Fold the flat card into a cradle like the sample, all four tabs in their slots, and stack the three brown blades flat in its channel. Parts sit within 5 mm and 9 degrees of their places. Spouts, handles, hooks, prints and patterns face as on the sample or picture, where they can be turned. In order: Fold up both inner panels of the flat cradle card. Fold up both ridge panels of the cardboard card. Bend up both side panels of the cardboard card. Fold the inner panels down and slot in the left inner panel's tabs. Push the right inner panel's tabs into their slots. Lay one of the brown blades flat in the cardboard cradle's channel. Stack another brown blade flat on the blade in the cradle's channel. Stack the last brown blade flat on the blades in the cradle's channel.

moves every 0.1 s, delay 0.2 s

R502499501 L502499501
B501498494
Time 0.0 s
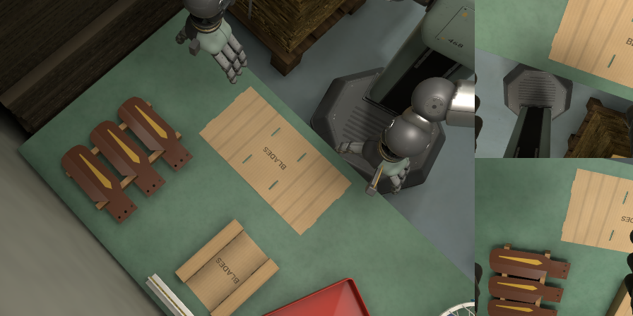C576 R487747368500600500587500450126t500425645i523574647m500574647r477574647e564667369 L576763310499600500414499550126t500576645i523426647m500426647r477426647e653676309

B502493480
B504487463
L498500502 B505482448
R497501503 B506479439
B506478439
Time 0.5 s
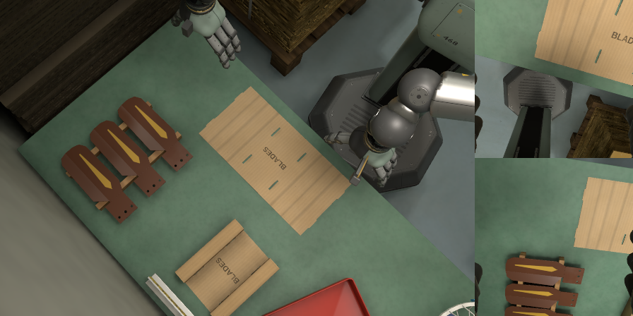C576 R482747382500600500583500444126t500425645i523574647m500574647r477574647e559667375 L567762316499600501418499557126t500576645i523426647m500426647r477426647e645676310

B506480445
B505485457
B502492475
hold
hold
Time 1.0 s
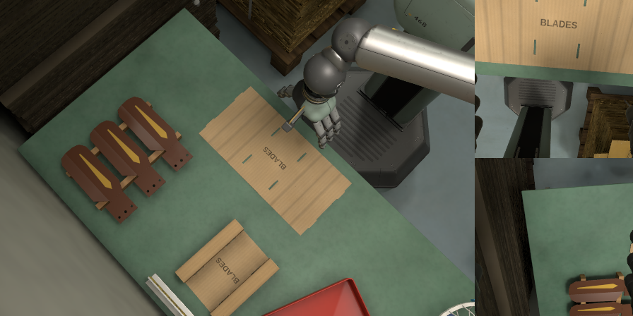C576 R470748421501600499570499428126t500425645i523574647m500574647r477574647e545667398 L540763340500600500430500572126t500576645i523426647m500426647r477426647e616676318

hold
hold
hold
hold
hold
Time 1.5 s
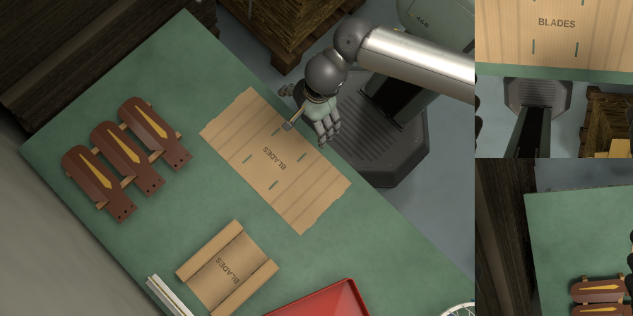C576 R471747420500600500570500428126t500425645i523574647m500574647r477574647e545667400 L541763339500600501431499572126t500576645i523426647m500426647r477426647e614676319

hold
hold
hold
R503501498t500501500 L503500499500495500500t500499500i500501500m500501500r500501500
R506503495t500505502i500497501m500497501r500497501e503498499 L506502497500488500500t500494502i500503501m500503501r500503501
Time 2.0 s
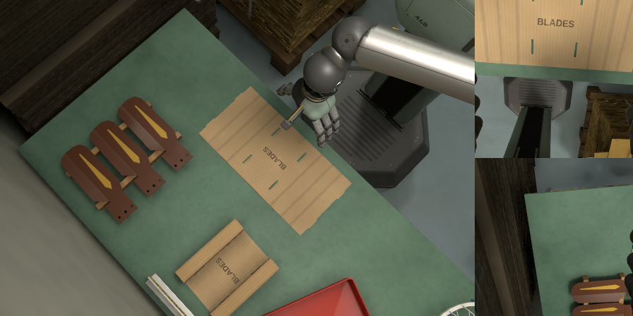C576 R471747421500600500570500428126t500425645i523574647m500574647r477574647e545667400 L541762340500600501431499572126t500576645i523426647m500426647r477426647e614676319

R510504491t500501500i500499500m500499500r500499500 L509503493499481500500t500499500i500501500m500501500r500501500
R513505488499500500500t500503500i500496500m500496500r500496500 L511504491499476499500t500497500i500504500m500504500r500504500
R514507487t500503499i500496499m500496499r500496499 L513505491500474499500t500497500i500504500m500504500r500504500e503502492
R513508487t500504499 L512506491500474500500t500496500i500504500m500504500r500504500e505501492
R513509488500500499500i500496500m500496500r500496500 L512506491499474500500t500497499i500504499m500504499r500504499e504504489
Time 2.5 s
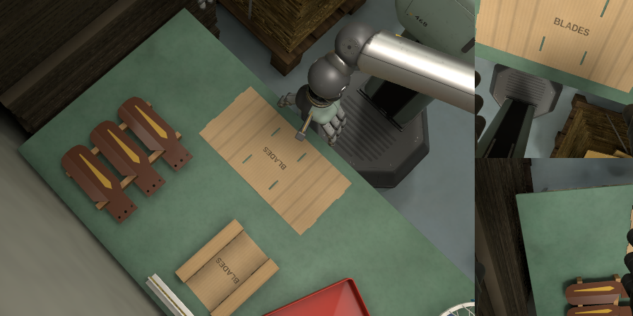C576 R475750416501600499570499428125t500428646i523570647m500570647r477570647e548667397 L544764337501600500412501547125t500572646i523430647m500430647r477430647e615678315

R513509488499500499500t500504500i500495500m500495500r500495500 L512507492500474499500t500496499i500505499m500505499r500505499e502507488
R513509487t500503500i500495500m500495500r500495500 L511507491500474499500t500494500e504502491
R513510487t500505500i500495500m500495500r500495500 L512508491500475499500t500496500i500505500m500505500r500505500e505502492
R514511487499500499500t500507500i500495500m500495500r500495500 L512508491500475499500t500494499i500506500m500506500r500506500
R514511487t500509500i500495500m500495500r500495500 L512508491500475499500t500492499i500506500m500506500r500506500
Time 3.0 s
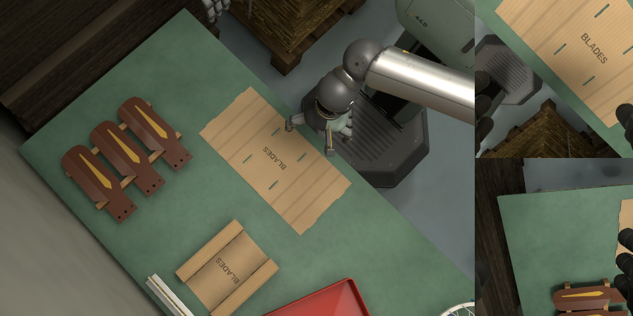C576 R481755409502600498570497428112t500434645i523563647m500563647r477563647e552668391 L549769332502600500400502500111t500565645i523437646m500437646r477437646e618679309

R512512487t500509500i500495500m500495500r500495500 L511508491500474500500t500491499i500506500m500506500r500506500e504507486
R513514487t500508500i500495500m500495500r500495500 L512510491500473499500t500492500i500506500m500506500r500506500e506503490
R513514487499500499500t500507500i500495500m500495500r500495500 L512510491500473499500t500493500i500506500m500506500r500506500e506504490
R513514488t500506500i500494500m500494500r500494500 L512510491500473499500t500494500i500506500m500506500r500506500
R513514488t500506499i500495500m500495500r500495500 L512510491500474500500t500494500i500506500m500506500r500506500
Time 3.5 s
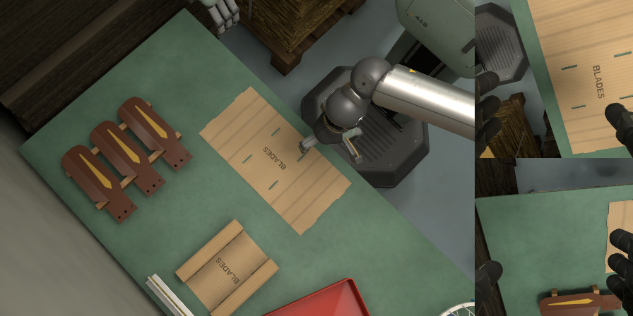C576 R487763402503600497570496428093t500445645i523556647m500556647r477556647e556671385 L555774327504600502412504454092t500555645i523446646m500446646r477446646e621681302

R512514488499500500500i500495500m500495500r500495500e506502495 L512511492501476500500t500502500i500502500m500502500r500502500
R508508492t500499500i500495500m500495500r500495500e504494505 L507506495501486500500t500494501i500506501m500506501r500506501
R504502498t500499500e502489511 L503502499500495500500t500501500i500503500m500503500r500503500
R502500501t500501500i500496500m500496500r500496500e500489512 L501499501499498500500t500497500i500503500m500503500r500503500
R505506497t500503500i500496500m500496500r500496500e501496505 L505504498500490500500t500497500i500503500m500503500r500503500
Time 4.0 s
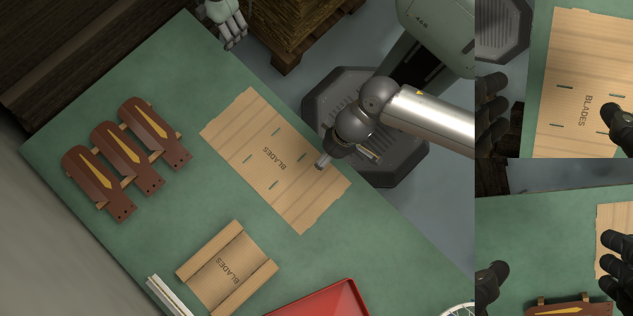C576 R492769397504600496570494428081t500450645i523548647m500548647r477548647e560672382 L560779323503600505435506424080t500550645i523453647m500453647r477453647e625686294

R510513490t500505500i500495500m500495500r500495500e502503496 L509509493501480500500t500496500i500504500m500504500r500504500
R512516486500500499500i500495500m500495500r500495500e502503495 L511512490501475500500t500496500i500505500m500505500r500505500
R513517486t500505500i500495500m500495500r500495500e501500499 L512513490501474500500t500495500i500505500m500505500r500505500
R513518488499500500500t500507500i500495500m500495500r500495500e500498502 L512513491501474500500t500493500i500505500m500505500r500505500
R513519489499500500500t500509500i500495500m500495500r500495500e500498502 L512513492501474500500t500498500i500502500m500502500r500502500
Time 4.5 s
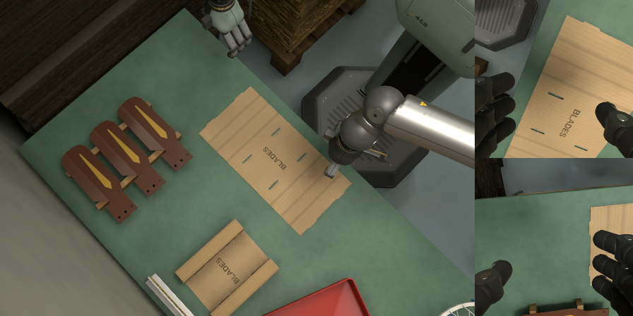C576 R496775393505600496569493428071t500453645i523542647m500542647r477542647e561669384 L563783320502600506461506408071t500547645i523458646m500458646r477458646e628690290

R512520489499500500500t500505500i500495500m500495500r500495500e498502498 L512514493501474500500t500490499i500507500m500507500r500507500
R513520488t500505500i500495500m500495500r500495500e497504497 L511515492501475500500t500499500i500502500m500502500r500502500
R512521487t500505500i500495500m500495500r500495500e497506495 L511516491501475500500t500496500i500505500m500505500r500505500
R512522487499500499500t500506500i500495500m500495500r500495500 L511516491501474500500t500495500i500505500m500505500r500505500
R513523487t500505500i500495500m500495500r500495500e494508494 L512516492501474500500t500491500
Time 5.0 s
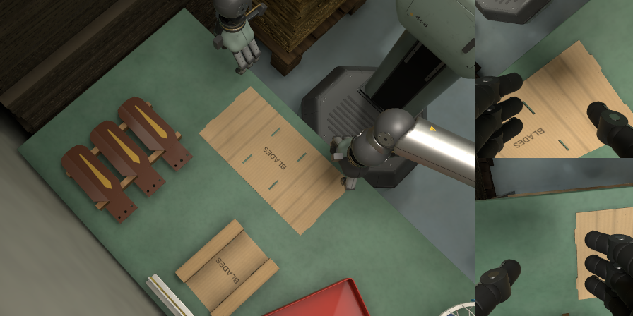C576 R502786386505600494569492428056t500461645i523535647m500535647r477535647e562669384 L569791315499600508508508401058t500540645i523464647m500464647r477464647e634698281

R513523488t500506500i500495500m500495500r500495500e495509493 L511516492501474500500t500489500i500506500m500506500r500506500
R512523488499500500500t500505500i500495500m500495500r500495500 L512517492501474500500t500489500i500505500m500505500r500505500
R511521489t500505500i500495500m500495500r500495500 L511517492500475501500t500495500i500505500m500505500r500505500
R509516492t500506500i500495500m500495500r500495500 L509514494500479501500t500494500i500505500m500505500r500505500
R505508496t500506500i500495500m500495500r500495500e498509493 L507510496500484501500i500505500m500505500r500505500
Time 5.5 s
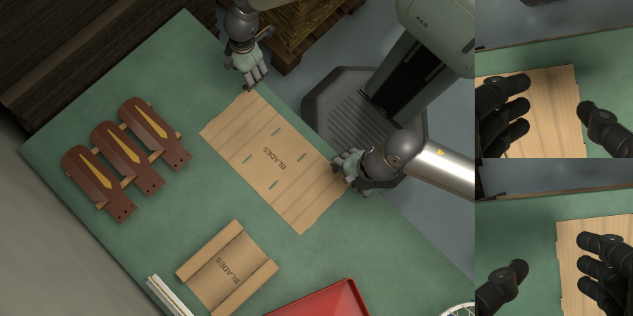C576 R509799379507600493569490429042t500469645i523528647m500528647r477528647e560673380 L575801311495599509554510416039t500528645i523472647m500472647r477472647e641706275

Rt500506500e498506496 L504505498500491500500t500496499i500502500m500502500r500502500
Rt500507498i500496499m500496499r500496499 Lt500490497i500505499m500505499r500505499
Rt500501500i500499500m500499500r500499500 L500499501500500500500t500499500i500502500m500502500r500502500
Rt500501500 Lt500496499i500503499m500503499r500503499
Lt500503501i500500501m500500501r500500501
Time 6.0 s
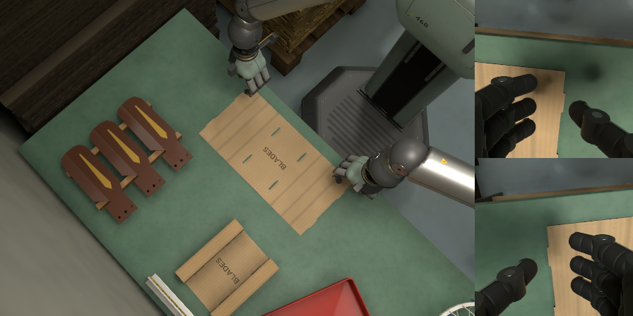C576 R510802377507600493569490428027t500477645i523522646m500522646r477522646e560677377 L577805309493599508569510429026t500521644i523478646m500478646r477478646e644711272

R501500501
Lt500503501i500499500m500499500
L501498501
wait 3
R486498500501497502500
R469498499504493504500
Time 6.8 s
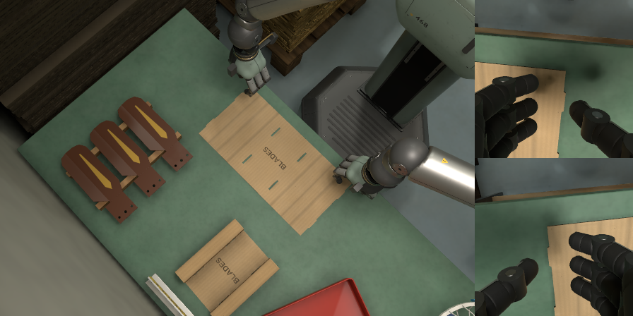C576 R510802377507600493569490428028t500477645i523522647m500522647r477522647e560677377 L577804309493599508569511429028t500523645i523478646m500478646r477478647e645710272

R451497498507489507500
R439496497509486509500
R434495496510484511500
R434494496511484511500
R434491496512484512500
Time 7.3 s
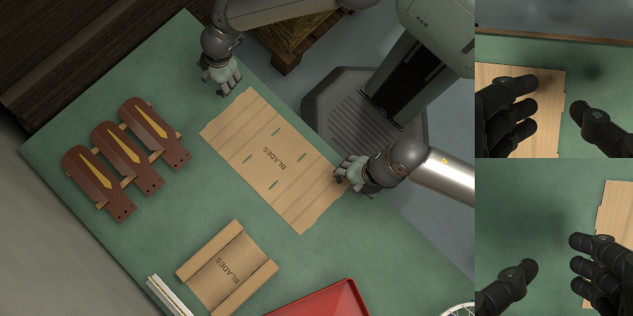C576 R487801376496600504581506442028t500477645i523522647m500522647r477522647e555683374 L577804309493599508569511429028t500523645i523478646m500478646r477478647e645710272

R434490495513483512500
R436489494515483512500
R434488493517483513500
R435486492518482515500
R437484491520481516500
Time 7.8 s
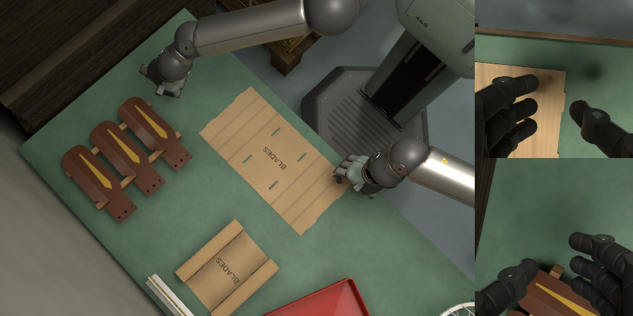C576 R450796373471593524591534475028t500477645i523522647m500522647r477522647e545698370 L577804309493599508569511429028t500523645i523478646m500478646r477478647e645710272

R442481484523480518500
R447478476526478520500
R455476468528477521500
R464476465528478522500
R470476463529478523500
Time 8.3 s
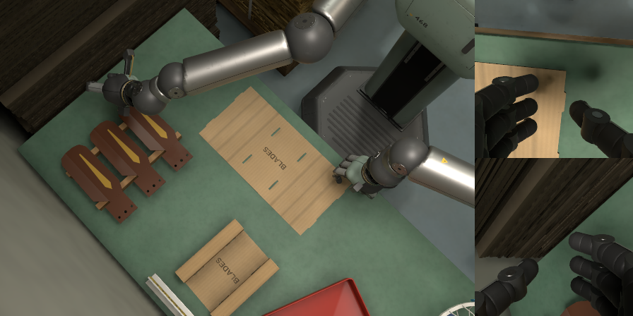C576 R417787364434564540575560528028t500477645i523522647m500522647r477522647e538722367 L577804309493599508569511429028t500523645i523478646m500478646r477478647e645710272

R475477464529479524500
R480477466529480524500
R485477468529480524500
R489476469529479524500
R493476470529479524500
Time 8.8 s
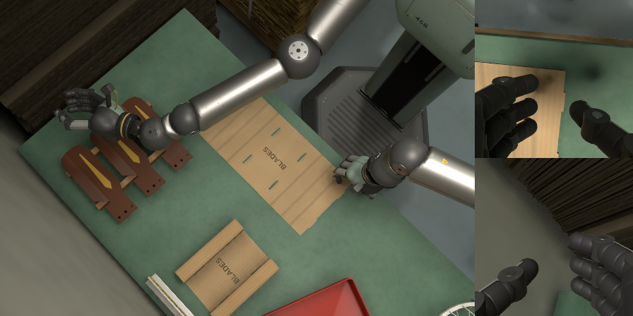C576 R401773345405510528530552580028t500477645i523522647m500522647r477522647e537748369 L577804309493599508569511429028t500523645i523478646m500478646r477478647e645710272

R498476472529480524500
R502478475529481524500
R506481480526483522500
R508483485523485519500
R511484487524486519500
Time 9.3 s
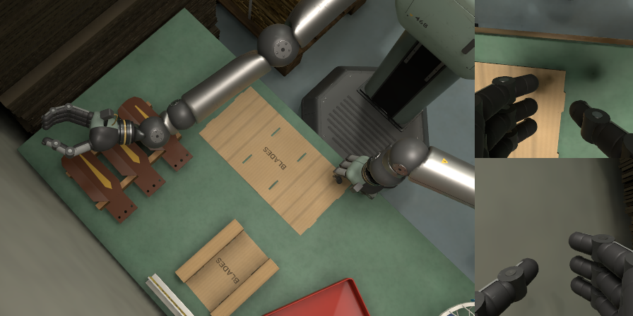C576 R399762328406467491487510599028t500477645i523522647m500522647r477522647e527762383 L577804309493599508569511429028t500523645i523478646m500478646r477478647e645710272

R515484487527484521500e486503524
R520488487529481522500e488508526
R527498487530481521500
R529507491529482520500 L501499501
R526510495523486516500
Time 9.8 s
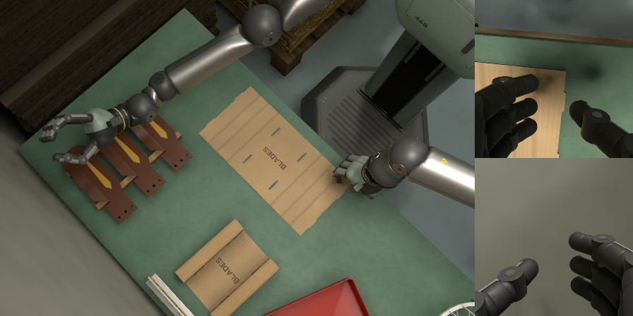C576 R404756318431452446466456583028t500477645i523522647m500522647r477522647e519764397 L577804309493599508569511429028t500523645i523478646m500478646r477478647e645710272

R519508498515491511500
R513502498508495505500
hold
R504496501
hold
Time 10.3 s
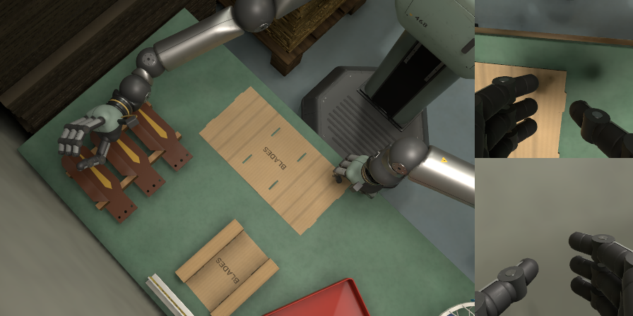C576 R414761314456463418467422553028t500477645i523522647m500522647r477522647e514764406 L577804309493599508569510429028t500523645i523478646m500478646r477478647e645710272

hold
hold
R510501501505496504500 L496500497501501501500
R518507500512492509500 L491500494501502501500e496500501
R526512500518488513500 L485500490502503502500e494501502
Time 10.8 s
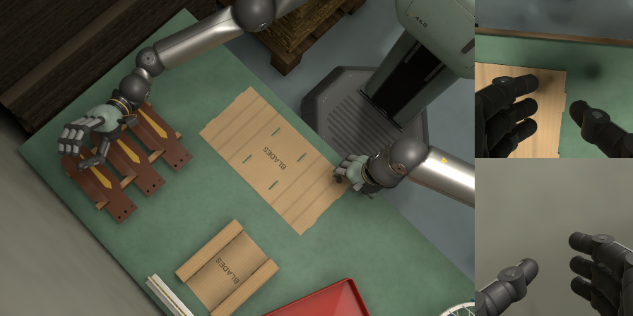C576 R414761314456463418466422553028t500477645i523522647m500522647r477522647e514764407 L577804309493599508569510429028t500523645i523478646m500478646r477478647e645710272

R533517500523485515500 L480500487502503503500e493502502
R536520502524483516500 L479501486503504503500
R539521503525482517500 L479502486503504502500
R539521505524482517500 L480502487503504502500
R540522506524481516500 L481502488502504503500
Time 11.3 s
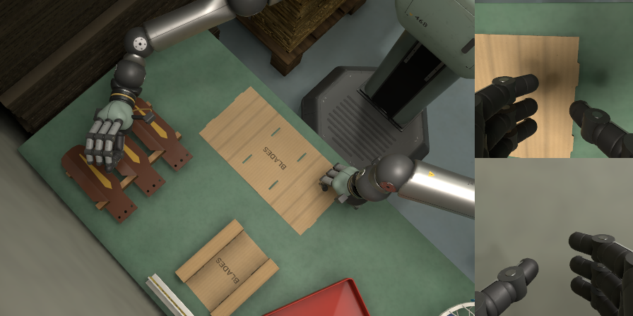C576 R428770313483487402480403516028t500477645i523522647m500522647r477522647e509759414 L568805303490599512565516425028t500523645i523478646m500478646r477478647e642711273

R542522508524480516500 L481502487502504503500
R541521508523481515500 L483502487503504502500
R542522509523480516500 L483502487503505502500
R541521511523479515500 L483502489502505502500
R541520512523478514500 L483502488502504502500
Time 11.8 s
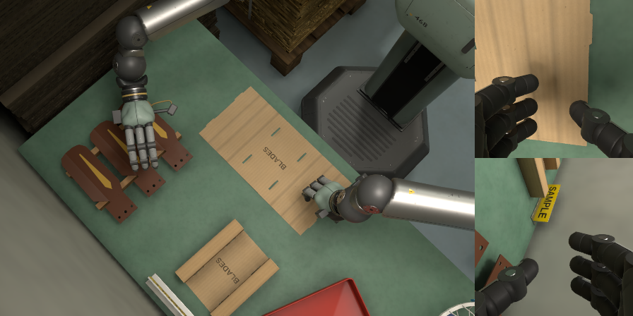C576 R450785317517535408516407468028t500477645i523522647m500522647r477522647e506749419 L555807295487597519557523421028t500523645i523478646m500478646r477478647e637714274

R542520512523477515500 L482502487503505503500
R541519514522476515500e503472483 L483503487503506503500
R540519518523475514500e505468480 L484503488503506502500
R537517523524475513500e508465474 L485503489503505501500
R533515525523476512500e513468470 L487503490502504501500
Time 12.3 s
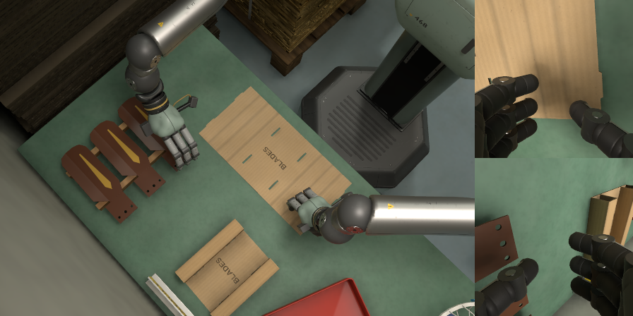C576 R470798324534574442557435451028t500477645i523522647m500522647r477522647e505736415 L545808288486596525548529417028t500523645i523478646m500478646r477478647e629717277

R526515522520479510500e513476469 L488503491502504502500
R520517517515484508500e512488474 L489504492502504502500
R512520510509491505500e508501481 L490506494501503501500
R506523503e506510486 L492507496
R503522500 L494510499500501500500
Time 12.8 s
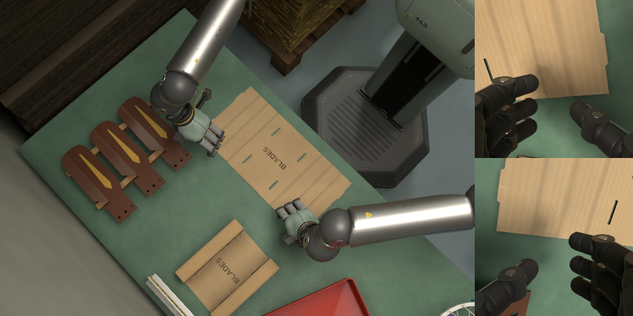C576 R484807335532593483584464460028t500477645i523522647m500522647r477522647e509721405 L538811283486594531540534415028t500523645i523478646m500478646r477478647e620719283

R502517499 L497513500
R503511499 L499513501500500501500
R503507500t500498500 L501510500
Rt500497501 L501506500
R503506500t500496502
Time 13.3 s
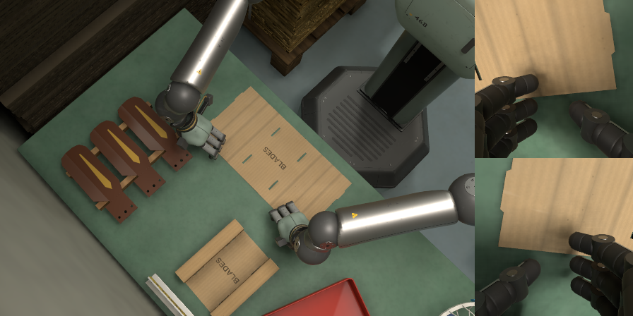C576 R484816335531594485585466460025t500479644i523522647m500522647r477522647e510725402 L535816282486594531539534414027t500522644i523478646m500478646r477478647e615724286

Lt500504501
Rt500495502 Lt500505502
Rt500494503
R505502501 L502502503t500506502
R507499503t500493503 L504500504
R511500509t500494502 L509499509t500507502
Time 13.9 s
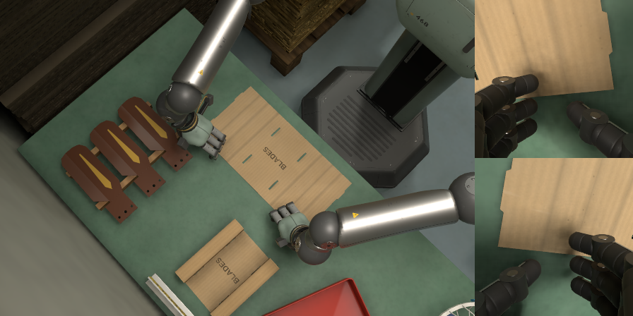C576 R484816335530594485585467460025t500479644i523522647m500522647r477522647e510726401 L535817282486594530539533414025t500521644i523478646m500478646r477478647e615724286

R516501515t500494502 L515499514t500507502
R520501520 L520500519t500506502e518496487
R523501522 L523500522t500505502
R522501521 L523501521t500504502
R519502518 L519501517
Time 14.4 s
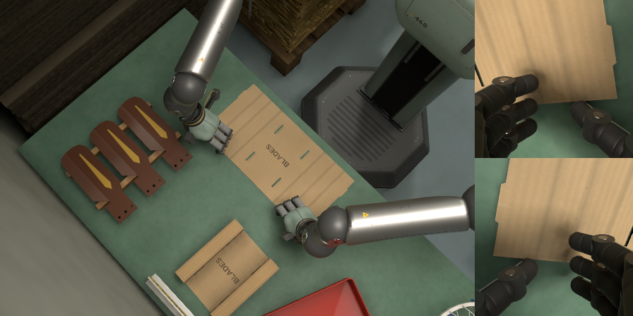C576 R489815340530594485585466460028t500476645i523522647m500522647r477522647e506724412 L540816287485594530539534414029t500524645i523478646m500478646r477478647e621722281

R513502512 L514502511
R508501507 L508501507t500502501
R503493504501502500500t500497500 L505493502499499499500
R502486505502504502500 L505485501498497498500t500501500
R507486512503507505500t500501499 L514486506495493497500t500499499
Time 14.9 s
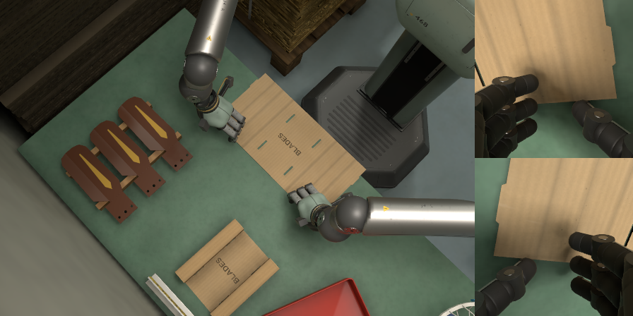C576 R497815347530594485585466460030t500475646i523522647m500522647r477522647e503724424 L547816294485594530539534414030t500526646i523478646m500478646r477478647e629721277

R516493523505510507500t500503499 L526494514492490495500t500497499
R524498534506512508500 L537499521491489494500e513493495
R528500541507512508500e500497532 L542500525491488494500e512492496
R530501544507512509500t500502500e502491529 L546502527491488494500e510494497
R529502542507511509500e503489522 L544502527491489494500e504496499
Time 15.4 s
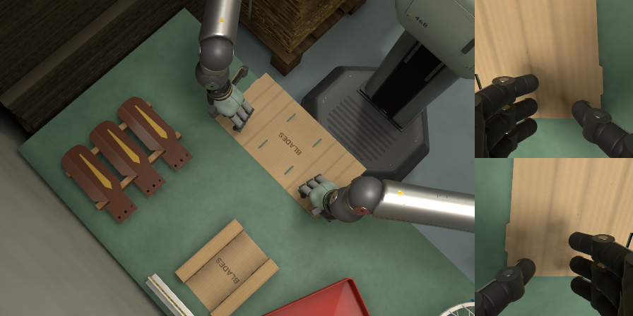C576 R502811356519597488581478446030t500475645i523522647m500522647r477522647e503722435 L557812299489598519552522418030t500525646i523478646m500478646r477478647e635717275

R527504538507509508500e503490513 L540504525491490493500e494496503
R524505533507507508500e502488503 L534506522492492493500e485492510
R517507521506504507500e501491492 L522508516493496494500e480488513
R511509510505502505500 L511510510495499495500e479493513
R506509504504500503500 L505510505497500496500
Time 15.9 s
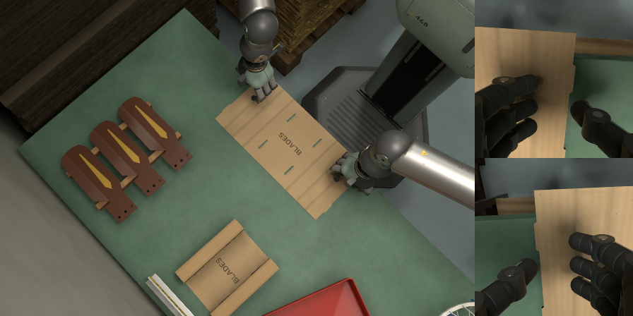C576 R516813378501600499571498430028t500476645i523522647m500522647r477522647e504716447 L579814313499600501569501428029t500524645i523478646m500478646r477478647e635713275

R504507501503500502500 L503508502
R503504500
L503504500500500499500i500500501m500500501r500499500
hold
Ri500502501m500502501r500502501
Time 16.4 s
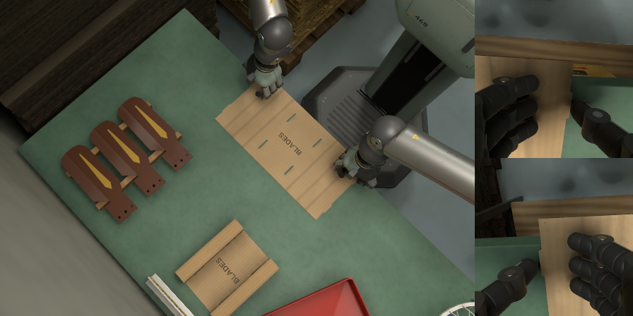C576 R519816381495600504570506429027t500476645i523521646m500521646r477521646e504716442 L581817316503600495570494428029t500524645i523478646m500478646r477479646e629711279

R501502502 L503503499r500498500
R501499501i500503501m500503501 L502500500i500499501
R501495501r500502501 L502496501
R502493503499500498500m500502501r500502501 L504494503502500501500r500500501
R504493507496500495500i500500501m500500501r500501500 L508493504504500504500r500501500
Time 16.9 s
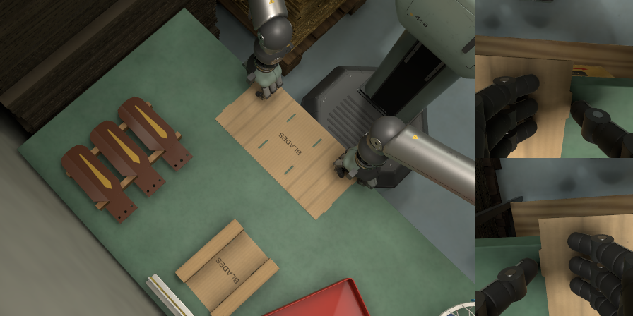C576 R519816381495600504570506429027t500476645i523521646m500521646r477521646e504716442 L581817316504600495570494429029t500524645i523478646m500478647r477478646e629711279

R507494513491500492500i500499500m500499500r500499500 L515495504508500508500r500501500
R508497516488500489500 L520497505512500512500
R507500515487501487500 L518500504514500513500
R505503510486501487500 L513503502514500513500
R502506505486500487500 L507506500514500513500e555522487
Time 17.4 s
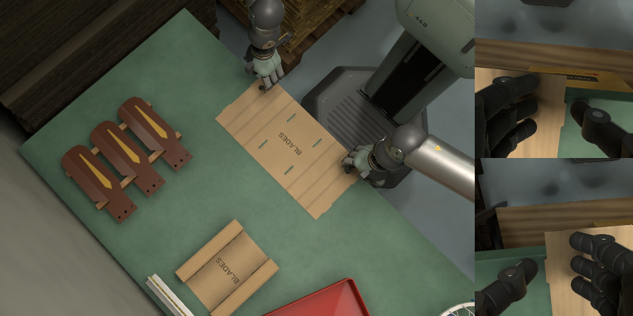C576 R521814386507600493570491429028t500476645i523522647m500522647r477522647e506719459 L586815318494600506569509429029t500524645i523478647m500478647r477478647e644713272

R501509503487500487500 L503509500514500513500
R502509501487500487500 L501509501513500513500
R503509499487500488500 L500508502513500512500i500501500
R505506496489500490500 L497506505511500511500
R508504493491500492500t500502500i500498500m500498500r500499500 L493504507509500509500t500498500i500502500m500502500r500502500
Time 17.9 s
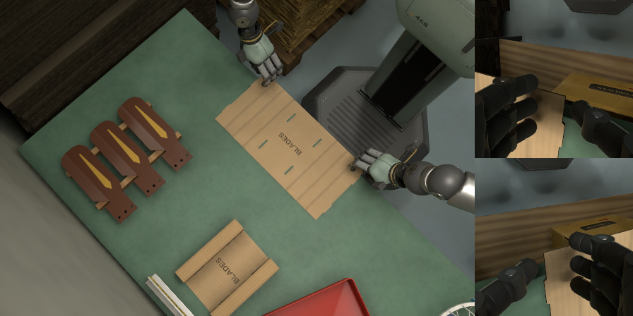C576 R522817388530590469563457435028t500476645i523522647m500522647r477522647e514729480 L589818319470590531563543435029t500524645i523478647m500478647r477478647e673726265

R509503491 L492504509t500496499r500501500
R510503491501500501500t500502500i500498500m500498500r500498500 L492503510499500499500t500493498i500503499m500504499r500503499
R507501494507500506500t500503499m500498499r500498499 L495501507493500494500t500490497i500505499m500505499r500505499
R505499497510500510500t500502500m500499500r500499500e489489479 L497498504489500490500t500499500i500501500m500501500r500501500e460481500
R504497498513500512500t500506498i500498499m500498499r500498499 L498498503487500488500t500498499m500501500
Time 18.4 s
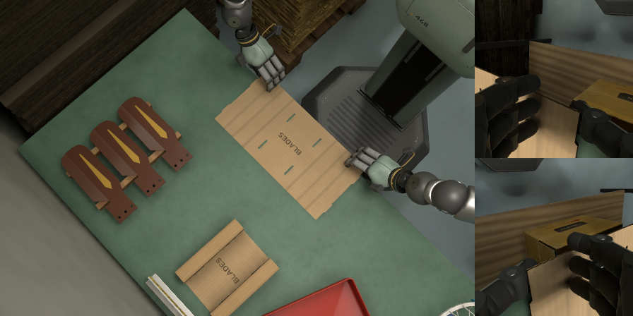C576 R526820384540582459558443441026t500477645i523520647m500521647r477521647e514732482 L586821323461583540558556441025t500522645i523480647m500480647r477479646e677732265

R503497498514500513500t500509498i500497499m500497500r500497500 L498498503486500487500t500495499i500501500m500502500r500501500
R503498498515500513500t500510497i500497499m500496499r500496499 L499498502486500486500t500492498i500502499m500503500
R503498498515500514500t500510497i500497499 L499499501485500485500m500503500r500502500
R503499498515500514500t500511497m500495499r500495499 L499500501485500485500t500491497i500502499
R503501499515500514500 L499501501485500485500t500491497m500504499r500503499
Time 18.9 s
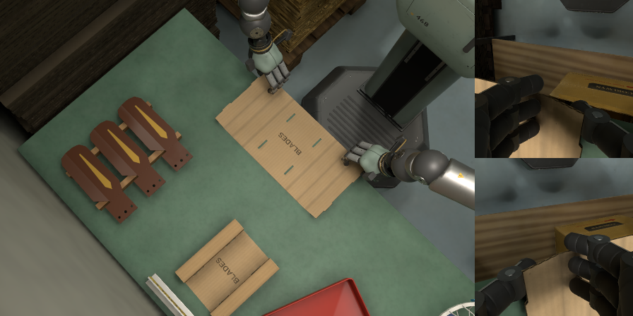C576 R527818383521595478566469432027t500476645i523518646m500520646r477521646e509725469 L585819324479595522566530432025t500523645i523482646m500480646r477480646e655722267

R503502498516500514500t500510497i500498500m500494499r500494499e491480437 L499503502485500485500t500491497i500502499m500505499r500504499e441483530
R503502498516500514500t500510497 L499503502485499485500t500491497
R503502498516500514500e502479428 L499503502485499485500t500491497i500502500m500505500e445485541
R504502497515500514500t500509496i500497499m500495499r500494499e509478427 L499504502485500486500i500502500r500504500e449483544
R504502497512500511500t500509497i500497499m500495500r500495500e512481438 L498504502488500489500t500491497i500502500m500504500e459487541
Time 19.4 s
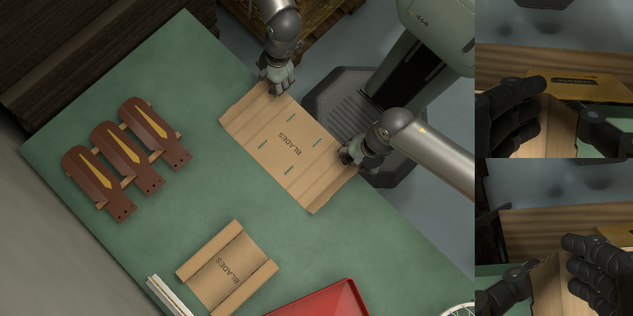C576 R528817382498600502570503428018t500483644i523515645m500518645r477518645e504716442 L584818325503600497569496428018t500518644i523485645m500482645r477482645e627712280

R505501496508501508500t500510496i500497499m500496500r500496500e511487455 L498503503492499492500t500491497i500503499m500503500r500503500e471492532
R506500494e508491473 L497502504t500490496i500503499m500503500r500502500
R507499493501500500500t500511496i500497499m500497500r500498500e506492486 L496501505499500499500t500489496i500503499r500502501e492495512
R507497493499500498500t500512496i500496499r500498500e503494496 L495499506501500501500t500488496i500503500m500502501r500501501e497494506
R506497494498500498500t500513495m500497499 L495498506502500502500t500487495i500503499m500502500r500501501
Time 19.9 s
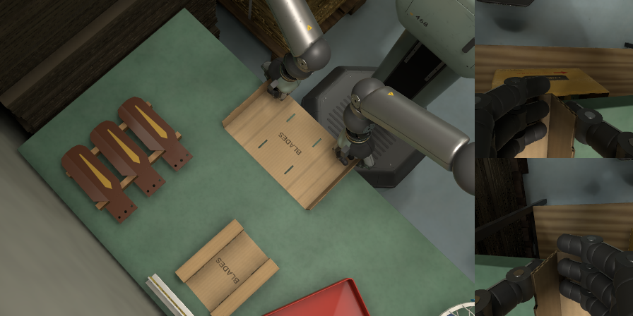C576 R529817381482597518567526430008t500486643i523512644m500511644r477511644e508707417 L582817326518597481567474431009t500515643i523487645m500488644r477487643e610705297

R504498495497500498500t500514494i500497499m500497499r500497499 L496498504503500503500t500486494i500503499m500503499r500501500
R502498497495500496500i500497500 L499499501504500504500t500486494i500503499r500502500
R500498499492500493500t500508497i500500501m500500501r500500501 L501499499507500507500t500491497i500500501m500500501r500500501
R498498501489500491500t500499500i500506502m500506502r500506502 L503498498510500510500t500501501i500494502m500494502r500495502
R498498503488500489500t500491503i500511503m500511503r500511503 L503498498512500512500t500509503i500490503m500490503r500491503
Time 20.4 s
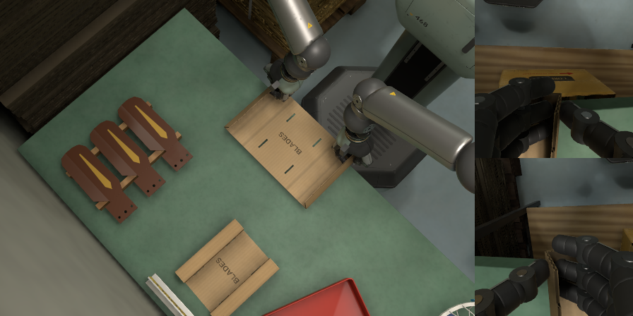C576 R531816380486598515568520430001t500489642i523507643m500507643r477507643e508705420 L581817328515598485568479430002t500512642i523492643m500492643r477491644e611704296

R498499503487500488500t500493503i500508502m500507502r500507502e495520559 L504499497513500513500t500507503i500493502m500493502r500494502
R498501503487500488500t500491502i500507501m500507501r500507501e498528559 L504501496513500513500t500509501i500493501m500492501r500493501
R498502504488500488500t500495501m500503501r500503501e502531554 L504502496512500512500t500504501i500497501m500497501r500497501
R498502504490500490500t500493500i500505500m500506500r500506500e505524542 L505502498510500510500t500507500i500495500m500495500r500495500
R499501503492500493500r500504500 L504501498508500507500i500496500r500496500
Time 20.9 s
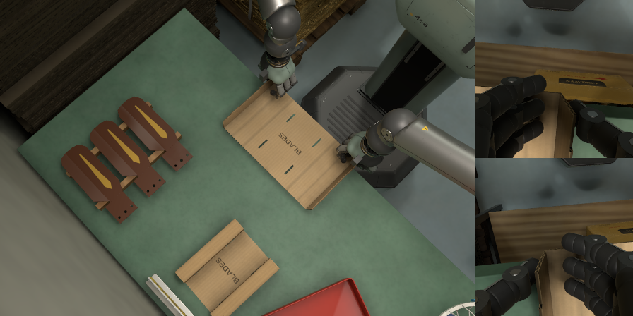C576 R529816381506600494569491428019t500480645i523517646m500516646r477516646e505714449 L582817326494600506569508428019t500520645i523484646m500483646r477484646e632707278

Rt500499499r500503500 L502500498505500504500t500502500m500497500
R501500500499500499500 L502500499t500499500
Rt500502500
hold
R501499501
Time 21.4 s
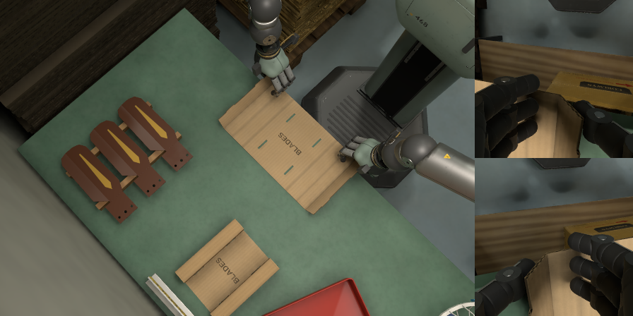C576 R529817381517597482568475430029t500475645i523521646m500522646r477521646e507721463 L583817326483597518567525430029t500525645i523478646m500479646r477478647e646712271

R501499501
R501499501
R502498501
hold
hold
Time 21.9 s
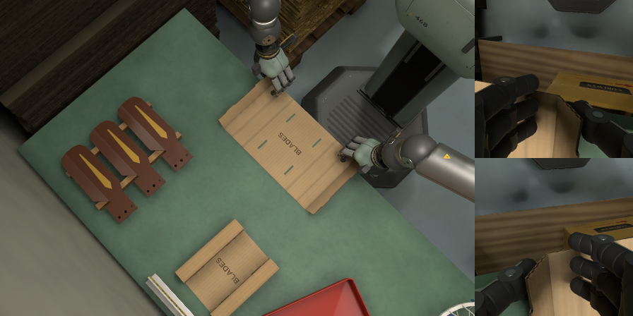C576 R529817382518597482567475430028t500476645i523521646m500522646r477521646e507721463 L583818326483597518567524430028t500524645i523478646m500478647r477478647e646712271

hold
R501501501497500498500 L502500500502499503500
R501502500494500495500 L502501500505499506500
R501502499491500492500 L501502501509500508500e528514490
R501503498489500490500 L499502502512500511500
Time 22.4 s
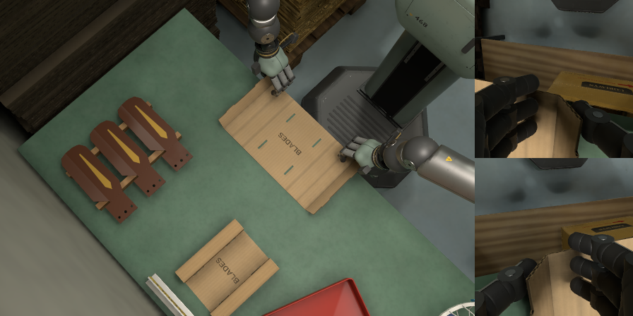C576 R529817382520596480567472431028t500476645i523521646m500522646r477521646e507722465 L583818326481596520567528431028t500524645i523478646m500478647r477478647e647713271

R503504498488500488500 L498503503513499513500
R505504496487500488500 L496504504513500513500
R508504493488500489500 L494504507512500512500
R509505492489500490500 L493504508511500510500
R508505493 L494505507505500505500
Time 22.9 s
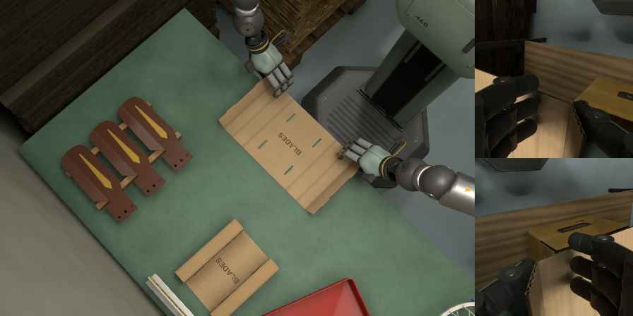C576 R530818380536585463560448439028t500476645i523521646m500522646r477521646e512729477 L581819327463585537560552439028t500524645i523478646m500478647r477478647e666724266

R506505495501500501500 L495505506499500500500
R504502496506500506500 L497502504494500495500e475489502
R503499498510500509500e491496481 L499499503491500491500
R503498499512500511500 L500498502488500488500t500499499
R503497499514500513500r500500501 L500498502487500487500t500498499
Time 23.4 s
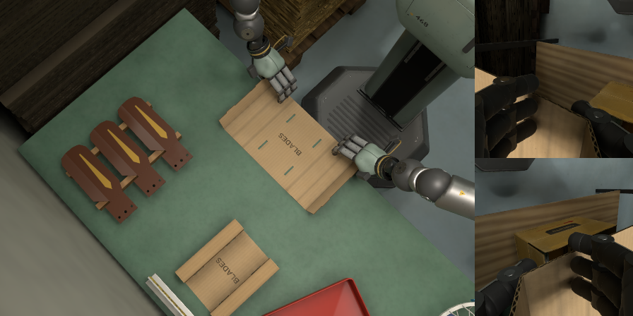C576 R533820377539582459558443441029t500475645i523521646m500522646r477522646e511731476 L578821330460582540557557441029t500525646i523478646m500478646r477478647e665728265

R503498499515500513500t500502499m500499501 L500498502486500486500t500497499
R503498499515500514500t500503499 L500499501485500485500
R503499499515500514500 L500500501485500485500t500496499i500501500
R503499499516500514500t500505498i500499500m500500501e490479443 L500500501485499485500t500493498i500502500m500502500r500503500e446477530
R502500499516500514500t500509498i500498500m500498500r500498500 L500501500485499485500t500491498i500503500m500504500
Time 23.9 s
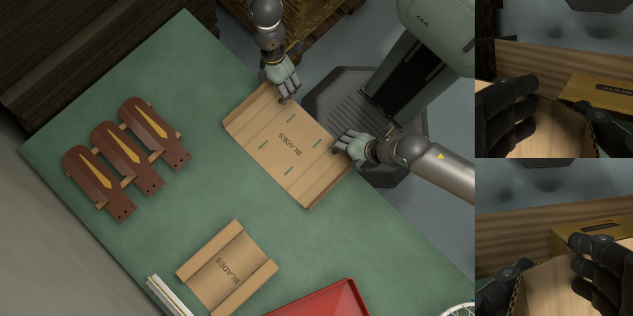C576 R534818376521595477566468432032t500473646i523521646m500523646r477523646e506725462 L577819331477595522566532432031t500526645i523478646m500477646r477477646e643716271

R502500500516500514500t500512496i500496499m500496499r500497499 L501501499485500485500t500490497i500503499r500504500
R501500500516500514500r500496499 L501501499485500484500r500505500
R500499500515500514500t500509497 L501501499485499485500
R500499501513501512500t500506498m500496500r500496500 L502501498487499487500t500495499r500505500
R499500501510501509500t500504499r500497500 L503501497490499490500t500497499i500499500m500504500r500504500
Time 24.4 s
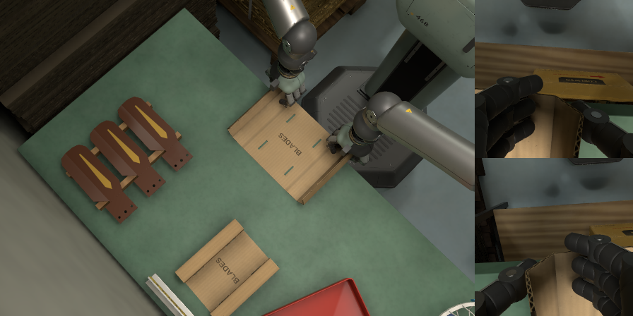C576 R535816375497600503570504429027t500479644i523518646m500524645r477523645e504716434 L577817332503600497569496428028t500522644i523482646m500476646r477476646e620706287

R498501503504500504500t500503499i500501500m500497500 L505503496496499496500t500498500m500503500
R498502504499500498500t500502500r500500501 L505504495502499501500t500499499m500501500r500503500
R497502505494500493500t500501500i500502501m500498501r500501501e494505534 L506503495507499506500t500500499i500498501e521502478
R497502505490500490500m500499501e493508551 L507502495510500510500r500501501
R497501506488500489500t500500499i500502501r500501501e497514555 L507501495512500511500m500500501
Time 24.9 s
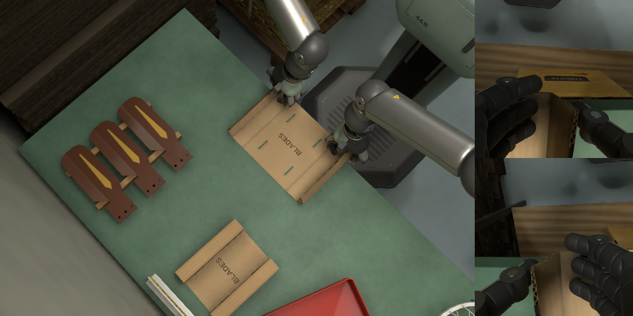C576 R534816376492599508570512429026t500479644i523518645m500522645r477520645e505713423 L577817331508599492569489429026t500522645i523481646m500478646r477477646e613705294

R497500506489500489500m500501500e500515553 L507501495512500510500r500501500
R497500505490501490500t500499500r500501500e504512543 L506500495510499509500t500497500m500501500r500502500
R497499503493501493500t500500501m500499500r500499500e503509532 L505499497507499507500i500501500
R499499502496500497500t500498501i500502500m500499501 L503499498504500504500t500498500
Li500499500r500501500
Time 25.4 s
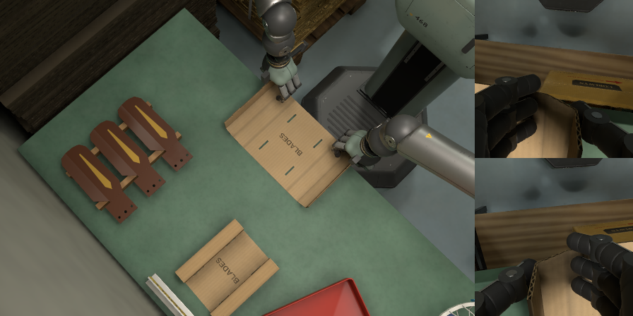C576 R532816378511599488569484429027t500478644i523520647m500523646r477523646e504719451 L579817329489599511569516430026t500522644i523480646m500478647r477478647e633709278

R501500500500500500500 Li500501500
Lt500501500i500499500
Lt500502500i500499500
R501500500497500498500 L501500501502500503500
R501501500494500494500 L501501501506500506500r500499500
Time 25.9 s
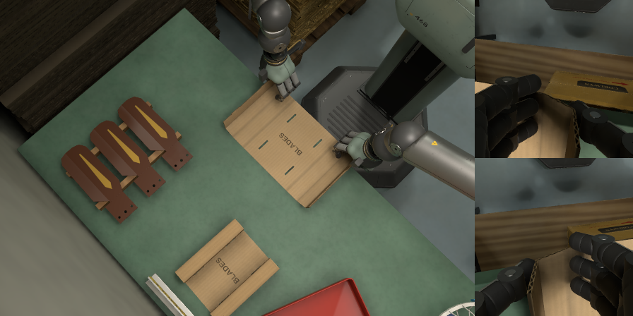C576 R532816378513598486569481430028t500476645i523522647m500522647r477522646e505721455 L580817329487598514569519430025t500521644i523480646m500479646r477479647e637710275

R503502499491500491500 L501502501509500509500t500501500i500499500m500499500
R505503497488500488500 L500503501512500511500
R506504495487500487500 L499504503513500512500
R506504494487501488500 L497504505513501513500
R508504492487501487500 L495504507514501514500
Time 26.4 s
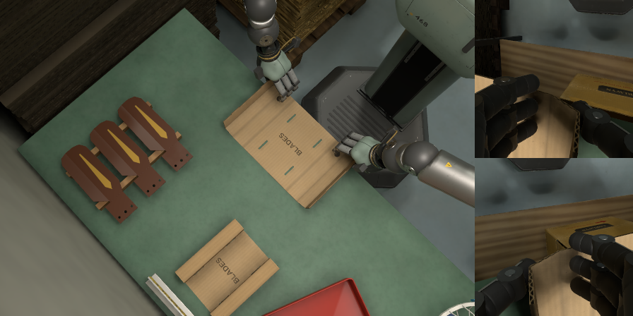C576 R533818377528592472564461434028t500476645i523522647m500522647r477522646e507726466 L579818329473592527565538434028t500523644i523478646m500478646r477478647e649717269

R510504490487500488500 L492504509513500513500e527525494
R512505489489500490500 L490504511511499510500e512520498
R513504488493500494500e497503495 L489504512507500506500
R510503491501500501500 L491504510499500499500
R507502494508500508500t500501500i500499500m500499500r500499500 L495502507492500493500i500501500m500501500r500501500
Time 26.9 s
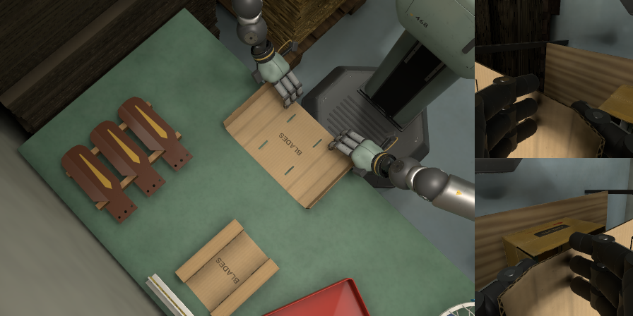C576 R538820372545576454553435445028t500476645i523522647m500522647r477522646e511733475 L574821334455576546554564445028t500523644i523478646m500478646r477478647e664730265

R505499496511500511500 L497499505488500489500t500498500
R506498497513500512500t500506498i500498499m500497499r500498499 L497498504487500488500t500491498i500504499m500504499r500504499
R506499497514500513500t500508498r500498500 L497498504486500486500t500490497
R505499497515500514500i500498500m500497500r500498500 L497499504486500486500t500491498m500503500
R505499497515499514500t500508498i500498500m500497500r500498500 L498499503485500486500t500491498m500503500r500504500
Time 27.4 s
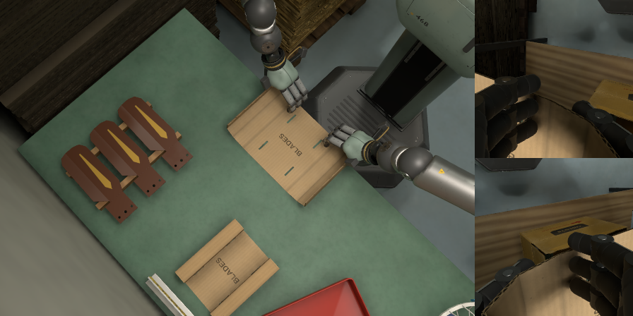C576 R540819369533588466561453436029t500474645i523521646m500521646r477521646e507729465 L572820337467588533562547437029t500525645i523480646m500479646r477479646e649724268

R505499497515499514500t500509498m500496500r500498500 L499500502485500485500t500492498i500501500
R504499498515500514500t500509498r500498500e498478438 L499500502485500485500t500492498i500502500m500503500r500504500e450478536
R503499498516500514500t500509498i500498500r500498500 L499500501485499485500t500491498i500503500m500503500r500504500
R502499499514500513500t500509497i500498499m500496500r500497500 L500500500486499487500t500491497i500503499m500504500r500505500
R501499499512500511500t500509497i500497499m500495500r500496500 L501500499488499488500
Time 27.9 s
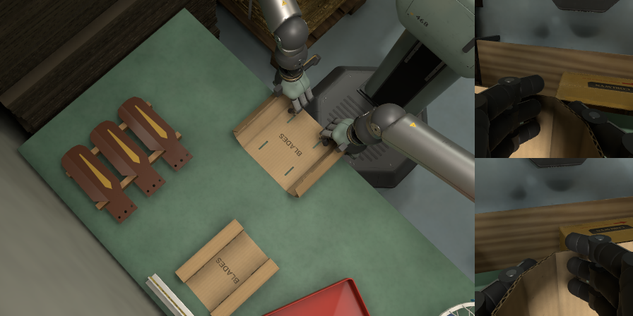C576 R541818368512598486568482429024t500478644i523519646m500519645r477519645e503719440 L571818338487598512568518429021t500520644i523482646m500481645r477481645e625711282

R500500500509500508500t500509497i500497499m500494499 L502500499491500491500t500490497i500503499m500505500r500506500
R499500499506500505500t500508497i500497499m500495499r500496499 L501501498495500495500t500490497i500503500m500505500r500505500
R496500498t500509497i500497499m500496499 L499501495t500489496i500504499m500505499r500504499
R494500496i500497500m500497500r500497500 L497500492i500504499m500504500r500503500
R493499496t500504499i500500501m500500501r500499501 L497500491t500495498i500501500m500500501r500500501
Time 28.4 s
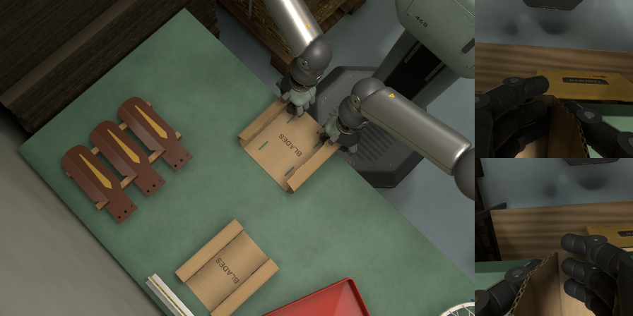C576 R541817368497600503570505428011t500485643i523515645m500514644r477515644e506713420 L570818338503600496570495428010t500514643i523487645m500486644r477488644e611707294

R494499497500500500500t500497501i500504501m500504502r500503502 L497500492t500503501i500496502m500496502r500495502
R496499500499500499500t500489502i500509501m500510502r500509502 L499499495500500501500t500511503i500489503m500489503r500489503
R498499502499500499500t500493502i500504501m500507502r500506502 L501499497501500501500t500507502i500494502m500493503r500492503
R499498502498500499500t500491502i500505501m500510502r500509502 L503499498502500502500t500509502i500493501m500489503r500489503
R499498502498500498500r500507502 L504498498503499502500i500498500
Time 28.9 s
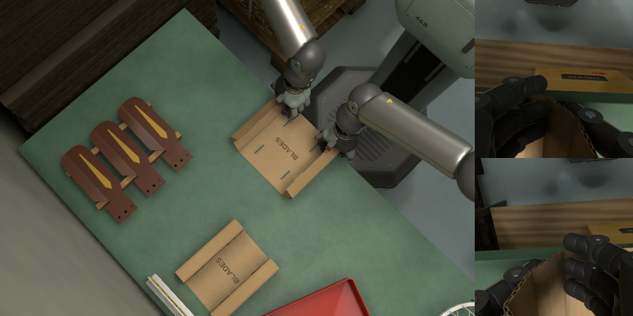C576 R537817367498600503570504428018t500481644i523519646m500516645r477517645e506714421 L569818334503600497570496428015t500518644i523483646m500486645r477486645e612707293

R499498503498500497500t500491501i500505501m500510501r500510501 L505498497503499502500t500507500i500495500m500489502r500489502
R498497504497500498500t500495500i500502500m500505500r500506500 L505498496502500502500t500503500i500499500m500493501r500493501
R497496505497500498500t500493500i500505500m500503500r500508500 L506497496502500502500t500505499i500496500m500494500r500491500
R496496506498500498500i500503500m500500499r500503500 L507496495502500502500m500500499r500496500
R494495508498500498500i500506500m500503500r500502500 L509494493502500503500t500504499i500494500m500499499r500498499e517495488
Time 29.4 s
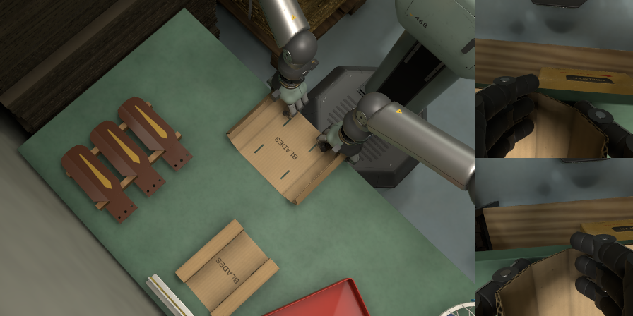C576 R536816368502600498570497428038t500471645i523523647m500527647r477527647e504714428 L570817333499600501570502429035t500527645i523478647m500474647r477474647e617707288

R493492509497500497500t500500499i500503500m500502500r500499500 L510491490503500504500t500501500i500496500r500501500e523495485
R492486507494500494500t500498500i500506500m500505500r500503500 L508486490506500506500t500503500i500494500m500496500r500498499e532497480
R492482503491500492500m500504500 L503482492509500508500t500504500i500494500m500494500r500496500e538500478
R491478499489501489500t500498500 L499478491511500510500t500504500m500495500e546501476
R491476496488500488500 L498477490513500512500
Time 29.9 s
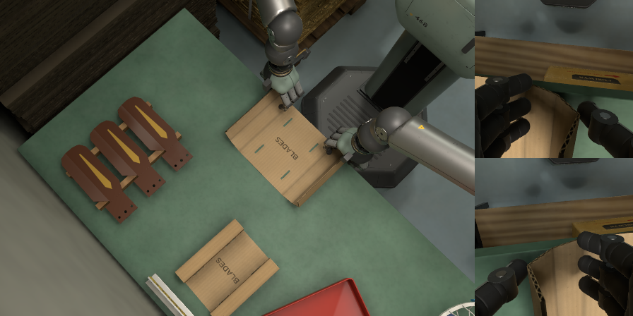C576 R532811372510599490569486429045t500467645i523530647m500530647r477530647e504715442 L574812328490599509570513429042t500531645i523471647m500471646r477471647e629706281

R491475496487500487500m500501500 L498475489514500513500
R492477497488500488500 L499476490513501512500
R493480498490500490500 L499481493510500510500
R495486500493500493500 L500487495507500507500
R497493500496500497500 L500492497504500504500
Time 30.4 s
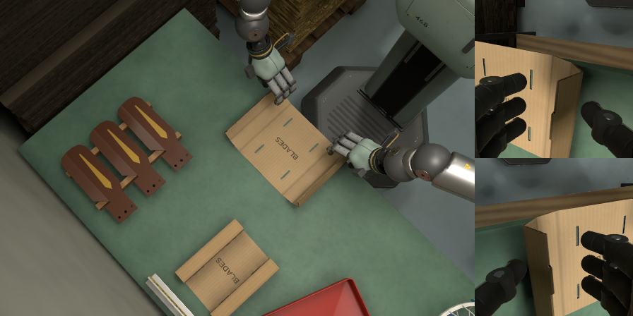C576 R527798370531590469563456435049t500466645i523532647m500532647r477532647e508720465 L572799323469590531563544436049t500534645i523468647m500467646r477468647e656709270

hold
hold
hold
R502499501
R501499502t500501500i500499500m500499500r500499500 L502500500t500499500i500501500m500501500r500501500
R497500506498501498500 L506500495501500501500
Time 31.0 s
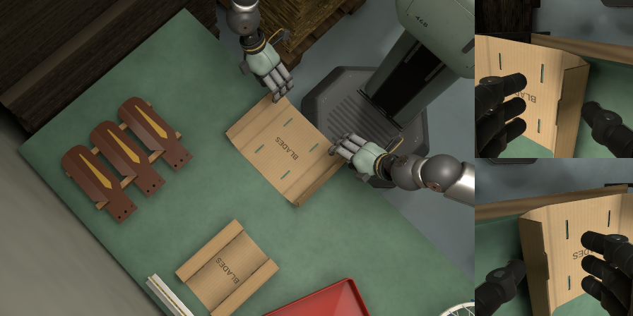C576 R526796369535587464561450438049t500466645i523532647m500532647r477532647e509721469 L571796322465587535561550438049t500534645i523468647m500467646r477468647e663711268

R492501511497501497500t500502500i500498500m500498500r500498500 L510500489503501503500i500502500r500502500
R489503514495501496500i500499500m500499500 L513501487505501505500i500501500r500501500e528511497
R488504515494501494500t500508498i500496499m500496499r500496499 L515503486506500506500t500495499i500503499m500503499r500503499e532513498
R491507512493500493500t500503500i500497500m500497500r500497500 L512506488507500506500t500499500i500502500m500501500r500502500
R494511508493500494500t500505500i500495500m500495500r500495500 L508510493507500507500t500496500i500505500m500504500r500505500
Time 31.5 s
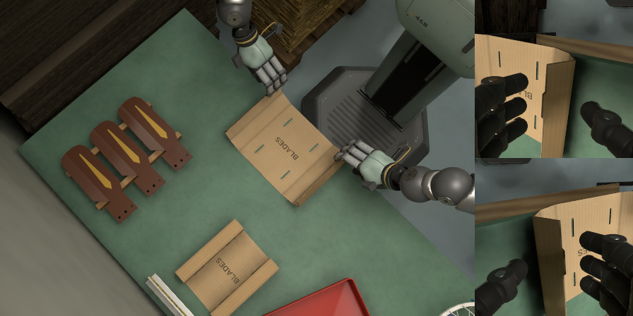C576 R522797374539583459557444440046t500467645i523531647m500531647r477531647e511724475 L575797318461583540557556440048t500533645i523469647m500468646r477469647e671714267

R496523505493500494500t500501500i500499500m500499500r500499500 L505522495507500507500t500496500m500504500
R499531502494500494500t500509498i500496499m500496499r500495499 L502530497507500506500m500504500
R506521495496500496500t500501500i500498500m500498500r500498500 L496521505505500504500t500498500m500501500
R513503488498500498500t500506499i500497500m500497500r500497500e496497492 L489504513t500492498i500505499m500504499r500505499
R517491484t500498501i500500501m500500501r500500501 L486494517t500499500i500501500m500502500r500501500
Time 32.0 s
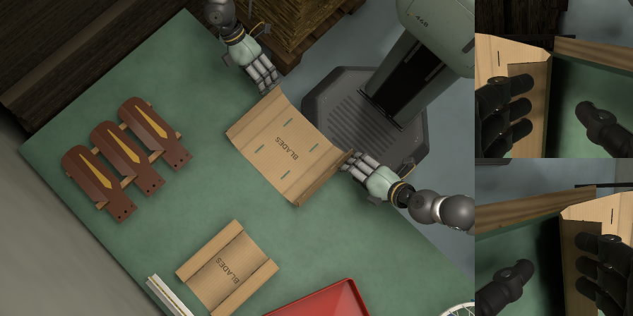C576 R519807377548572450549431447034t500475644i523526646m500526646r477525646e514730481 L578807315452572550550569448038t500528644i523474647m500473646r477474647e683725266

R518491484r500501501 L487494517t500496499i500502499m500502500r500502499e479495499
R516499486r500502501 L489500514t500502501i500498501m500500501r500498501
R513508488 L491508511r500497501
R512516489501500501500r500502500 L492516510499500499500i500497501
R511520490503500503500 L491520511497500497500r500498501
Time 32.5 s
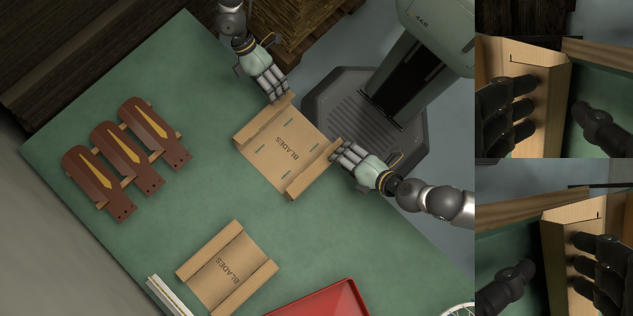C576 R526805369549571449549430449034t500474645i523525647m500525647r477524646e512729477 L571806322451572550550570448032t500525644i523477646m500475646r477477646e674726265

R510516491508500507500m500499500 L491516511493500493500
R509509492512500511500 L492510510490500490500
R509503492511500510500i500498499r500499500 L493504509490500491500i500501500r500501500
R508501492508500508500m500498499 L494502508491500493500m500502500r500502500
R508500494r500498500 L495501507495500496500
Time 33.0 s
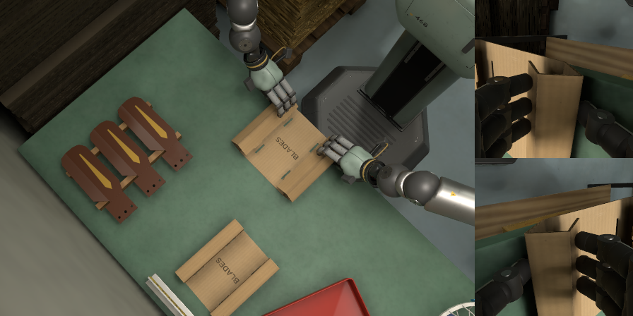C576 R532812364540581458556442441037t500472645i523527647m500527647r477527647e507728467 L566814328459581543556559442036t500528645i523473647m500474647r477473647e660725266

R506500495m500498500 L496500505498500498500i500502500
R506500496501500501500i500499500 L497500504498500498500t500498500m500502500r500502500e484493506
R506500495502500502500t500503499 L496500505496500497500t500497500r500502499e479490508
R506499494506500505500t500504499 L496500506493500494500
R507499494509500509500t500503499 L495499506490500491500
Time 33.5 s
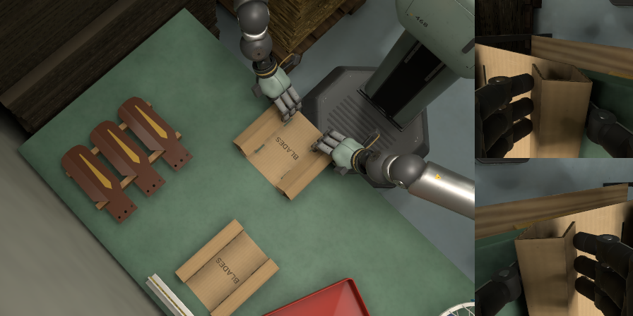C576 R535813361535586463559449438037t500470645i523525646m500525647r477526647e505726459 L563814330465587536560550438037t500529645i523474647m500475647r477474647e648721269

R508499493511499511500t500506498m500498499r500498499e496481456 L495499506488500489500t500495499
R507499493512499512500t500510498i500498500m500496499r500497499 L495499507488500488500t500494499
R507498493513500513500t500515496i500496499m500495499r500495499 L495499507488500489500t500493499
R507498493513500513500t500519495i500495499m500494499r500494499 L495498506488500490500t500492499
R506498495509500509500 L497498505491500492500t500491498
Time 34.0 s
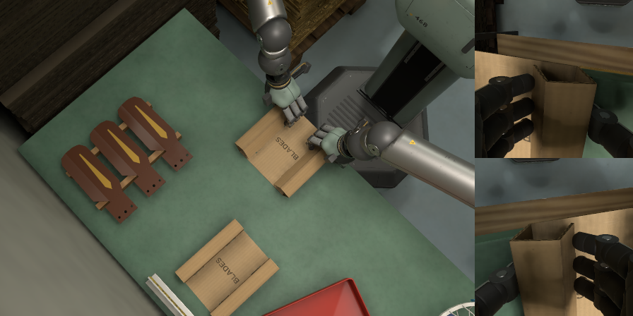C576 R537813359522595478566469431038t500468645i523525646m500524646r477525646e503718442 L561814332481596520567528431038t500531646i523475647m500475647r477475646e630712278

R504498496505500505500t500514496m500496499 L498498504496500496500t500489498
Rt500509498i500499500m500498500r500499500 L498499504499500499500t500488497r500501500
Rt500506499i500501500m500500499r500501500 L499499503500500500500t500491497i500502499
Rt500504499i500502500m500501500 Li500503499m500503499r500502500
Rt500503499m500502500r500502500 Lt500489497i500505499m500505499r500504499
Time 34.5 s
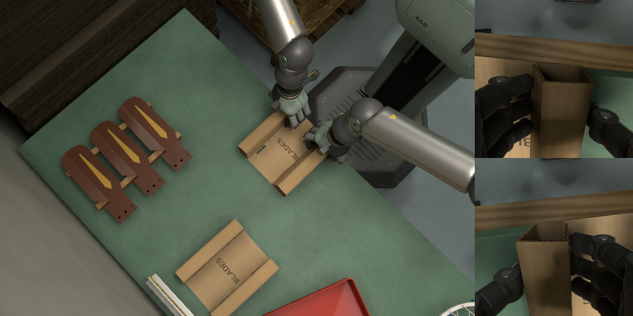C576 R538813358508599492568489428031t500473644i523522646m500522646r477522646e505713425 L560814333493599507569510429040t500532646i523474647m500474647r477474647e618708288

Rt500503500i500502501 Lt500486496i500506498m500507498r500506498
Rt500504499 Lt500484496i500507498m500507498r500506498
Rt500509498i500499500m500499500r500498500
Rt500512497i500497499m500497500r500497500 Lt500487497i500503500r500503500
Rt500514497i500496499 Lt500489498m500502500r500501500
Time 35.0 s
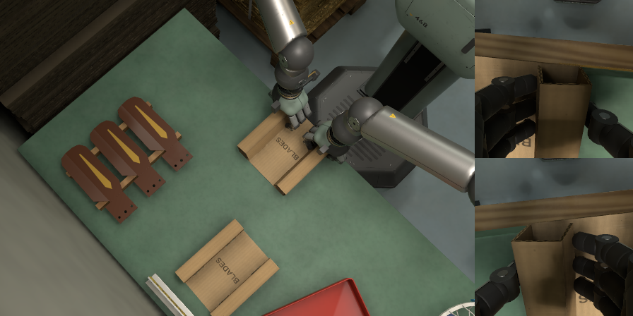C576 R538813357508599492568489428038t500469645i523525646m500524646r477524646e505713425 L560814334493599507569510429034t500530645i523478646m500478646r477478645e617708288

Rt500514496m500496499r500496499 Lt500491498i500501500m500501500
Rt500513497m500497499r500497499 Lt500493499i500499500r500499500
Rt500510498i500498500m500498500 Lt500495499m500499500
Rt500508498i500499500m500499500r500499500 Lt500495499i500499500r500499500
Rt500507498i500500499 Lt500495499
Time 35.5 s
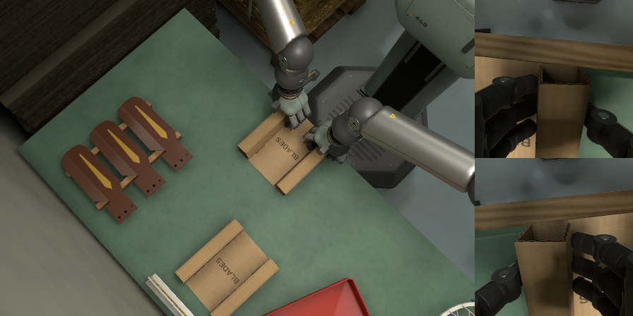C576 R538813358508599492568489428034t500471645i523523646m500523646r477523646e505713425 L560814334493599507569510429034t500530645i523477646m500478646r477477646e617708288

Rt500506499i500501500m500501500r500501500 Lt500492498i500501500m500502500
Rt500505499 Lt500488498i500503500m500503500r500502500
Lt500487496i500504499m500504499r500503499
Rt500507499i500499500m500499500r500498500 Lt500487497
Rt500509498i500498500m500498500 Lt500489497
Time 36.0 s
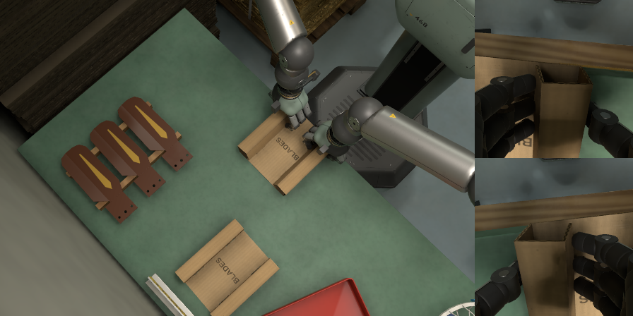C576 R538813357508599492568489428037t500470645i523524646m500524646r477524646e505713425 L560814334493599507569510429037t500531645i523476646m500477646r477476646e617708288

Rt500511497m500497499r500497499 Lt500491498i500502500r500502500
Lm500502500
Rt500510498m500498500 Lt500492498r500501500
Rt500509498r500499500
Lt500493499i500501500m500501500
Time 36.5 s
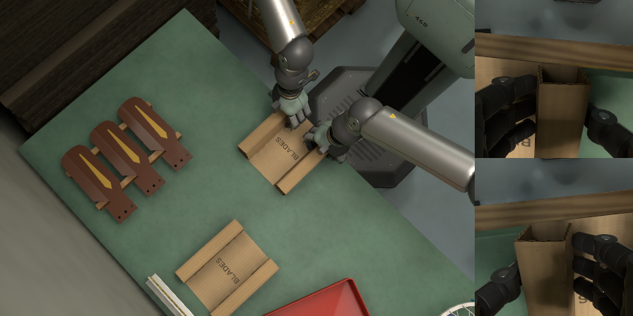C576 R538813358508599492568489428036t500470645i523524646m500523646r477524646e505713425 L560814334493599507569510429035t500530645i523477646m500477646r477477646e617708288

L499499502499500499500t500494499
L499500503497500498500r500500501
Rt500508499 L498501504496500497500
L498502504496500497500i500500499
Rm500499500 L499501503498500498500m500501500
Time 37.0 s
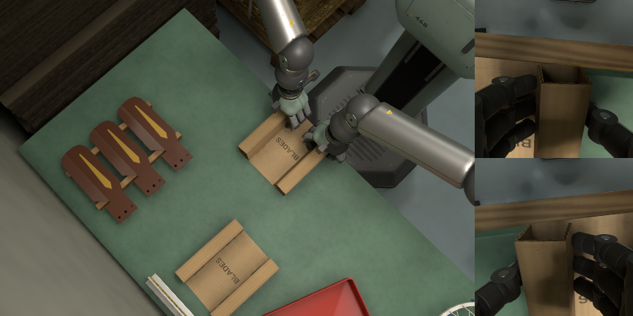C576 R538813357508599492568489428036t500470645i523524646m500524647r477524646e505713425 L560815334495600504570506428036t500531645i523477647m500477646r477477646e615708290

Rt500507499i500499500 Lt500494499r500501499
Rt500506498r500499500 Lt500492498i500501500
Ri500500499m500500499 Lt500491498i500502500m500502499r500502499
Rt500505499i500501500r500501500 Lt500490498m500503499
Rt500507499r500499500 L500501501500501499500t500490498i500503500r500503499
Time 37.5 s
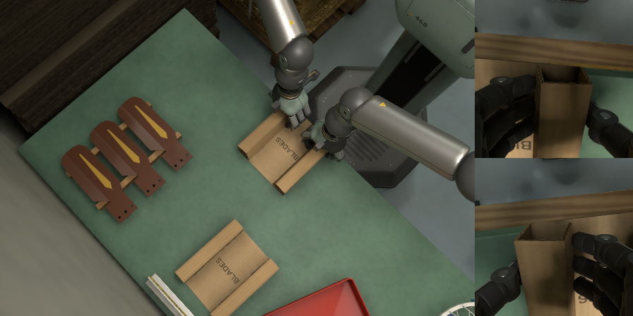C576 R538813357508599492568489428037t500470645i523524647m500524647r477524646e505713425 L559815334498600501570502428037t500531645i523476646m500477647r477476646e612707293

Rt500510498i500498500m500498500r500498500 L501502501499501499500
Rt500514497i500496499m500496500r500496499 L501502501499500499500
L500502501t500491498
Rt500511497 L500502501500500500500t500492499i500502500r500502500
Rt500509498i500498500m500498500r500498500 Lt500490498
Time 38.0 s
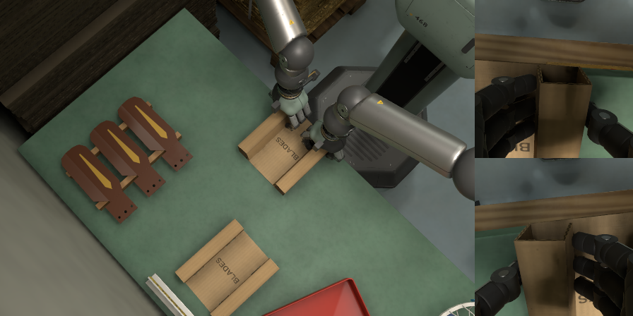C576 R538813358508599492568489428036t500470645i523524646m500524646r477524646e505713425 L560816334500600500570499428035t500530645i523477646m500477646r477477646e611707294

Rt500507498i500499500m500499500r500499500 Lt500483495i500506498m500506498r500506498
Rt500505499i500501500m500501500r500501500 Lt500476492i500510497m500510497r500510497
Rt500504499 L501502501t500475492i500510497m500511497r500510497
Ri500501500 Lt500476492i500510497m500510497r500510497
Rt500507498i500499500m500499500r500499500 L500500501
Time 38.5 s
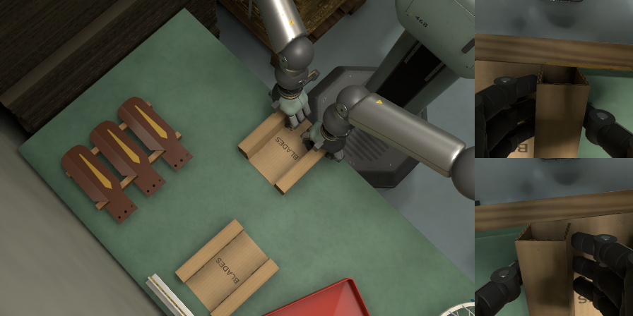C576 R538813358508599492568489428037t500470645i523524646m500524647r477524646e505713425 L560816334501600499570499428030t500527644i523479646m500479645r477479645e610708295

Rt500511497i500497499m500497499r500497499
Rt500513496i500496499m500496499r500496499 L500500501501500501500i500510497m500511497r500510497
Rt500517496i500495499m500495499r500495499 Lt500483495i500507499r500507499
Rt500519495i500495499m500495499r500495499 L499500503t500488497i500503500m500504500r500504500
Rt500518495 L499501503t500492498i500500501m500500501r500501501
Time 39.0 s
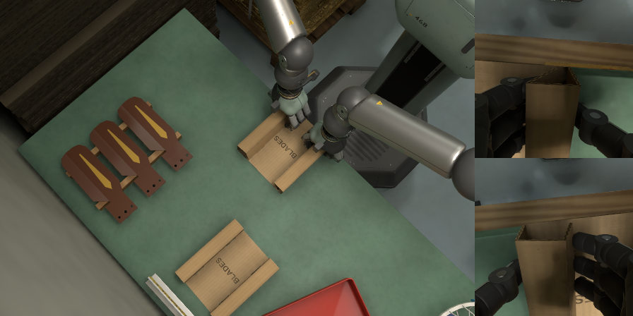C576 R537813358508599492568489428038t500468645i523524646m500524646r477524646e505713425 L560816333501600499570499428017t500520643i523486644m500486644r477485644e611708294

Rt500516496i500497499 L499504503499500499500t500496499i500497501m500498501r500498501
Rt500513497i500498500m500498500r500498500 L499507503498500498500t500498500i500497501m500497501r500497501
Rt500511498i500499500r500499500 Lt500499500i500497501
Rt500510498m500499500 L501504501t500499500i500497501m500498501r500498500
Rt500509498i500500499r500499500 L501504501i500496501m500497501
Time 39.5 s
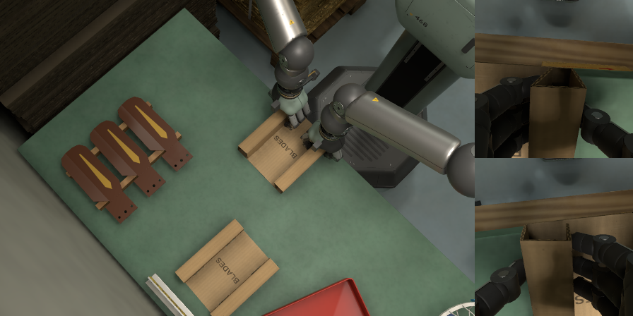C576 R537813358507599493568489428035t500470645i523523646m500523646r477523646e505713425 L560817334502600497570496428022t500524645i523484645m500484645r477484645e609708296

Rt500508498m500500499r500501500 Lr500497501
Lt500495499r500498501
Lt500493498m500498501r500499500
R503498498t500512498i500498500m500498500r500498500 Lt500492498i500497501
Rt500516496i500496499m500495499r500495499
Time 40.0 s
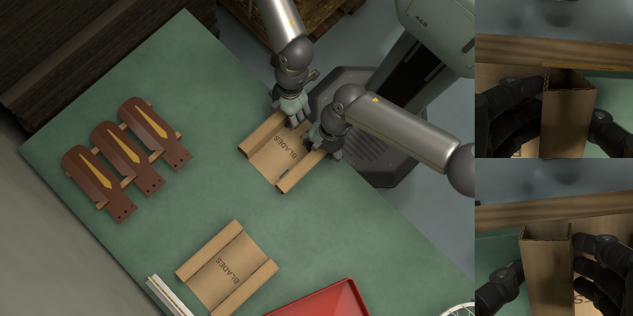C576 R538813358508599492568489428038t500469645i523524646m500524646r477525646e505713425 L560817334502600497570496428025t500526645i523484645m500484645r477483645e609708296

Rt500517496i500495499r500494499 Lt500492498i500498502m500499501r500500501
Rt500516496r500495499 Lt500491497
Rt500514496i500497499m500497499r500497499
Rt500512497i500499500m500498500r500499500 Lt500492498
Rt500510498i500500501m500499500r500500499 Lt500493498i500498501
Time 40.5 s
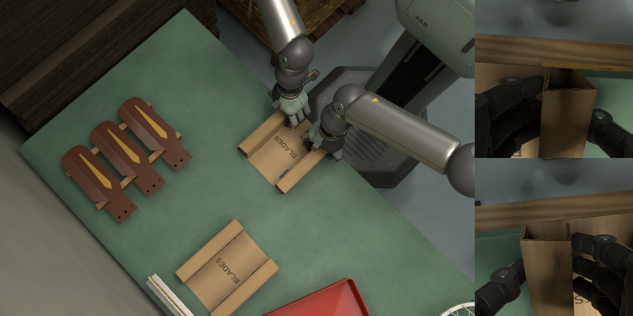C576 R538813358508599492568489428035t500470645i523522646m500523646r477523646e505713425 L560817334502600497570496428024t500525645i523484645m500484645r477483645e609708296

Rt500509498m500500501 L501503501t500497499i500499500m500499500
Rt500508498 L501502501501500501500t500500499i500499500m500499500
Rm500499499r500499500 L502500500503500502500t500501500r500499500
Ri500499499 L503498499504500503500t500499500e508499492
L503496499504500504500t500499500i500499500m500499500r500498500
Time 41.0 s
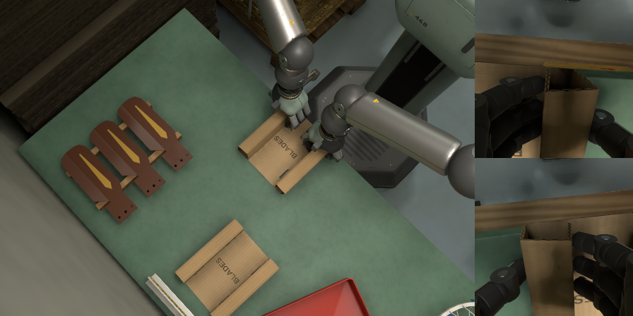C576 R538813358508599492568489428037t500470645i523524647m500524647r477524646e505713425 L560817334501600498570498428027t500528645i523484645m500483645r477484645e609708296

Rt500508498 L503494499504500505500t500499500i500499500m500498500r500498500
Rt500509498i500498500m500498500r500498500 L503493499506501505500t500502499i500494500m500494500r500494500
Rt500509498m500497500r500497500 L503493498507501506500t500498499i500493501m500493501r500495501
Ri500497500 L504492497507500507500t500501499i500489501m500490501r500493501
Rt500506499 L505491497508500508500t500499499i500490501m500490501r500495501
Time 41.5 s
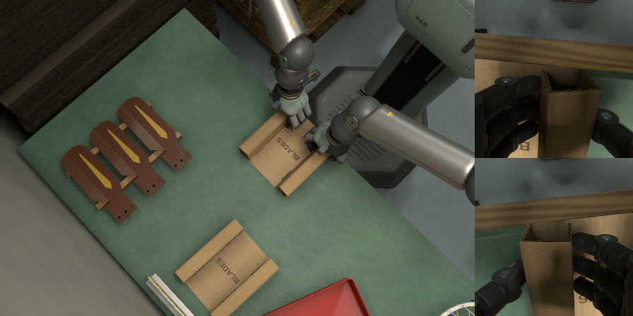C576 R538813357508599492568489428034t500472645i523524646m500524646r477524646e505713425 L560815333493600507569510428037t500533645i523479645m500479645r477479645e616708289

Rt500504500i500499500m500498500r500499500 L505490496509500509500t500503499i500490501r500491501
Rt500502500m500499500 L506489495510500509500i500497500m500497500
Rt500501500i500501500r500501500 L507486494509500508500t500505499i500497500m500496500r500490500
Rm500500499 L508484493509500508500i500499500m500498500
Rt500501500m500501500 L509481492508500507500m500498500r500498499e538501485
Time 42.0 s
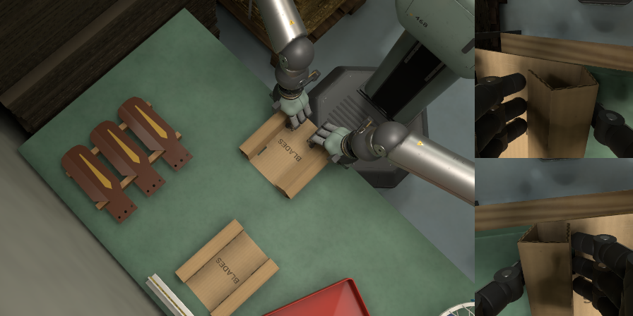C576 R538813357508599492568488428032t500473645i523523646m500523647r477523646e505713425 L562811332479595521566530431051t500536645i523467647m500468646r477469647e633711277

L511479491506500506500t500498500i500501500m500501500r500502500e536496489
Rt500501499 L512478489505500505500t500490500i500505500m500505500r500506500e535497491
L513483488504500503500t500483498i500508499m500508499r500509499
L512487489503500502500t500500501i500499500m500500501r500501500
L509492491t500501500i500498500m500498500r500499500
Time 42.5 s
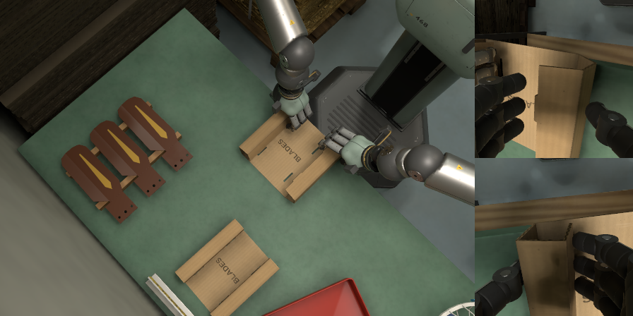C576 R538813357508599492568488428035t500472645i523525646m500525647r477525647e505713425 L567801327467589533561546436053t500538644i523467647m500467646r477465646e653711270

Rt500504500i500498500m500498500r500498500 L506496495501500501500t500505501i500496501
Rt500505499 Li500498500m500498500
Rm500497500r500497500
Rt500504499i500499500m500498500r500498500 L500499501
Rt500503499r500499499
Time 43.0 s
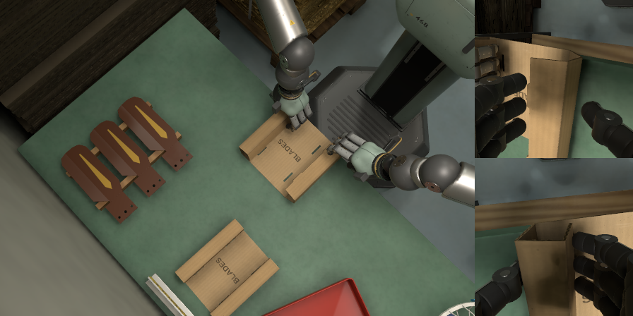C576 R538813357508599492568489428035t500472645i523524647m500525647r477525647e505713425 L571797323465586536560550438049t500534645i523468647m500468646r477468646e662711268

Rt500502500m500499500
Ri500500499 L501500500t500499500
Rt500501500 L502501500502500502500t500496500i500502500m500502500r500502500
R501500501m500500499r500500501 L503503499504500504500t500498500
L504505498506500506500i500501500m500501500r500501500
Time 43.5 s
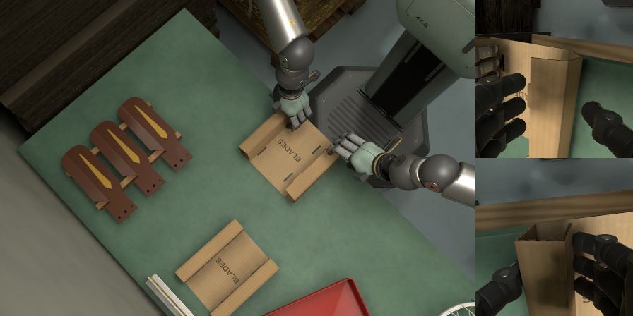C576 R538813357508599492568489428035t500471645i523524646m500524647r477525646e505713425 L571797323465586536560550438049t500534645i523467646m500467647r477468646e662711268

R501501500t500502499r500499500 L504507498508500508500t500492499i500504500m500504500r500504500
Rt500503499m500499500 L504509499508500508500t500498500i500502500m500502500r500501500
Rt500504499m500498500r500497499 L503511499508500507500t500496500i500505500m500505500r500504500
Rt500506499i500498501m500497500 L501512500506500505500i500501500m500501500r500501500
Ri500498500 L500513501504499504500t500491498i500504499m500504499r500504499
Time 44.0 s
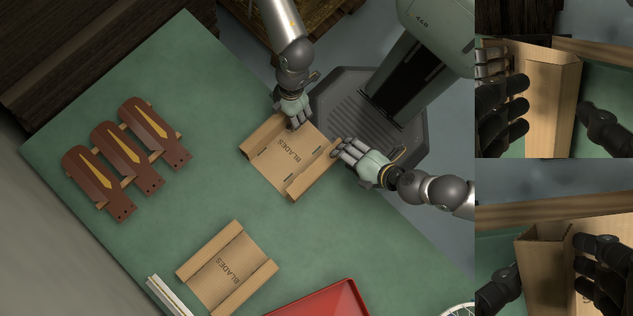C576 R538813357508599492568489428036t500471645i523525646m500525646r477525647e505713425 L572800322455576546553565445041t500529645i523470646m500470647r477471646e672720266

L496513505t500499500i500501500m500502500r500501500
Rt500504499i500499500m500498500r500498500 L493514509501500501500t500498500i500501500e486505499
Rt500503499m500499500r500499500 L491514511t500493498i500505499m500505499r500504499e481506500
Rt500502499 L491514510t500490497i500506499m500506499r500506499e483506499
Ri500500501 L493511509t500503501i500501501m500501500r500501501e485506500
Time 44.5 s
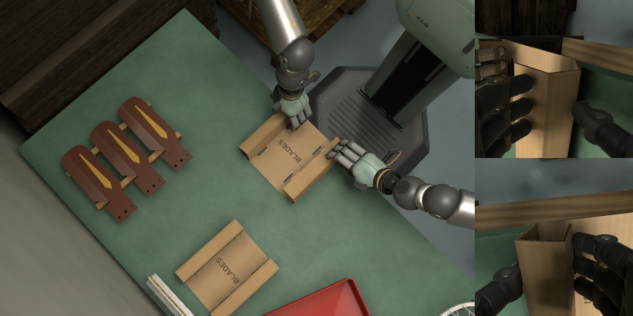C576 R538813357508599492568489428034t500472645i523524646m500524647r477524647e505713425 L570808324451571550550570449034t500525644i523473646m500473646r477473646e673727265

Ri500501500 L495509508t500507503r500501501e487506501
Rt500508499i500499500 L495508507499500499500t500509504
Rt500513497i500497499m500498499r500497499 L495506508498500498500t500507503i500502500m500502500r500502500
R501500500t500515497i500495499m500495499r500495499 L496502507496500496500t500504501m500503500r500503500
R502499499501500501500t500511497 L497500506494500495500
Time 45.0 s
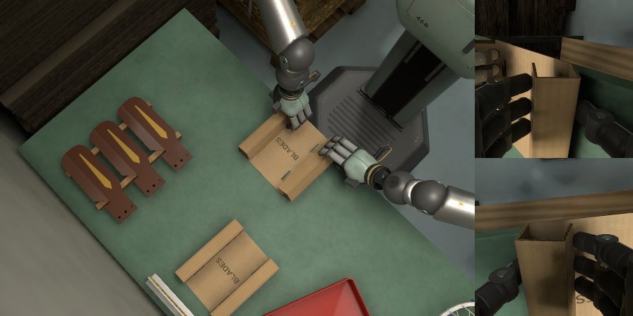C576 R538814357508599492568489428039t500468645i523525647m500524647r477525647e505713425 L567812327451572550550569448036t500527645i523473647m500473647r477473647e666729265

R504499498502500502500t500506498i500497499m500497499r500497499 L496499506494500495500t500501500
R505499497502500502500t500503500i500499500m500499500r500499500 L496500506494500495500t500498500r500502500
R504500496501500502500t500502500 L495500505493500493500
R503500497t500502500i500501500m500501500r500501500 L495500506491500491500t500495499
R503500498501500501500 L495500507489500490500t500494499
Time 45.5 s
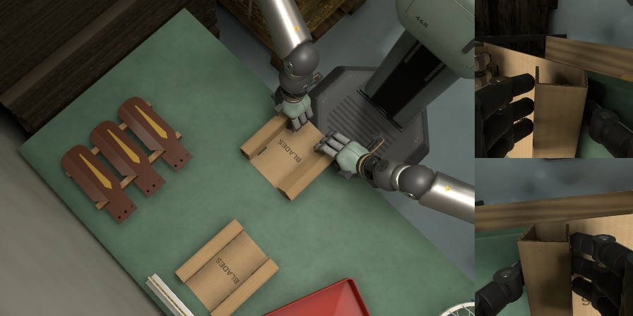C576 R539814356506600495569492428033t500472645i523523646m500523646r477523646e506712421 L564813330459581542557558442040t500532646i523475647m500475647r477475647e656725267

R503499499t500504499i500501500 L495500506487500488500t500493499
R503499499 L496500505487500487500t500492498r500501499
R502499499500500501500t500507499i500499500m500499500 L496500505487500488500t500491498e455477527
Rt500510498m500498500r500498500 L497499505487500488500t500490498e455479531
Ri500497500 L497498504488499489500t500490498
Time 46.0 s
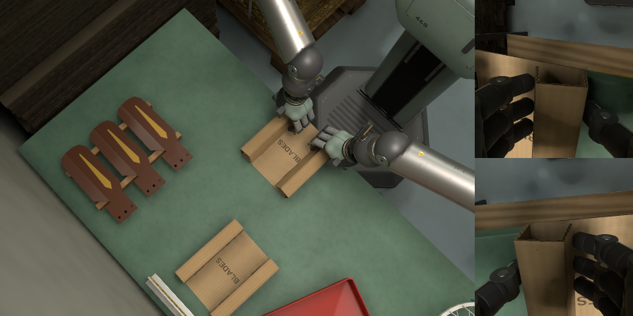C576 R540814355504600496569494428038t500469646i523524646m500524646r477524646e507712418 L562814332476594525565535433039t500532646i523475647m500475647r477475647e635715275

L498498503491499492500t500494499i500502500m500502500
Rt500509498i500498499 L499499502495500496500t500493498i500504499m500503499r500503499
Rt500507498 Lm500504499
Rt500506499i500499500m500499500r500499500 Lm500503499
R503499499i500499500 L500498501m500502500
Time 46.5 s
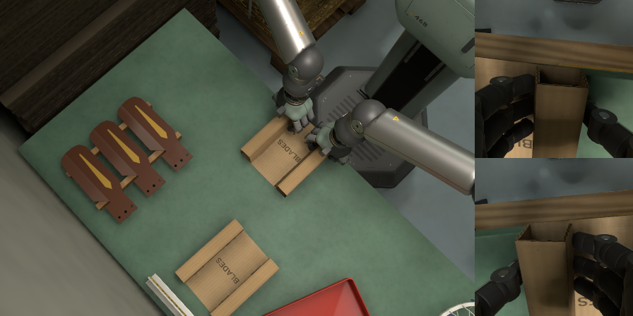C576 R540814356503600496569495428037t500470646i523524647m500524647r477524647e507712418 L561814333493599507569511429037t500530646i523476647m500476646r477475646e619708287

Li500501500r500501500
hold
Rt500506499m500499500
R502499499499500499500 L500499501
R503500498497500497500 L500500502
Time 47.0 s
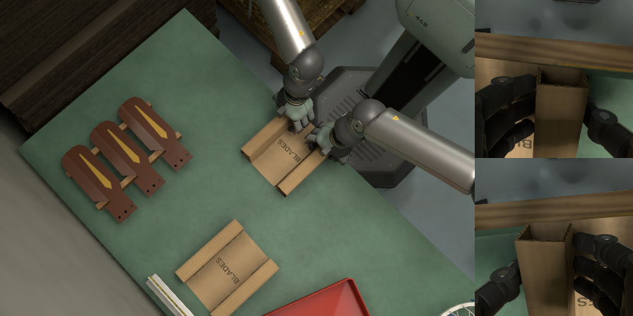C576 R540814355503600496569495428038t500469646i523524647m500524647r477524647e507712418 L561814333493599507569510429036t500530645i523476647m500477646r477476646e619708287

R504500498496500496500i500499500 L499501503501500501500
R504500498495500495500 L498502503
R504501497495500495500t500508498i500499499 L498501502501500501500t500492498
Rt500511498i500498499m500498499r500498499 L499500502t500489497i500502499r500502500
R503502498498500498500t500513497i500497499m500497499r500497499 Lt500487497i500503499m500503499
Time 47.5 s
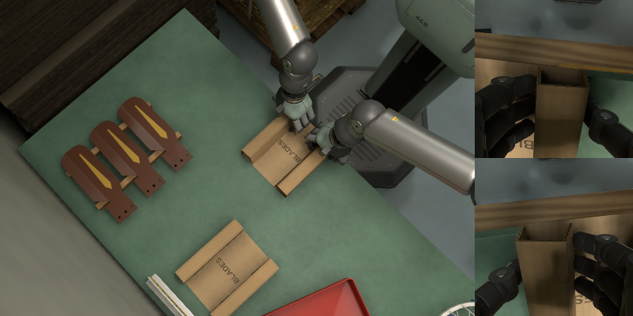C576 R540814355509599491568487428040t500467646i523525647m500525647r477525647e505713422 L561815333492599508569511429037t500532645i523477647m500477646r477476646e619709287

Rt500515497i500496499m500496499r500495499 Lt500486497r500503500
Rt500517496i500495499m500495499r500495499
R504501498 Lt500487497
Rt500515497 Lt500488497
Rt500513497i500498499m500498499r500497499 Lr500501500
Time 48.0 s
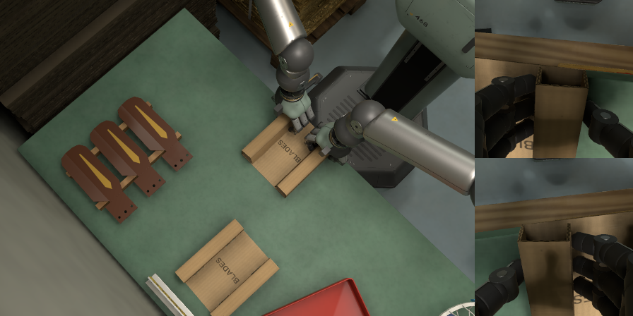C576 R540814355511599489568485428037t500469645i523523646m500523647r477523647e505714425 L561815333492599508569511429036t500531645i523477646m500477646r477477646e619709287

Rr500498499 Lm500502500
Rt500511498m500499500 L499499502500500500500t500489498i500501500
Ri500499500 L498500503498500498500m500501500
L498500503496500496500t500486496i500503499m500503499r500502499
L498500503497500497500t500483496i500505499m500505499r500504499
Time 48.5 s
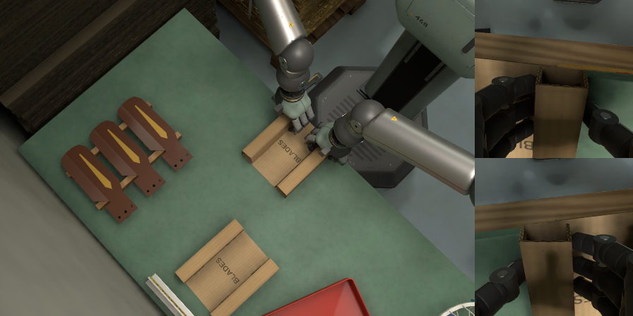C576 R540814355510599489568485428036t500469645i523523646m500523647r477523646e505714425 L561815333493600507570510429036t500531645i523477646m500477646r477477646e618709287

L499500503498500498500t500479493i500506498m500507498r500506498
Ri500498499 Lt500472490i500509497m500509497r500509497
Li500508498
L498499502500500500500m500507498r500507498
L498499503t500476492
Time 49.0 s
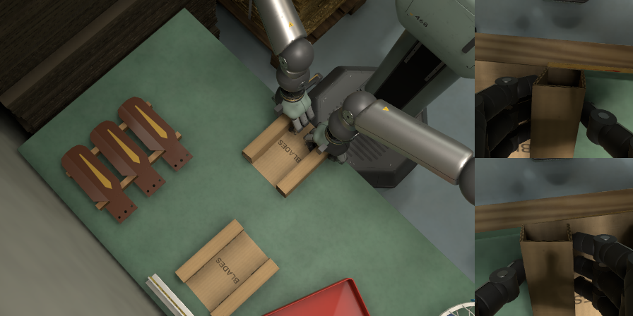C576 R540814355511599489568485428037t500469645i523523646m500523647r477523646e505714425 L561816333498600502570503429031t500529645i523481645m500481645r477480645e614708291

Rt500512498
Lt500477492
Lm500506499r500506499
hold
R503501498500500500500
R504502498501500502500m500498499 L499499502t500478493i500505499
R504503498503500503500 L499499502502500502500t500479493
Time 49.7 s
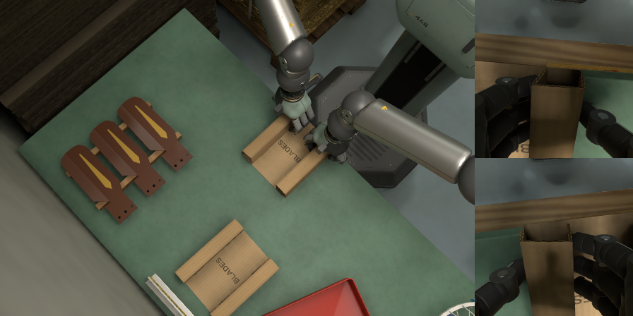C576 R540814355511599489568485428037t500469645i523523646m500523647r477523646e505714425 L561816333499600501570502429030t500528644i523481645m500480646r477480645e613708292

R504503497504500503500e505495480 L500500502r500505498
R504503497504499504500t500511498 L500500501502500502500t500480494
R503504498504499504500 L500500501502500502500i500505499m500505499
R503504498503500503500 L500501501502500502500
hold
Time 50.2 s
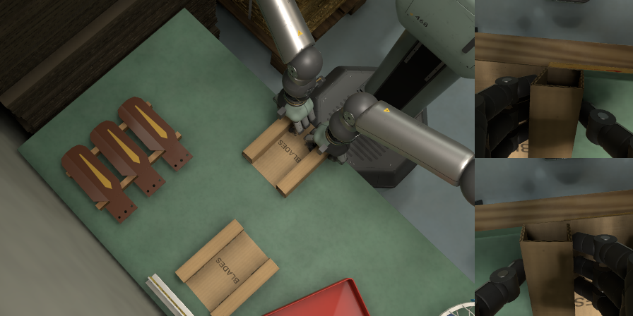C576 R540814355505600495569492428036t500470645i523523646m500523646r477523646e507712417 L561816333497600502570503429030t500528644i523480646m500480646r477480645e614708291

Rr500498500
Lt500482495m500506498
Rt500510499 Lr500506499
R502502499501500500500t500509499 Li500505499
R503503499503500502500
R503504499504500504500t500511498i500497500m500497500r500497499
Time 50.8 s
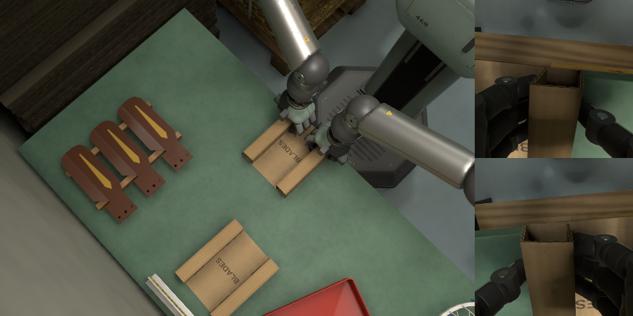C576 R541815354501600499569498428035t500470645i523523646m500523646r477523646e508711413 L562816333496600503570505429030t500528644i523480646m500480646r477479645e615709290

R502504499504500503500t500512497i500496499
R501503500502500502500t500516496i500494499m500495499r500495499
R501502501501500501500t500523493i500491498m500491498r500491498
R501502501t500521493 Lt500484495m500506498
R502502499501500500500t500518494m500493498 Li500505498r500505498
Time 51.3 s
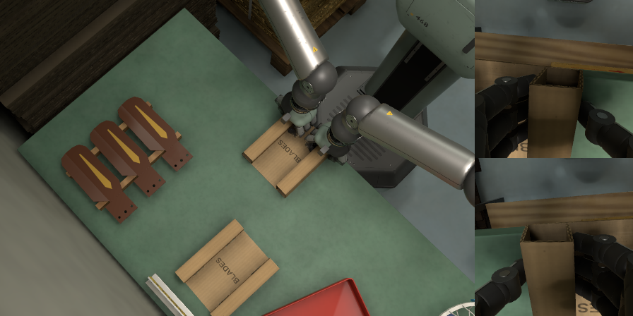C576 R541816355495600505569507428033t500472645i523522646m500522646r477522646e511710407 L562816333496600504570506429030t500527644i523480646m500479646r477479646e615709290

R503502498501500501500t500513497i500496499m500497499r500497499 Lm500505498
Rt500508499i500499500m500501500r500500499 Lt500483495
Rt500505499i500501500m500502500r500502500 Lt500481495m500506499r500506499
Rt500503500i500502500m500503501r500503501 Lt500480494i500506499m500507498r500507498
Rt500503500i500502500
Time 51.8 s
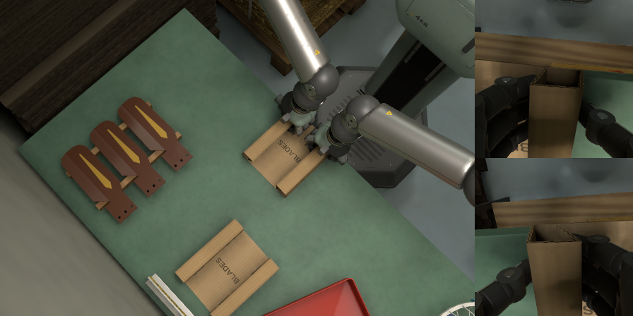C576 R540816355493599507568510428024t500476644i523517645m500518646r477518645e511710405 L562816333496600503570505429031t500528644i523480646m500479646r477479645e615709290

Rt500505499 Lt500481494
Rt500507499i500499500m500499500r500499500 Lt500482494
Rt500508498i500498499
Rt500506499
Rt500502500i500499500m500499500r500499500
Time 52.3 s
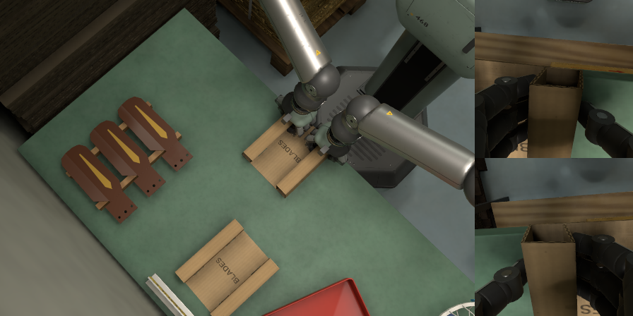C576 R540816355493600507568510428030t500473645i523521646m500521647r477521646e511710405 L562816333496600504570505429030t500527644i523480646m500479646r477479646e615709290

R502502500500500500500t500499500i500501500m500501500r500501500 Lt500483495i500505498m500506498r500506498
Rt500501500m500501500r500501500
R501502500501500501500t500502500m500501500r500501500
Rt500503499i500502501
Rt500507498i500500501m500498500r500498500
Rt500510497i500498500m500497499r500497499 Lt500482494m500507498r500507498
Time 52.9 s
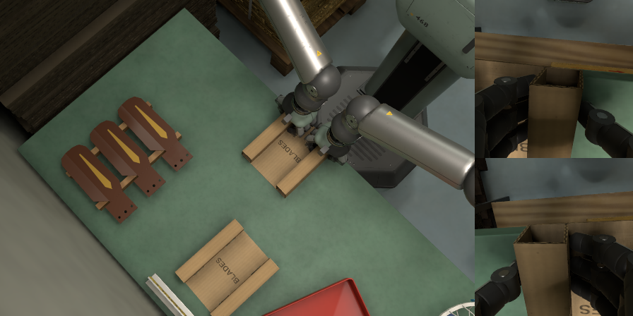C576 R540816355492599508568511428034t500470646i523522645m500521646r477522646e512710404 L562816333496600504570505429030t500527644i523480646m500479646r477479646e615709289

Rt500513496i500496499m500495499r500496499
Rt500512497
hold
hold
L500501501501500500500
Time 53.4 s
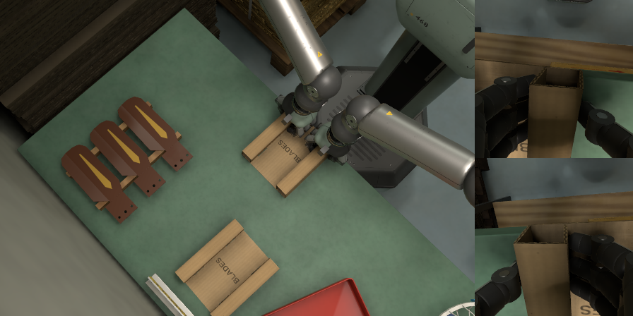C576 R540816355492599508568511428031t500471645i523521645m500520646r477520646e512710404 L562816333496600503570505429030t500527644i523480646m500479646r477479646e615709290

hold
L501501500500500499500
L502501500
hold
Rt500510498i500499500m500497500r500497500 L501501500500500500500
Li500507499m500508498r500508498
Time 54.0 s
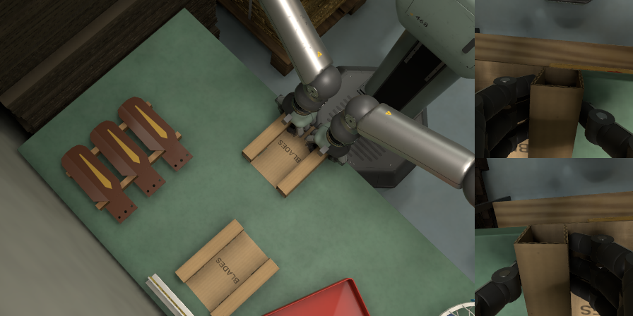C576 R540816355492599508568511428031t500471645i523521645m500520646r477520646e512710404 L562816332497600503570505429030t500527644i523479646m500479646r477479646e615708290

Rt500509498 L501501500
Rr500498500
Rt500508498m500498500 L502502499
Ri500499500 L502503499499500499500
Rt500507498 L502504499
L502505499
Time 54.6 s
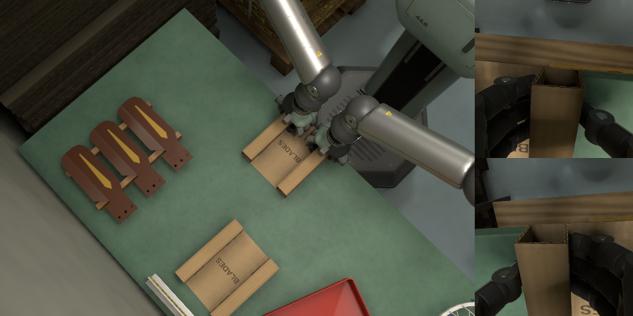C576 R540816355492599508568511428031t500471645i523521646m500520646r477520646e512710404 L562816332497600503570504429030t500527644i523479646m500479646r477479646e615708290

Rr500499500 L502505499
L502506499499500499500
hold
hold
R502502499500500499500 L502506499
R502502499499500498500
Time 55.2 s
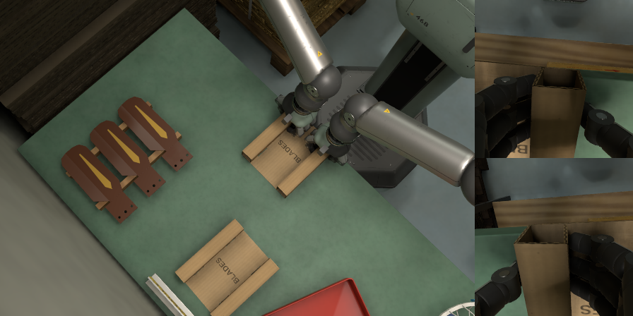C576 R540816355492599508568511428031t500471645i523521646m500520646r477520646e512710404 L562816332498600502570503428030t500526644i523479646m500479646r477479646e614708291

R502503499497500497500
R502503499496500497500t500508498r500499500
R502504499496500496500
R502504499496500495500t500509499 Lt500484496i500507498
R502504499497500496500t500510498
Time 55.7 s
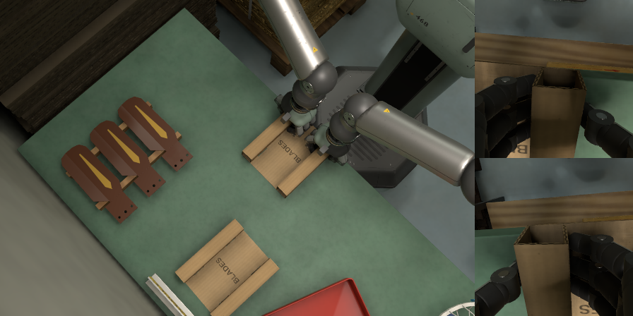C576 R540816355495600505569507428031t500471645i523520646m500519646r477520646e510711407 L562817332498600501570503428030t500526644i523479646m500479646r477479646e614709291

Rr500499500
hold
hold
R503501499499499499500t500505499
R503498499498499498500t500501500m500500501r500500501
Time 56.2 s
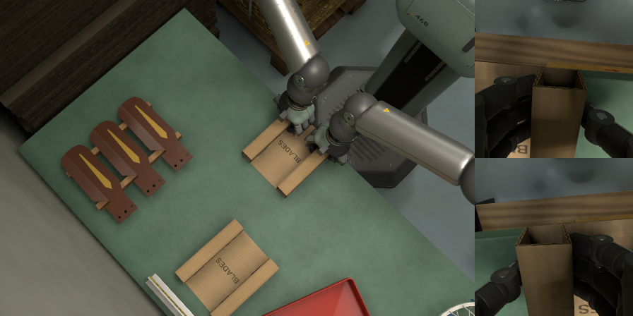C576 R540817355500600500569500427031t500471645i523520646m500519646r477519646e508712412 L562817332498600501570502428030t500527644i523479646m500479646r477479646e614709291

R503496498497500497500t500499500i500501500m500501500r500501500
R503494498496500496500
R502493499494500494500i500501500
R501493500492500492500
R501494500492500492500e494506529
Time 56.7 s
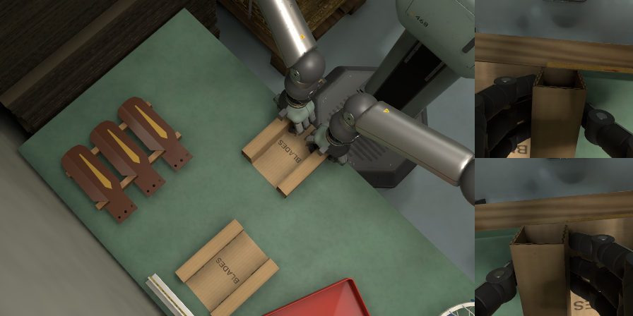C576 R541815354505600495569493428038t500465645i523522646m500521646r477521646e507713416 L562817332498600501570502428030t500527644i523479646m500479646r477479646e614708291

R501496500493500494500t500504499e496503524
R502497500496500496500t500508499i500498500m500497500r500498500
Rt500513497i500496499m500495499r500496499
Rt500516497i500495499m500494499r500494499
Rm500495498
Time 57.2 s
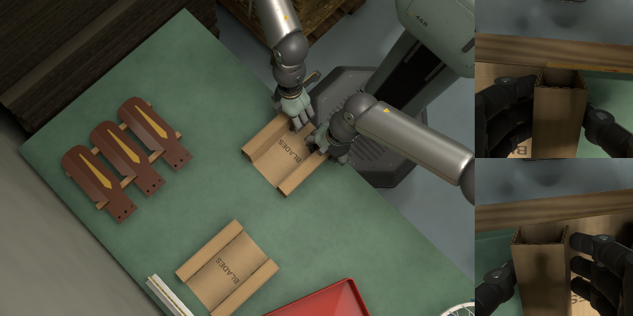C576 R541813354515598484568478430040t500463645i523522646m500521647r477522646e504715429 L562817332498600501570502428030t500527644i523480646m500479646r477479645e614708291

Rt500513497i500498499r500497499
R503499498t500510498m500499499r500499499
Rt500507499i500501501m500501500r500501500
Rt500505499i500502501r500502500
hold
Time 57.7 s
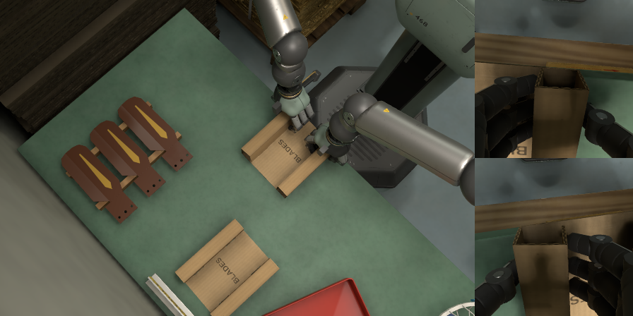C576 R541813355515598484568478430036t500465645i523519645m500519646r477519646e504715430 L562817332498600501570502428030t500527644i523480646m500479645r477479645e614708291

Rt500507499
Rt500511499i500498500m500498500r500498500
Rt500514497i500497499m500496499r500496499
Rt500515497i500496499
Rt500513497i500497499 L501507500498500498500
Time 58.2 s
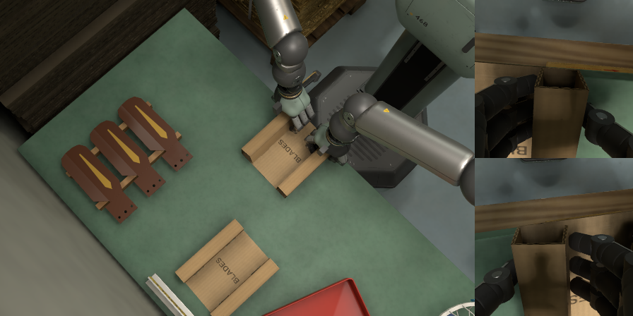C576 R541813354516597484568478430039t500464645i523521646m500521646r477521646e504715429 L562817332498600501570502428030t500527644i523480646m500479645r477479645e614708291

R503499498t500511498r500498500 L501509500497500496500
Rt500509499i500499500m500498500r500499500 L501509501497500496500
Rt500508499m500499500 L501509501497500497500t500481494m500506499r500506499
Rt500507499i500501500r500501500 L502510501497500497500
R503498497t500506499m500501500
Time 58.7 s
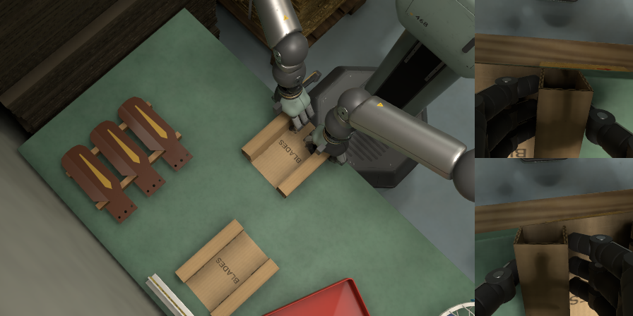C576 R541813354516597484568478430037t500465645i523520646m500519646r477519646e504715429 L562817332503600497570496428030t500528645i523481645m500480645r477480645e611708294

L502510500
Rt500508499m500499500
Rt500513497i500497499m500497499r500498499 L502510500499500499500
Rt500517496i500495498m500495498r500496499
Rt500518496r500495499
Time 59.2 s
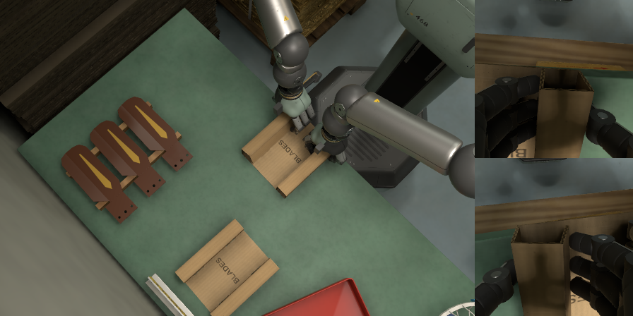C576 R541813354516597484568478430041t500463646i523522646m500521646r477521646e504715429 L562817332504600495570494429030t500528645i523481645m500480645r477480645e609708296

Rm500495499 Lt500479493i500506499m500506499r500506499
Rt500515497i500497500m500497500r500498500
Rt500514497i500498500 Lt500478493
Rt500512498i500499500m500499500 Li500506499m500507499
Rt500510498i500500499r500501500
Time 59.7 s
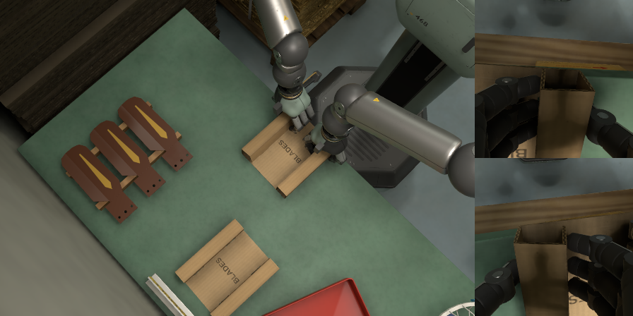C576 R541813354516597484568478430036t500465645i523519645m500519646r477519646e504715429 L562817332504600495570493429030t500528645i523481645m500481645r477480645e609708296

R502497498499500499500t500506499i500500499m500499500r500501500
R502497498495500496500t500502500i500499500m500499500r500499500
R502497498492500493500t500500499i500500501m500501500r500499500
R501497499492500492500t500501500r500501500
R501497499494500494500i500501500m500501500
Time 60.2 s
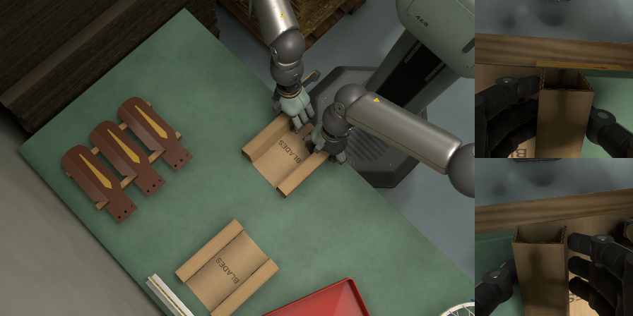C576 R541813354520596480567472431041t500461646i523520645m500520647r477520646e504716432 L562817332504600495570493428030t500528645i523481645m500481645r477480645e609708296

R501498499496500497500t500500499i500501500
Rt500505499i500499500m500498500r500498500
R502500499501500501500t500511498i500496499m500495499r500495499
R501501499504500503500t500519497i500493498m500492498r500492498
R501502499508500507500t500527494i500489497m500488496r500489496
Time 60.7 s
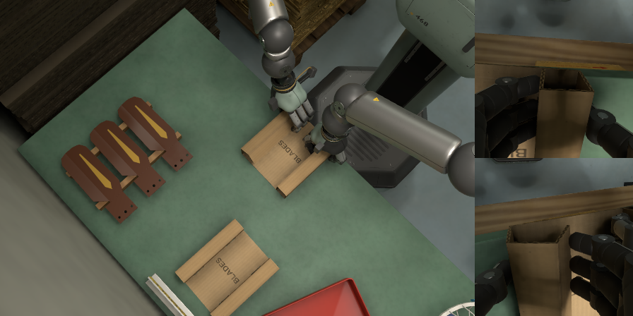C576 R542812354526592472564462434047t500457645i523521646m500521647r477521646e503720441 L562817332504600494570493429030t500528645i523481645m500481645r477480645e609708296

R501502499510500509500t500527494
R502501498509500509500t500523495i500491498m500491497r500491498
R503500497507500508500t500516497i500496499m500495499r500495500
R503499497505500505500t500509499i500500501m500499501r500499501
R502499498t500505499i500502501m500502501r500502501
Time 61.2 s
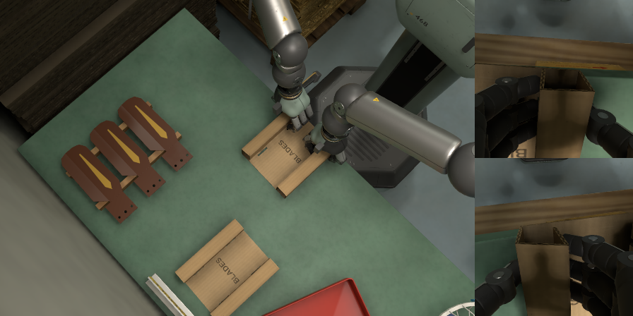C576 R541814355514598486568480429027t500467644i523512644m500512644r477512644e504716429 L562817332504600495570493428030t500528645i523481645m500481645r477480645e609708296

R501499498501500501500t500503500i500503502m500503501r500504501
R501498499t500502500i500503501m500503501
Rt500501500r500502501
Rt500501499i500501500
Rt500501500
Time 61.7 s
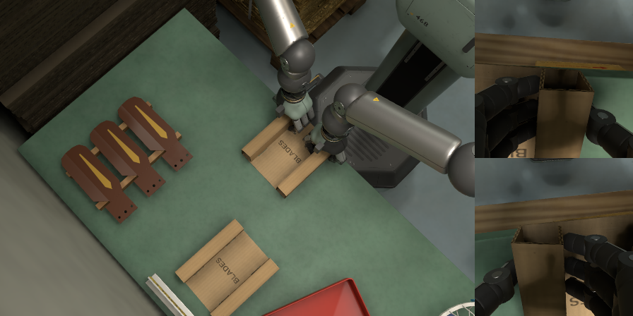C576 R541814354511599489568484429035t500463645i523517646m500516646r477516646e505715424 L562817332504600495570493429030t500528645i523481645m500481645r477480645e609708296

Rm500501500
Rt500502500
hold
Rt500504500m500499500
Rt500504499m500498499
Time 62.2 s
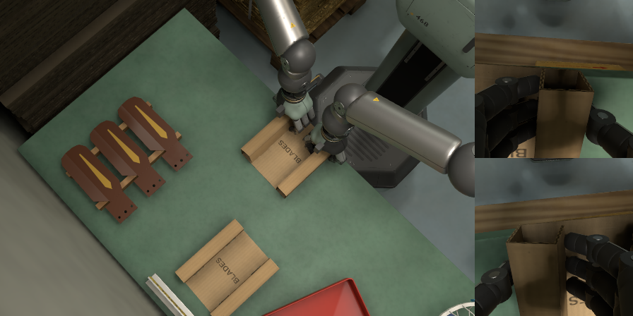C576 R541814354511599489568484429039t500461645i523518646m500518647r477517647e505714424 L562817332504600495570493429030t500528645i523481645m500481645r477480645e609708296

R500500501t500502500m500499500
R498500502501500501500t500499500m500501500
R496500504502500502500i500501500r500501500
R495499506t500499500i500499500m500501500r500499500
R495499506i500501500r500501500e500496505
R495498506
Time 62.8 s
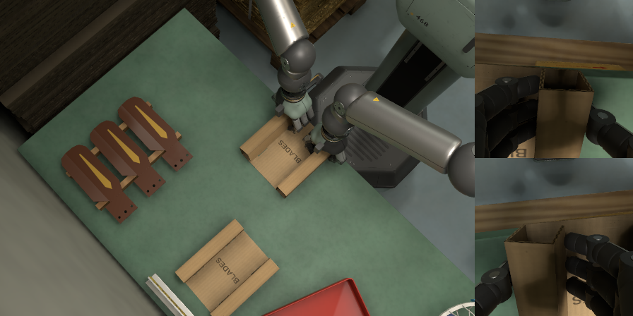C576 R540814355510599490569486429039t500461645i523518646m500518647r477517647e505714424 L562817332504600495570493429030t500528645i523481645m500481645r477480645e609708296

R496496505497500497500t500496500i500504500m500504500r500504500
R496493504493500493500t500499500i500504500m500504500
R496491505490500491500t500496500i500505500m500505500r500505500
R496489505490500491500t500499500i500506500m500506500r500505500
R495487505491500491500t500496500i500509499m500509499r500508499
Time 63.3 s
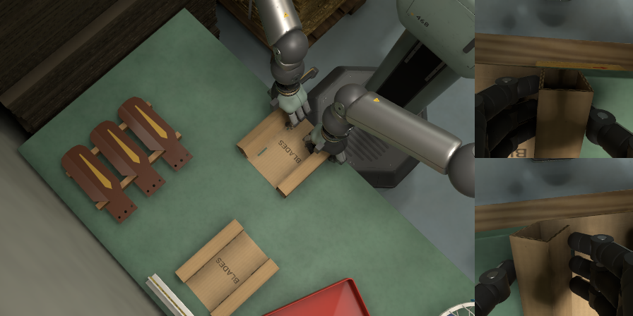C576 R538812358514598486568480429045t500459645i523522647m500522647r477521647e504714433 L562817332504600495570493429030t500528644i523481645m500481645r477480645e609708296

R495485506492500491500t500499500i500511499m500510499r500510499
R493482508493500493500t500498500i500508500r500513499
R491479509494500494500t500500499i500503501m500503501r500509499
R490480510495500495500t500504500m500500501r500501500
R489483511496500496500t500505500i500498500m500499500r500496500
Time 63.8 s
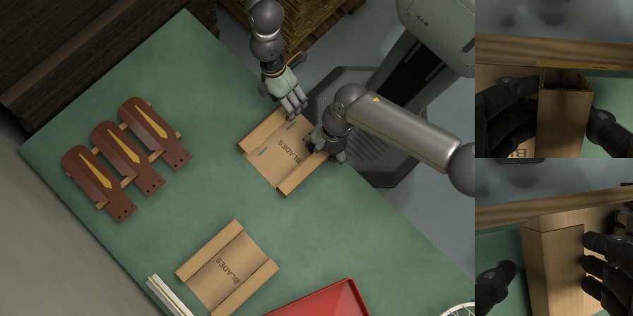C576 R535804361529591470563458435059t500457645i523534646m500534646r477534646e505719454 L562817332504600495570493429030t500528645i523481645m500481645r477480645e609708296

R490488511t500505500
R491492509499500499500t500505500m500499500
R494495505499500499500t500501500r500500501
Rt500505499i500497499m500497499r500498500
Rt500502500i500499500m500499500r500499500
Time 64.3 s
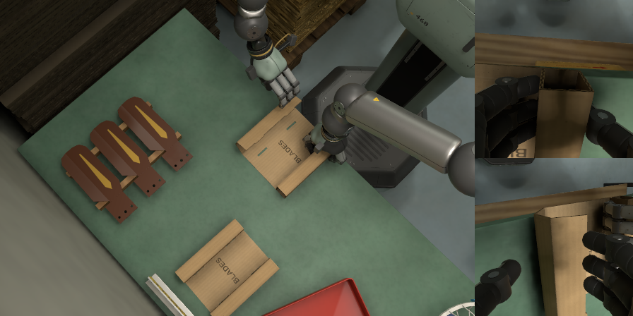C576 R529796367534587464560450438054t500462645i523533647m500533647r477534646e508720466 L562817332504600495570493429030t500528645i523481645m500481645r477480645e609708296

R501500500t500503500i500499500m500499500
R501500500t500500501
R501501500499500499500t500501500
R500502500498500498500t500504499i500498500m500498500r500498500
R500504500495500496500t500502500i500499500
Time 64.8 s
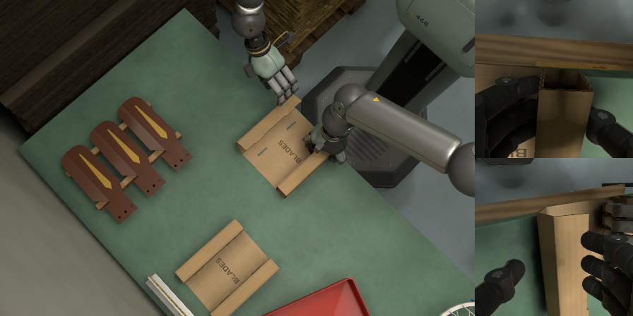C576 R529795367535586463560449438050t500465645i523532646m500532647r477533646e508721467 L562817332504600495570493429030t500528645i523481645m500481645r477480645e609708296

R501506500493501493500m500499500r500499500
R502509499492501492500t500507499i500497500m500496500r500496500
R502511498492501493500t500502500i500499500m500498500r500498500
R503512497493501494500t500504500i500496500m500495500r500496500
R504512497495500495500t500501500i500499500m500499500r500499500
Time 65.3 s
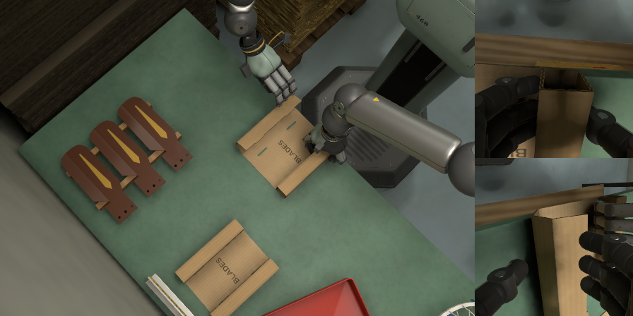C576 R529798367542579455554438443045t500468645i523531646m500530647r477531646e510725473 L562817332504600494570493429030t500528645i523481645m500481645r477480645e609708296

R506514495497500497500t500508498i500496499m500496499r500496499e498501496
R508515492t500501500i500499500m500499500r500499500e496501491
R509514490t500501500m500499500
R509514491t500508498i500496499m500495499r500495499
R508513492t500505499i500497500m500496499r500497500
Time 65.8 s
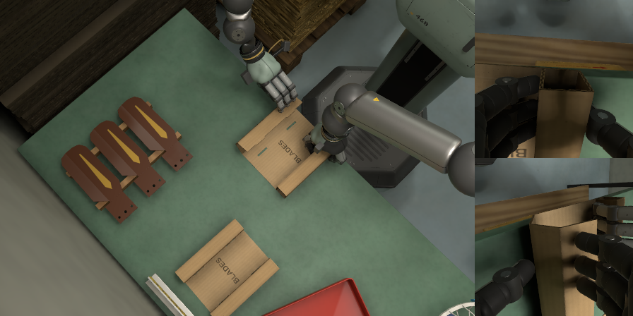C576 R532806364548572449549430448036t500473644i523527646m500527646r477527646e510728473 L562817332504600495570493429030t500528645i523481645m500481645r477480645e609708296

R507510493t500503500i500498500
R508509492i500497500m500495500
R507507493m500495499r500496499
R505505495t500504499i500496499m500494499
R505503495501500501500t500506499r500496499
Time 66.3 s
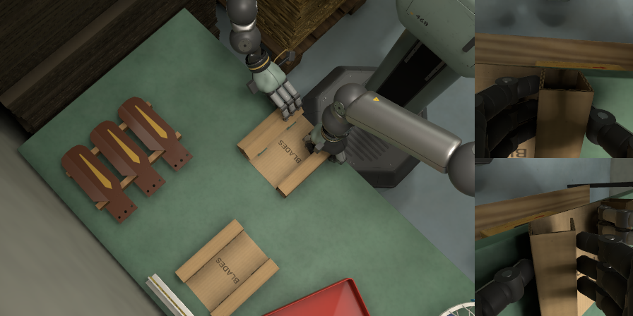C576 R535811360548572449549430448034t500474644i523527646m500526647r477527647e508730468 L562817332504600495570493429030t500528645i523481645m500481645r477480645e609708296

R506501494502500502500t500507498i500496499
R507501493503500503500
R507501493504500504500
R508501492506500506500
R508501492509499508500t500508499i500496499m500494499r500495499
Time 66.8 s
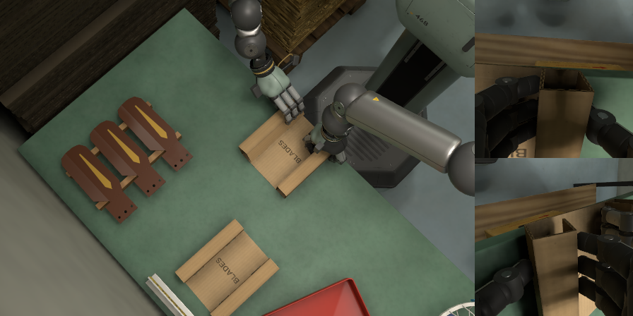C576 R537812358545575452551434445034t500474643i523526646m500526646r477526646e506730464 L562817332504600494570493429030t500528645i523481645m500481645r477480645e609708296

R508501492511499510500t500510498i500495499m500493498e494483463
R508501492512500511500t500512498i500494499m500492498r500494499
R508501492513500512500
R508502492513499512500
R507502493513499512500i500495499m500494499
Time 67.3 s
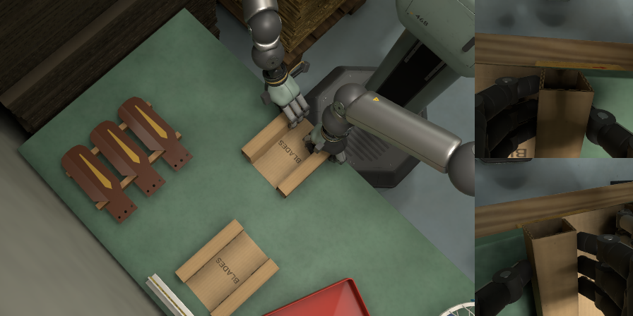C576 R539812356530590468561456434034t500473644i523525646m500525646r477526646e504722450 L562817332504600494570493429030t500528645i523481645m500481645r477480645e609708296

R506503494510500510500t500513497i500497499m500495499r500497499
R504503495506500506500
R503502497503500503500t500512497i500498500m500497500r500499500
hold
hold
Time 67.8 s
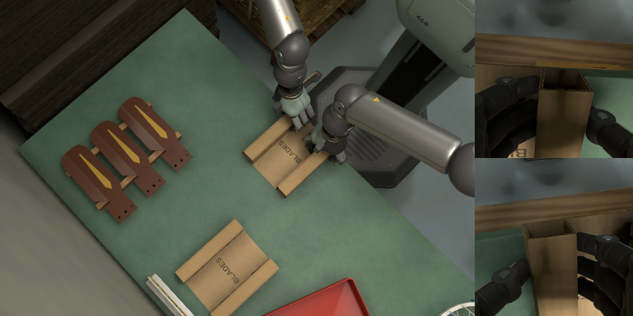C576 R541813355514598485567480428035t500471644i523524646m500524646r477524646e504714429 L562817332504600494570493429030t500528645i523481645m500481645r477480645e609708296

Ri500498500
R502502498502500502500
R501503498504500504500t500514497i500497500m500495499r500497500
R501503499504500504500t500518495i500494499m500493498r500495499
R501502499503500503500t500520494i500492498m500491498r500493498
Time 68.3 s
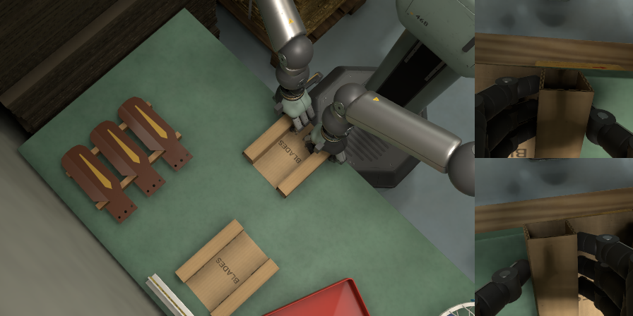C576 R541813355511599488567484428035t500472644i523525646m500525647r477525646e505713426 L562817332504600494570493429030t500528645i523481645m500481645r477480645e609708296

R500502500502500502500t500524491i500490497m500489497r500490497
R500503500502500501500t500525491m500488497
R500503499502500501500i500490498r500491498
R501502499502499502500t500522492m500489497r500491498
hold
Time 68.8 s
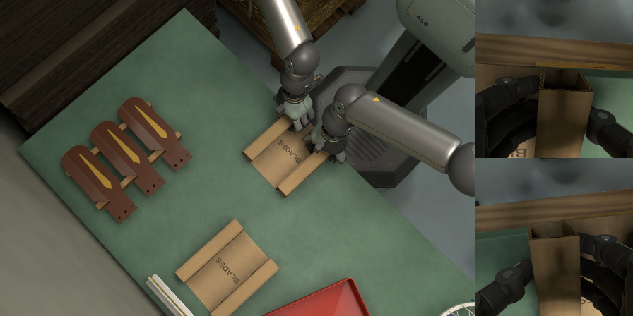C576 R540814355507600493568490427030t500475644i523523646m500523646r477523646e506712421 L562817332504600494570493429030t500528645i523481645m500481645r477480645e609708296

R501502499501500501500
Rt500520493i500491498m500490498
hold
Ri500492498r500492498
R500502500
R499503501
R498504502501500501500
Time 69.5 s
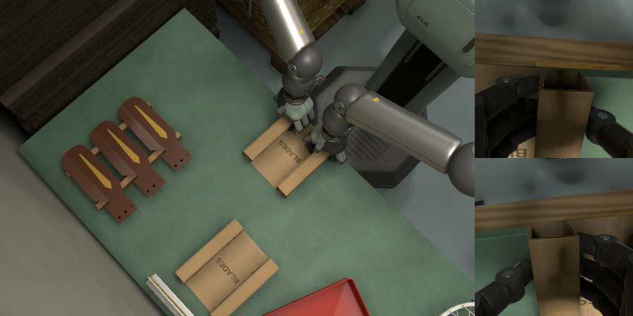C576 R540814355505600495568493427030t500475644i523523646m500523646r477523646e507712418 L562817332504600494570493429030t500528645i523481645m500481645r477480645e609708296

R498505502
R498507501e502500494
R499508501501500501500t500518494r500492499
R499508501t500517494r500491498
hold
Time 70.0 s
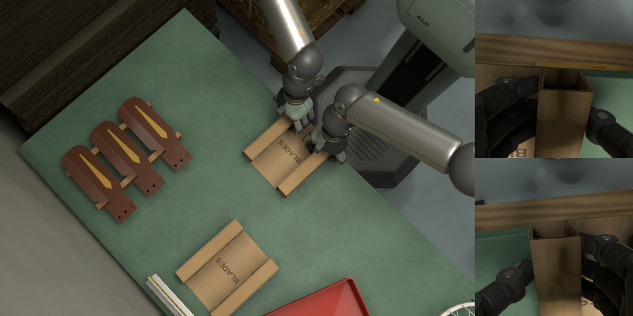C576 R540814355505600495568493427030t500476644i523524646m500524646r477524646e507711418 L562817332504600495570493429030t500528644i523481645m500480645r477480645e609708296

hold
R499506501501500500500 L502507500t500480494i500506499m500506499
R500504501t500511497i500494499m500493498r500494499 L502505500t500486496i500504499m500504499r500504499
R500503500t500504500i500498500m500497500r500498500 L502503500t500495499i500502500m500502500r500501500e498499503
R501501500t500499500i500501500m500500501r500501500 L501500500t500501500i500501500m500501500r500501500
R501500500500500500500m500501500 L501499500501500500500i500499500m500499500r500499500
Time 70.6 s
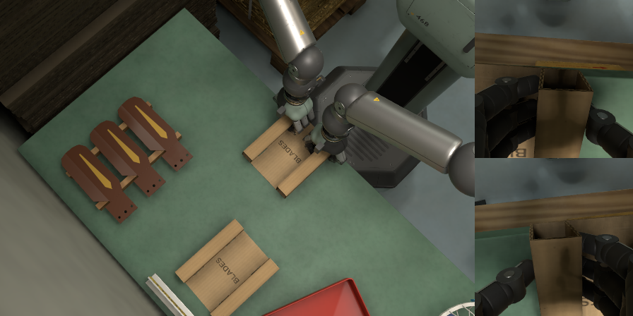C576 R540814355504600496568494427030t500477643i523524646m500524646r477524646e507711418 L562817332504600495570493429030t500528645i523481645m500480645r477480645e609708296

R500500501499500499500t500501500i500499500m500499500r500499500 L501499499502500501500i500500499m500500499r500501500
R500499501498500498500t500501500i500499500m500499500r500499500 L502498498503501503500r500499500
R501498501497500497500t500499500i500501500m500501500r500501500 L502498499505502505500t500501500i500499500m500499500r500498500
R501496501497500498500t500495500i500505500m500505499r500505500 L502496499506501506500t500505500i500494501m500494501r500494500
R501494500498500499500t500492501i500507500m500507499r500507500 L502492499507500506500t500507500i500489501m500489501r500491500
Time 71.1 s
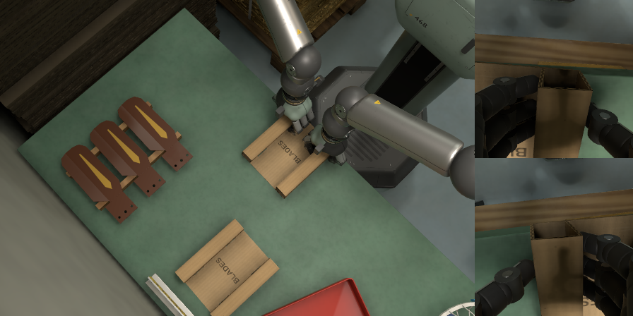C576 R540814355506600494568492427033t500475644i523526646m500526647r477526646e507711419 L562817332503600497569496428034t500530645i523479645m500479645r477478646e611707295

R501487500t500492501i500505500r500505500 L503482499506500506500t500505500i500490501r500492501
R501479500t500495501i500502500m500503500r500502500 L502473499505500505500t500502500i500494501m500494501
R501471501499500499500 L502467499504500503500t500499500e518484493
R500468501i500499500m500499500r500499500 L503468499502501502500e515482497
R495471500497503499500 L506470497502501502500r500499500e518484495
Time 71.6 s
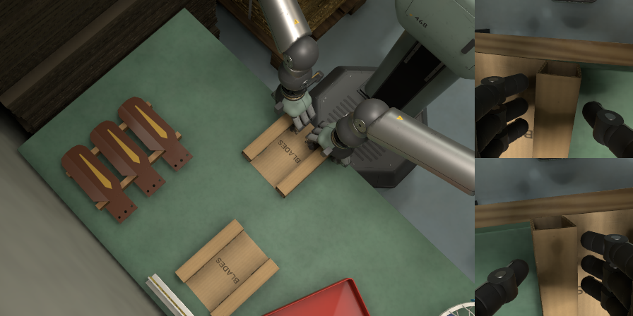C576 R539809355508599491568488427047t500468645i523532646m500532646r477532646e506709424 L562809331492599508568511428049t500535645i523469646m500469646r477469646e622705286

R490478498495507499500t500502500 L511474492502500502500
R485484496494512500500 L516479488503500502500
R481487495493515501500t500506499i500497500m500497500r500497500 L520482485503500502500
R480489494492516502500t500502500 L522484483503500502500
R480491494492517502500t500504500r500498500 L523486483503500503500
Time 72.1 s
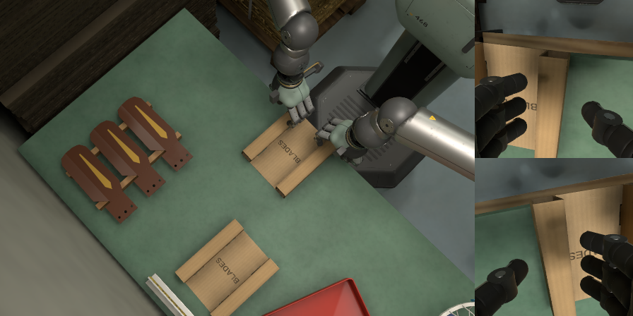C576 R535795355508598483560482422046t500468645i523531646m500532646r477531646e507705434 L566794328488599512567517428049t500534645i523468647m500468647r477468646e634698282

R480493494492517501500t500511498i500494499m500494499r500494499e499504516 L523489483503500503500
R480495495492516501500t500502500i500498500m500497500r500498500e500504515 L523490482502500502500
R478496495491516501500m500499500r500500501e499506514 L526490479502500502500e540502492
R479497494491516502500t500504500i500497500m500498500r500498500 L528491477503500502500e544504492
R480498495491516502500t500500501i500499500m500499500r500499500 L530492475503500502500e547507493
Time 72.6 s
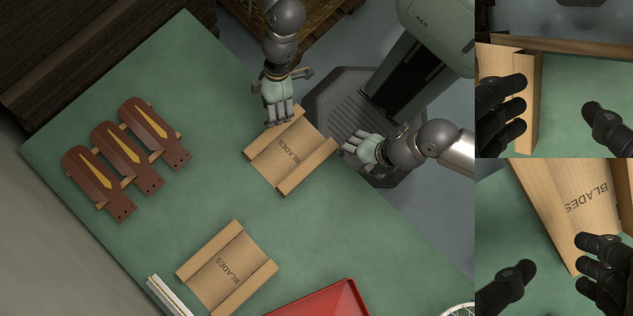C576 R523791351499595468534470411033t500476644i523526646m500526646r477526646e506707444 L577787319483597518566524429049t500534645i523468647m500468647r477468646e654698274

R480498495492516501500t500502501i500496500m500496500r500496500 L532493474503500502500
R480499495492516501500t500503500i500498500m500498500r500497500 L530493476502500502500
R479500494491517501500t500510497i500495499m500495499r500494499 L528493477502500502500
R479500494491517501500t500499500i500499500m500499500r500498500 L524495480502500501500
R480501495492516501500t500497501m500499501 L519496484501500501500
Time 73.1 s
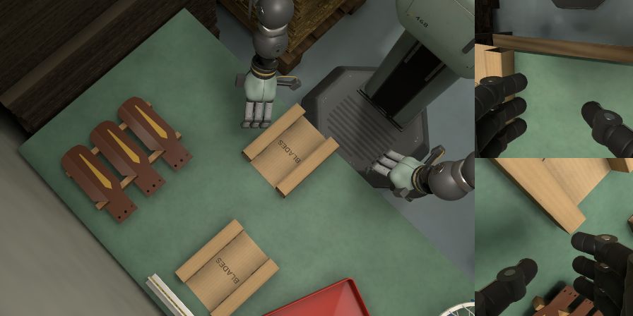C576 R511790347486589456508457410030t500477645i523524646m500524646r477524646e506711450 L593783306479595523565531430049t500534645i523468647m500468647r477468646e680702271

R480503495492516502500i500500501m500500501 L512497490
R479505495491516502500 L506499496
R480506495491516501500t500499500e498506496 L502500499
R479507495491516501500e498505493
R480508494492516501500 L501499501
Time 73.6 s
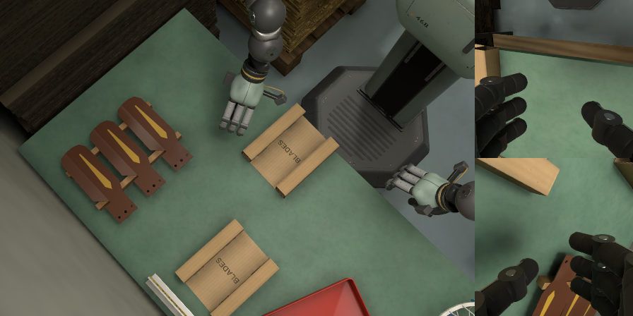C576 R499791344469581449482443420028t500477645i523522647m500522647r477522646e505715451 L602781298477594525564534431049t500534645i523468647m500468647r477468646e693707272

R480508494492516501500
R480509494491516502500
R479512494491516502500
R480514494492516501500
R481515495492515501500
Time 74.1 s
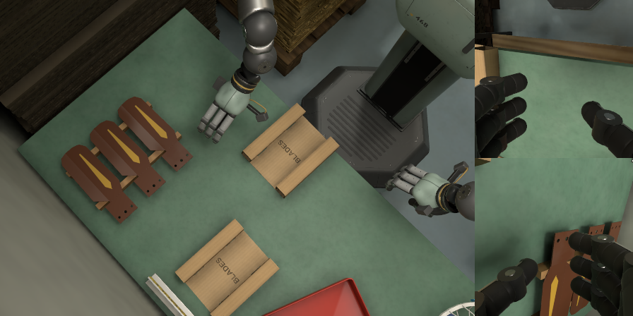C576 R487796340452572449461431439028t500476645i523522647m500522647r477522646e504719446 L602781298477594524564534431049t500534645i523468647m500468647r477468646e693707272

R484513496493513501500e498509484
R489509497495509501500
R495504499497505501500
hold
R500499501500500500500
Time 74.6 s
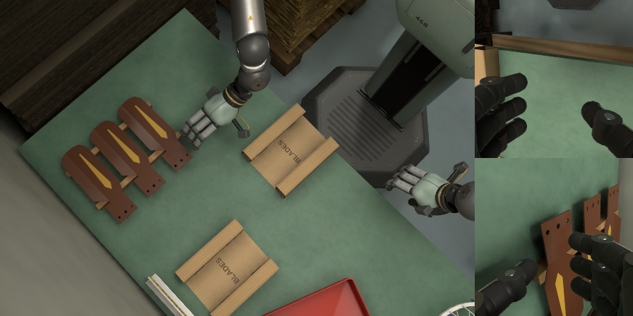C576 R477803337439565454449424460028t500476645i523522647m500522647r477522646e502724439 L602781298477594524564534431049t500534645i523468647m500468647r477468646e693706272

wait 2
R501499500
hold
L500500501
hold
L500499501
hold
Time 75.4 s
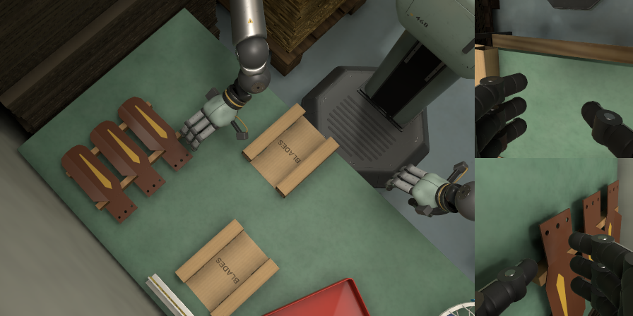C576 R477803337438564454449423461028t500476645i523522647m500522647r477522646e502725438 L602781298477594524564534431049t500534645i523468647m500468647r477468646e693706272

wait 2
R499504500
R496510499
R492515498t500501500m500499500r500499500
R490517496i500499500
R490514494t500503499i500498499m500498499
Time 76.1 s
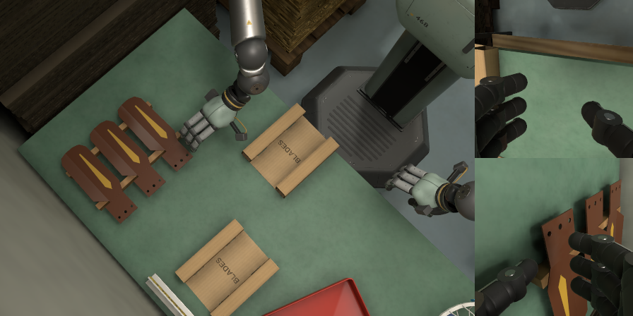C576 R476805337439564455448424461028t500476645i523522647m500522647r477522646e502726438 L602781298477594524564534431049t500534645i523468647m500468647r477468646e692706272

R489511493t500501500i500498500m500498500r500499500e499504489
R488505492t500502500e501501490
R487502491499500501500t500505499i500497500m500497500r500497500e500502490
R489501491498500502500t500499500i500499500m500499500r500501500e500503491
R491501494497500503500t500504499i500497499m500497499r500498499
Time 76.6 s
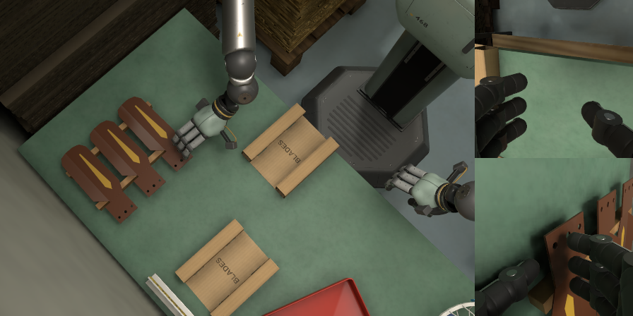C576 R470813333439565455449424461025t500478645i523520646m500520646r477521646e502729434 L602781298477594524564534431049t500534645i523468647m500468647r477468646e692706272

R496500498497500503500t500500501i500499500m500499500r500499500
R500501501498500504500t500503500i500497500m500497500r500496500
R502500501497500504500t500503501i500497501m500497501
R503501502497500504500t500504500i500496500m500496500r500496500
R503500503497500504500t500504500i500496500m500495500r500496500
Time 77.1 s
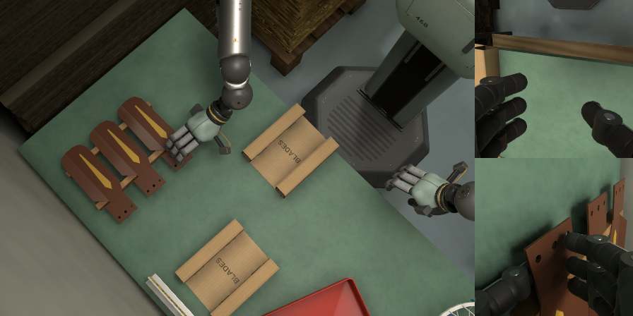C576 R465813330435559452452420464019t500481645i523517646m500517646r477518646e502730432 L602781298477594524564534431049t500534645i523468647m500468647r477468646e692706272

R503500502496500505500t500505500i500495500m500495500r500496500
R503501502496500505500i500495500m500495500r500496500
R503501503496500505500t500504500i500495500m500495500r500496500e500508503
R503500503496500505500t500505500i500500499m500500499r500496500
R502500503497500505500t500499500r500496500e500508502
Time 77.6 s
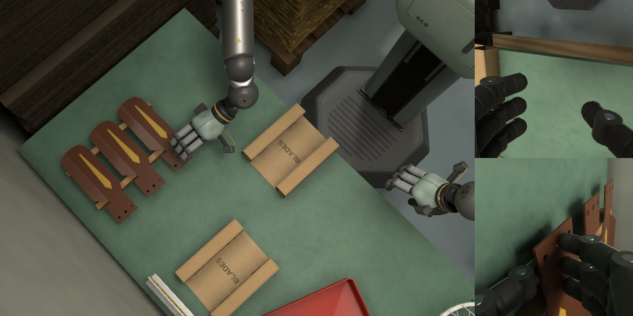C576 R467814330431551449459414470007t500486645i523512647m500511647r477513646e502732433 L602781298477594524564534431049t500534645i523468647m500468647r477468646e692706272

Ri500501500m500501500r500496500 Le499498500
Rt500504499i500498500m500498500r500499500
R501502501499499501500t500512495i500494498m500494498r500497498
Rt500518491i500491496m500491496r500493496
Rt500517491i500491496m500491496r500490495
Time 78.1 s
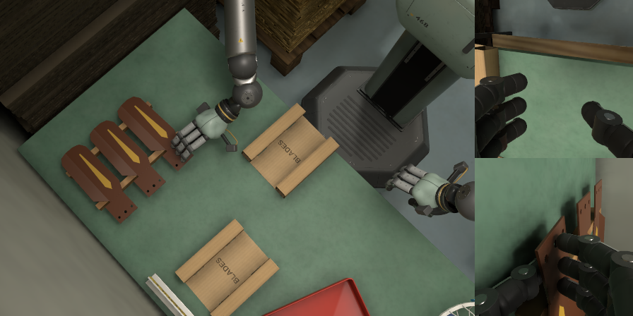C576 R467813331428545447464410473005t500488645i523511647m500511647r477509647e502735435 L602781298477594524564534431049t500534645i523468647m500468647r477468646e693706272

hold
R500499500498500503500m500491497
R501496500496500506500e500504497 Le498499500
R502490501494500509500e500505495
R503484502492500511500e501503491
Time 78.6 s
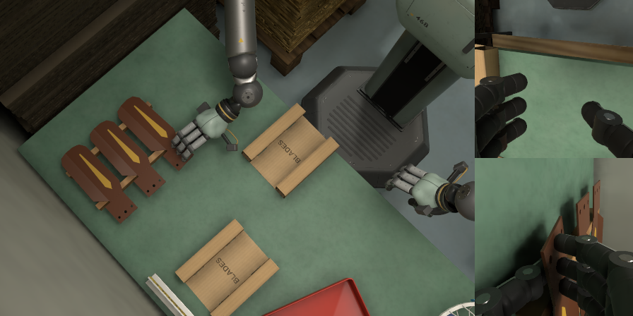C576 R467813331427542446466409475000t500492644i523508645m500509646r477510646e502735435 L602781298477594524564534431049t500534645i523468647m500468647r477468646e692706272

R504475503491501512500e500499485
R506470504490501513500e501501480
R508470505491499511500e502500482
R511475507493496508500t500513494i500488495m500490496r500493497e500505493
R520478509494490506500e499508509
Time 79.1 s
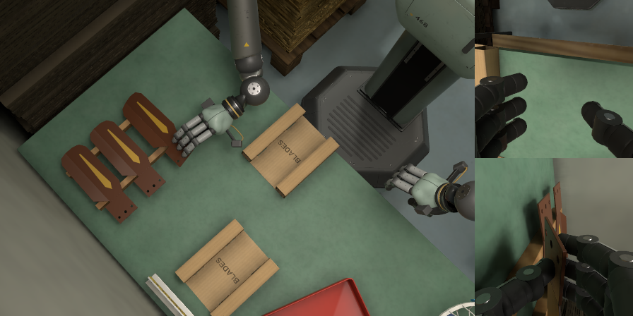C576 R469803332421519442485402488000t500494643i523510646m500509646r477507645e502735430 L602781298477594524564534431049t500534645i523468647m500468647r477468646e693706272

R531484513496485505500e499512525
R537485514498483504500e500510538
R542488514499482503500e503512548
R543491512499481503500e506512551
R542493512499480503500e509510549
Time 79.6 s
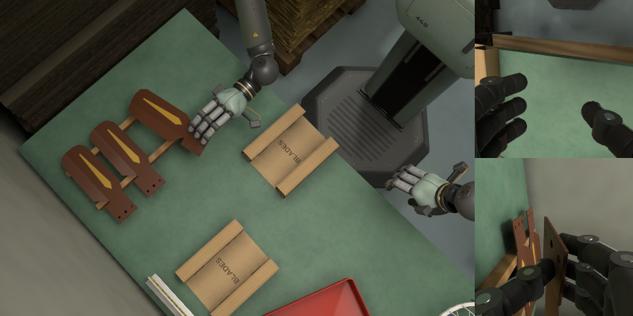C576 R482793337432507427496400495000t500493643i523510646m500508646r477507645e502738439 L602781298477594524564534431049t500534645i523468647m500468647r477468646e693706272

R542495512498480502500e511508546
R541495512498480502500e513506543
R541497513499480503500e515505541
R540498513498480503500e514502535
R541499512498480503500e514503529
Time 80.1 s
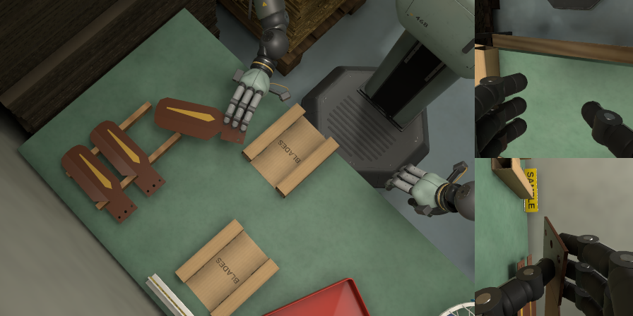C576 R502789343458503409501400496000t500493643i523510646m500508646r477507645e507744464 L602781298477594524564534431049t500534645i523468647m500468647r477468646e692706272

R542501512499480502500t500512495i500487495m500490495e514502527
R541502512499480503500e512501522
R540503512498480503500e509501516
R540504512498480502500
R540505511499481502500
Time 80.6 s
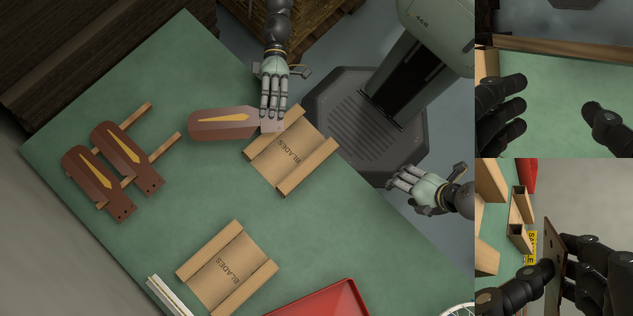C576 R526789350495499400508400500000t500493643i523510647m500508646r477507645e515745480 L602781298477594524564534431049t500534645i523468647m500468647r477468646e692706272

R541506511499480503500
R541508512499480503500
R540510512499481503500
R539511511499481502500
R532510509499484502500
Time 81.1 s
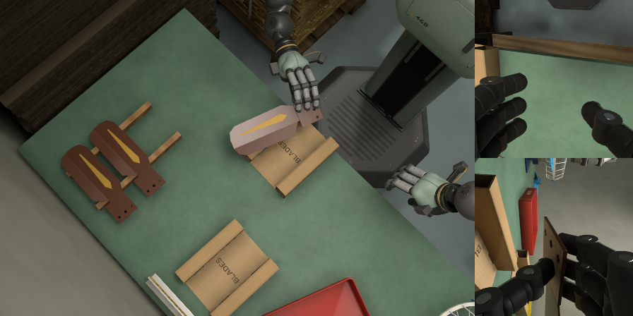C576 R548792356530497405511401507000t500493643i523510647m500508646r477507645e516745483 L602781298477594524564534431049t500534645i523468647m500468647r477468646e692706272

R522507506499489502500i500487494r500494498
R513504503
R505501501500498501500
hold
hold
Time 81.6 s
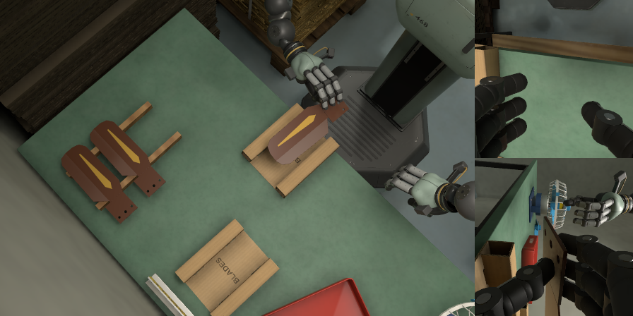C576 R563797360552497415512401511000t500493643i523510647m500508646r477507646e515747480 L602781298477594524564534431049t500534645i523468647m500468647r477468646e692706272

hold
hold
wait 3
R500506500497499497500
R500513501496499494500
R500521501495499492500t500511495i500487493m500489494r500494497
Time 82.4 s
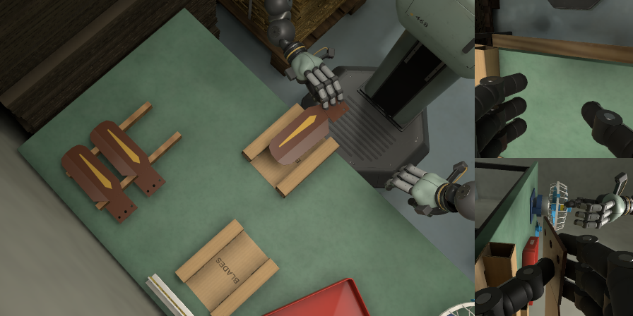C576 R563797360552497415512401511000t500493643i523510647m500508646r477507646e515746480 L602781298477594524564534431049t500534645i523468647m500468647r477468646e692706272

R500526501494499492500
R501528501496499494500
R502527501
R501525501499500500500
R501522501
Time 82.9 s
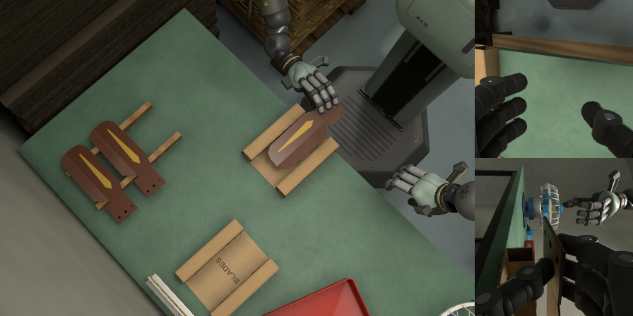C576 R563807360553484417500402518000t500493644i523509646m500508646r477507646e513759470 L602781298477594524564534431049t500534645i523468647m500468647r477468646e692706272

R501517500
R501513500
R501507500
R501503501t500508497i500490496m500492497r500495498
Rt500503499i500497499m500497499r500498499
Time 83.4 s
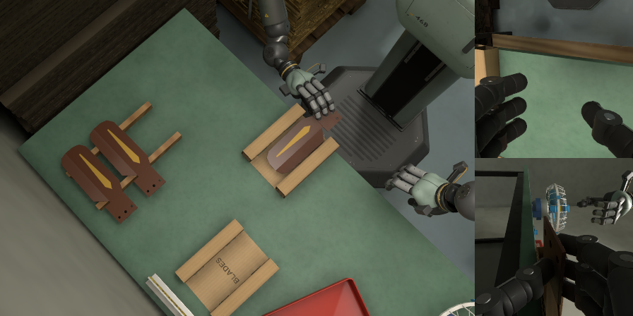C576 R563820360553483417499402519000t500493644i523509646m500508646r477507646e514767465 L602781298477594524564534431049t500534645i523468647m500468647r477468646e692706272

Rt500499500i500501500m500501500r500501500
hold
Rt500499500r500501500
Ri500500499m500501500r500501500
hold
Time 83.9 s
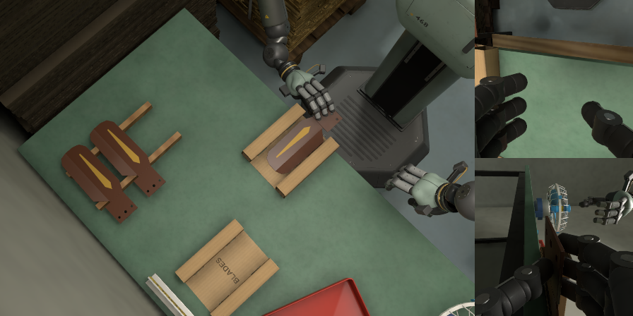C576 R563821360553483417499402519001t500491644i523511646m500509646r477508646e514767465 L602781298477594524564534431049t500534645i523468647m500468647r477468646e692706272

Rt500499499i500502500m500502500r500502500
Rm500501500
Ri500501500
Ri500499500
R501499501
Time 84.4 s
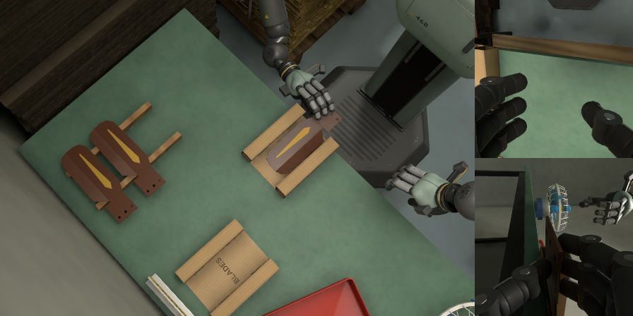C576 R563821360553483417499402519004t500489644i523512646m500511646r477510646e514767465 L602781298477594524564534431049t500534645i523468647m500468647r477468646e692706272

hold
Ri500499500
hold
Rt500499500i500501500m500501500r500501500
R501500501
R501501501m500502500r500501500
R502502503t500496500i500504500m500504500r500505500
R505501505t500497501i500502500m500502500r500503500
R512500511501501500500t500493501i500505500m500505500r500506500
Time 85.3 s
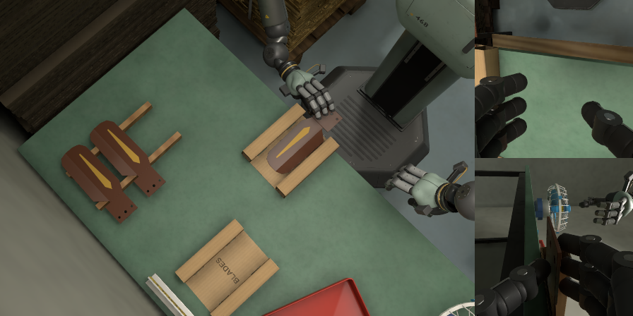C576 R563821361553483417499402519006t500488644i523512646m500512646r477511646e514767465 L602781298477594524564534431049t500534645i523468647m500468647r477468646e692706272

R520498516502501500500t500496501i500502500m500502500r500503500
R524495517503501500500t500494501i500505501m500505501r500505501
R523492513503502500500t500497500i500502500m500502500r500502500e505494516
R516486505504503500500t500495500i500504500m500504500r500504500
R507482497505504501500t500497500i500503500m500503500r500503500
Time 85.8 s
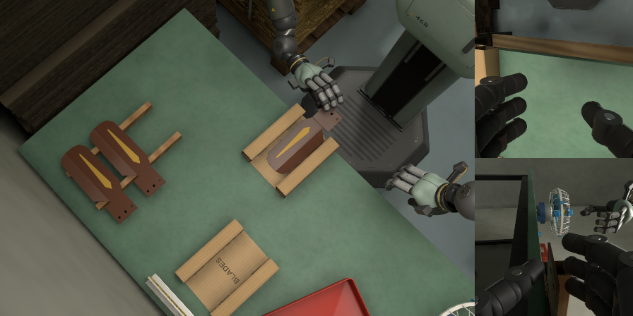C576 R569821366552485416499402517016t500482644i523516646m500516646r477516646e515766469 L602781298477594524564534431049t500534645i523468647m500468647r477468646e692706272

R497486491507505501500
R490493487509506501500
R484498483509506500500
R482498481508505500500
R484499484505503501500t500499500
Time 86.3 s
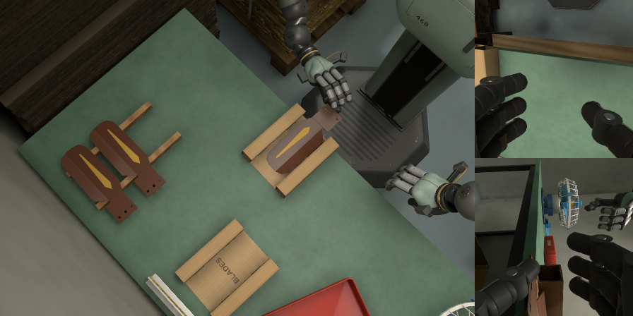C576 R572815364545496411501400505025t500478645i523521646m500520647r477521646e516760476 L602781298477594524564534431049t500534645i523468647m500468647r477468646e692706272

R488499489
R493499494
R497500497
hold
hold
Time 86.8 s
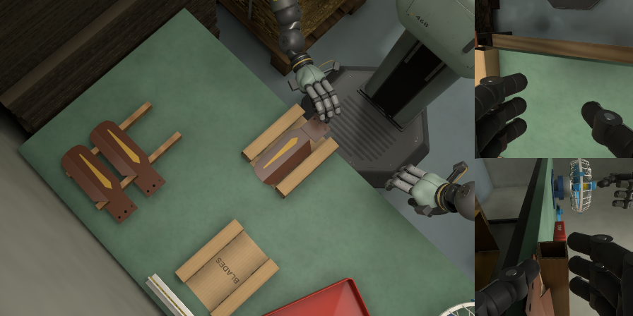C576 R564814357540503409502400497025t500477645i523521646m500520647r477521646e515758474 L602781298477594524564534431049t500534645i523468647m500468647r477468646e692706272

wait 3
R500499500
R499499499
R498499498
R498499498
hold
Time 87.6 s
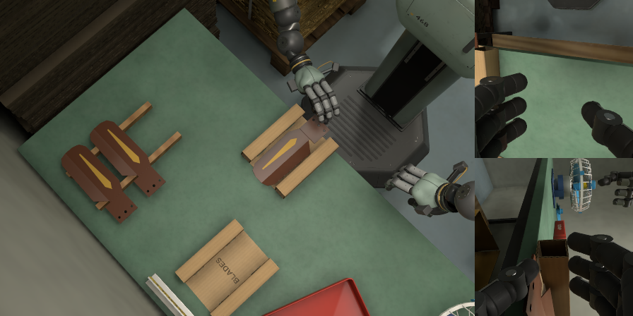C576 R564815356540503409502400497026t500477645i523521646m500520647r477521646e515758474 L602781298477594524564534431049t500534645i523468647m500468647r477468646e692706272

hold
hold
hold
R503498505
R505495509
R504485511500501500500
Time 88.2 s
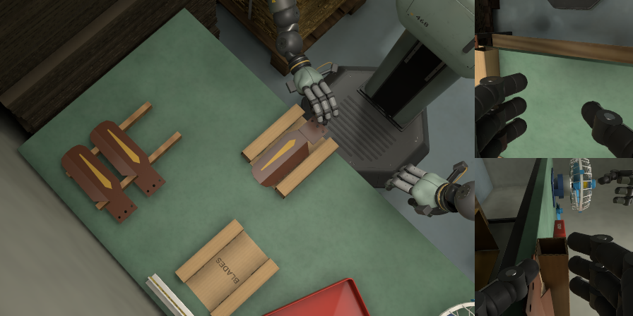C576 R563815355540503409502400497026t500477645i523521646m500520647r477521646e514758473 L602781298477594524564534431049t500534645i523468647m500468647r477468646e692706272

R500474510500503500500
R494463510500505500500
R488461509501507500500
R478467502503510499500
R468476492505513498500m500501500r500501500
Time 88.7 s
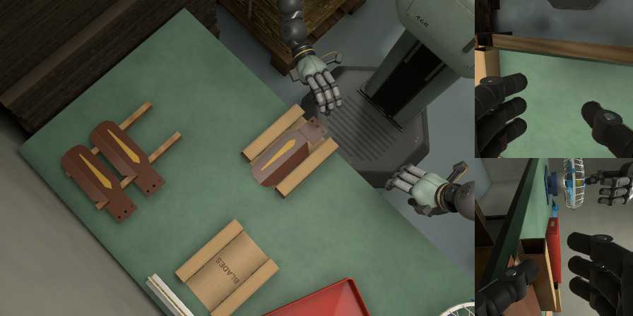C576 R563804360536503407501400497026t500477645i523521646m500520647r477521646e517751482 L602781298477594524564534431049t500534645i523468647m500468647r477468646e692706272

R460484484507514497500
R455487479509516497500
R454491479510516497500
R455493480509516497500t500499500i500501500
R456495482509516498500e490496486
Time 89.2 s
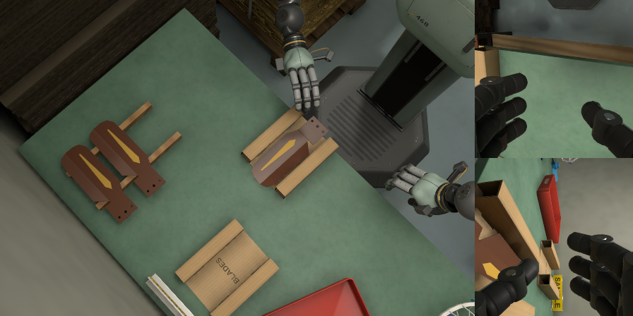C576 R544792355514513402496401486027t500477645i523521646m500521647r477521646e520743489 L602781298477594524564534431049t500534645i523468647m500468647r477468646e692706272

R458497482509516498500e489498484
R457497482508516498500e488498483
R458499483508516497500
R457498482509516498500
R458500482509515498500
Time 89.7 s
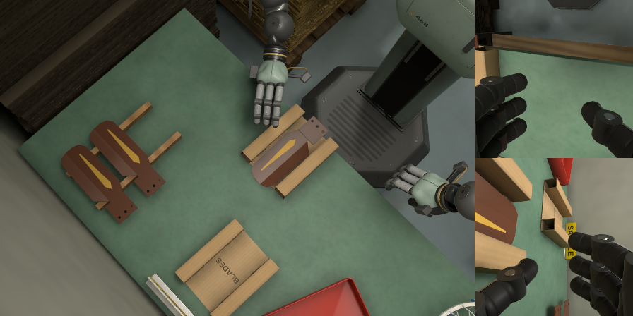C576 R519791344486529405484405473027t500476645i523522646m500521647r477522646e516742483 L602781298477594524564534431049t500534645i523468647m500468647r477468646e692706272

R457502482509515498500
R457505482509516498500
R458506482509516498500
R458507482509516497500e485492456
R458508482509516497500e487492452
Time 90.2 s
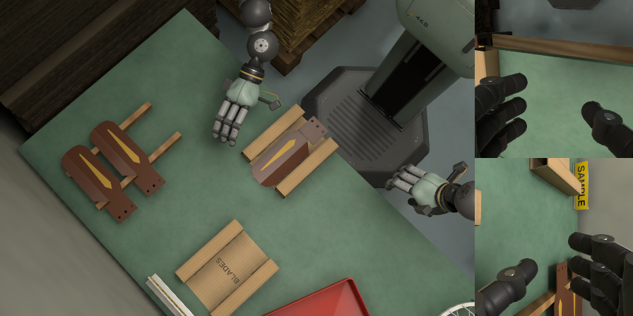C576 R494792334462545419471411464027t500476645i523522646m500521647r477522646e508740468 L602781298477594524564533431049t500534645i523468647m500468647r477468646e692706272

R458509482509515498500e491496450
R458514482509515498500e493501449
R458515482508515498500e498502446
R467513486507513498500e499502454
R477510491505509499500e502501465
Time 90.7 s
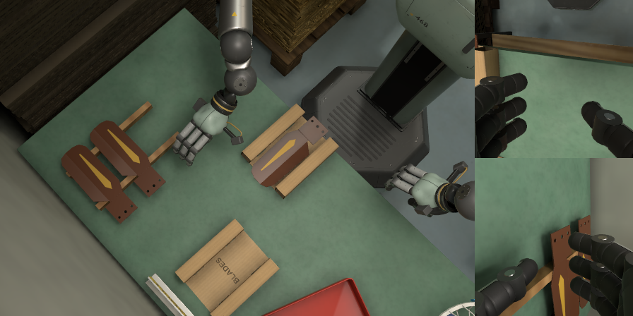C576 R470798324444559441456419461028t500476645i523522646m500521647r477522646e502738443 L602781298477594524564533431049t500534645i523468647m500468647r477468646e692706272

R488505496503505499500e502501479
Re501501492
hold
hold
R498506500
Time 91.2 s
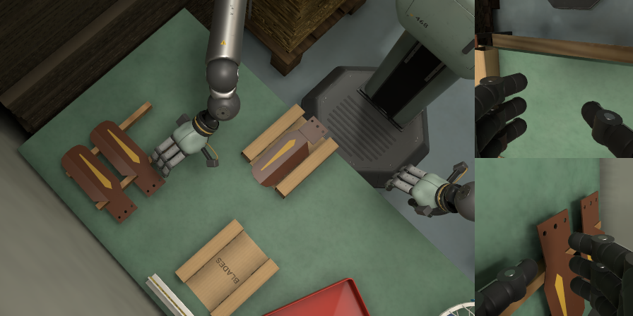C576 R459803320439564454448423462028t500476645i523522646m500521647r477522646e503738428 L602781298477594524564534431049t500534645i523468647m500468647r477468646e693706272

R496512499
R494516497500500501500t500501500
R491517496i500499500m500499500r500499500
R489515495t500503500m500498500
R489511493500499500500t500501500m500499500
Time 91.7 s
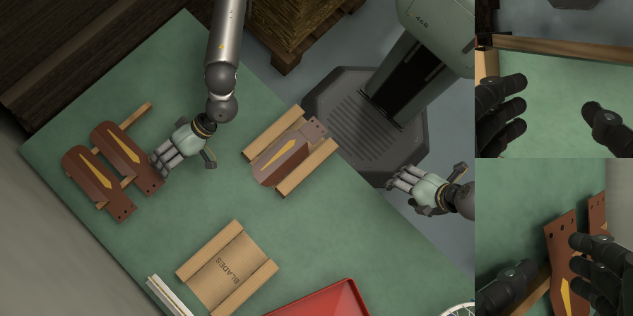C576 R457807319438564454448423462027t500476645i523522646m500521647r477522646e503741427 L602781298477594524564534431049t500534645i523468647m500468647r477468646e693706272

R488506491t500502500m500499500r500499500
R487503491499500501500t500505498i500497499m500497499r500497499
R489501492498500502500t500500501i500501500m500499500r500501500
R492500494498500503500t500503499i500498500m500497499r500498500
R496499498498500504500t500499501i500500501m500499501r500500501e501500495
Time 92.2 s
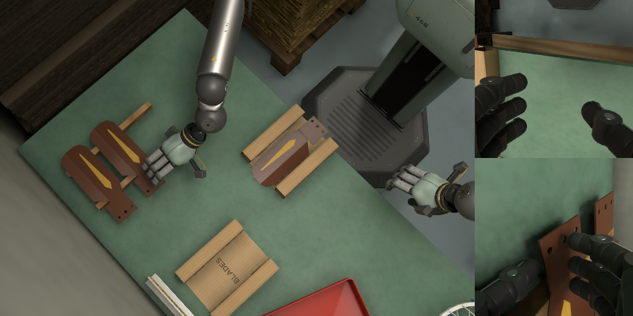C576 R450813314438564454449423462023t500479644i523520646m500520647r477520646e504744422 L602781298477594524564534431049t500534645i523468647m500468647r477468646e693706272

R500500501497500504500t500503500i500496500m500497500r500496500
R502500502497500504500t500504500i500496500m500497500r500495500
R503501502497500504500t500504500i500495500m500495500r500495500
R503501502497500504500t500504500i500496500r500495500
R502501503496500504500t500504500i500495500m500495500r500495500
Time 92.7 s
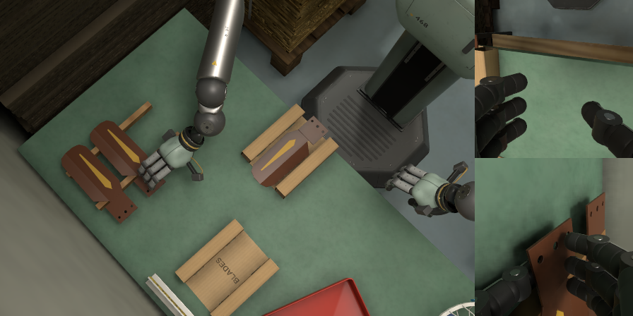C576 R448814313434558451454418465017t500482645i523517646m500516647r477517646e504745421 L602781298477594524564534431049t500534645i523468647m500468647r477468646e693706272

R503501503496500505500t500504500i500495500m500496500r500495500
R503501503496500506500t500504500i500495500m500495500r500495500
R503501503496500506500t500504501i500495500m500495500r500495500
R502502502497499505500t500498500i500495500m500494500r500495500
R501502501498499503500t500501500i500499500m500498500r500499500
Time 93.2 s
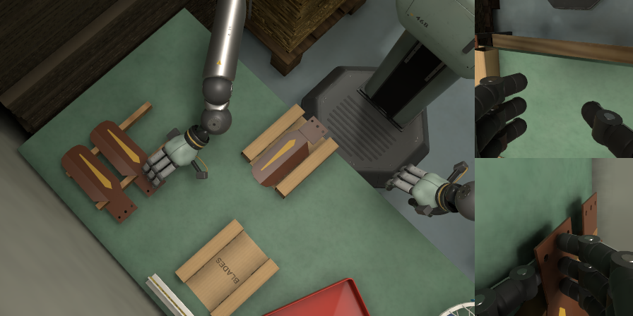C576 R449814313430550448460413470006t500487644i523511647m500511647r477511647e504746424 L602781298477594524564534431049t500534645i523468647m500468647r477468646e693706272

Rt500508496i500497498m500496498r500496498
Rt500516493i500494497m500493496r500493497
Rt500519490i500491496m500490495r500490495
R500502501499500501500t500517491
R500500501497500503500t500517491i500490496m500489495r500489495
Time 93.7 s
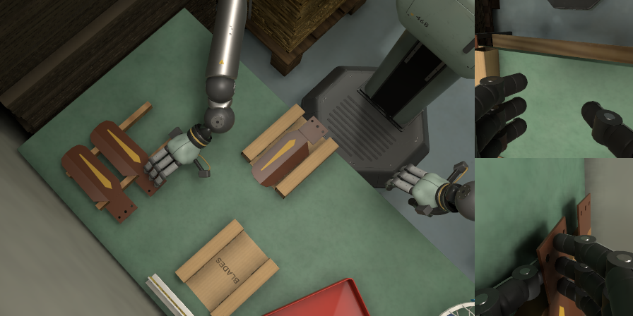C576 R450813314428544446465410473001t500490644i523508646m500508647r477508647e504747425 L602781298477594524564534431049t500534645i523468647m500468647r477468646e692706272

R500497502496500506500t500516492
R501492502494500509500i500491496m500489495
R502484503492501511500e500498496
R505475503490501512500e500493496
R507469504490501513500
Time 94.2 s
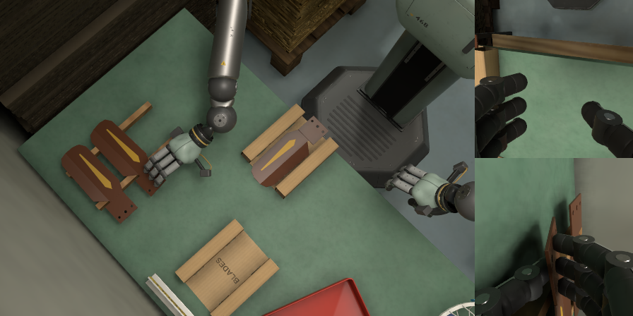C576 R450812314425535444472406478000t500492644i523507646m500508647r477508647e504748426 L602781298477594524564534431049t500534645i523468647m500468647r477468646e692706272

R509471506492499511500
R512475508493496508500t500514493i500487494m500489495r500492496e499499507
R523480513495490506500e499507525
R536483518497485504500e499511539
R545485521498482503500e500507542
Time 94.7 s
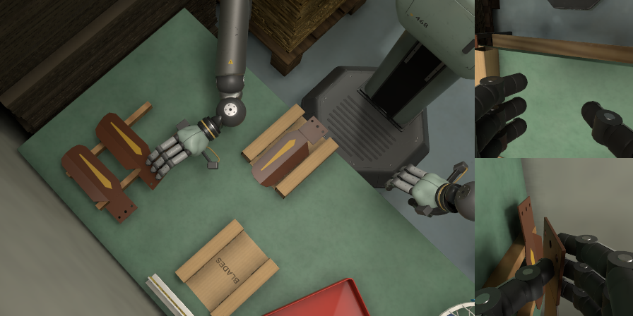C576 R454798316421511439491401493000t500493643i523509647m500507647r477506646e503744426 L602781298477594524564534431049t500534645i523468647m500468647r477468646e693706272

R549488521499481502500e502503542
R549492520499481502500e504500539
R549493519499481502500e506501538
R549495519499480503500e508502538
R549496520499480503500e508499533
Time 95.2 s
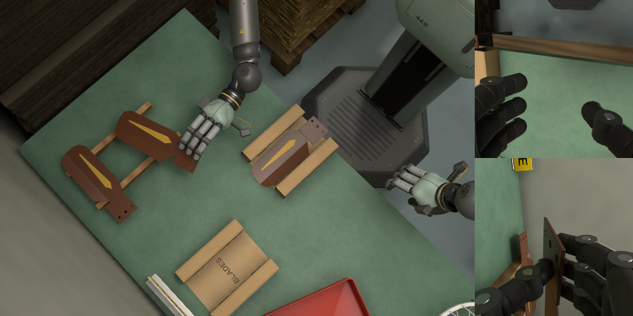C576 R474791325441506420497400495000t500493643i523509647m500507647r477506646e504746449 L602781298477594524564534431049t500534645i523468647m500468647r477468646e693706272

R548497520498480502500e510500533
R548498519498480502500
R548500520499480502500
R548501519499480502500
R549502519498480502500
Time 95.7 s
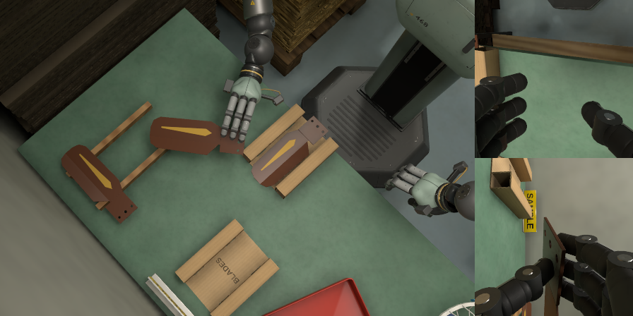C576 R503789337475502403503400497000t500493643i523509647m500507647r477506646e509746468 L602781298477594524564534431049t500534645i523468647m500468647r477468646e692706272

R549504519498480502500t500513494i500486494r500493497
R548505519499480502500
R549505519499479502500
R548507519499480502500
R549509519499480502500e504504505
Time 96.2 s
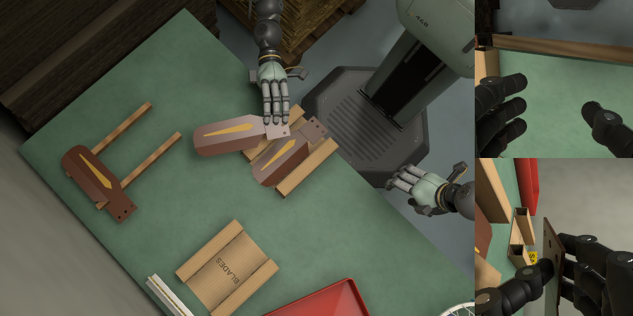C576 R529790347510499401507400502000t500492643i523509647m500507647r477506646e513745478 L602781298477594524564534431049t500534645i523468647m500468647r477468646e692706272

R549511519499480502500e503506503
R546511518499480502500e499504497
R538510515499484502500
R528508510499488502500
R517505506500493501500
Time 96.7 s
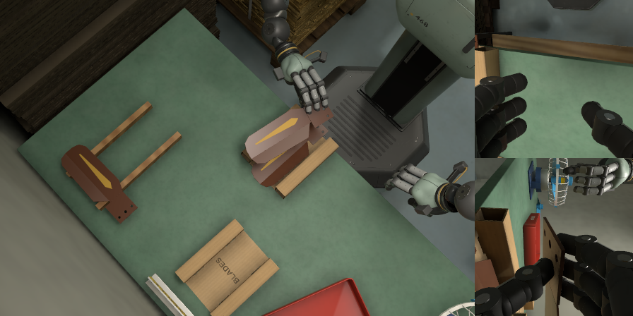C576 R555795357544498410510401507000t500492643i523509647m500507647r477506646e515746481 L602781298477594524564534431049t500534645i523468647m500468647r477468646e692706272

hold
hold
hold
R500505500497499498500
R499512500495498495500t500512495i500486493
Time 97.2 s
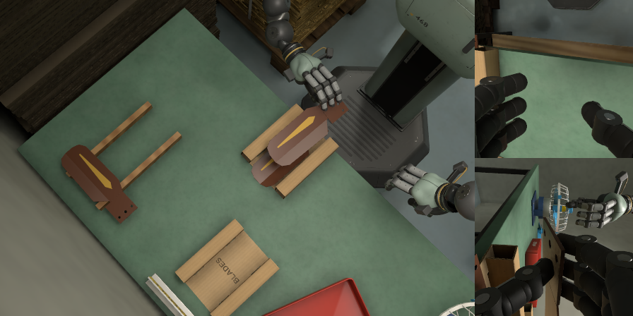C576 R562798360554498416510401509000t500492643i523509647m500507647r477506646e515747480 L602781298477594524564534431049t500534645i523468647m500468647r477468646e692706272

R499520500493497493500
R499524500493498493500
R501526501495499495500
R502525501
R501523501
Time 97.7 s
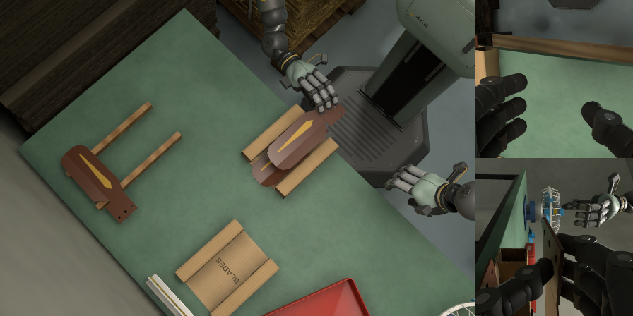C576 R562805360556486418500401517000t500492643i523509647m500507647r477506646e512756471 L602781298477594524564534431049t500534645i523468647m500468647r477468646e692706272

R501521501
R501517501e501512489
R501512500
R500507500
R500502500500500500500t500510496i500489495m500492496r500495497
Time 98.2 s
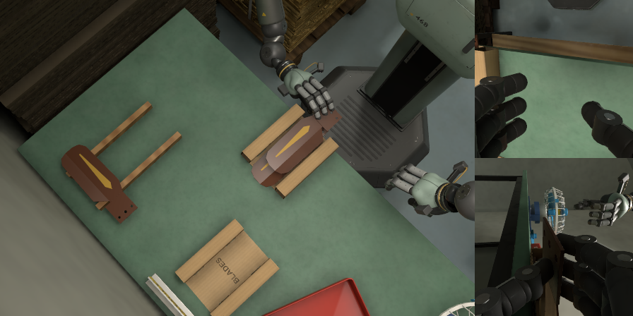C576 R562817360556483419498402519000t500492643i523509647m500507647r477506646e513765465 L602781298477594524564534431049t500534645i523468647m500468647r477468646e692706272

R500500501t500503499i500496499m500497499r500498500
Rt500499500i500501500m500501500r500501500
hold
Rm500501500r500501500
Rt500500499i500501500m500501500r500501500
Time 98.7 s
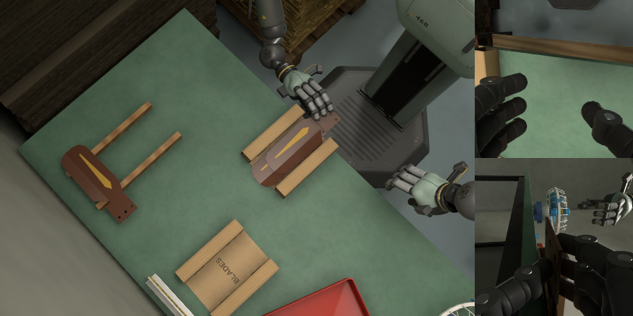C576 R562820360556483419498402519000t500491644i523510647m500508647r477506647e513766464 L602781298477594524564534431049t500534645i523468647m500468647r477468646e692706272

Rr500501500
R501499501t500498500i500502500m500502500r500503500
Rt500498500r500502500
hold
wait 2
R501500501t500499500i500501500m500502500r500502500
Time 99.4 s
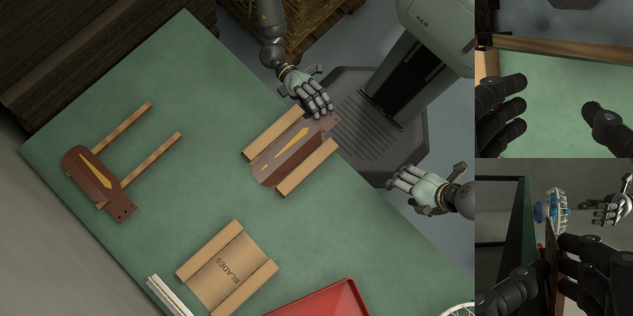C576 R562820360556483419498402519006t500488644i523513647m500511647r477509646e513766464 L602781298477594524564534431049t500534645i523468647m500468647r477468646e692706272

R501502501m500501500
R502502502t500496501i500504500m500505500r500506500
R505502505t500498501i500501500m500502500r500503500
R513500511t500494501i500504500m500505500r500506500
R520498517501501500500t500497500i500501499m500501499r500502500
R523495517503502500500t500495500i500504499m500504499r500505500
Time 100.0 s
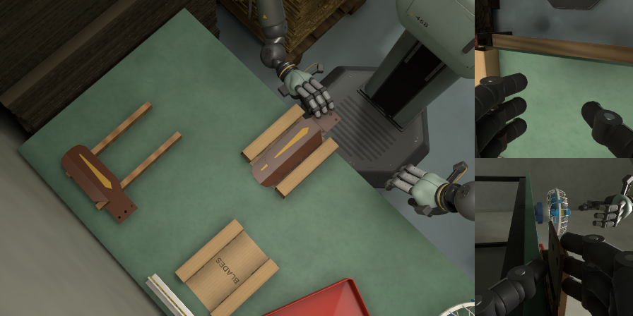C576 R562821361556483419498402519011t500485644i523515647m500514647r477513646e514767464 L602781298477594524564534431049t500534645i523468647m500468647r477468646e692706272

R523492513504503500500t500498500i500501500m500501500r500501500e504492518
R516486505504503501500t500495500i500504500m500505500r500504500
R508483498505504501500r500504500
R497487491507506501500i500503500
R489493486509507501500
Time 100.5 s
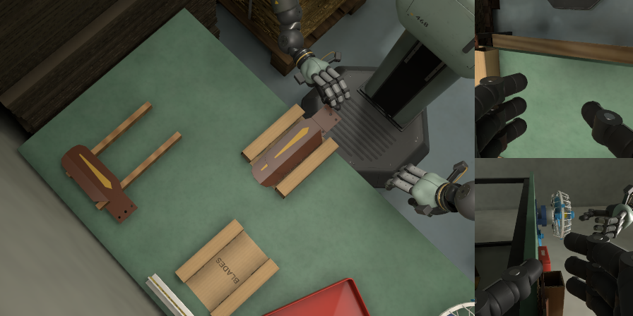C576 R573816367552489415500401513021t500480645i523519646m500518646r477518646e515763472 L602781298477594524564534431049t500534645i523468647m500468647r477468646e692706272

R483497482509507501500
R481498480508506501500
R483499483505504500500
R488499488502502500500
R493500494
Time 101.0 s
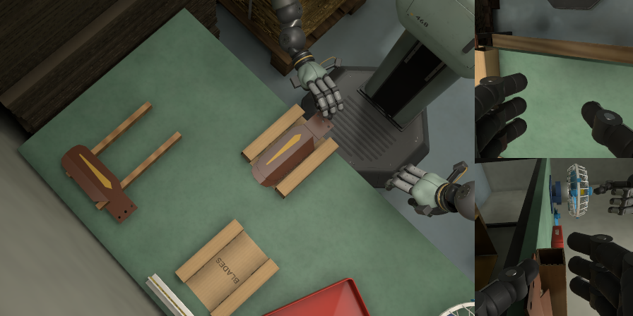C576 R565814358541502409502400498026t500477645i523521646m500521646r477521646e515757475 L602781298477594524564534431049t500534645i523468647m500468647r477468646e692706272

R497500498
hold
R500499500
hold
hold
hold
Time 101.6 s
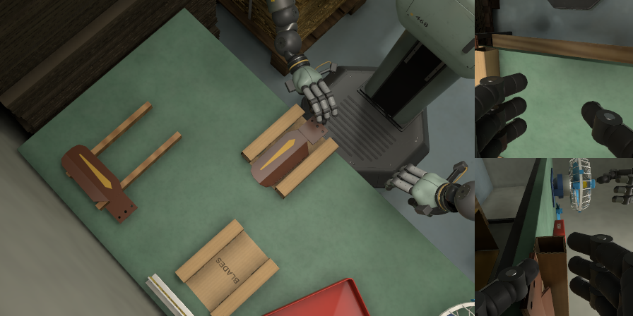C576 R562814355541503409501400497026t500477645i523521646m500521646r477521646e514757474 L602781298477594524564534431049t500534645i523468647m500468647r477468646e692706272

R504498505
R506495509
R504486510500501500500
R499475509500503500500
R493465509500505500500
R487462508501507500500
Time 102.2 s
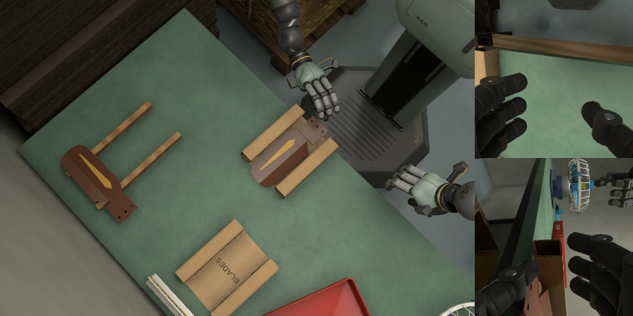C576 R563811358540503408501400497026t500477645i523521646m500521646r477521646e515755477 L602781298477594524564534431049t500534645i523468647m500468647r477468646e692706272

R476469499503510499500
R465478489505512499500m500501500
R459485481506512498500
R455488476507513497500
R454491474508514497500e491495489
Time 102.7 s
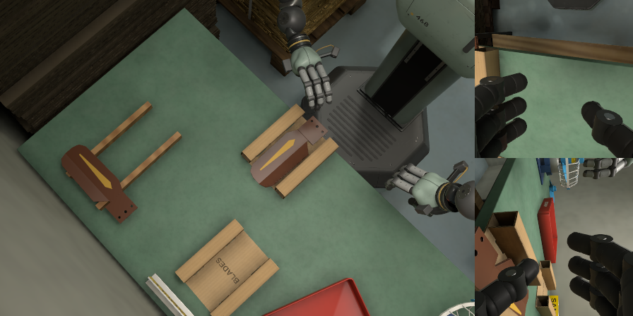C576 R553795359526507404500400492026t500477645i523521646m500521646r477521646e520745488 L602781298477594524564534431049t500534645i523468647m500468647r477468646e692706272

R455493475508514498500t500499500i500501500
R455495476508514499500
R455497477508514498500
R453496477508515498500
R453497477508515498500
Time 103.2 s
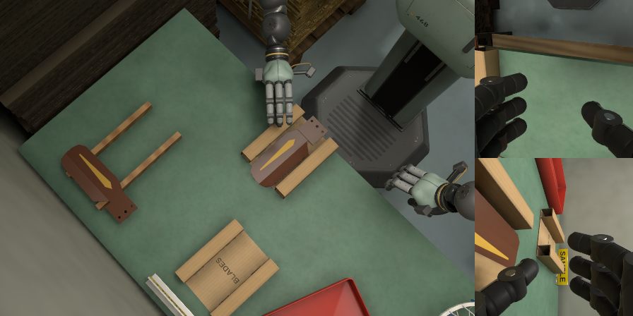C576 R527791345502521402491403479027t500477645i523521647m500522646r477521646e516743483 L602781298477594524564534431049t500534645i523468647m500468647r477468646e692706272

R454498477508515498500e485494471
R453498476509515498500
R454499476509515498500
R454502477508515498500
R454504477508514498500
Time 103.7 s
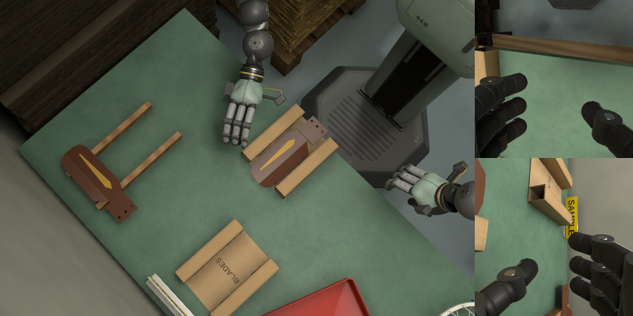C576 R500790332477536409480407469027t500477645i523522647m500522646r477521646e509740470 L602781298477594524564533431049t500534645i523468647m500468647r477468646e692706272

R453505476508515498500e489495454
R454506476508515498500e491494451
R454506476508515498500e494495448
R454508477509514498500e496498448
R454510477508514498500e501499443
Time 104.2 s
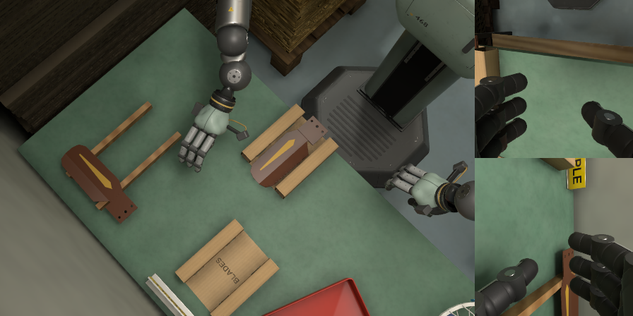C576 R477793320458548423468413463027t500476645i523522647m500522646r477521646e503738448 L602781298477594524564533431049t500534645i523468647m500468647r477468646e692706272

R454513477508514498500
R457513477508514498500
R466513482506511498500
R476510488504508499500
R487504495503504500500
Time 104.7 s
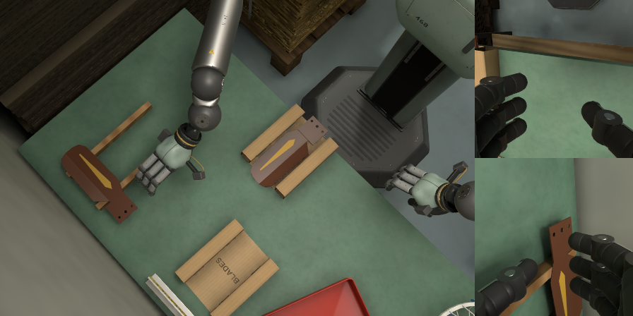C576 R448800306442561447452421461027t500476645i523522647m500522646r477521646e504738418 L602781298477594524564533431049t500534645i523468647m500468647r477468646e693706272

hold
hold
R501500502
hold
hold
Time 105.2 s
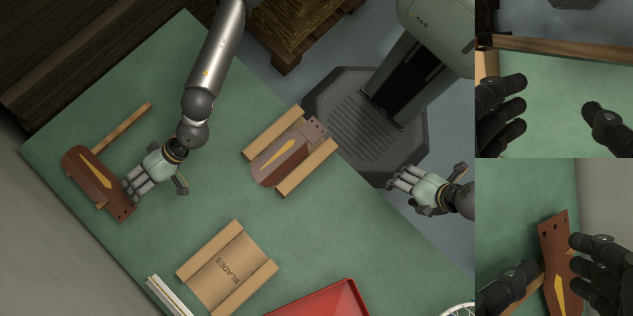C576 R442802302439564454449423461027t500476645i523522647m500522646r477521646e507740408 L602781298477594524564534431049t500534645i523468647m500468647r477468646e693706272

hold
hold
R501499502
hold
hold
hold
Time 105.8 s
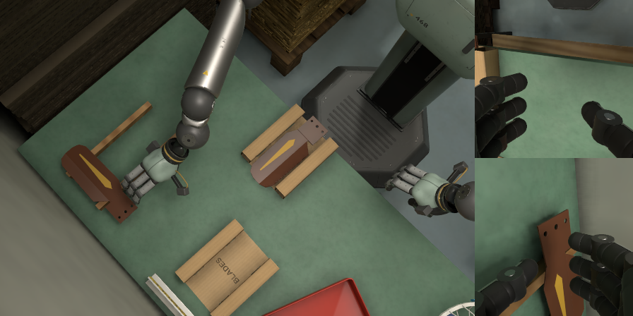C576 R442803303439564454449423461027t500476645i523522647m500522646r477521646e507740408 L602781298477594524564534431049t500534645i523468647m500468647r477468646e693706272

R498505500
R496511499499501500500
R494516498t500501500
R491517496i500499500m500499500e508508482
R489515495t500502500r500499500
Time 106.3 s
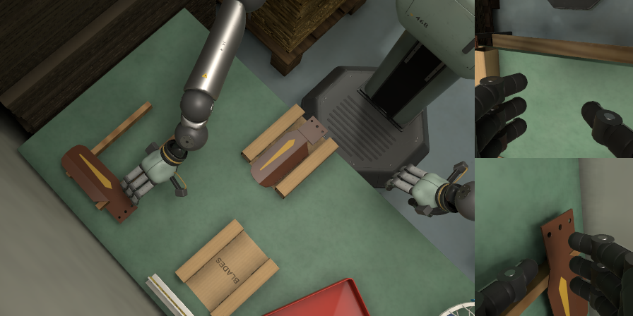C576 R441805302439564454448423462027t500476645i523522647m500522646r477521646e508741407 L602781298477594524564534431049t500534645i523468647m500468647r477468646e693706272

R489509493t500501500
R489506492t500502500i500499500
R488502491499500501500t500505498i500497499m500498499r500497499
R488500492498500502500t500499500i500500501m500501500r500501500
R491500495498500503500t500504499i500498500m500498500r500498500
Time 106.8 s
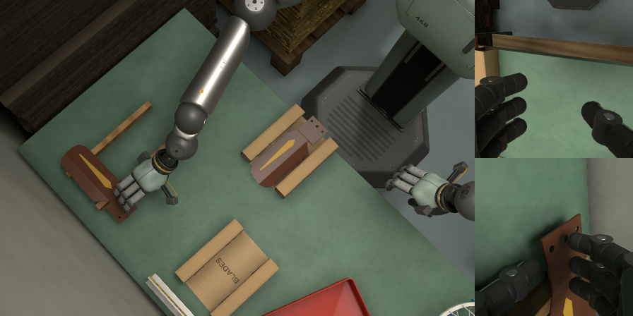C576 R434813298439564454448423462025t500478645i523520646m500521646r477520646e513745397 L602781298477594524564534431049t500534645i523468647m500468647r477468646e693706272

R496500498498500504500t500508498i500495499m500495499r500495499
R501500501497500504500t500510497i500494498
R502500504497500504500t500513495i500493498m500493498r500493498
R503500504497501504500t500509497
R503501504497500504500t500507497i500497499r500496499
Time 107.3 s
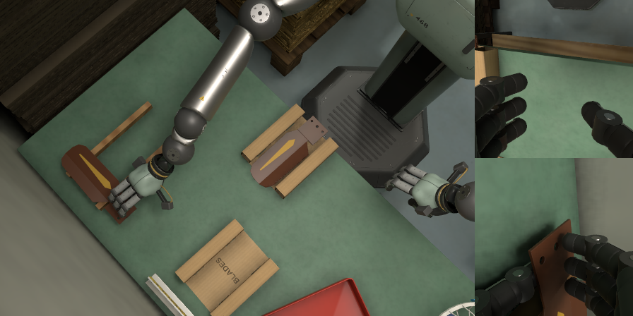C576 R430814295435559452452419465014t500485643i523516646m500517645r477516646e516748393 L602781298477594524564534431049t500534645i523468647m500468647r477468646e693706272

R504501503497500504500t500506498i500497499m500497500r500496499
R504500503496500505500t500505498
R504500503495500506500t500508497i500494498m500494498r500492498
R503500503496500505500m500493498
R502501503497500504500i500494498r500491497
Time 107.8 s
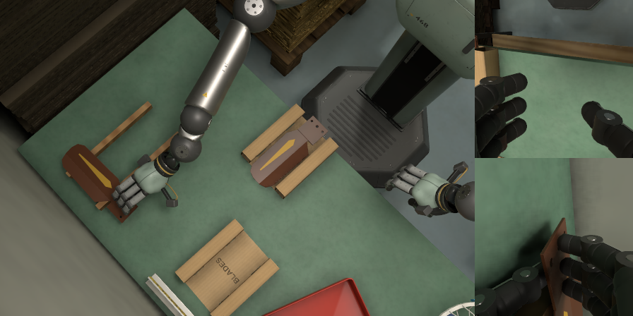C576 R432814296431551449459414470002t500493640i523512644m500513645r477513645e513751399 L602781298477594524564534431049t500534645i523468647m500468647r477468646e693706272

R501502502498500503500t500507497i500495499m500493498r500491497
R501502502t500508497i500495499
Rr500491497
Ri500494499m500493498
Rt500509496i500494498r500490496
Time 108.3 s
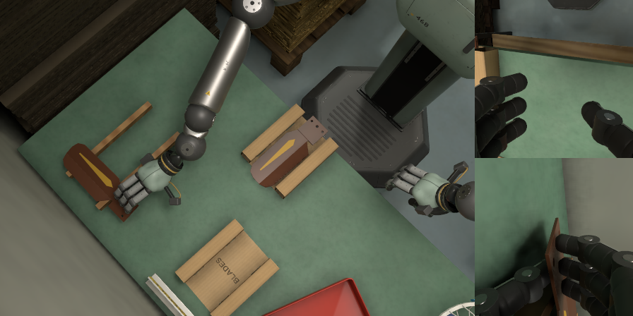C576 R432813297428544447465410474000t500494641i523510645m500511645r477512645e512752402 L602781298477594524564534431049t500534645i523468647m500468647r477468646e693706272

R500500501498500503500
R500497502496500506500
R501491502493500509500i500493497m500492497e499503504
R502485503491500511500
R504476503491501512500
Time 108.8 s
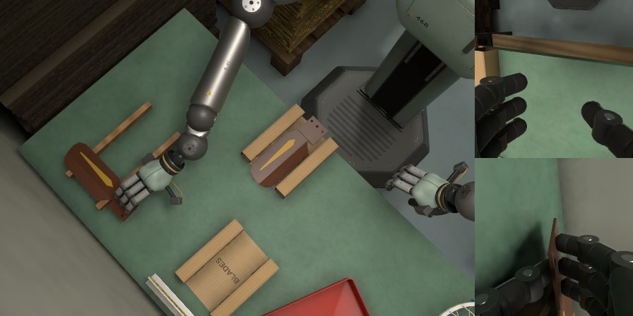C576 R432812297425538445469407478000t500494641i523510645m500510645r477511645e511753403 L602781298477594524564534431049t500534645i523468647m500468647r477468646e692706272

R505472505492502512500
R508472506492499511500t500510495i500492497r500494498
R511474508493496509500
R521478514495492507500e490487520
R533483519496488504500i500489496r500496499e489481531
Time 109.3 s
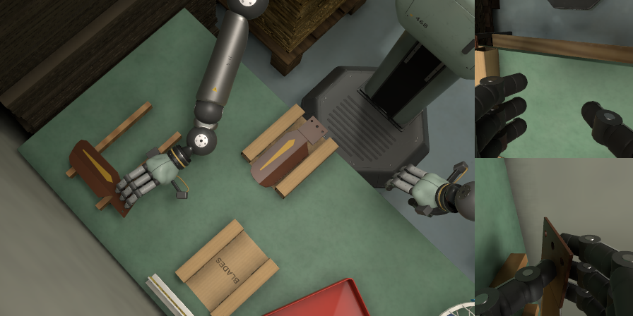C576 R435800299420513441489401492000t500494641i523511646m500509645r477507644e509752409 L602781298477594524564534431049t500534645i523468647m500468647r477468646e693706272

R542488523498485502500
R546491524500484502500e492494541
R548492524500484502500e495498542
R547493523500484502500e498502541
R548494523499483502500
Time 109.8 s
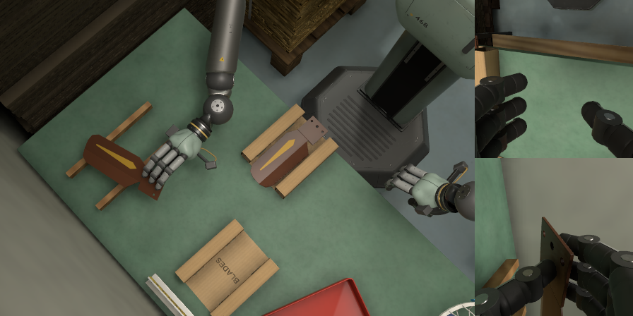C576 R453793308434507425495400495000t500494641i523511646m500509645r477508645e503744427 L602781298477594524564534431049t500534645i523468647m500468647r477468646e693706272

R548495523499483502500
R548496522499483502500e504504535
R548497522499483502500
R549498524498482502500
R548497523498482503500
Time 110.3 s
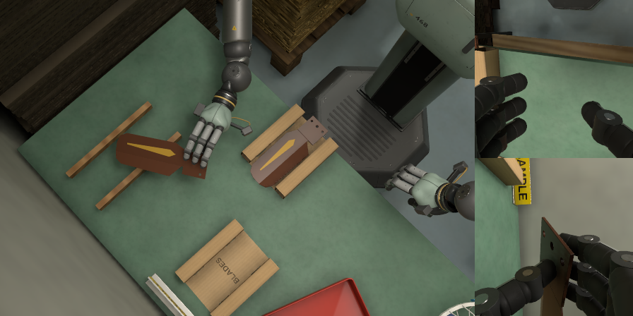C576 R481790321461504408500400496000t500494641i523511646m500509645r477508645e504745448 L602781298477594524564534431049t500534645i523468647m500468647r477468646e693706272

R548499522499483503500e508502528
R548500522499483502500e508501525
R549502523499482502500e508500522
R549502523498482502500e509503522
R548503522498482502500
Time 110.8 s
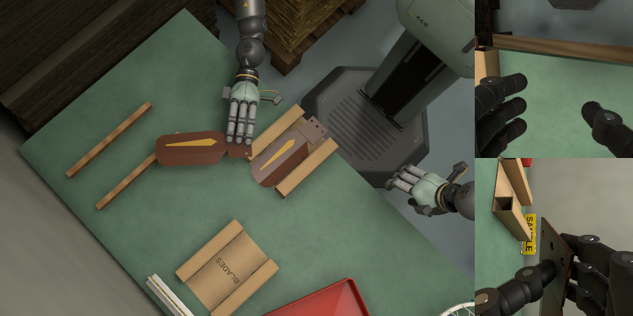C576 R506789333491501400504400499000t500494641i523511646m500509645r477508645e508745465 L602781298477594524564534431049t500534645i523468647m500468647r477468646e692706272

R548504522499482502500
R548504522499483503500
R548505522499483503500
R548506522499483502500
R548508522498483502500t500510496i500489495m500492497
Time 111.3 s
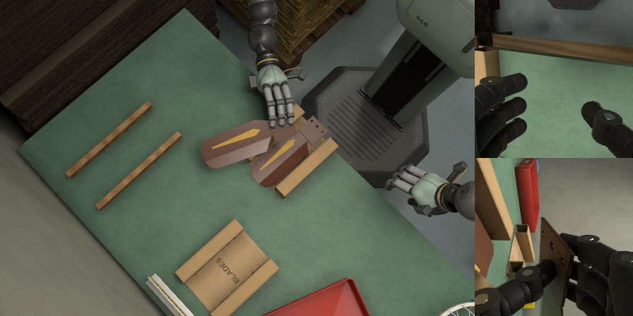C576 R532791345521498402508400503000t500494641i523511646m500509645r477508645e512745475 L602781298477594524564534431049t500534645i523468647m500468647r477468646e692706272

R547509522498483502500
R545510521499483502500
R537509517499486502500
R527507512499490501500e500505500
R515503506500494501500e501504501
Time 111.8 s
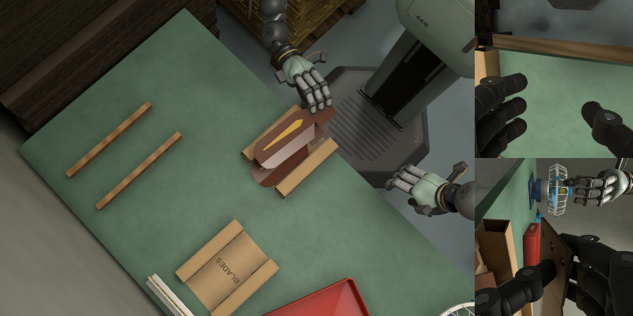C576 R557796357549497413509401508000t500494641i523511646m500509646r477508645e514746479 L602781298477594524564534431049t500534645i523468647m500468647r477468646e692706272

Re501502501
hold
hold
hold
hold
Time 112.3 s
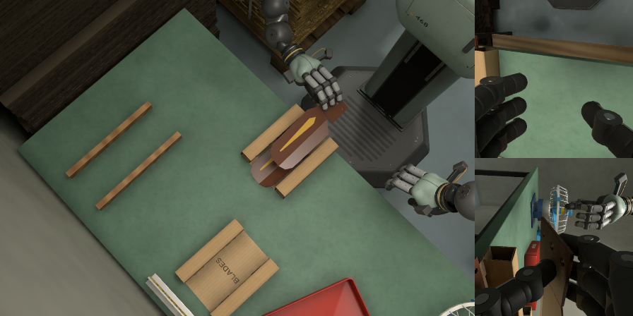C576 R563797359555498417510401509000t500494642i523511646m500509646r477508645e514747479 L602781298477594524564534431049t500534645i523468647m500468647r477468646e692706272

hold
hold
R501499500
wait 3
R502506501497501498500
R502513501494502496500
R502520502492502495500
R501524502492502495500
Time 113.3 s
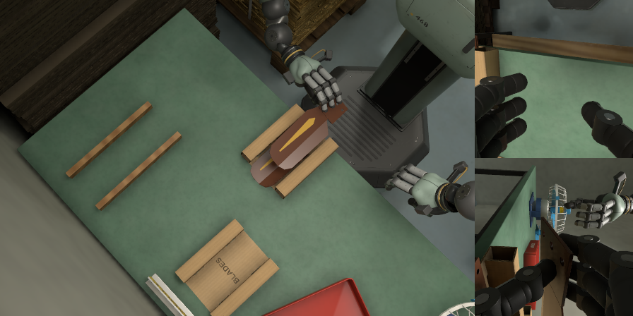C576 R563799359554494416507401511000t500494642i523511646m500509646r477508645e514748478 L602781298477594524564534431049t500534645i523468647m500468647r477468646e692706272

R502526502495502497500
R502524501498501499500
R502521500
R501519500i500488495m500491496
R501516500e500510490
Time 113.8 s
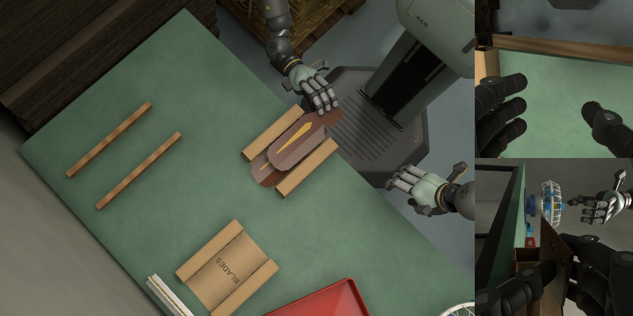C576 R563812360552484416502402520000t500494642i523511646m500509646r477508645e514761470 L602781298477594524564534431049t500534645i523468647m500468647r477468646e692706272

R501512501e500508491
R501506501
R501503501t500507497i500492496m500493497r500497499
Rt500503499i500497499m500498499r500499500
Rt500500499i500501500m500501500r500501500
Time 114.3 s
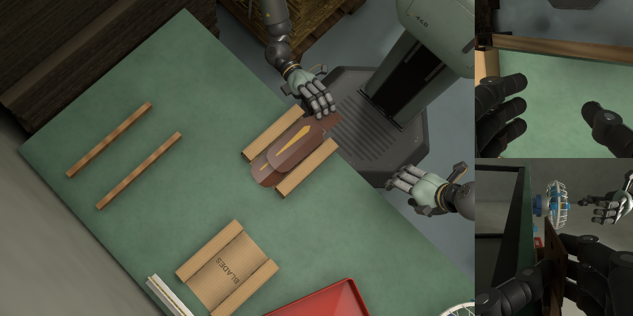C576 R563819359552484416502402520000t500494642i523510646m500509646r477508645e514766466 L602781298477594524564534431049t500534645i523468647m500468647r477468646e692706272

R500499501t500500499
Rr500501500
hold
Rt500501500
hold
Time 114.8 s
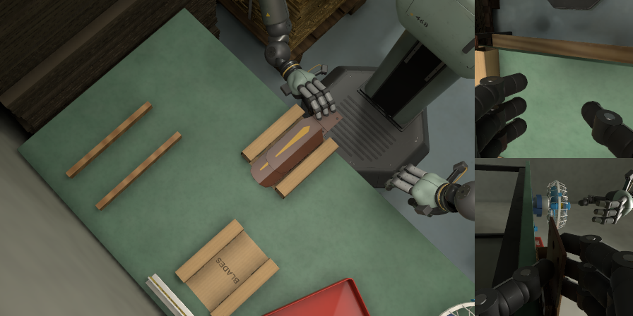C576 R563819360552484416502402520001t500492642i523512647m500510646r477509646e514766466 L602781298477594524564534431049t500534645i523468647m500468647r477468646e692706272

hold
R501500501t500500499i500500499m500501500r500502500
R502501501m500502500
R503502502t500498499i500502499m500504500r500504500
R505502505t500499500i500501500m500502500r500502500
R512500512501500500500t500494501i500504500m500505500r500506500
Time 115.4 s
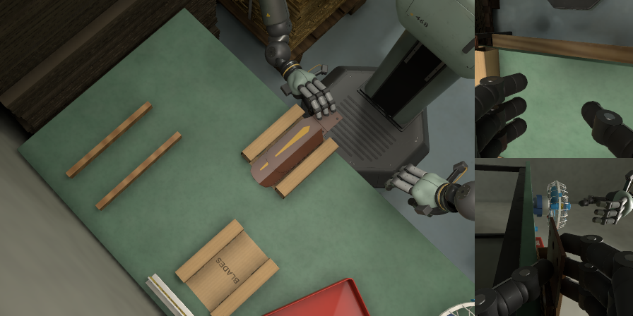C576 R563819360552484416502402520003t500491642i523513646m500511646r477510646e514766466 L602781298477594524564534431049t500534645i523468647m500468647r477468646e692706272

R520498518502501500500t500495501m500503500r500503500
R522495518502502500500t500491503i500506501m500506501r500507501
R521493515503502500500t500494503i500502501m500503501r500503501e505494517
R514486507504502500500t500493502i500504501m500505501r500505501e504490517
R506482498506503499500t500495501i500502500m500503500
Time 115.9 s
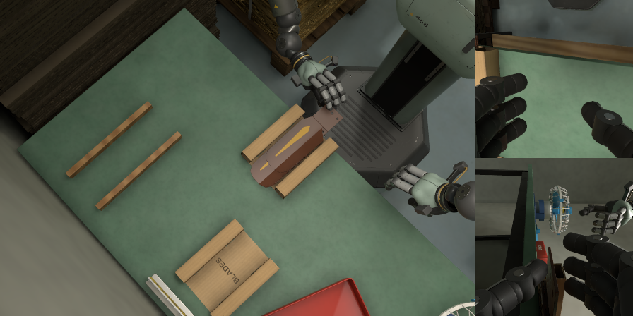C576 R570819366550486415502402518013t500485643i523517646m500516646r477516646e515765470 L602781298477594524564534431049t500534645i523468647m500468647r477468646e692706272

R496486491508504499500t500496500
R488494486509505500500
R481498481509505500500r500501500
R478498478508505499500t500499500
R482499483505503499500
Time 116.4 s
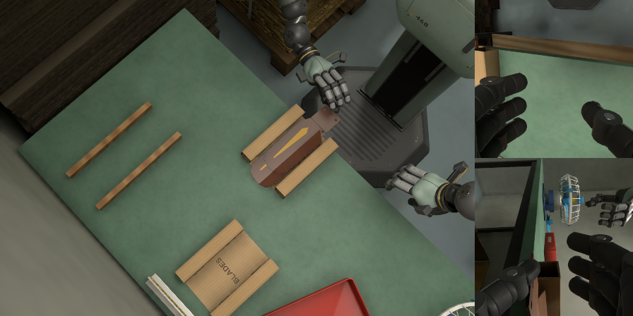C576 R570813363543498410502400504025t500478645i523520647m500521647r477520647e516759477 L602781298477594524564534431049t500534645i523468647m500468647r477468646e692706272

R488499488502501500500
R493499494
R497499497
hold
hold
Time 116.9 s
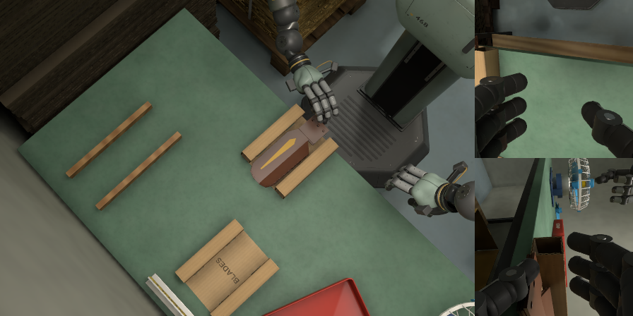C576 R563813356540503408501400497025t500478645i523521647m500521647r477521647e515757475 L602781298477594524564534431049t500534645i523468647m500468647r477468646e692706272

hold
R502498504
R504497507
R506495511
R506492513t500498500i500502500m500502500r500501500
R502489514
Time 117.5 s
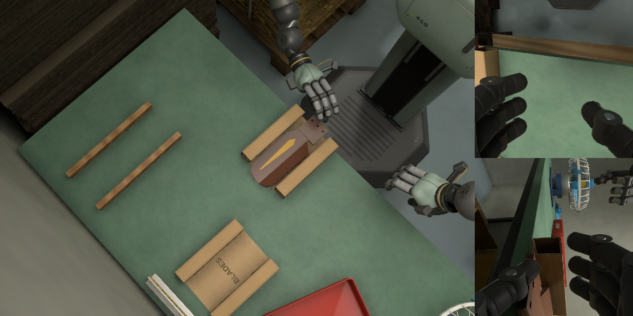C576 R563812357540503408501400497025t500478645i523521647m500521647r477521647e515757476 L602781298477594524564534431049t500534645i523468647m500468647r477468646e692706272

R498487516r500502500
R493484518t500497500i500503500m500503500r500503500
R489482519t500498500i500502500m500502500r500502500
R486482518t500496500i500504500m500504500r500504500
R485482518t500498500i500502500m500501500r500502500
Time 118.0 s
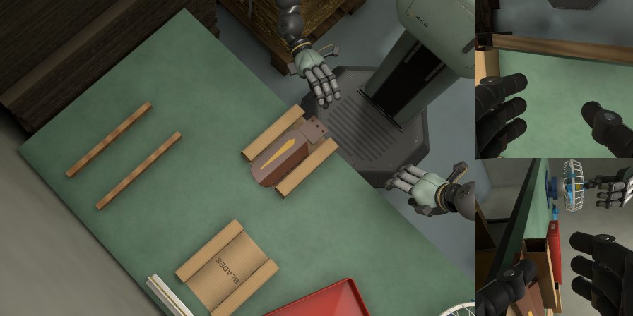C576 R562806366540503408501400497031t500475645i523523647m500523647r477523647e518750485 L602781298477594524564534431049t500534645i523468647m500468647r477468646e692706272

R483482517t500495500i500504500m500504500r500505500
R483483515t500498500i500501500m500501500r500502500
R486486511t500496500i500504500m500505500r500504500
R490490508t500497500
R495495504i500503500m500503500
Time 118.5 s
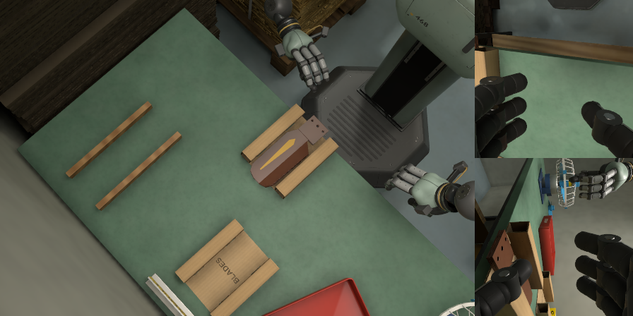C576 R553797375540503408502400497038t500471645i523527647m500527647r477528647e526739497 L602781298477594524564534431049t500534645i523468647m500468647r477468646e692706272

hold
hold
R501499501
R501499501
hold
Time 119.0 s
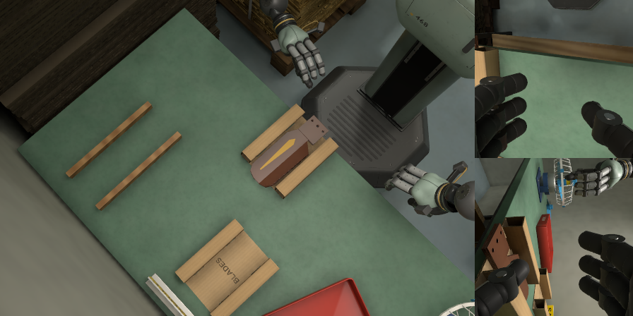C576 R550795376540503408501400497044t500468645i523530647m500530647r477530647e528737499 L602781298477594524564534431049t500534645i523468647m500468647r477468646e692706272

hold
hold
hold
hold
hold
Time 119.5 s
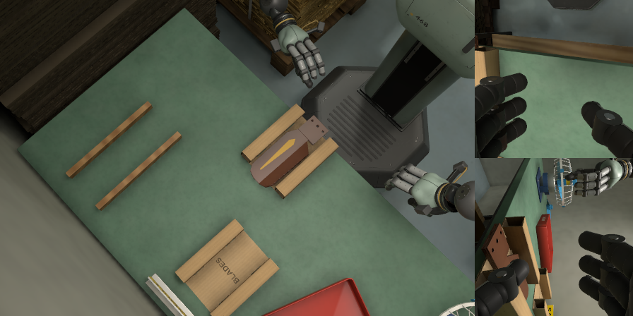C576 R550795376540503408501400497044t500468645i523530647m500530647r477530647e528737499 L602781298477594524564534431049t500534645i523468647m500468647r477468646e692706272

hold
hold
hold
hold
hold
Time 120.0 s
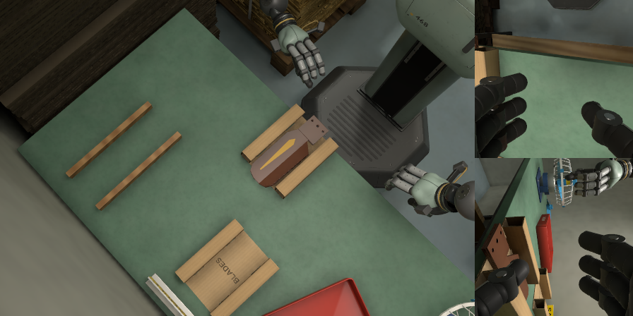C576 R550795376540503408501400497044t500468645i523530647m500530647r477530647e528737499 L602781298477594524564534431049t500534645i523468647m500468647r477468646e692706272

done
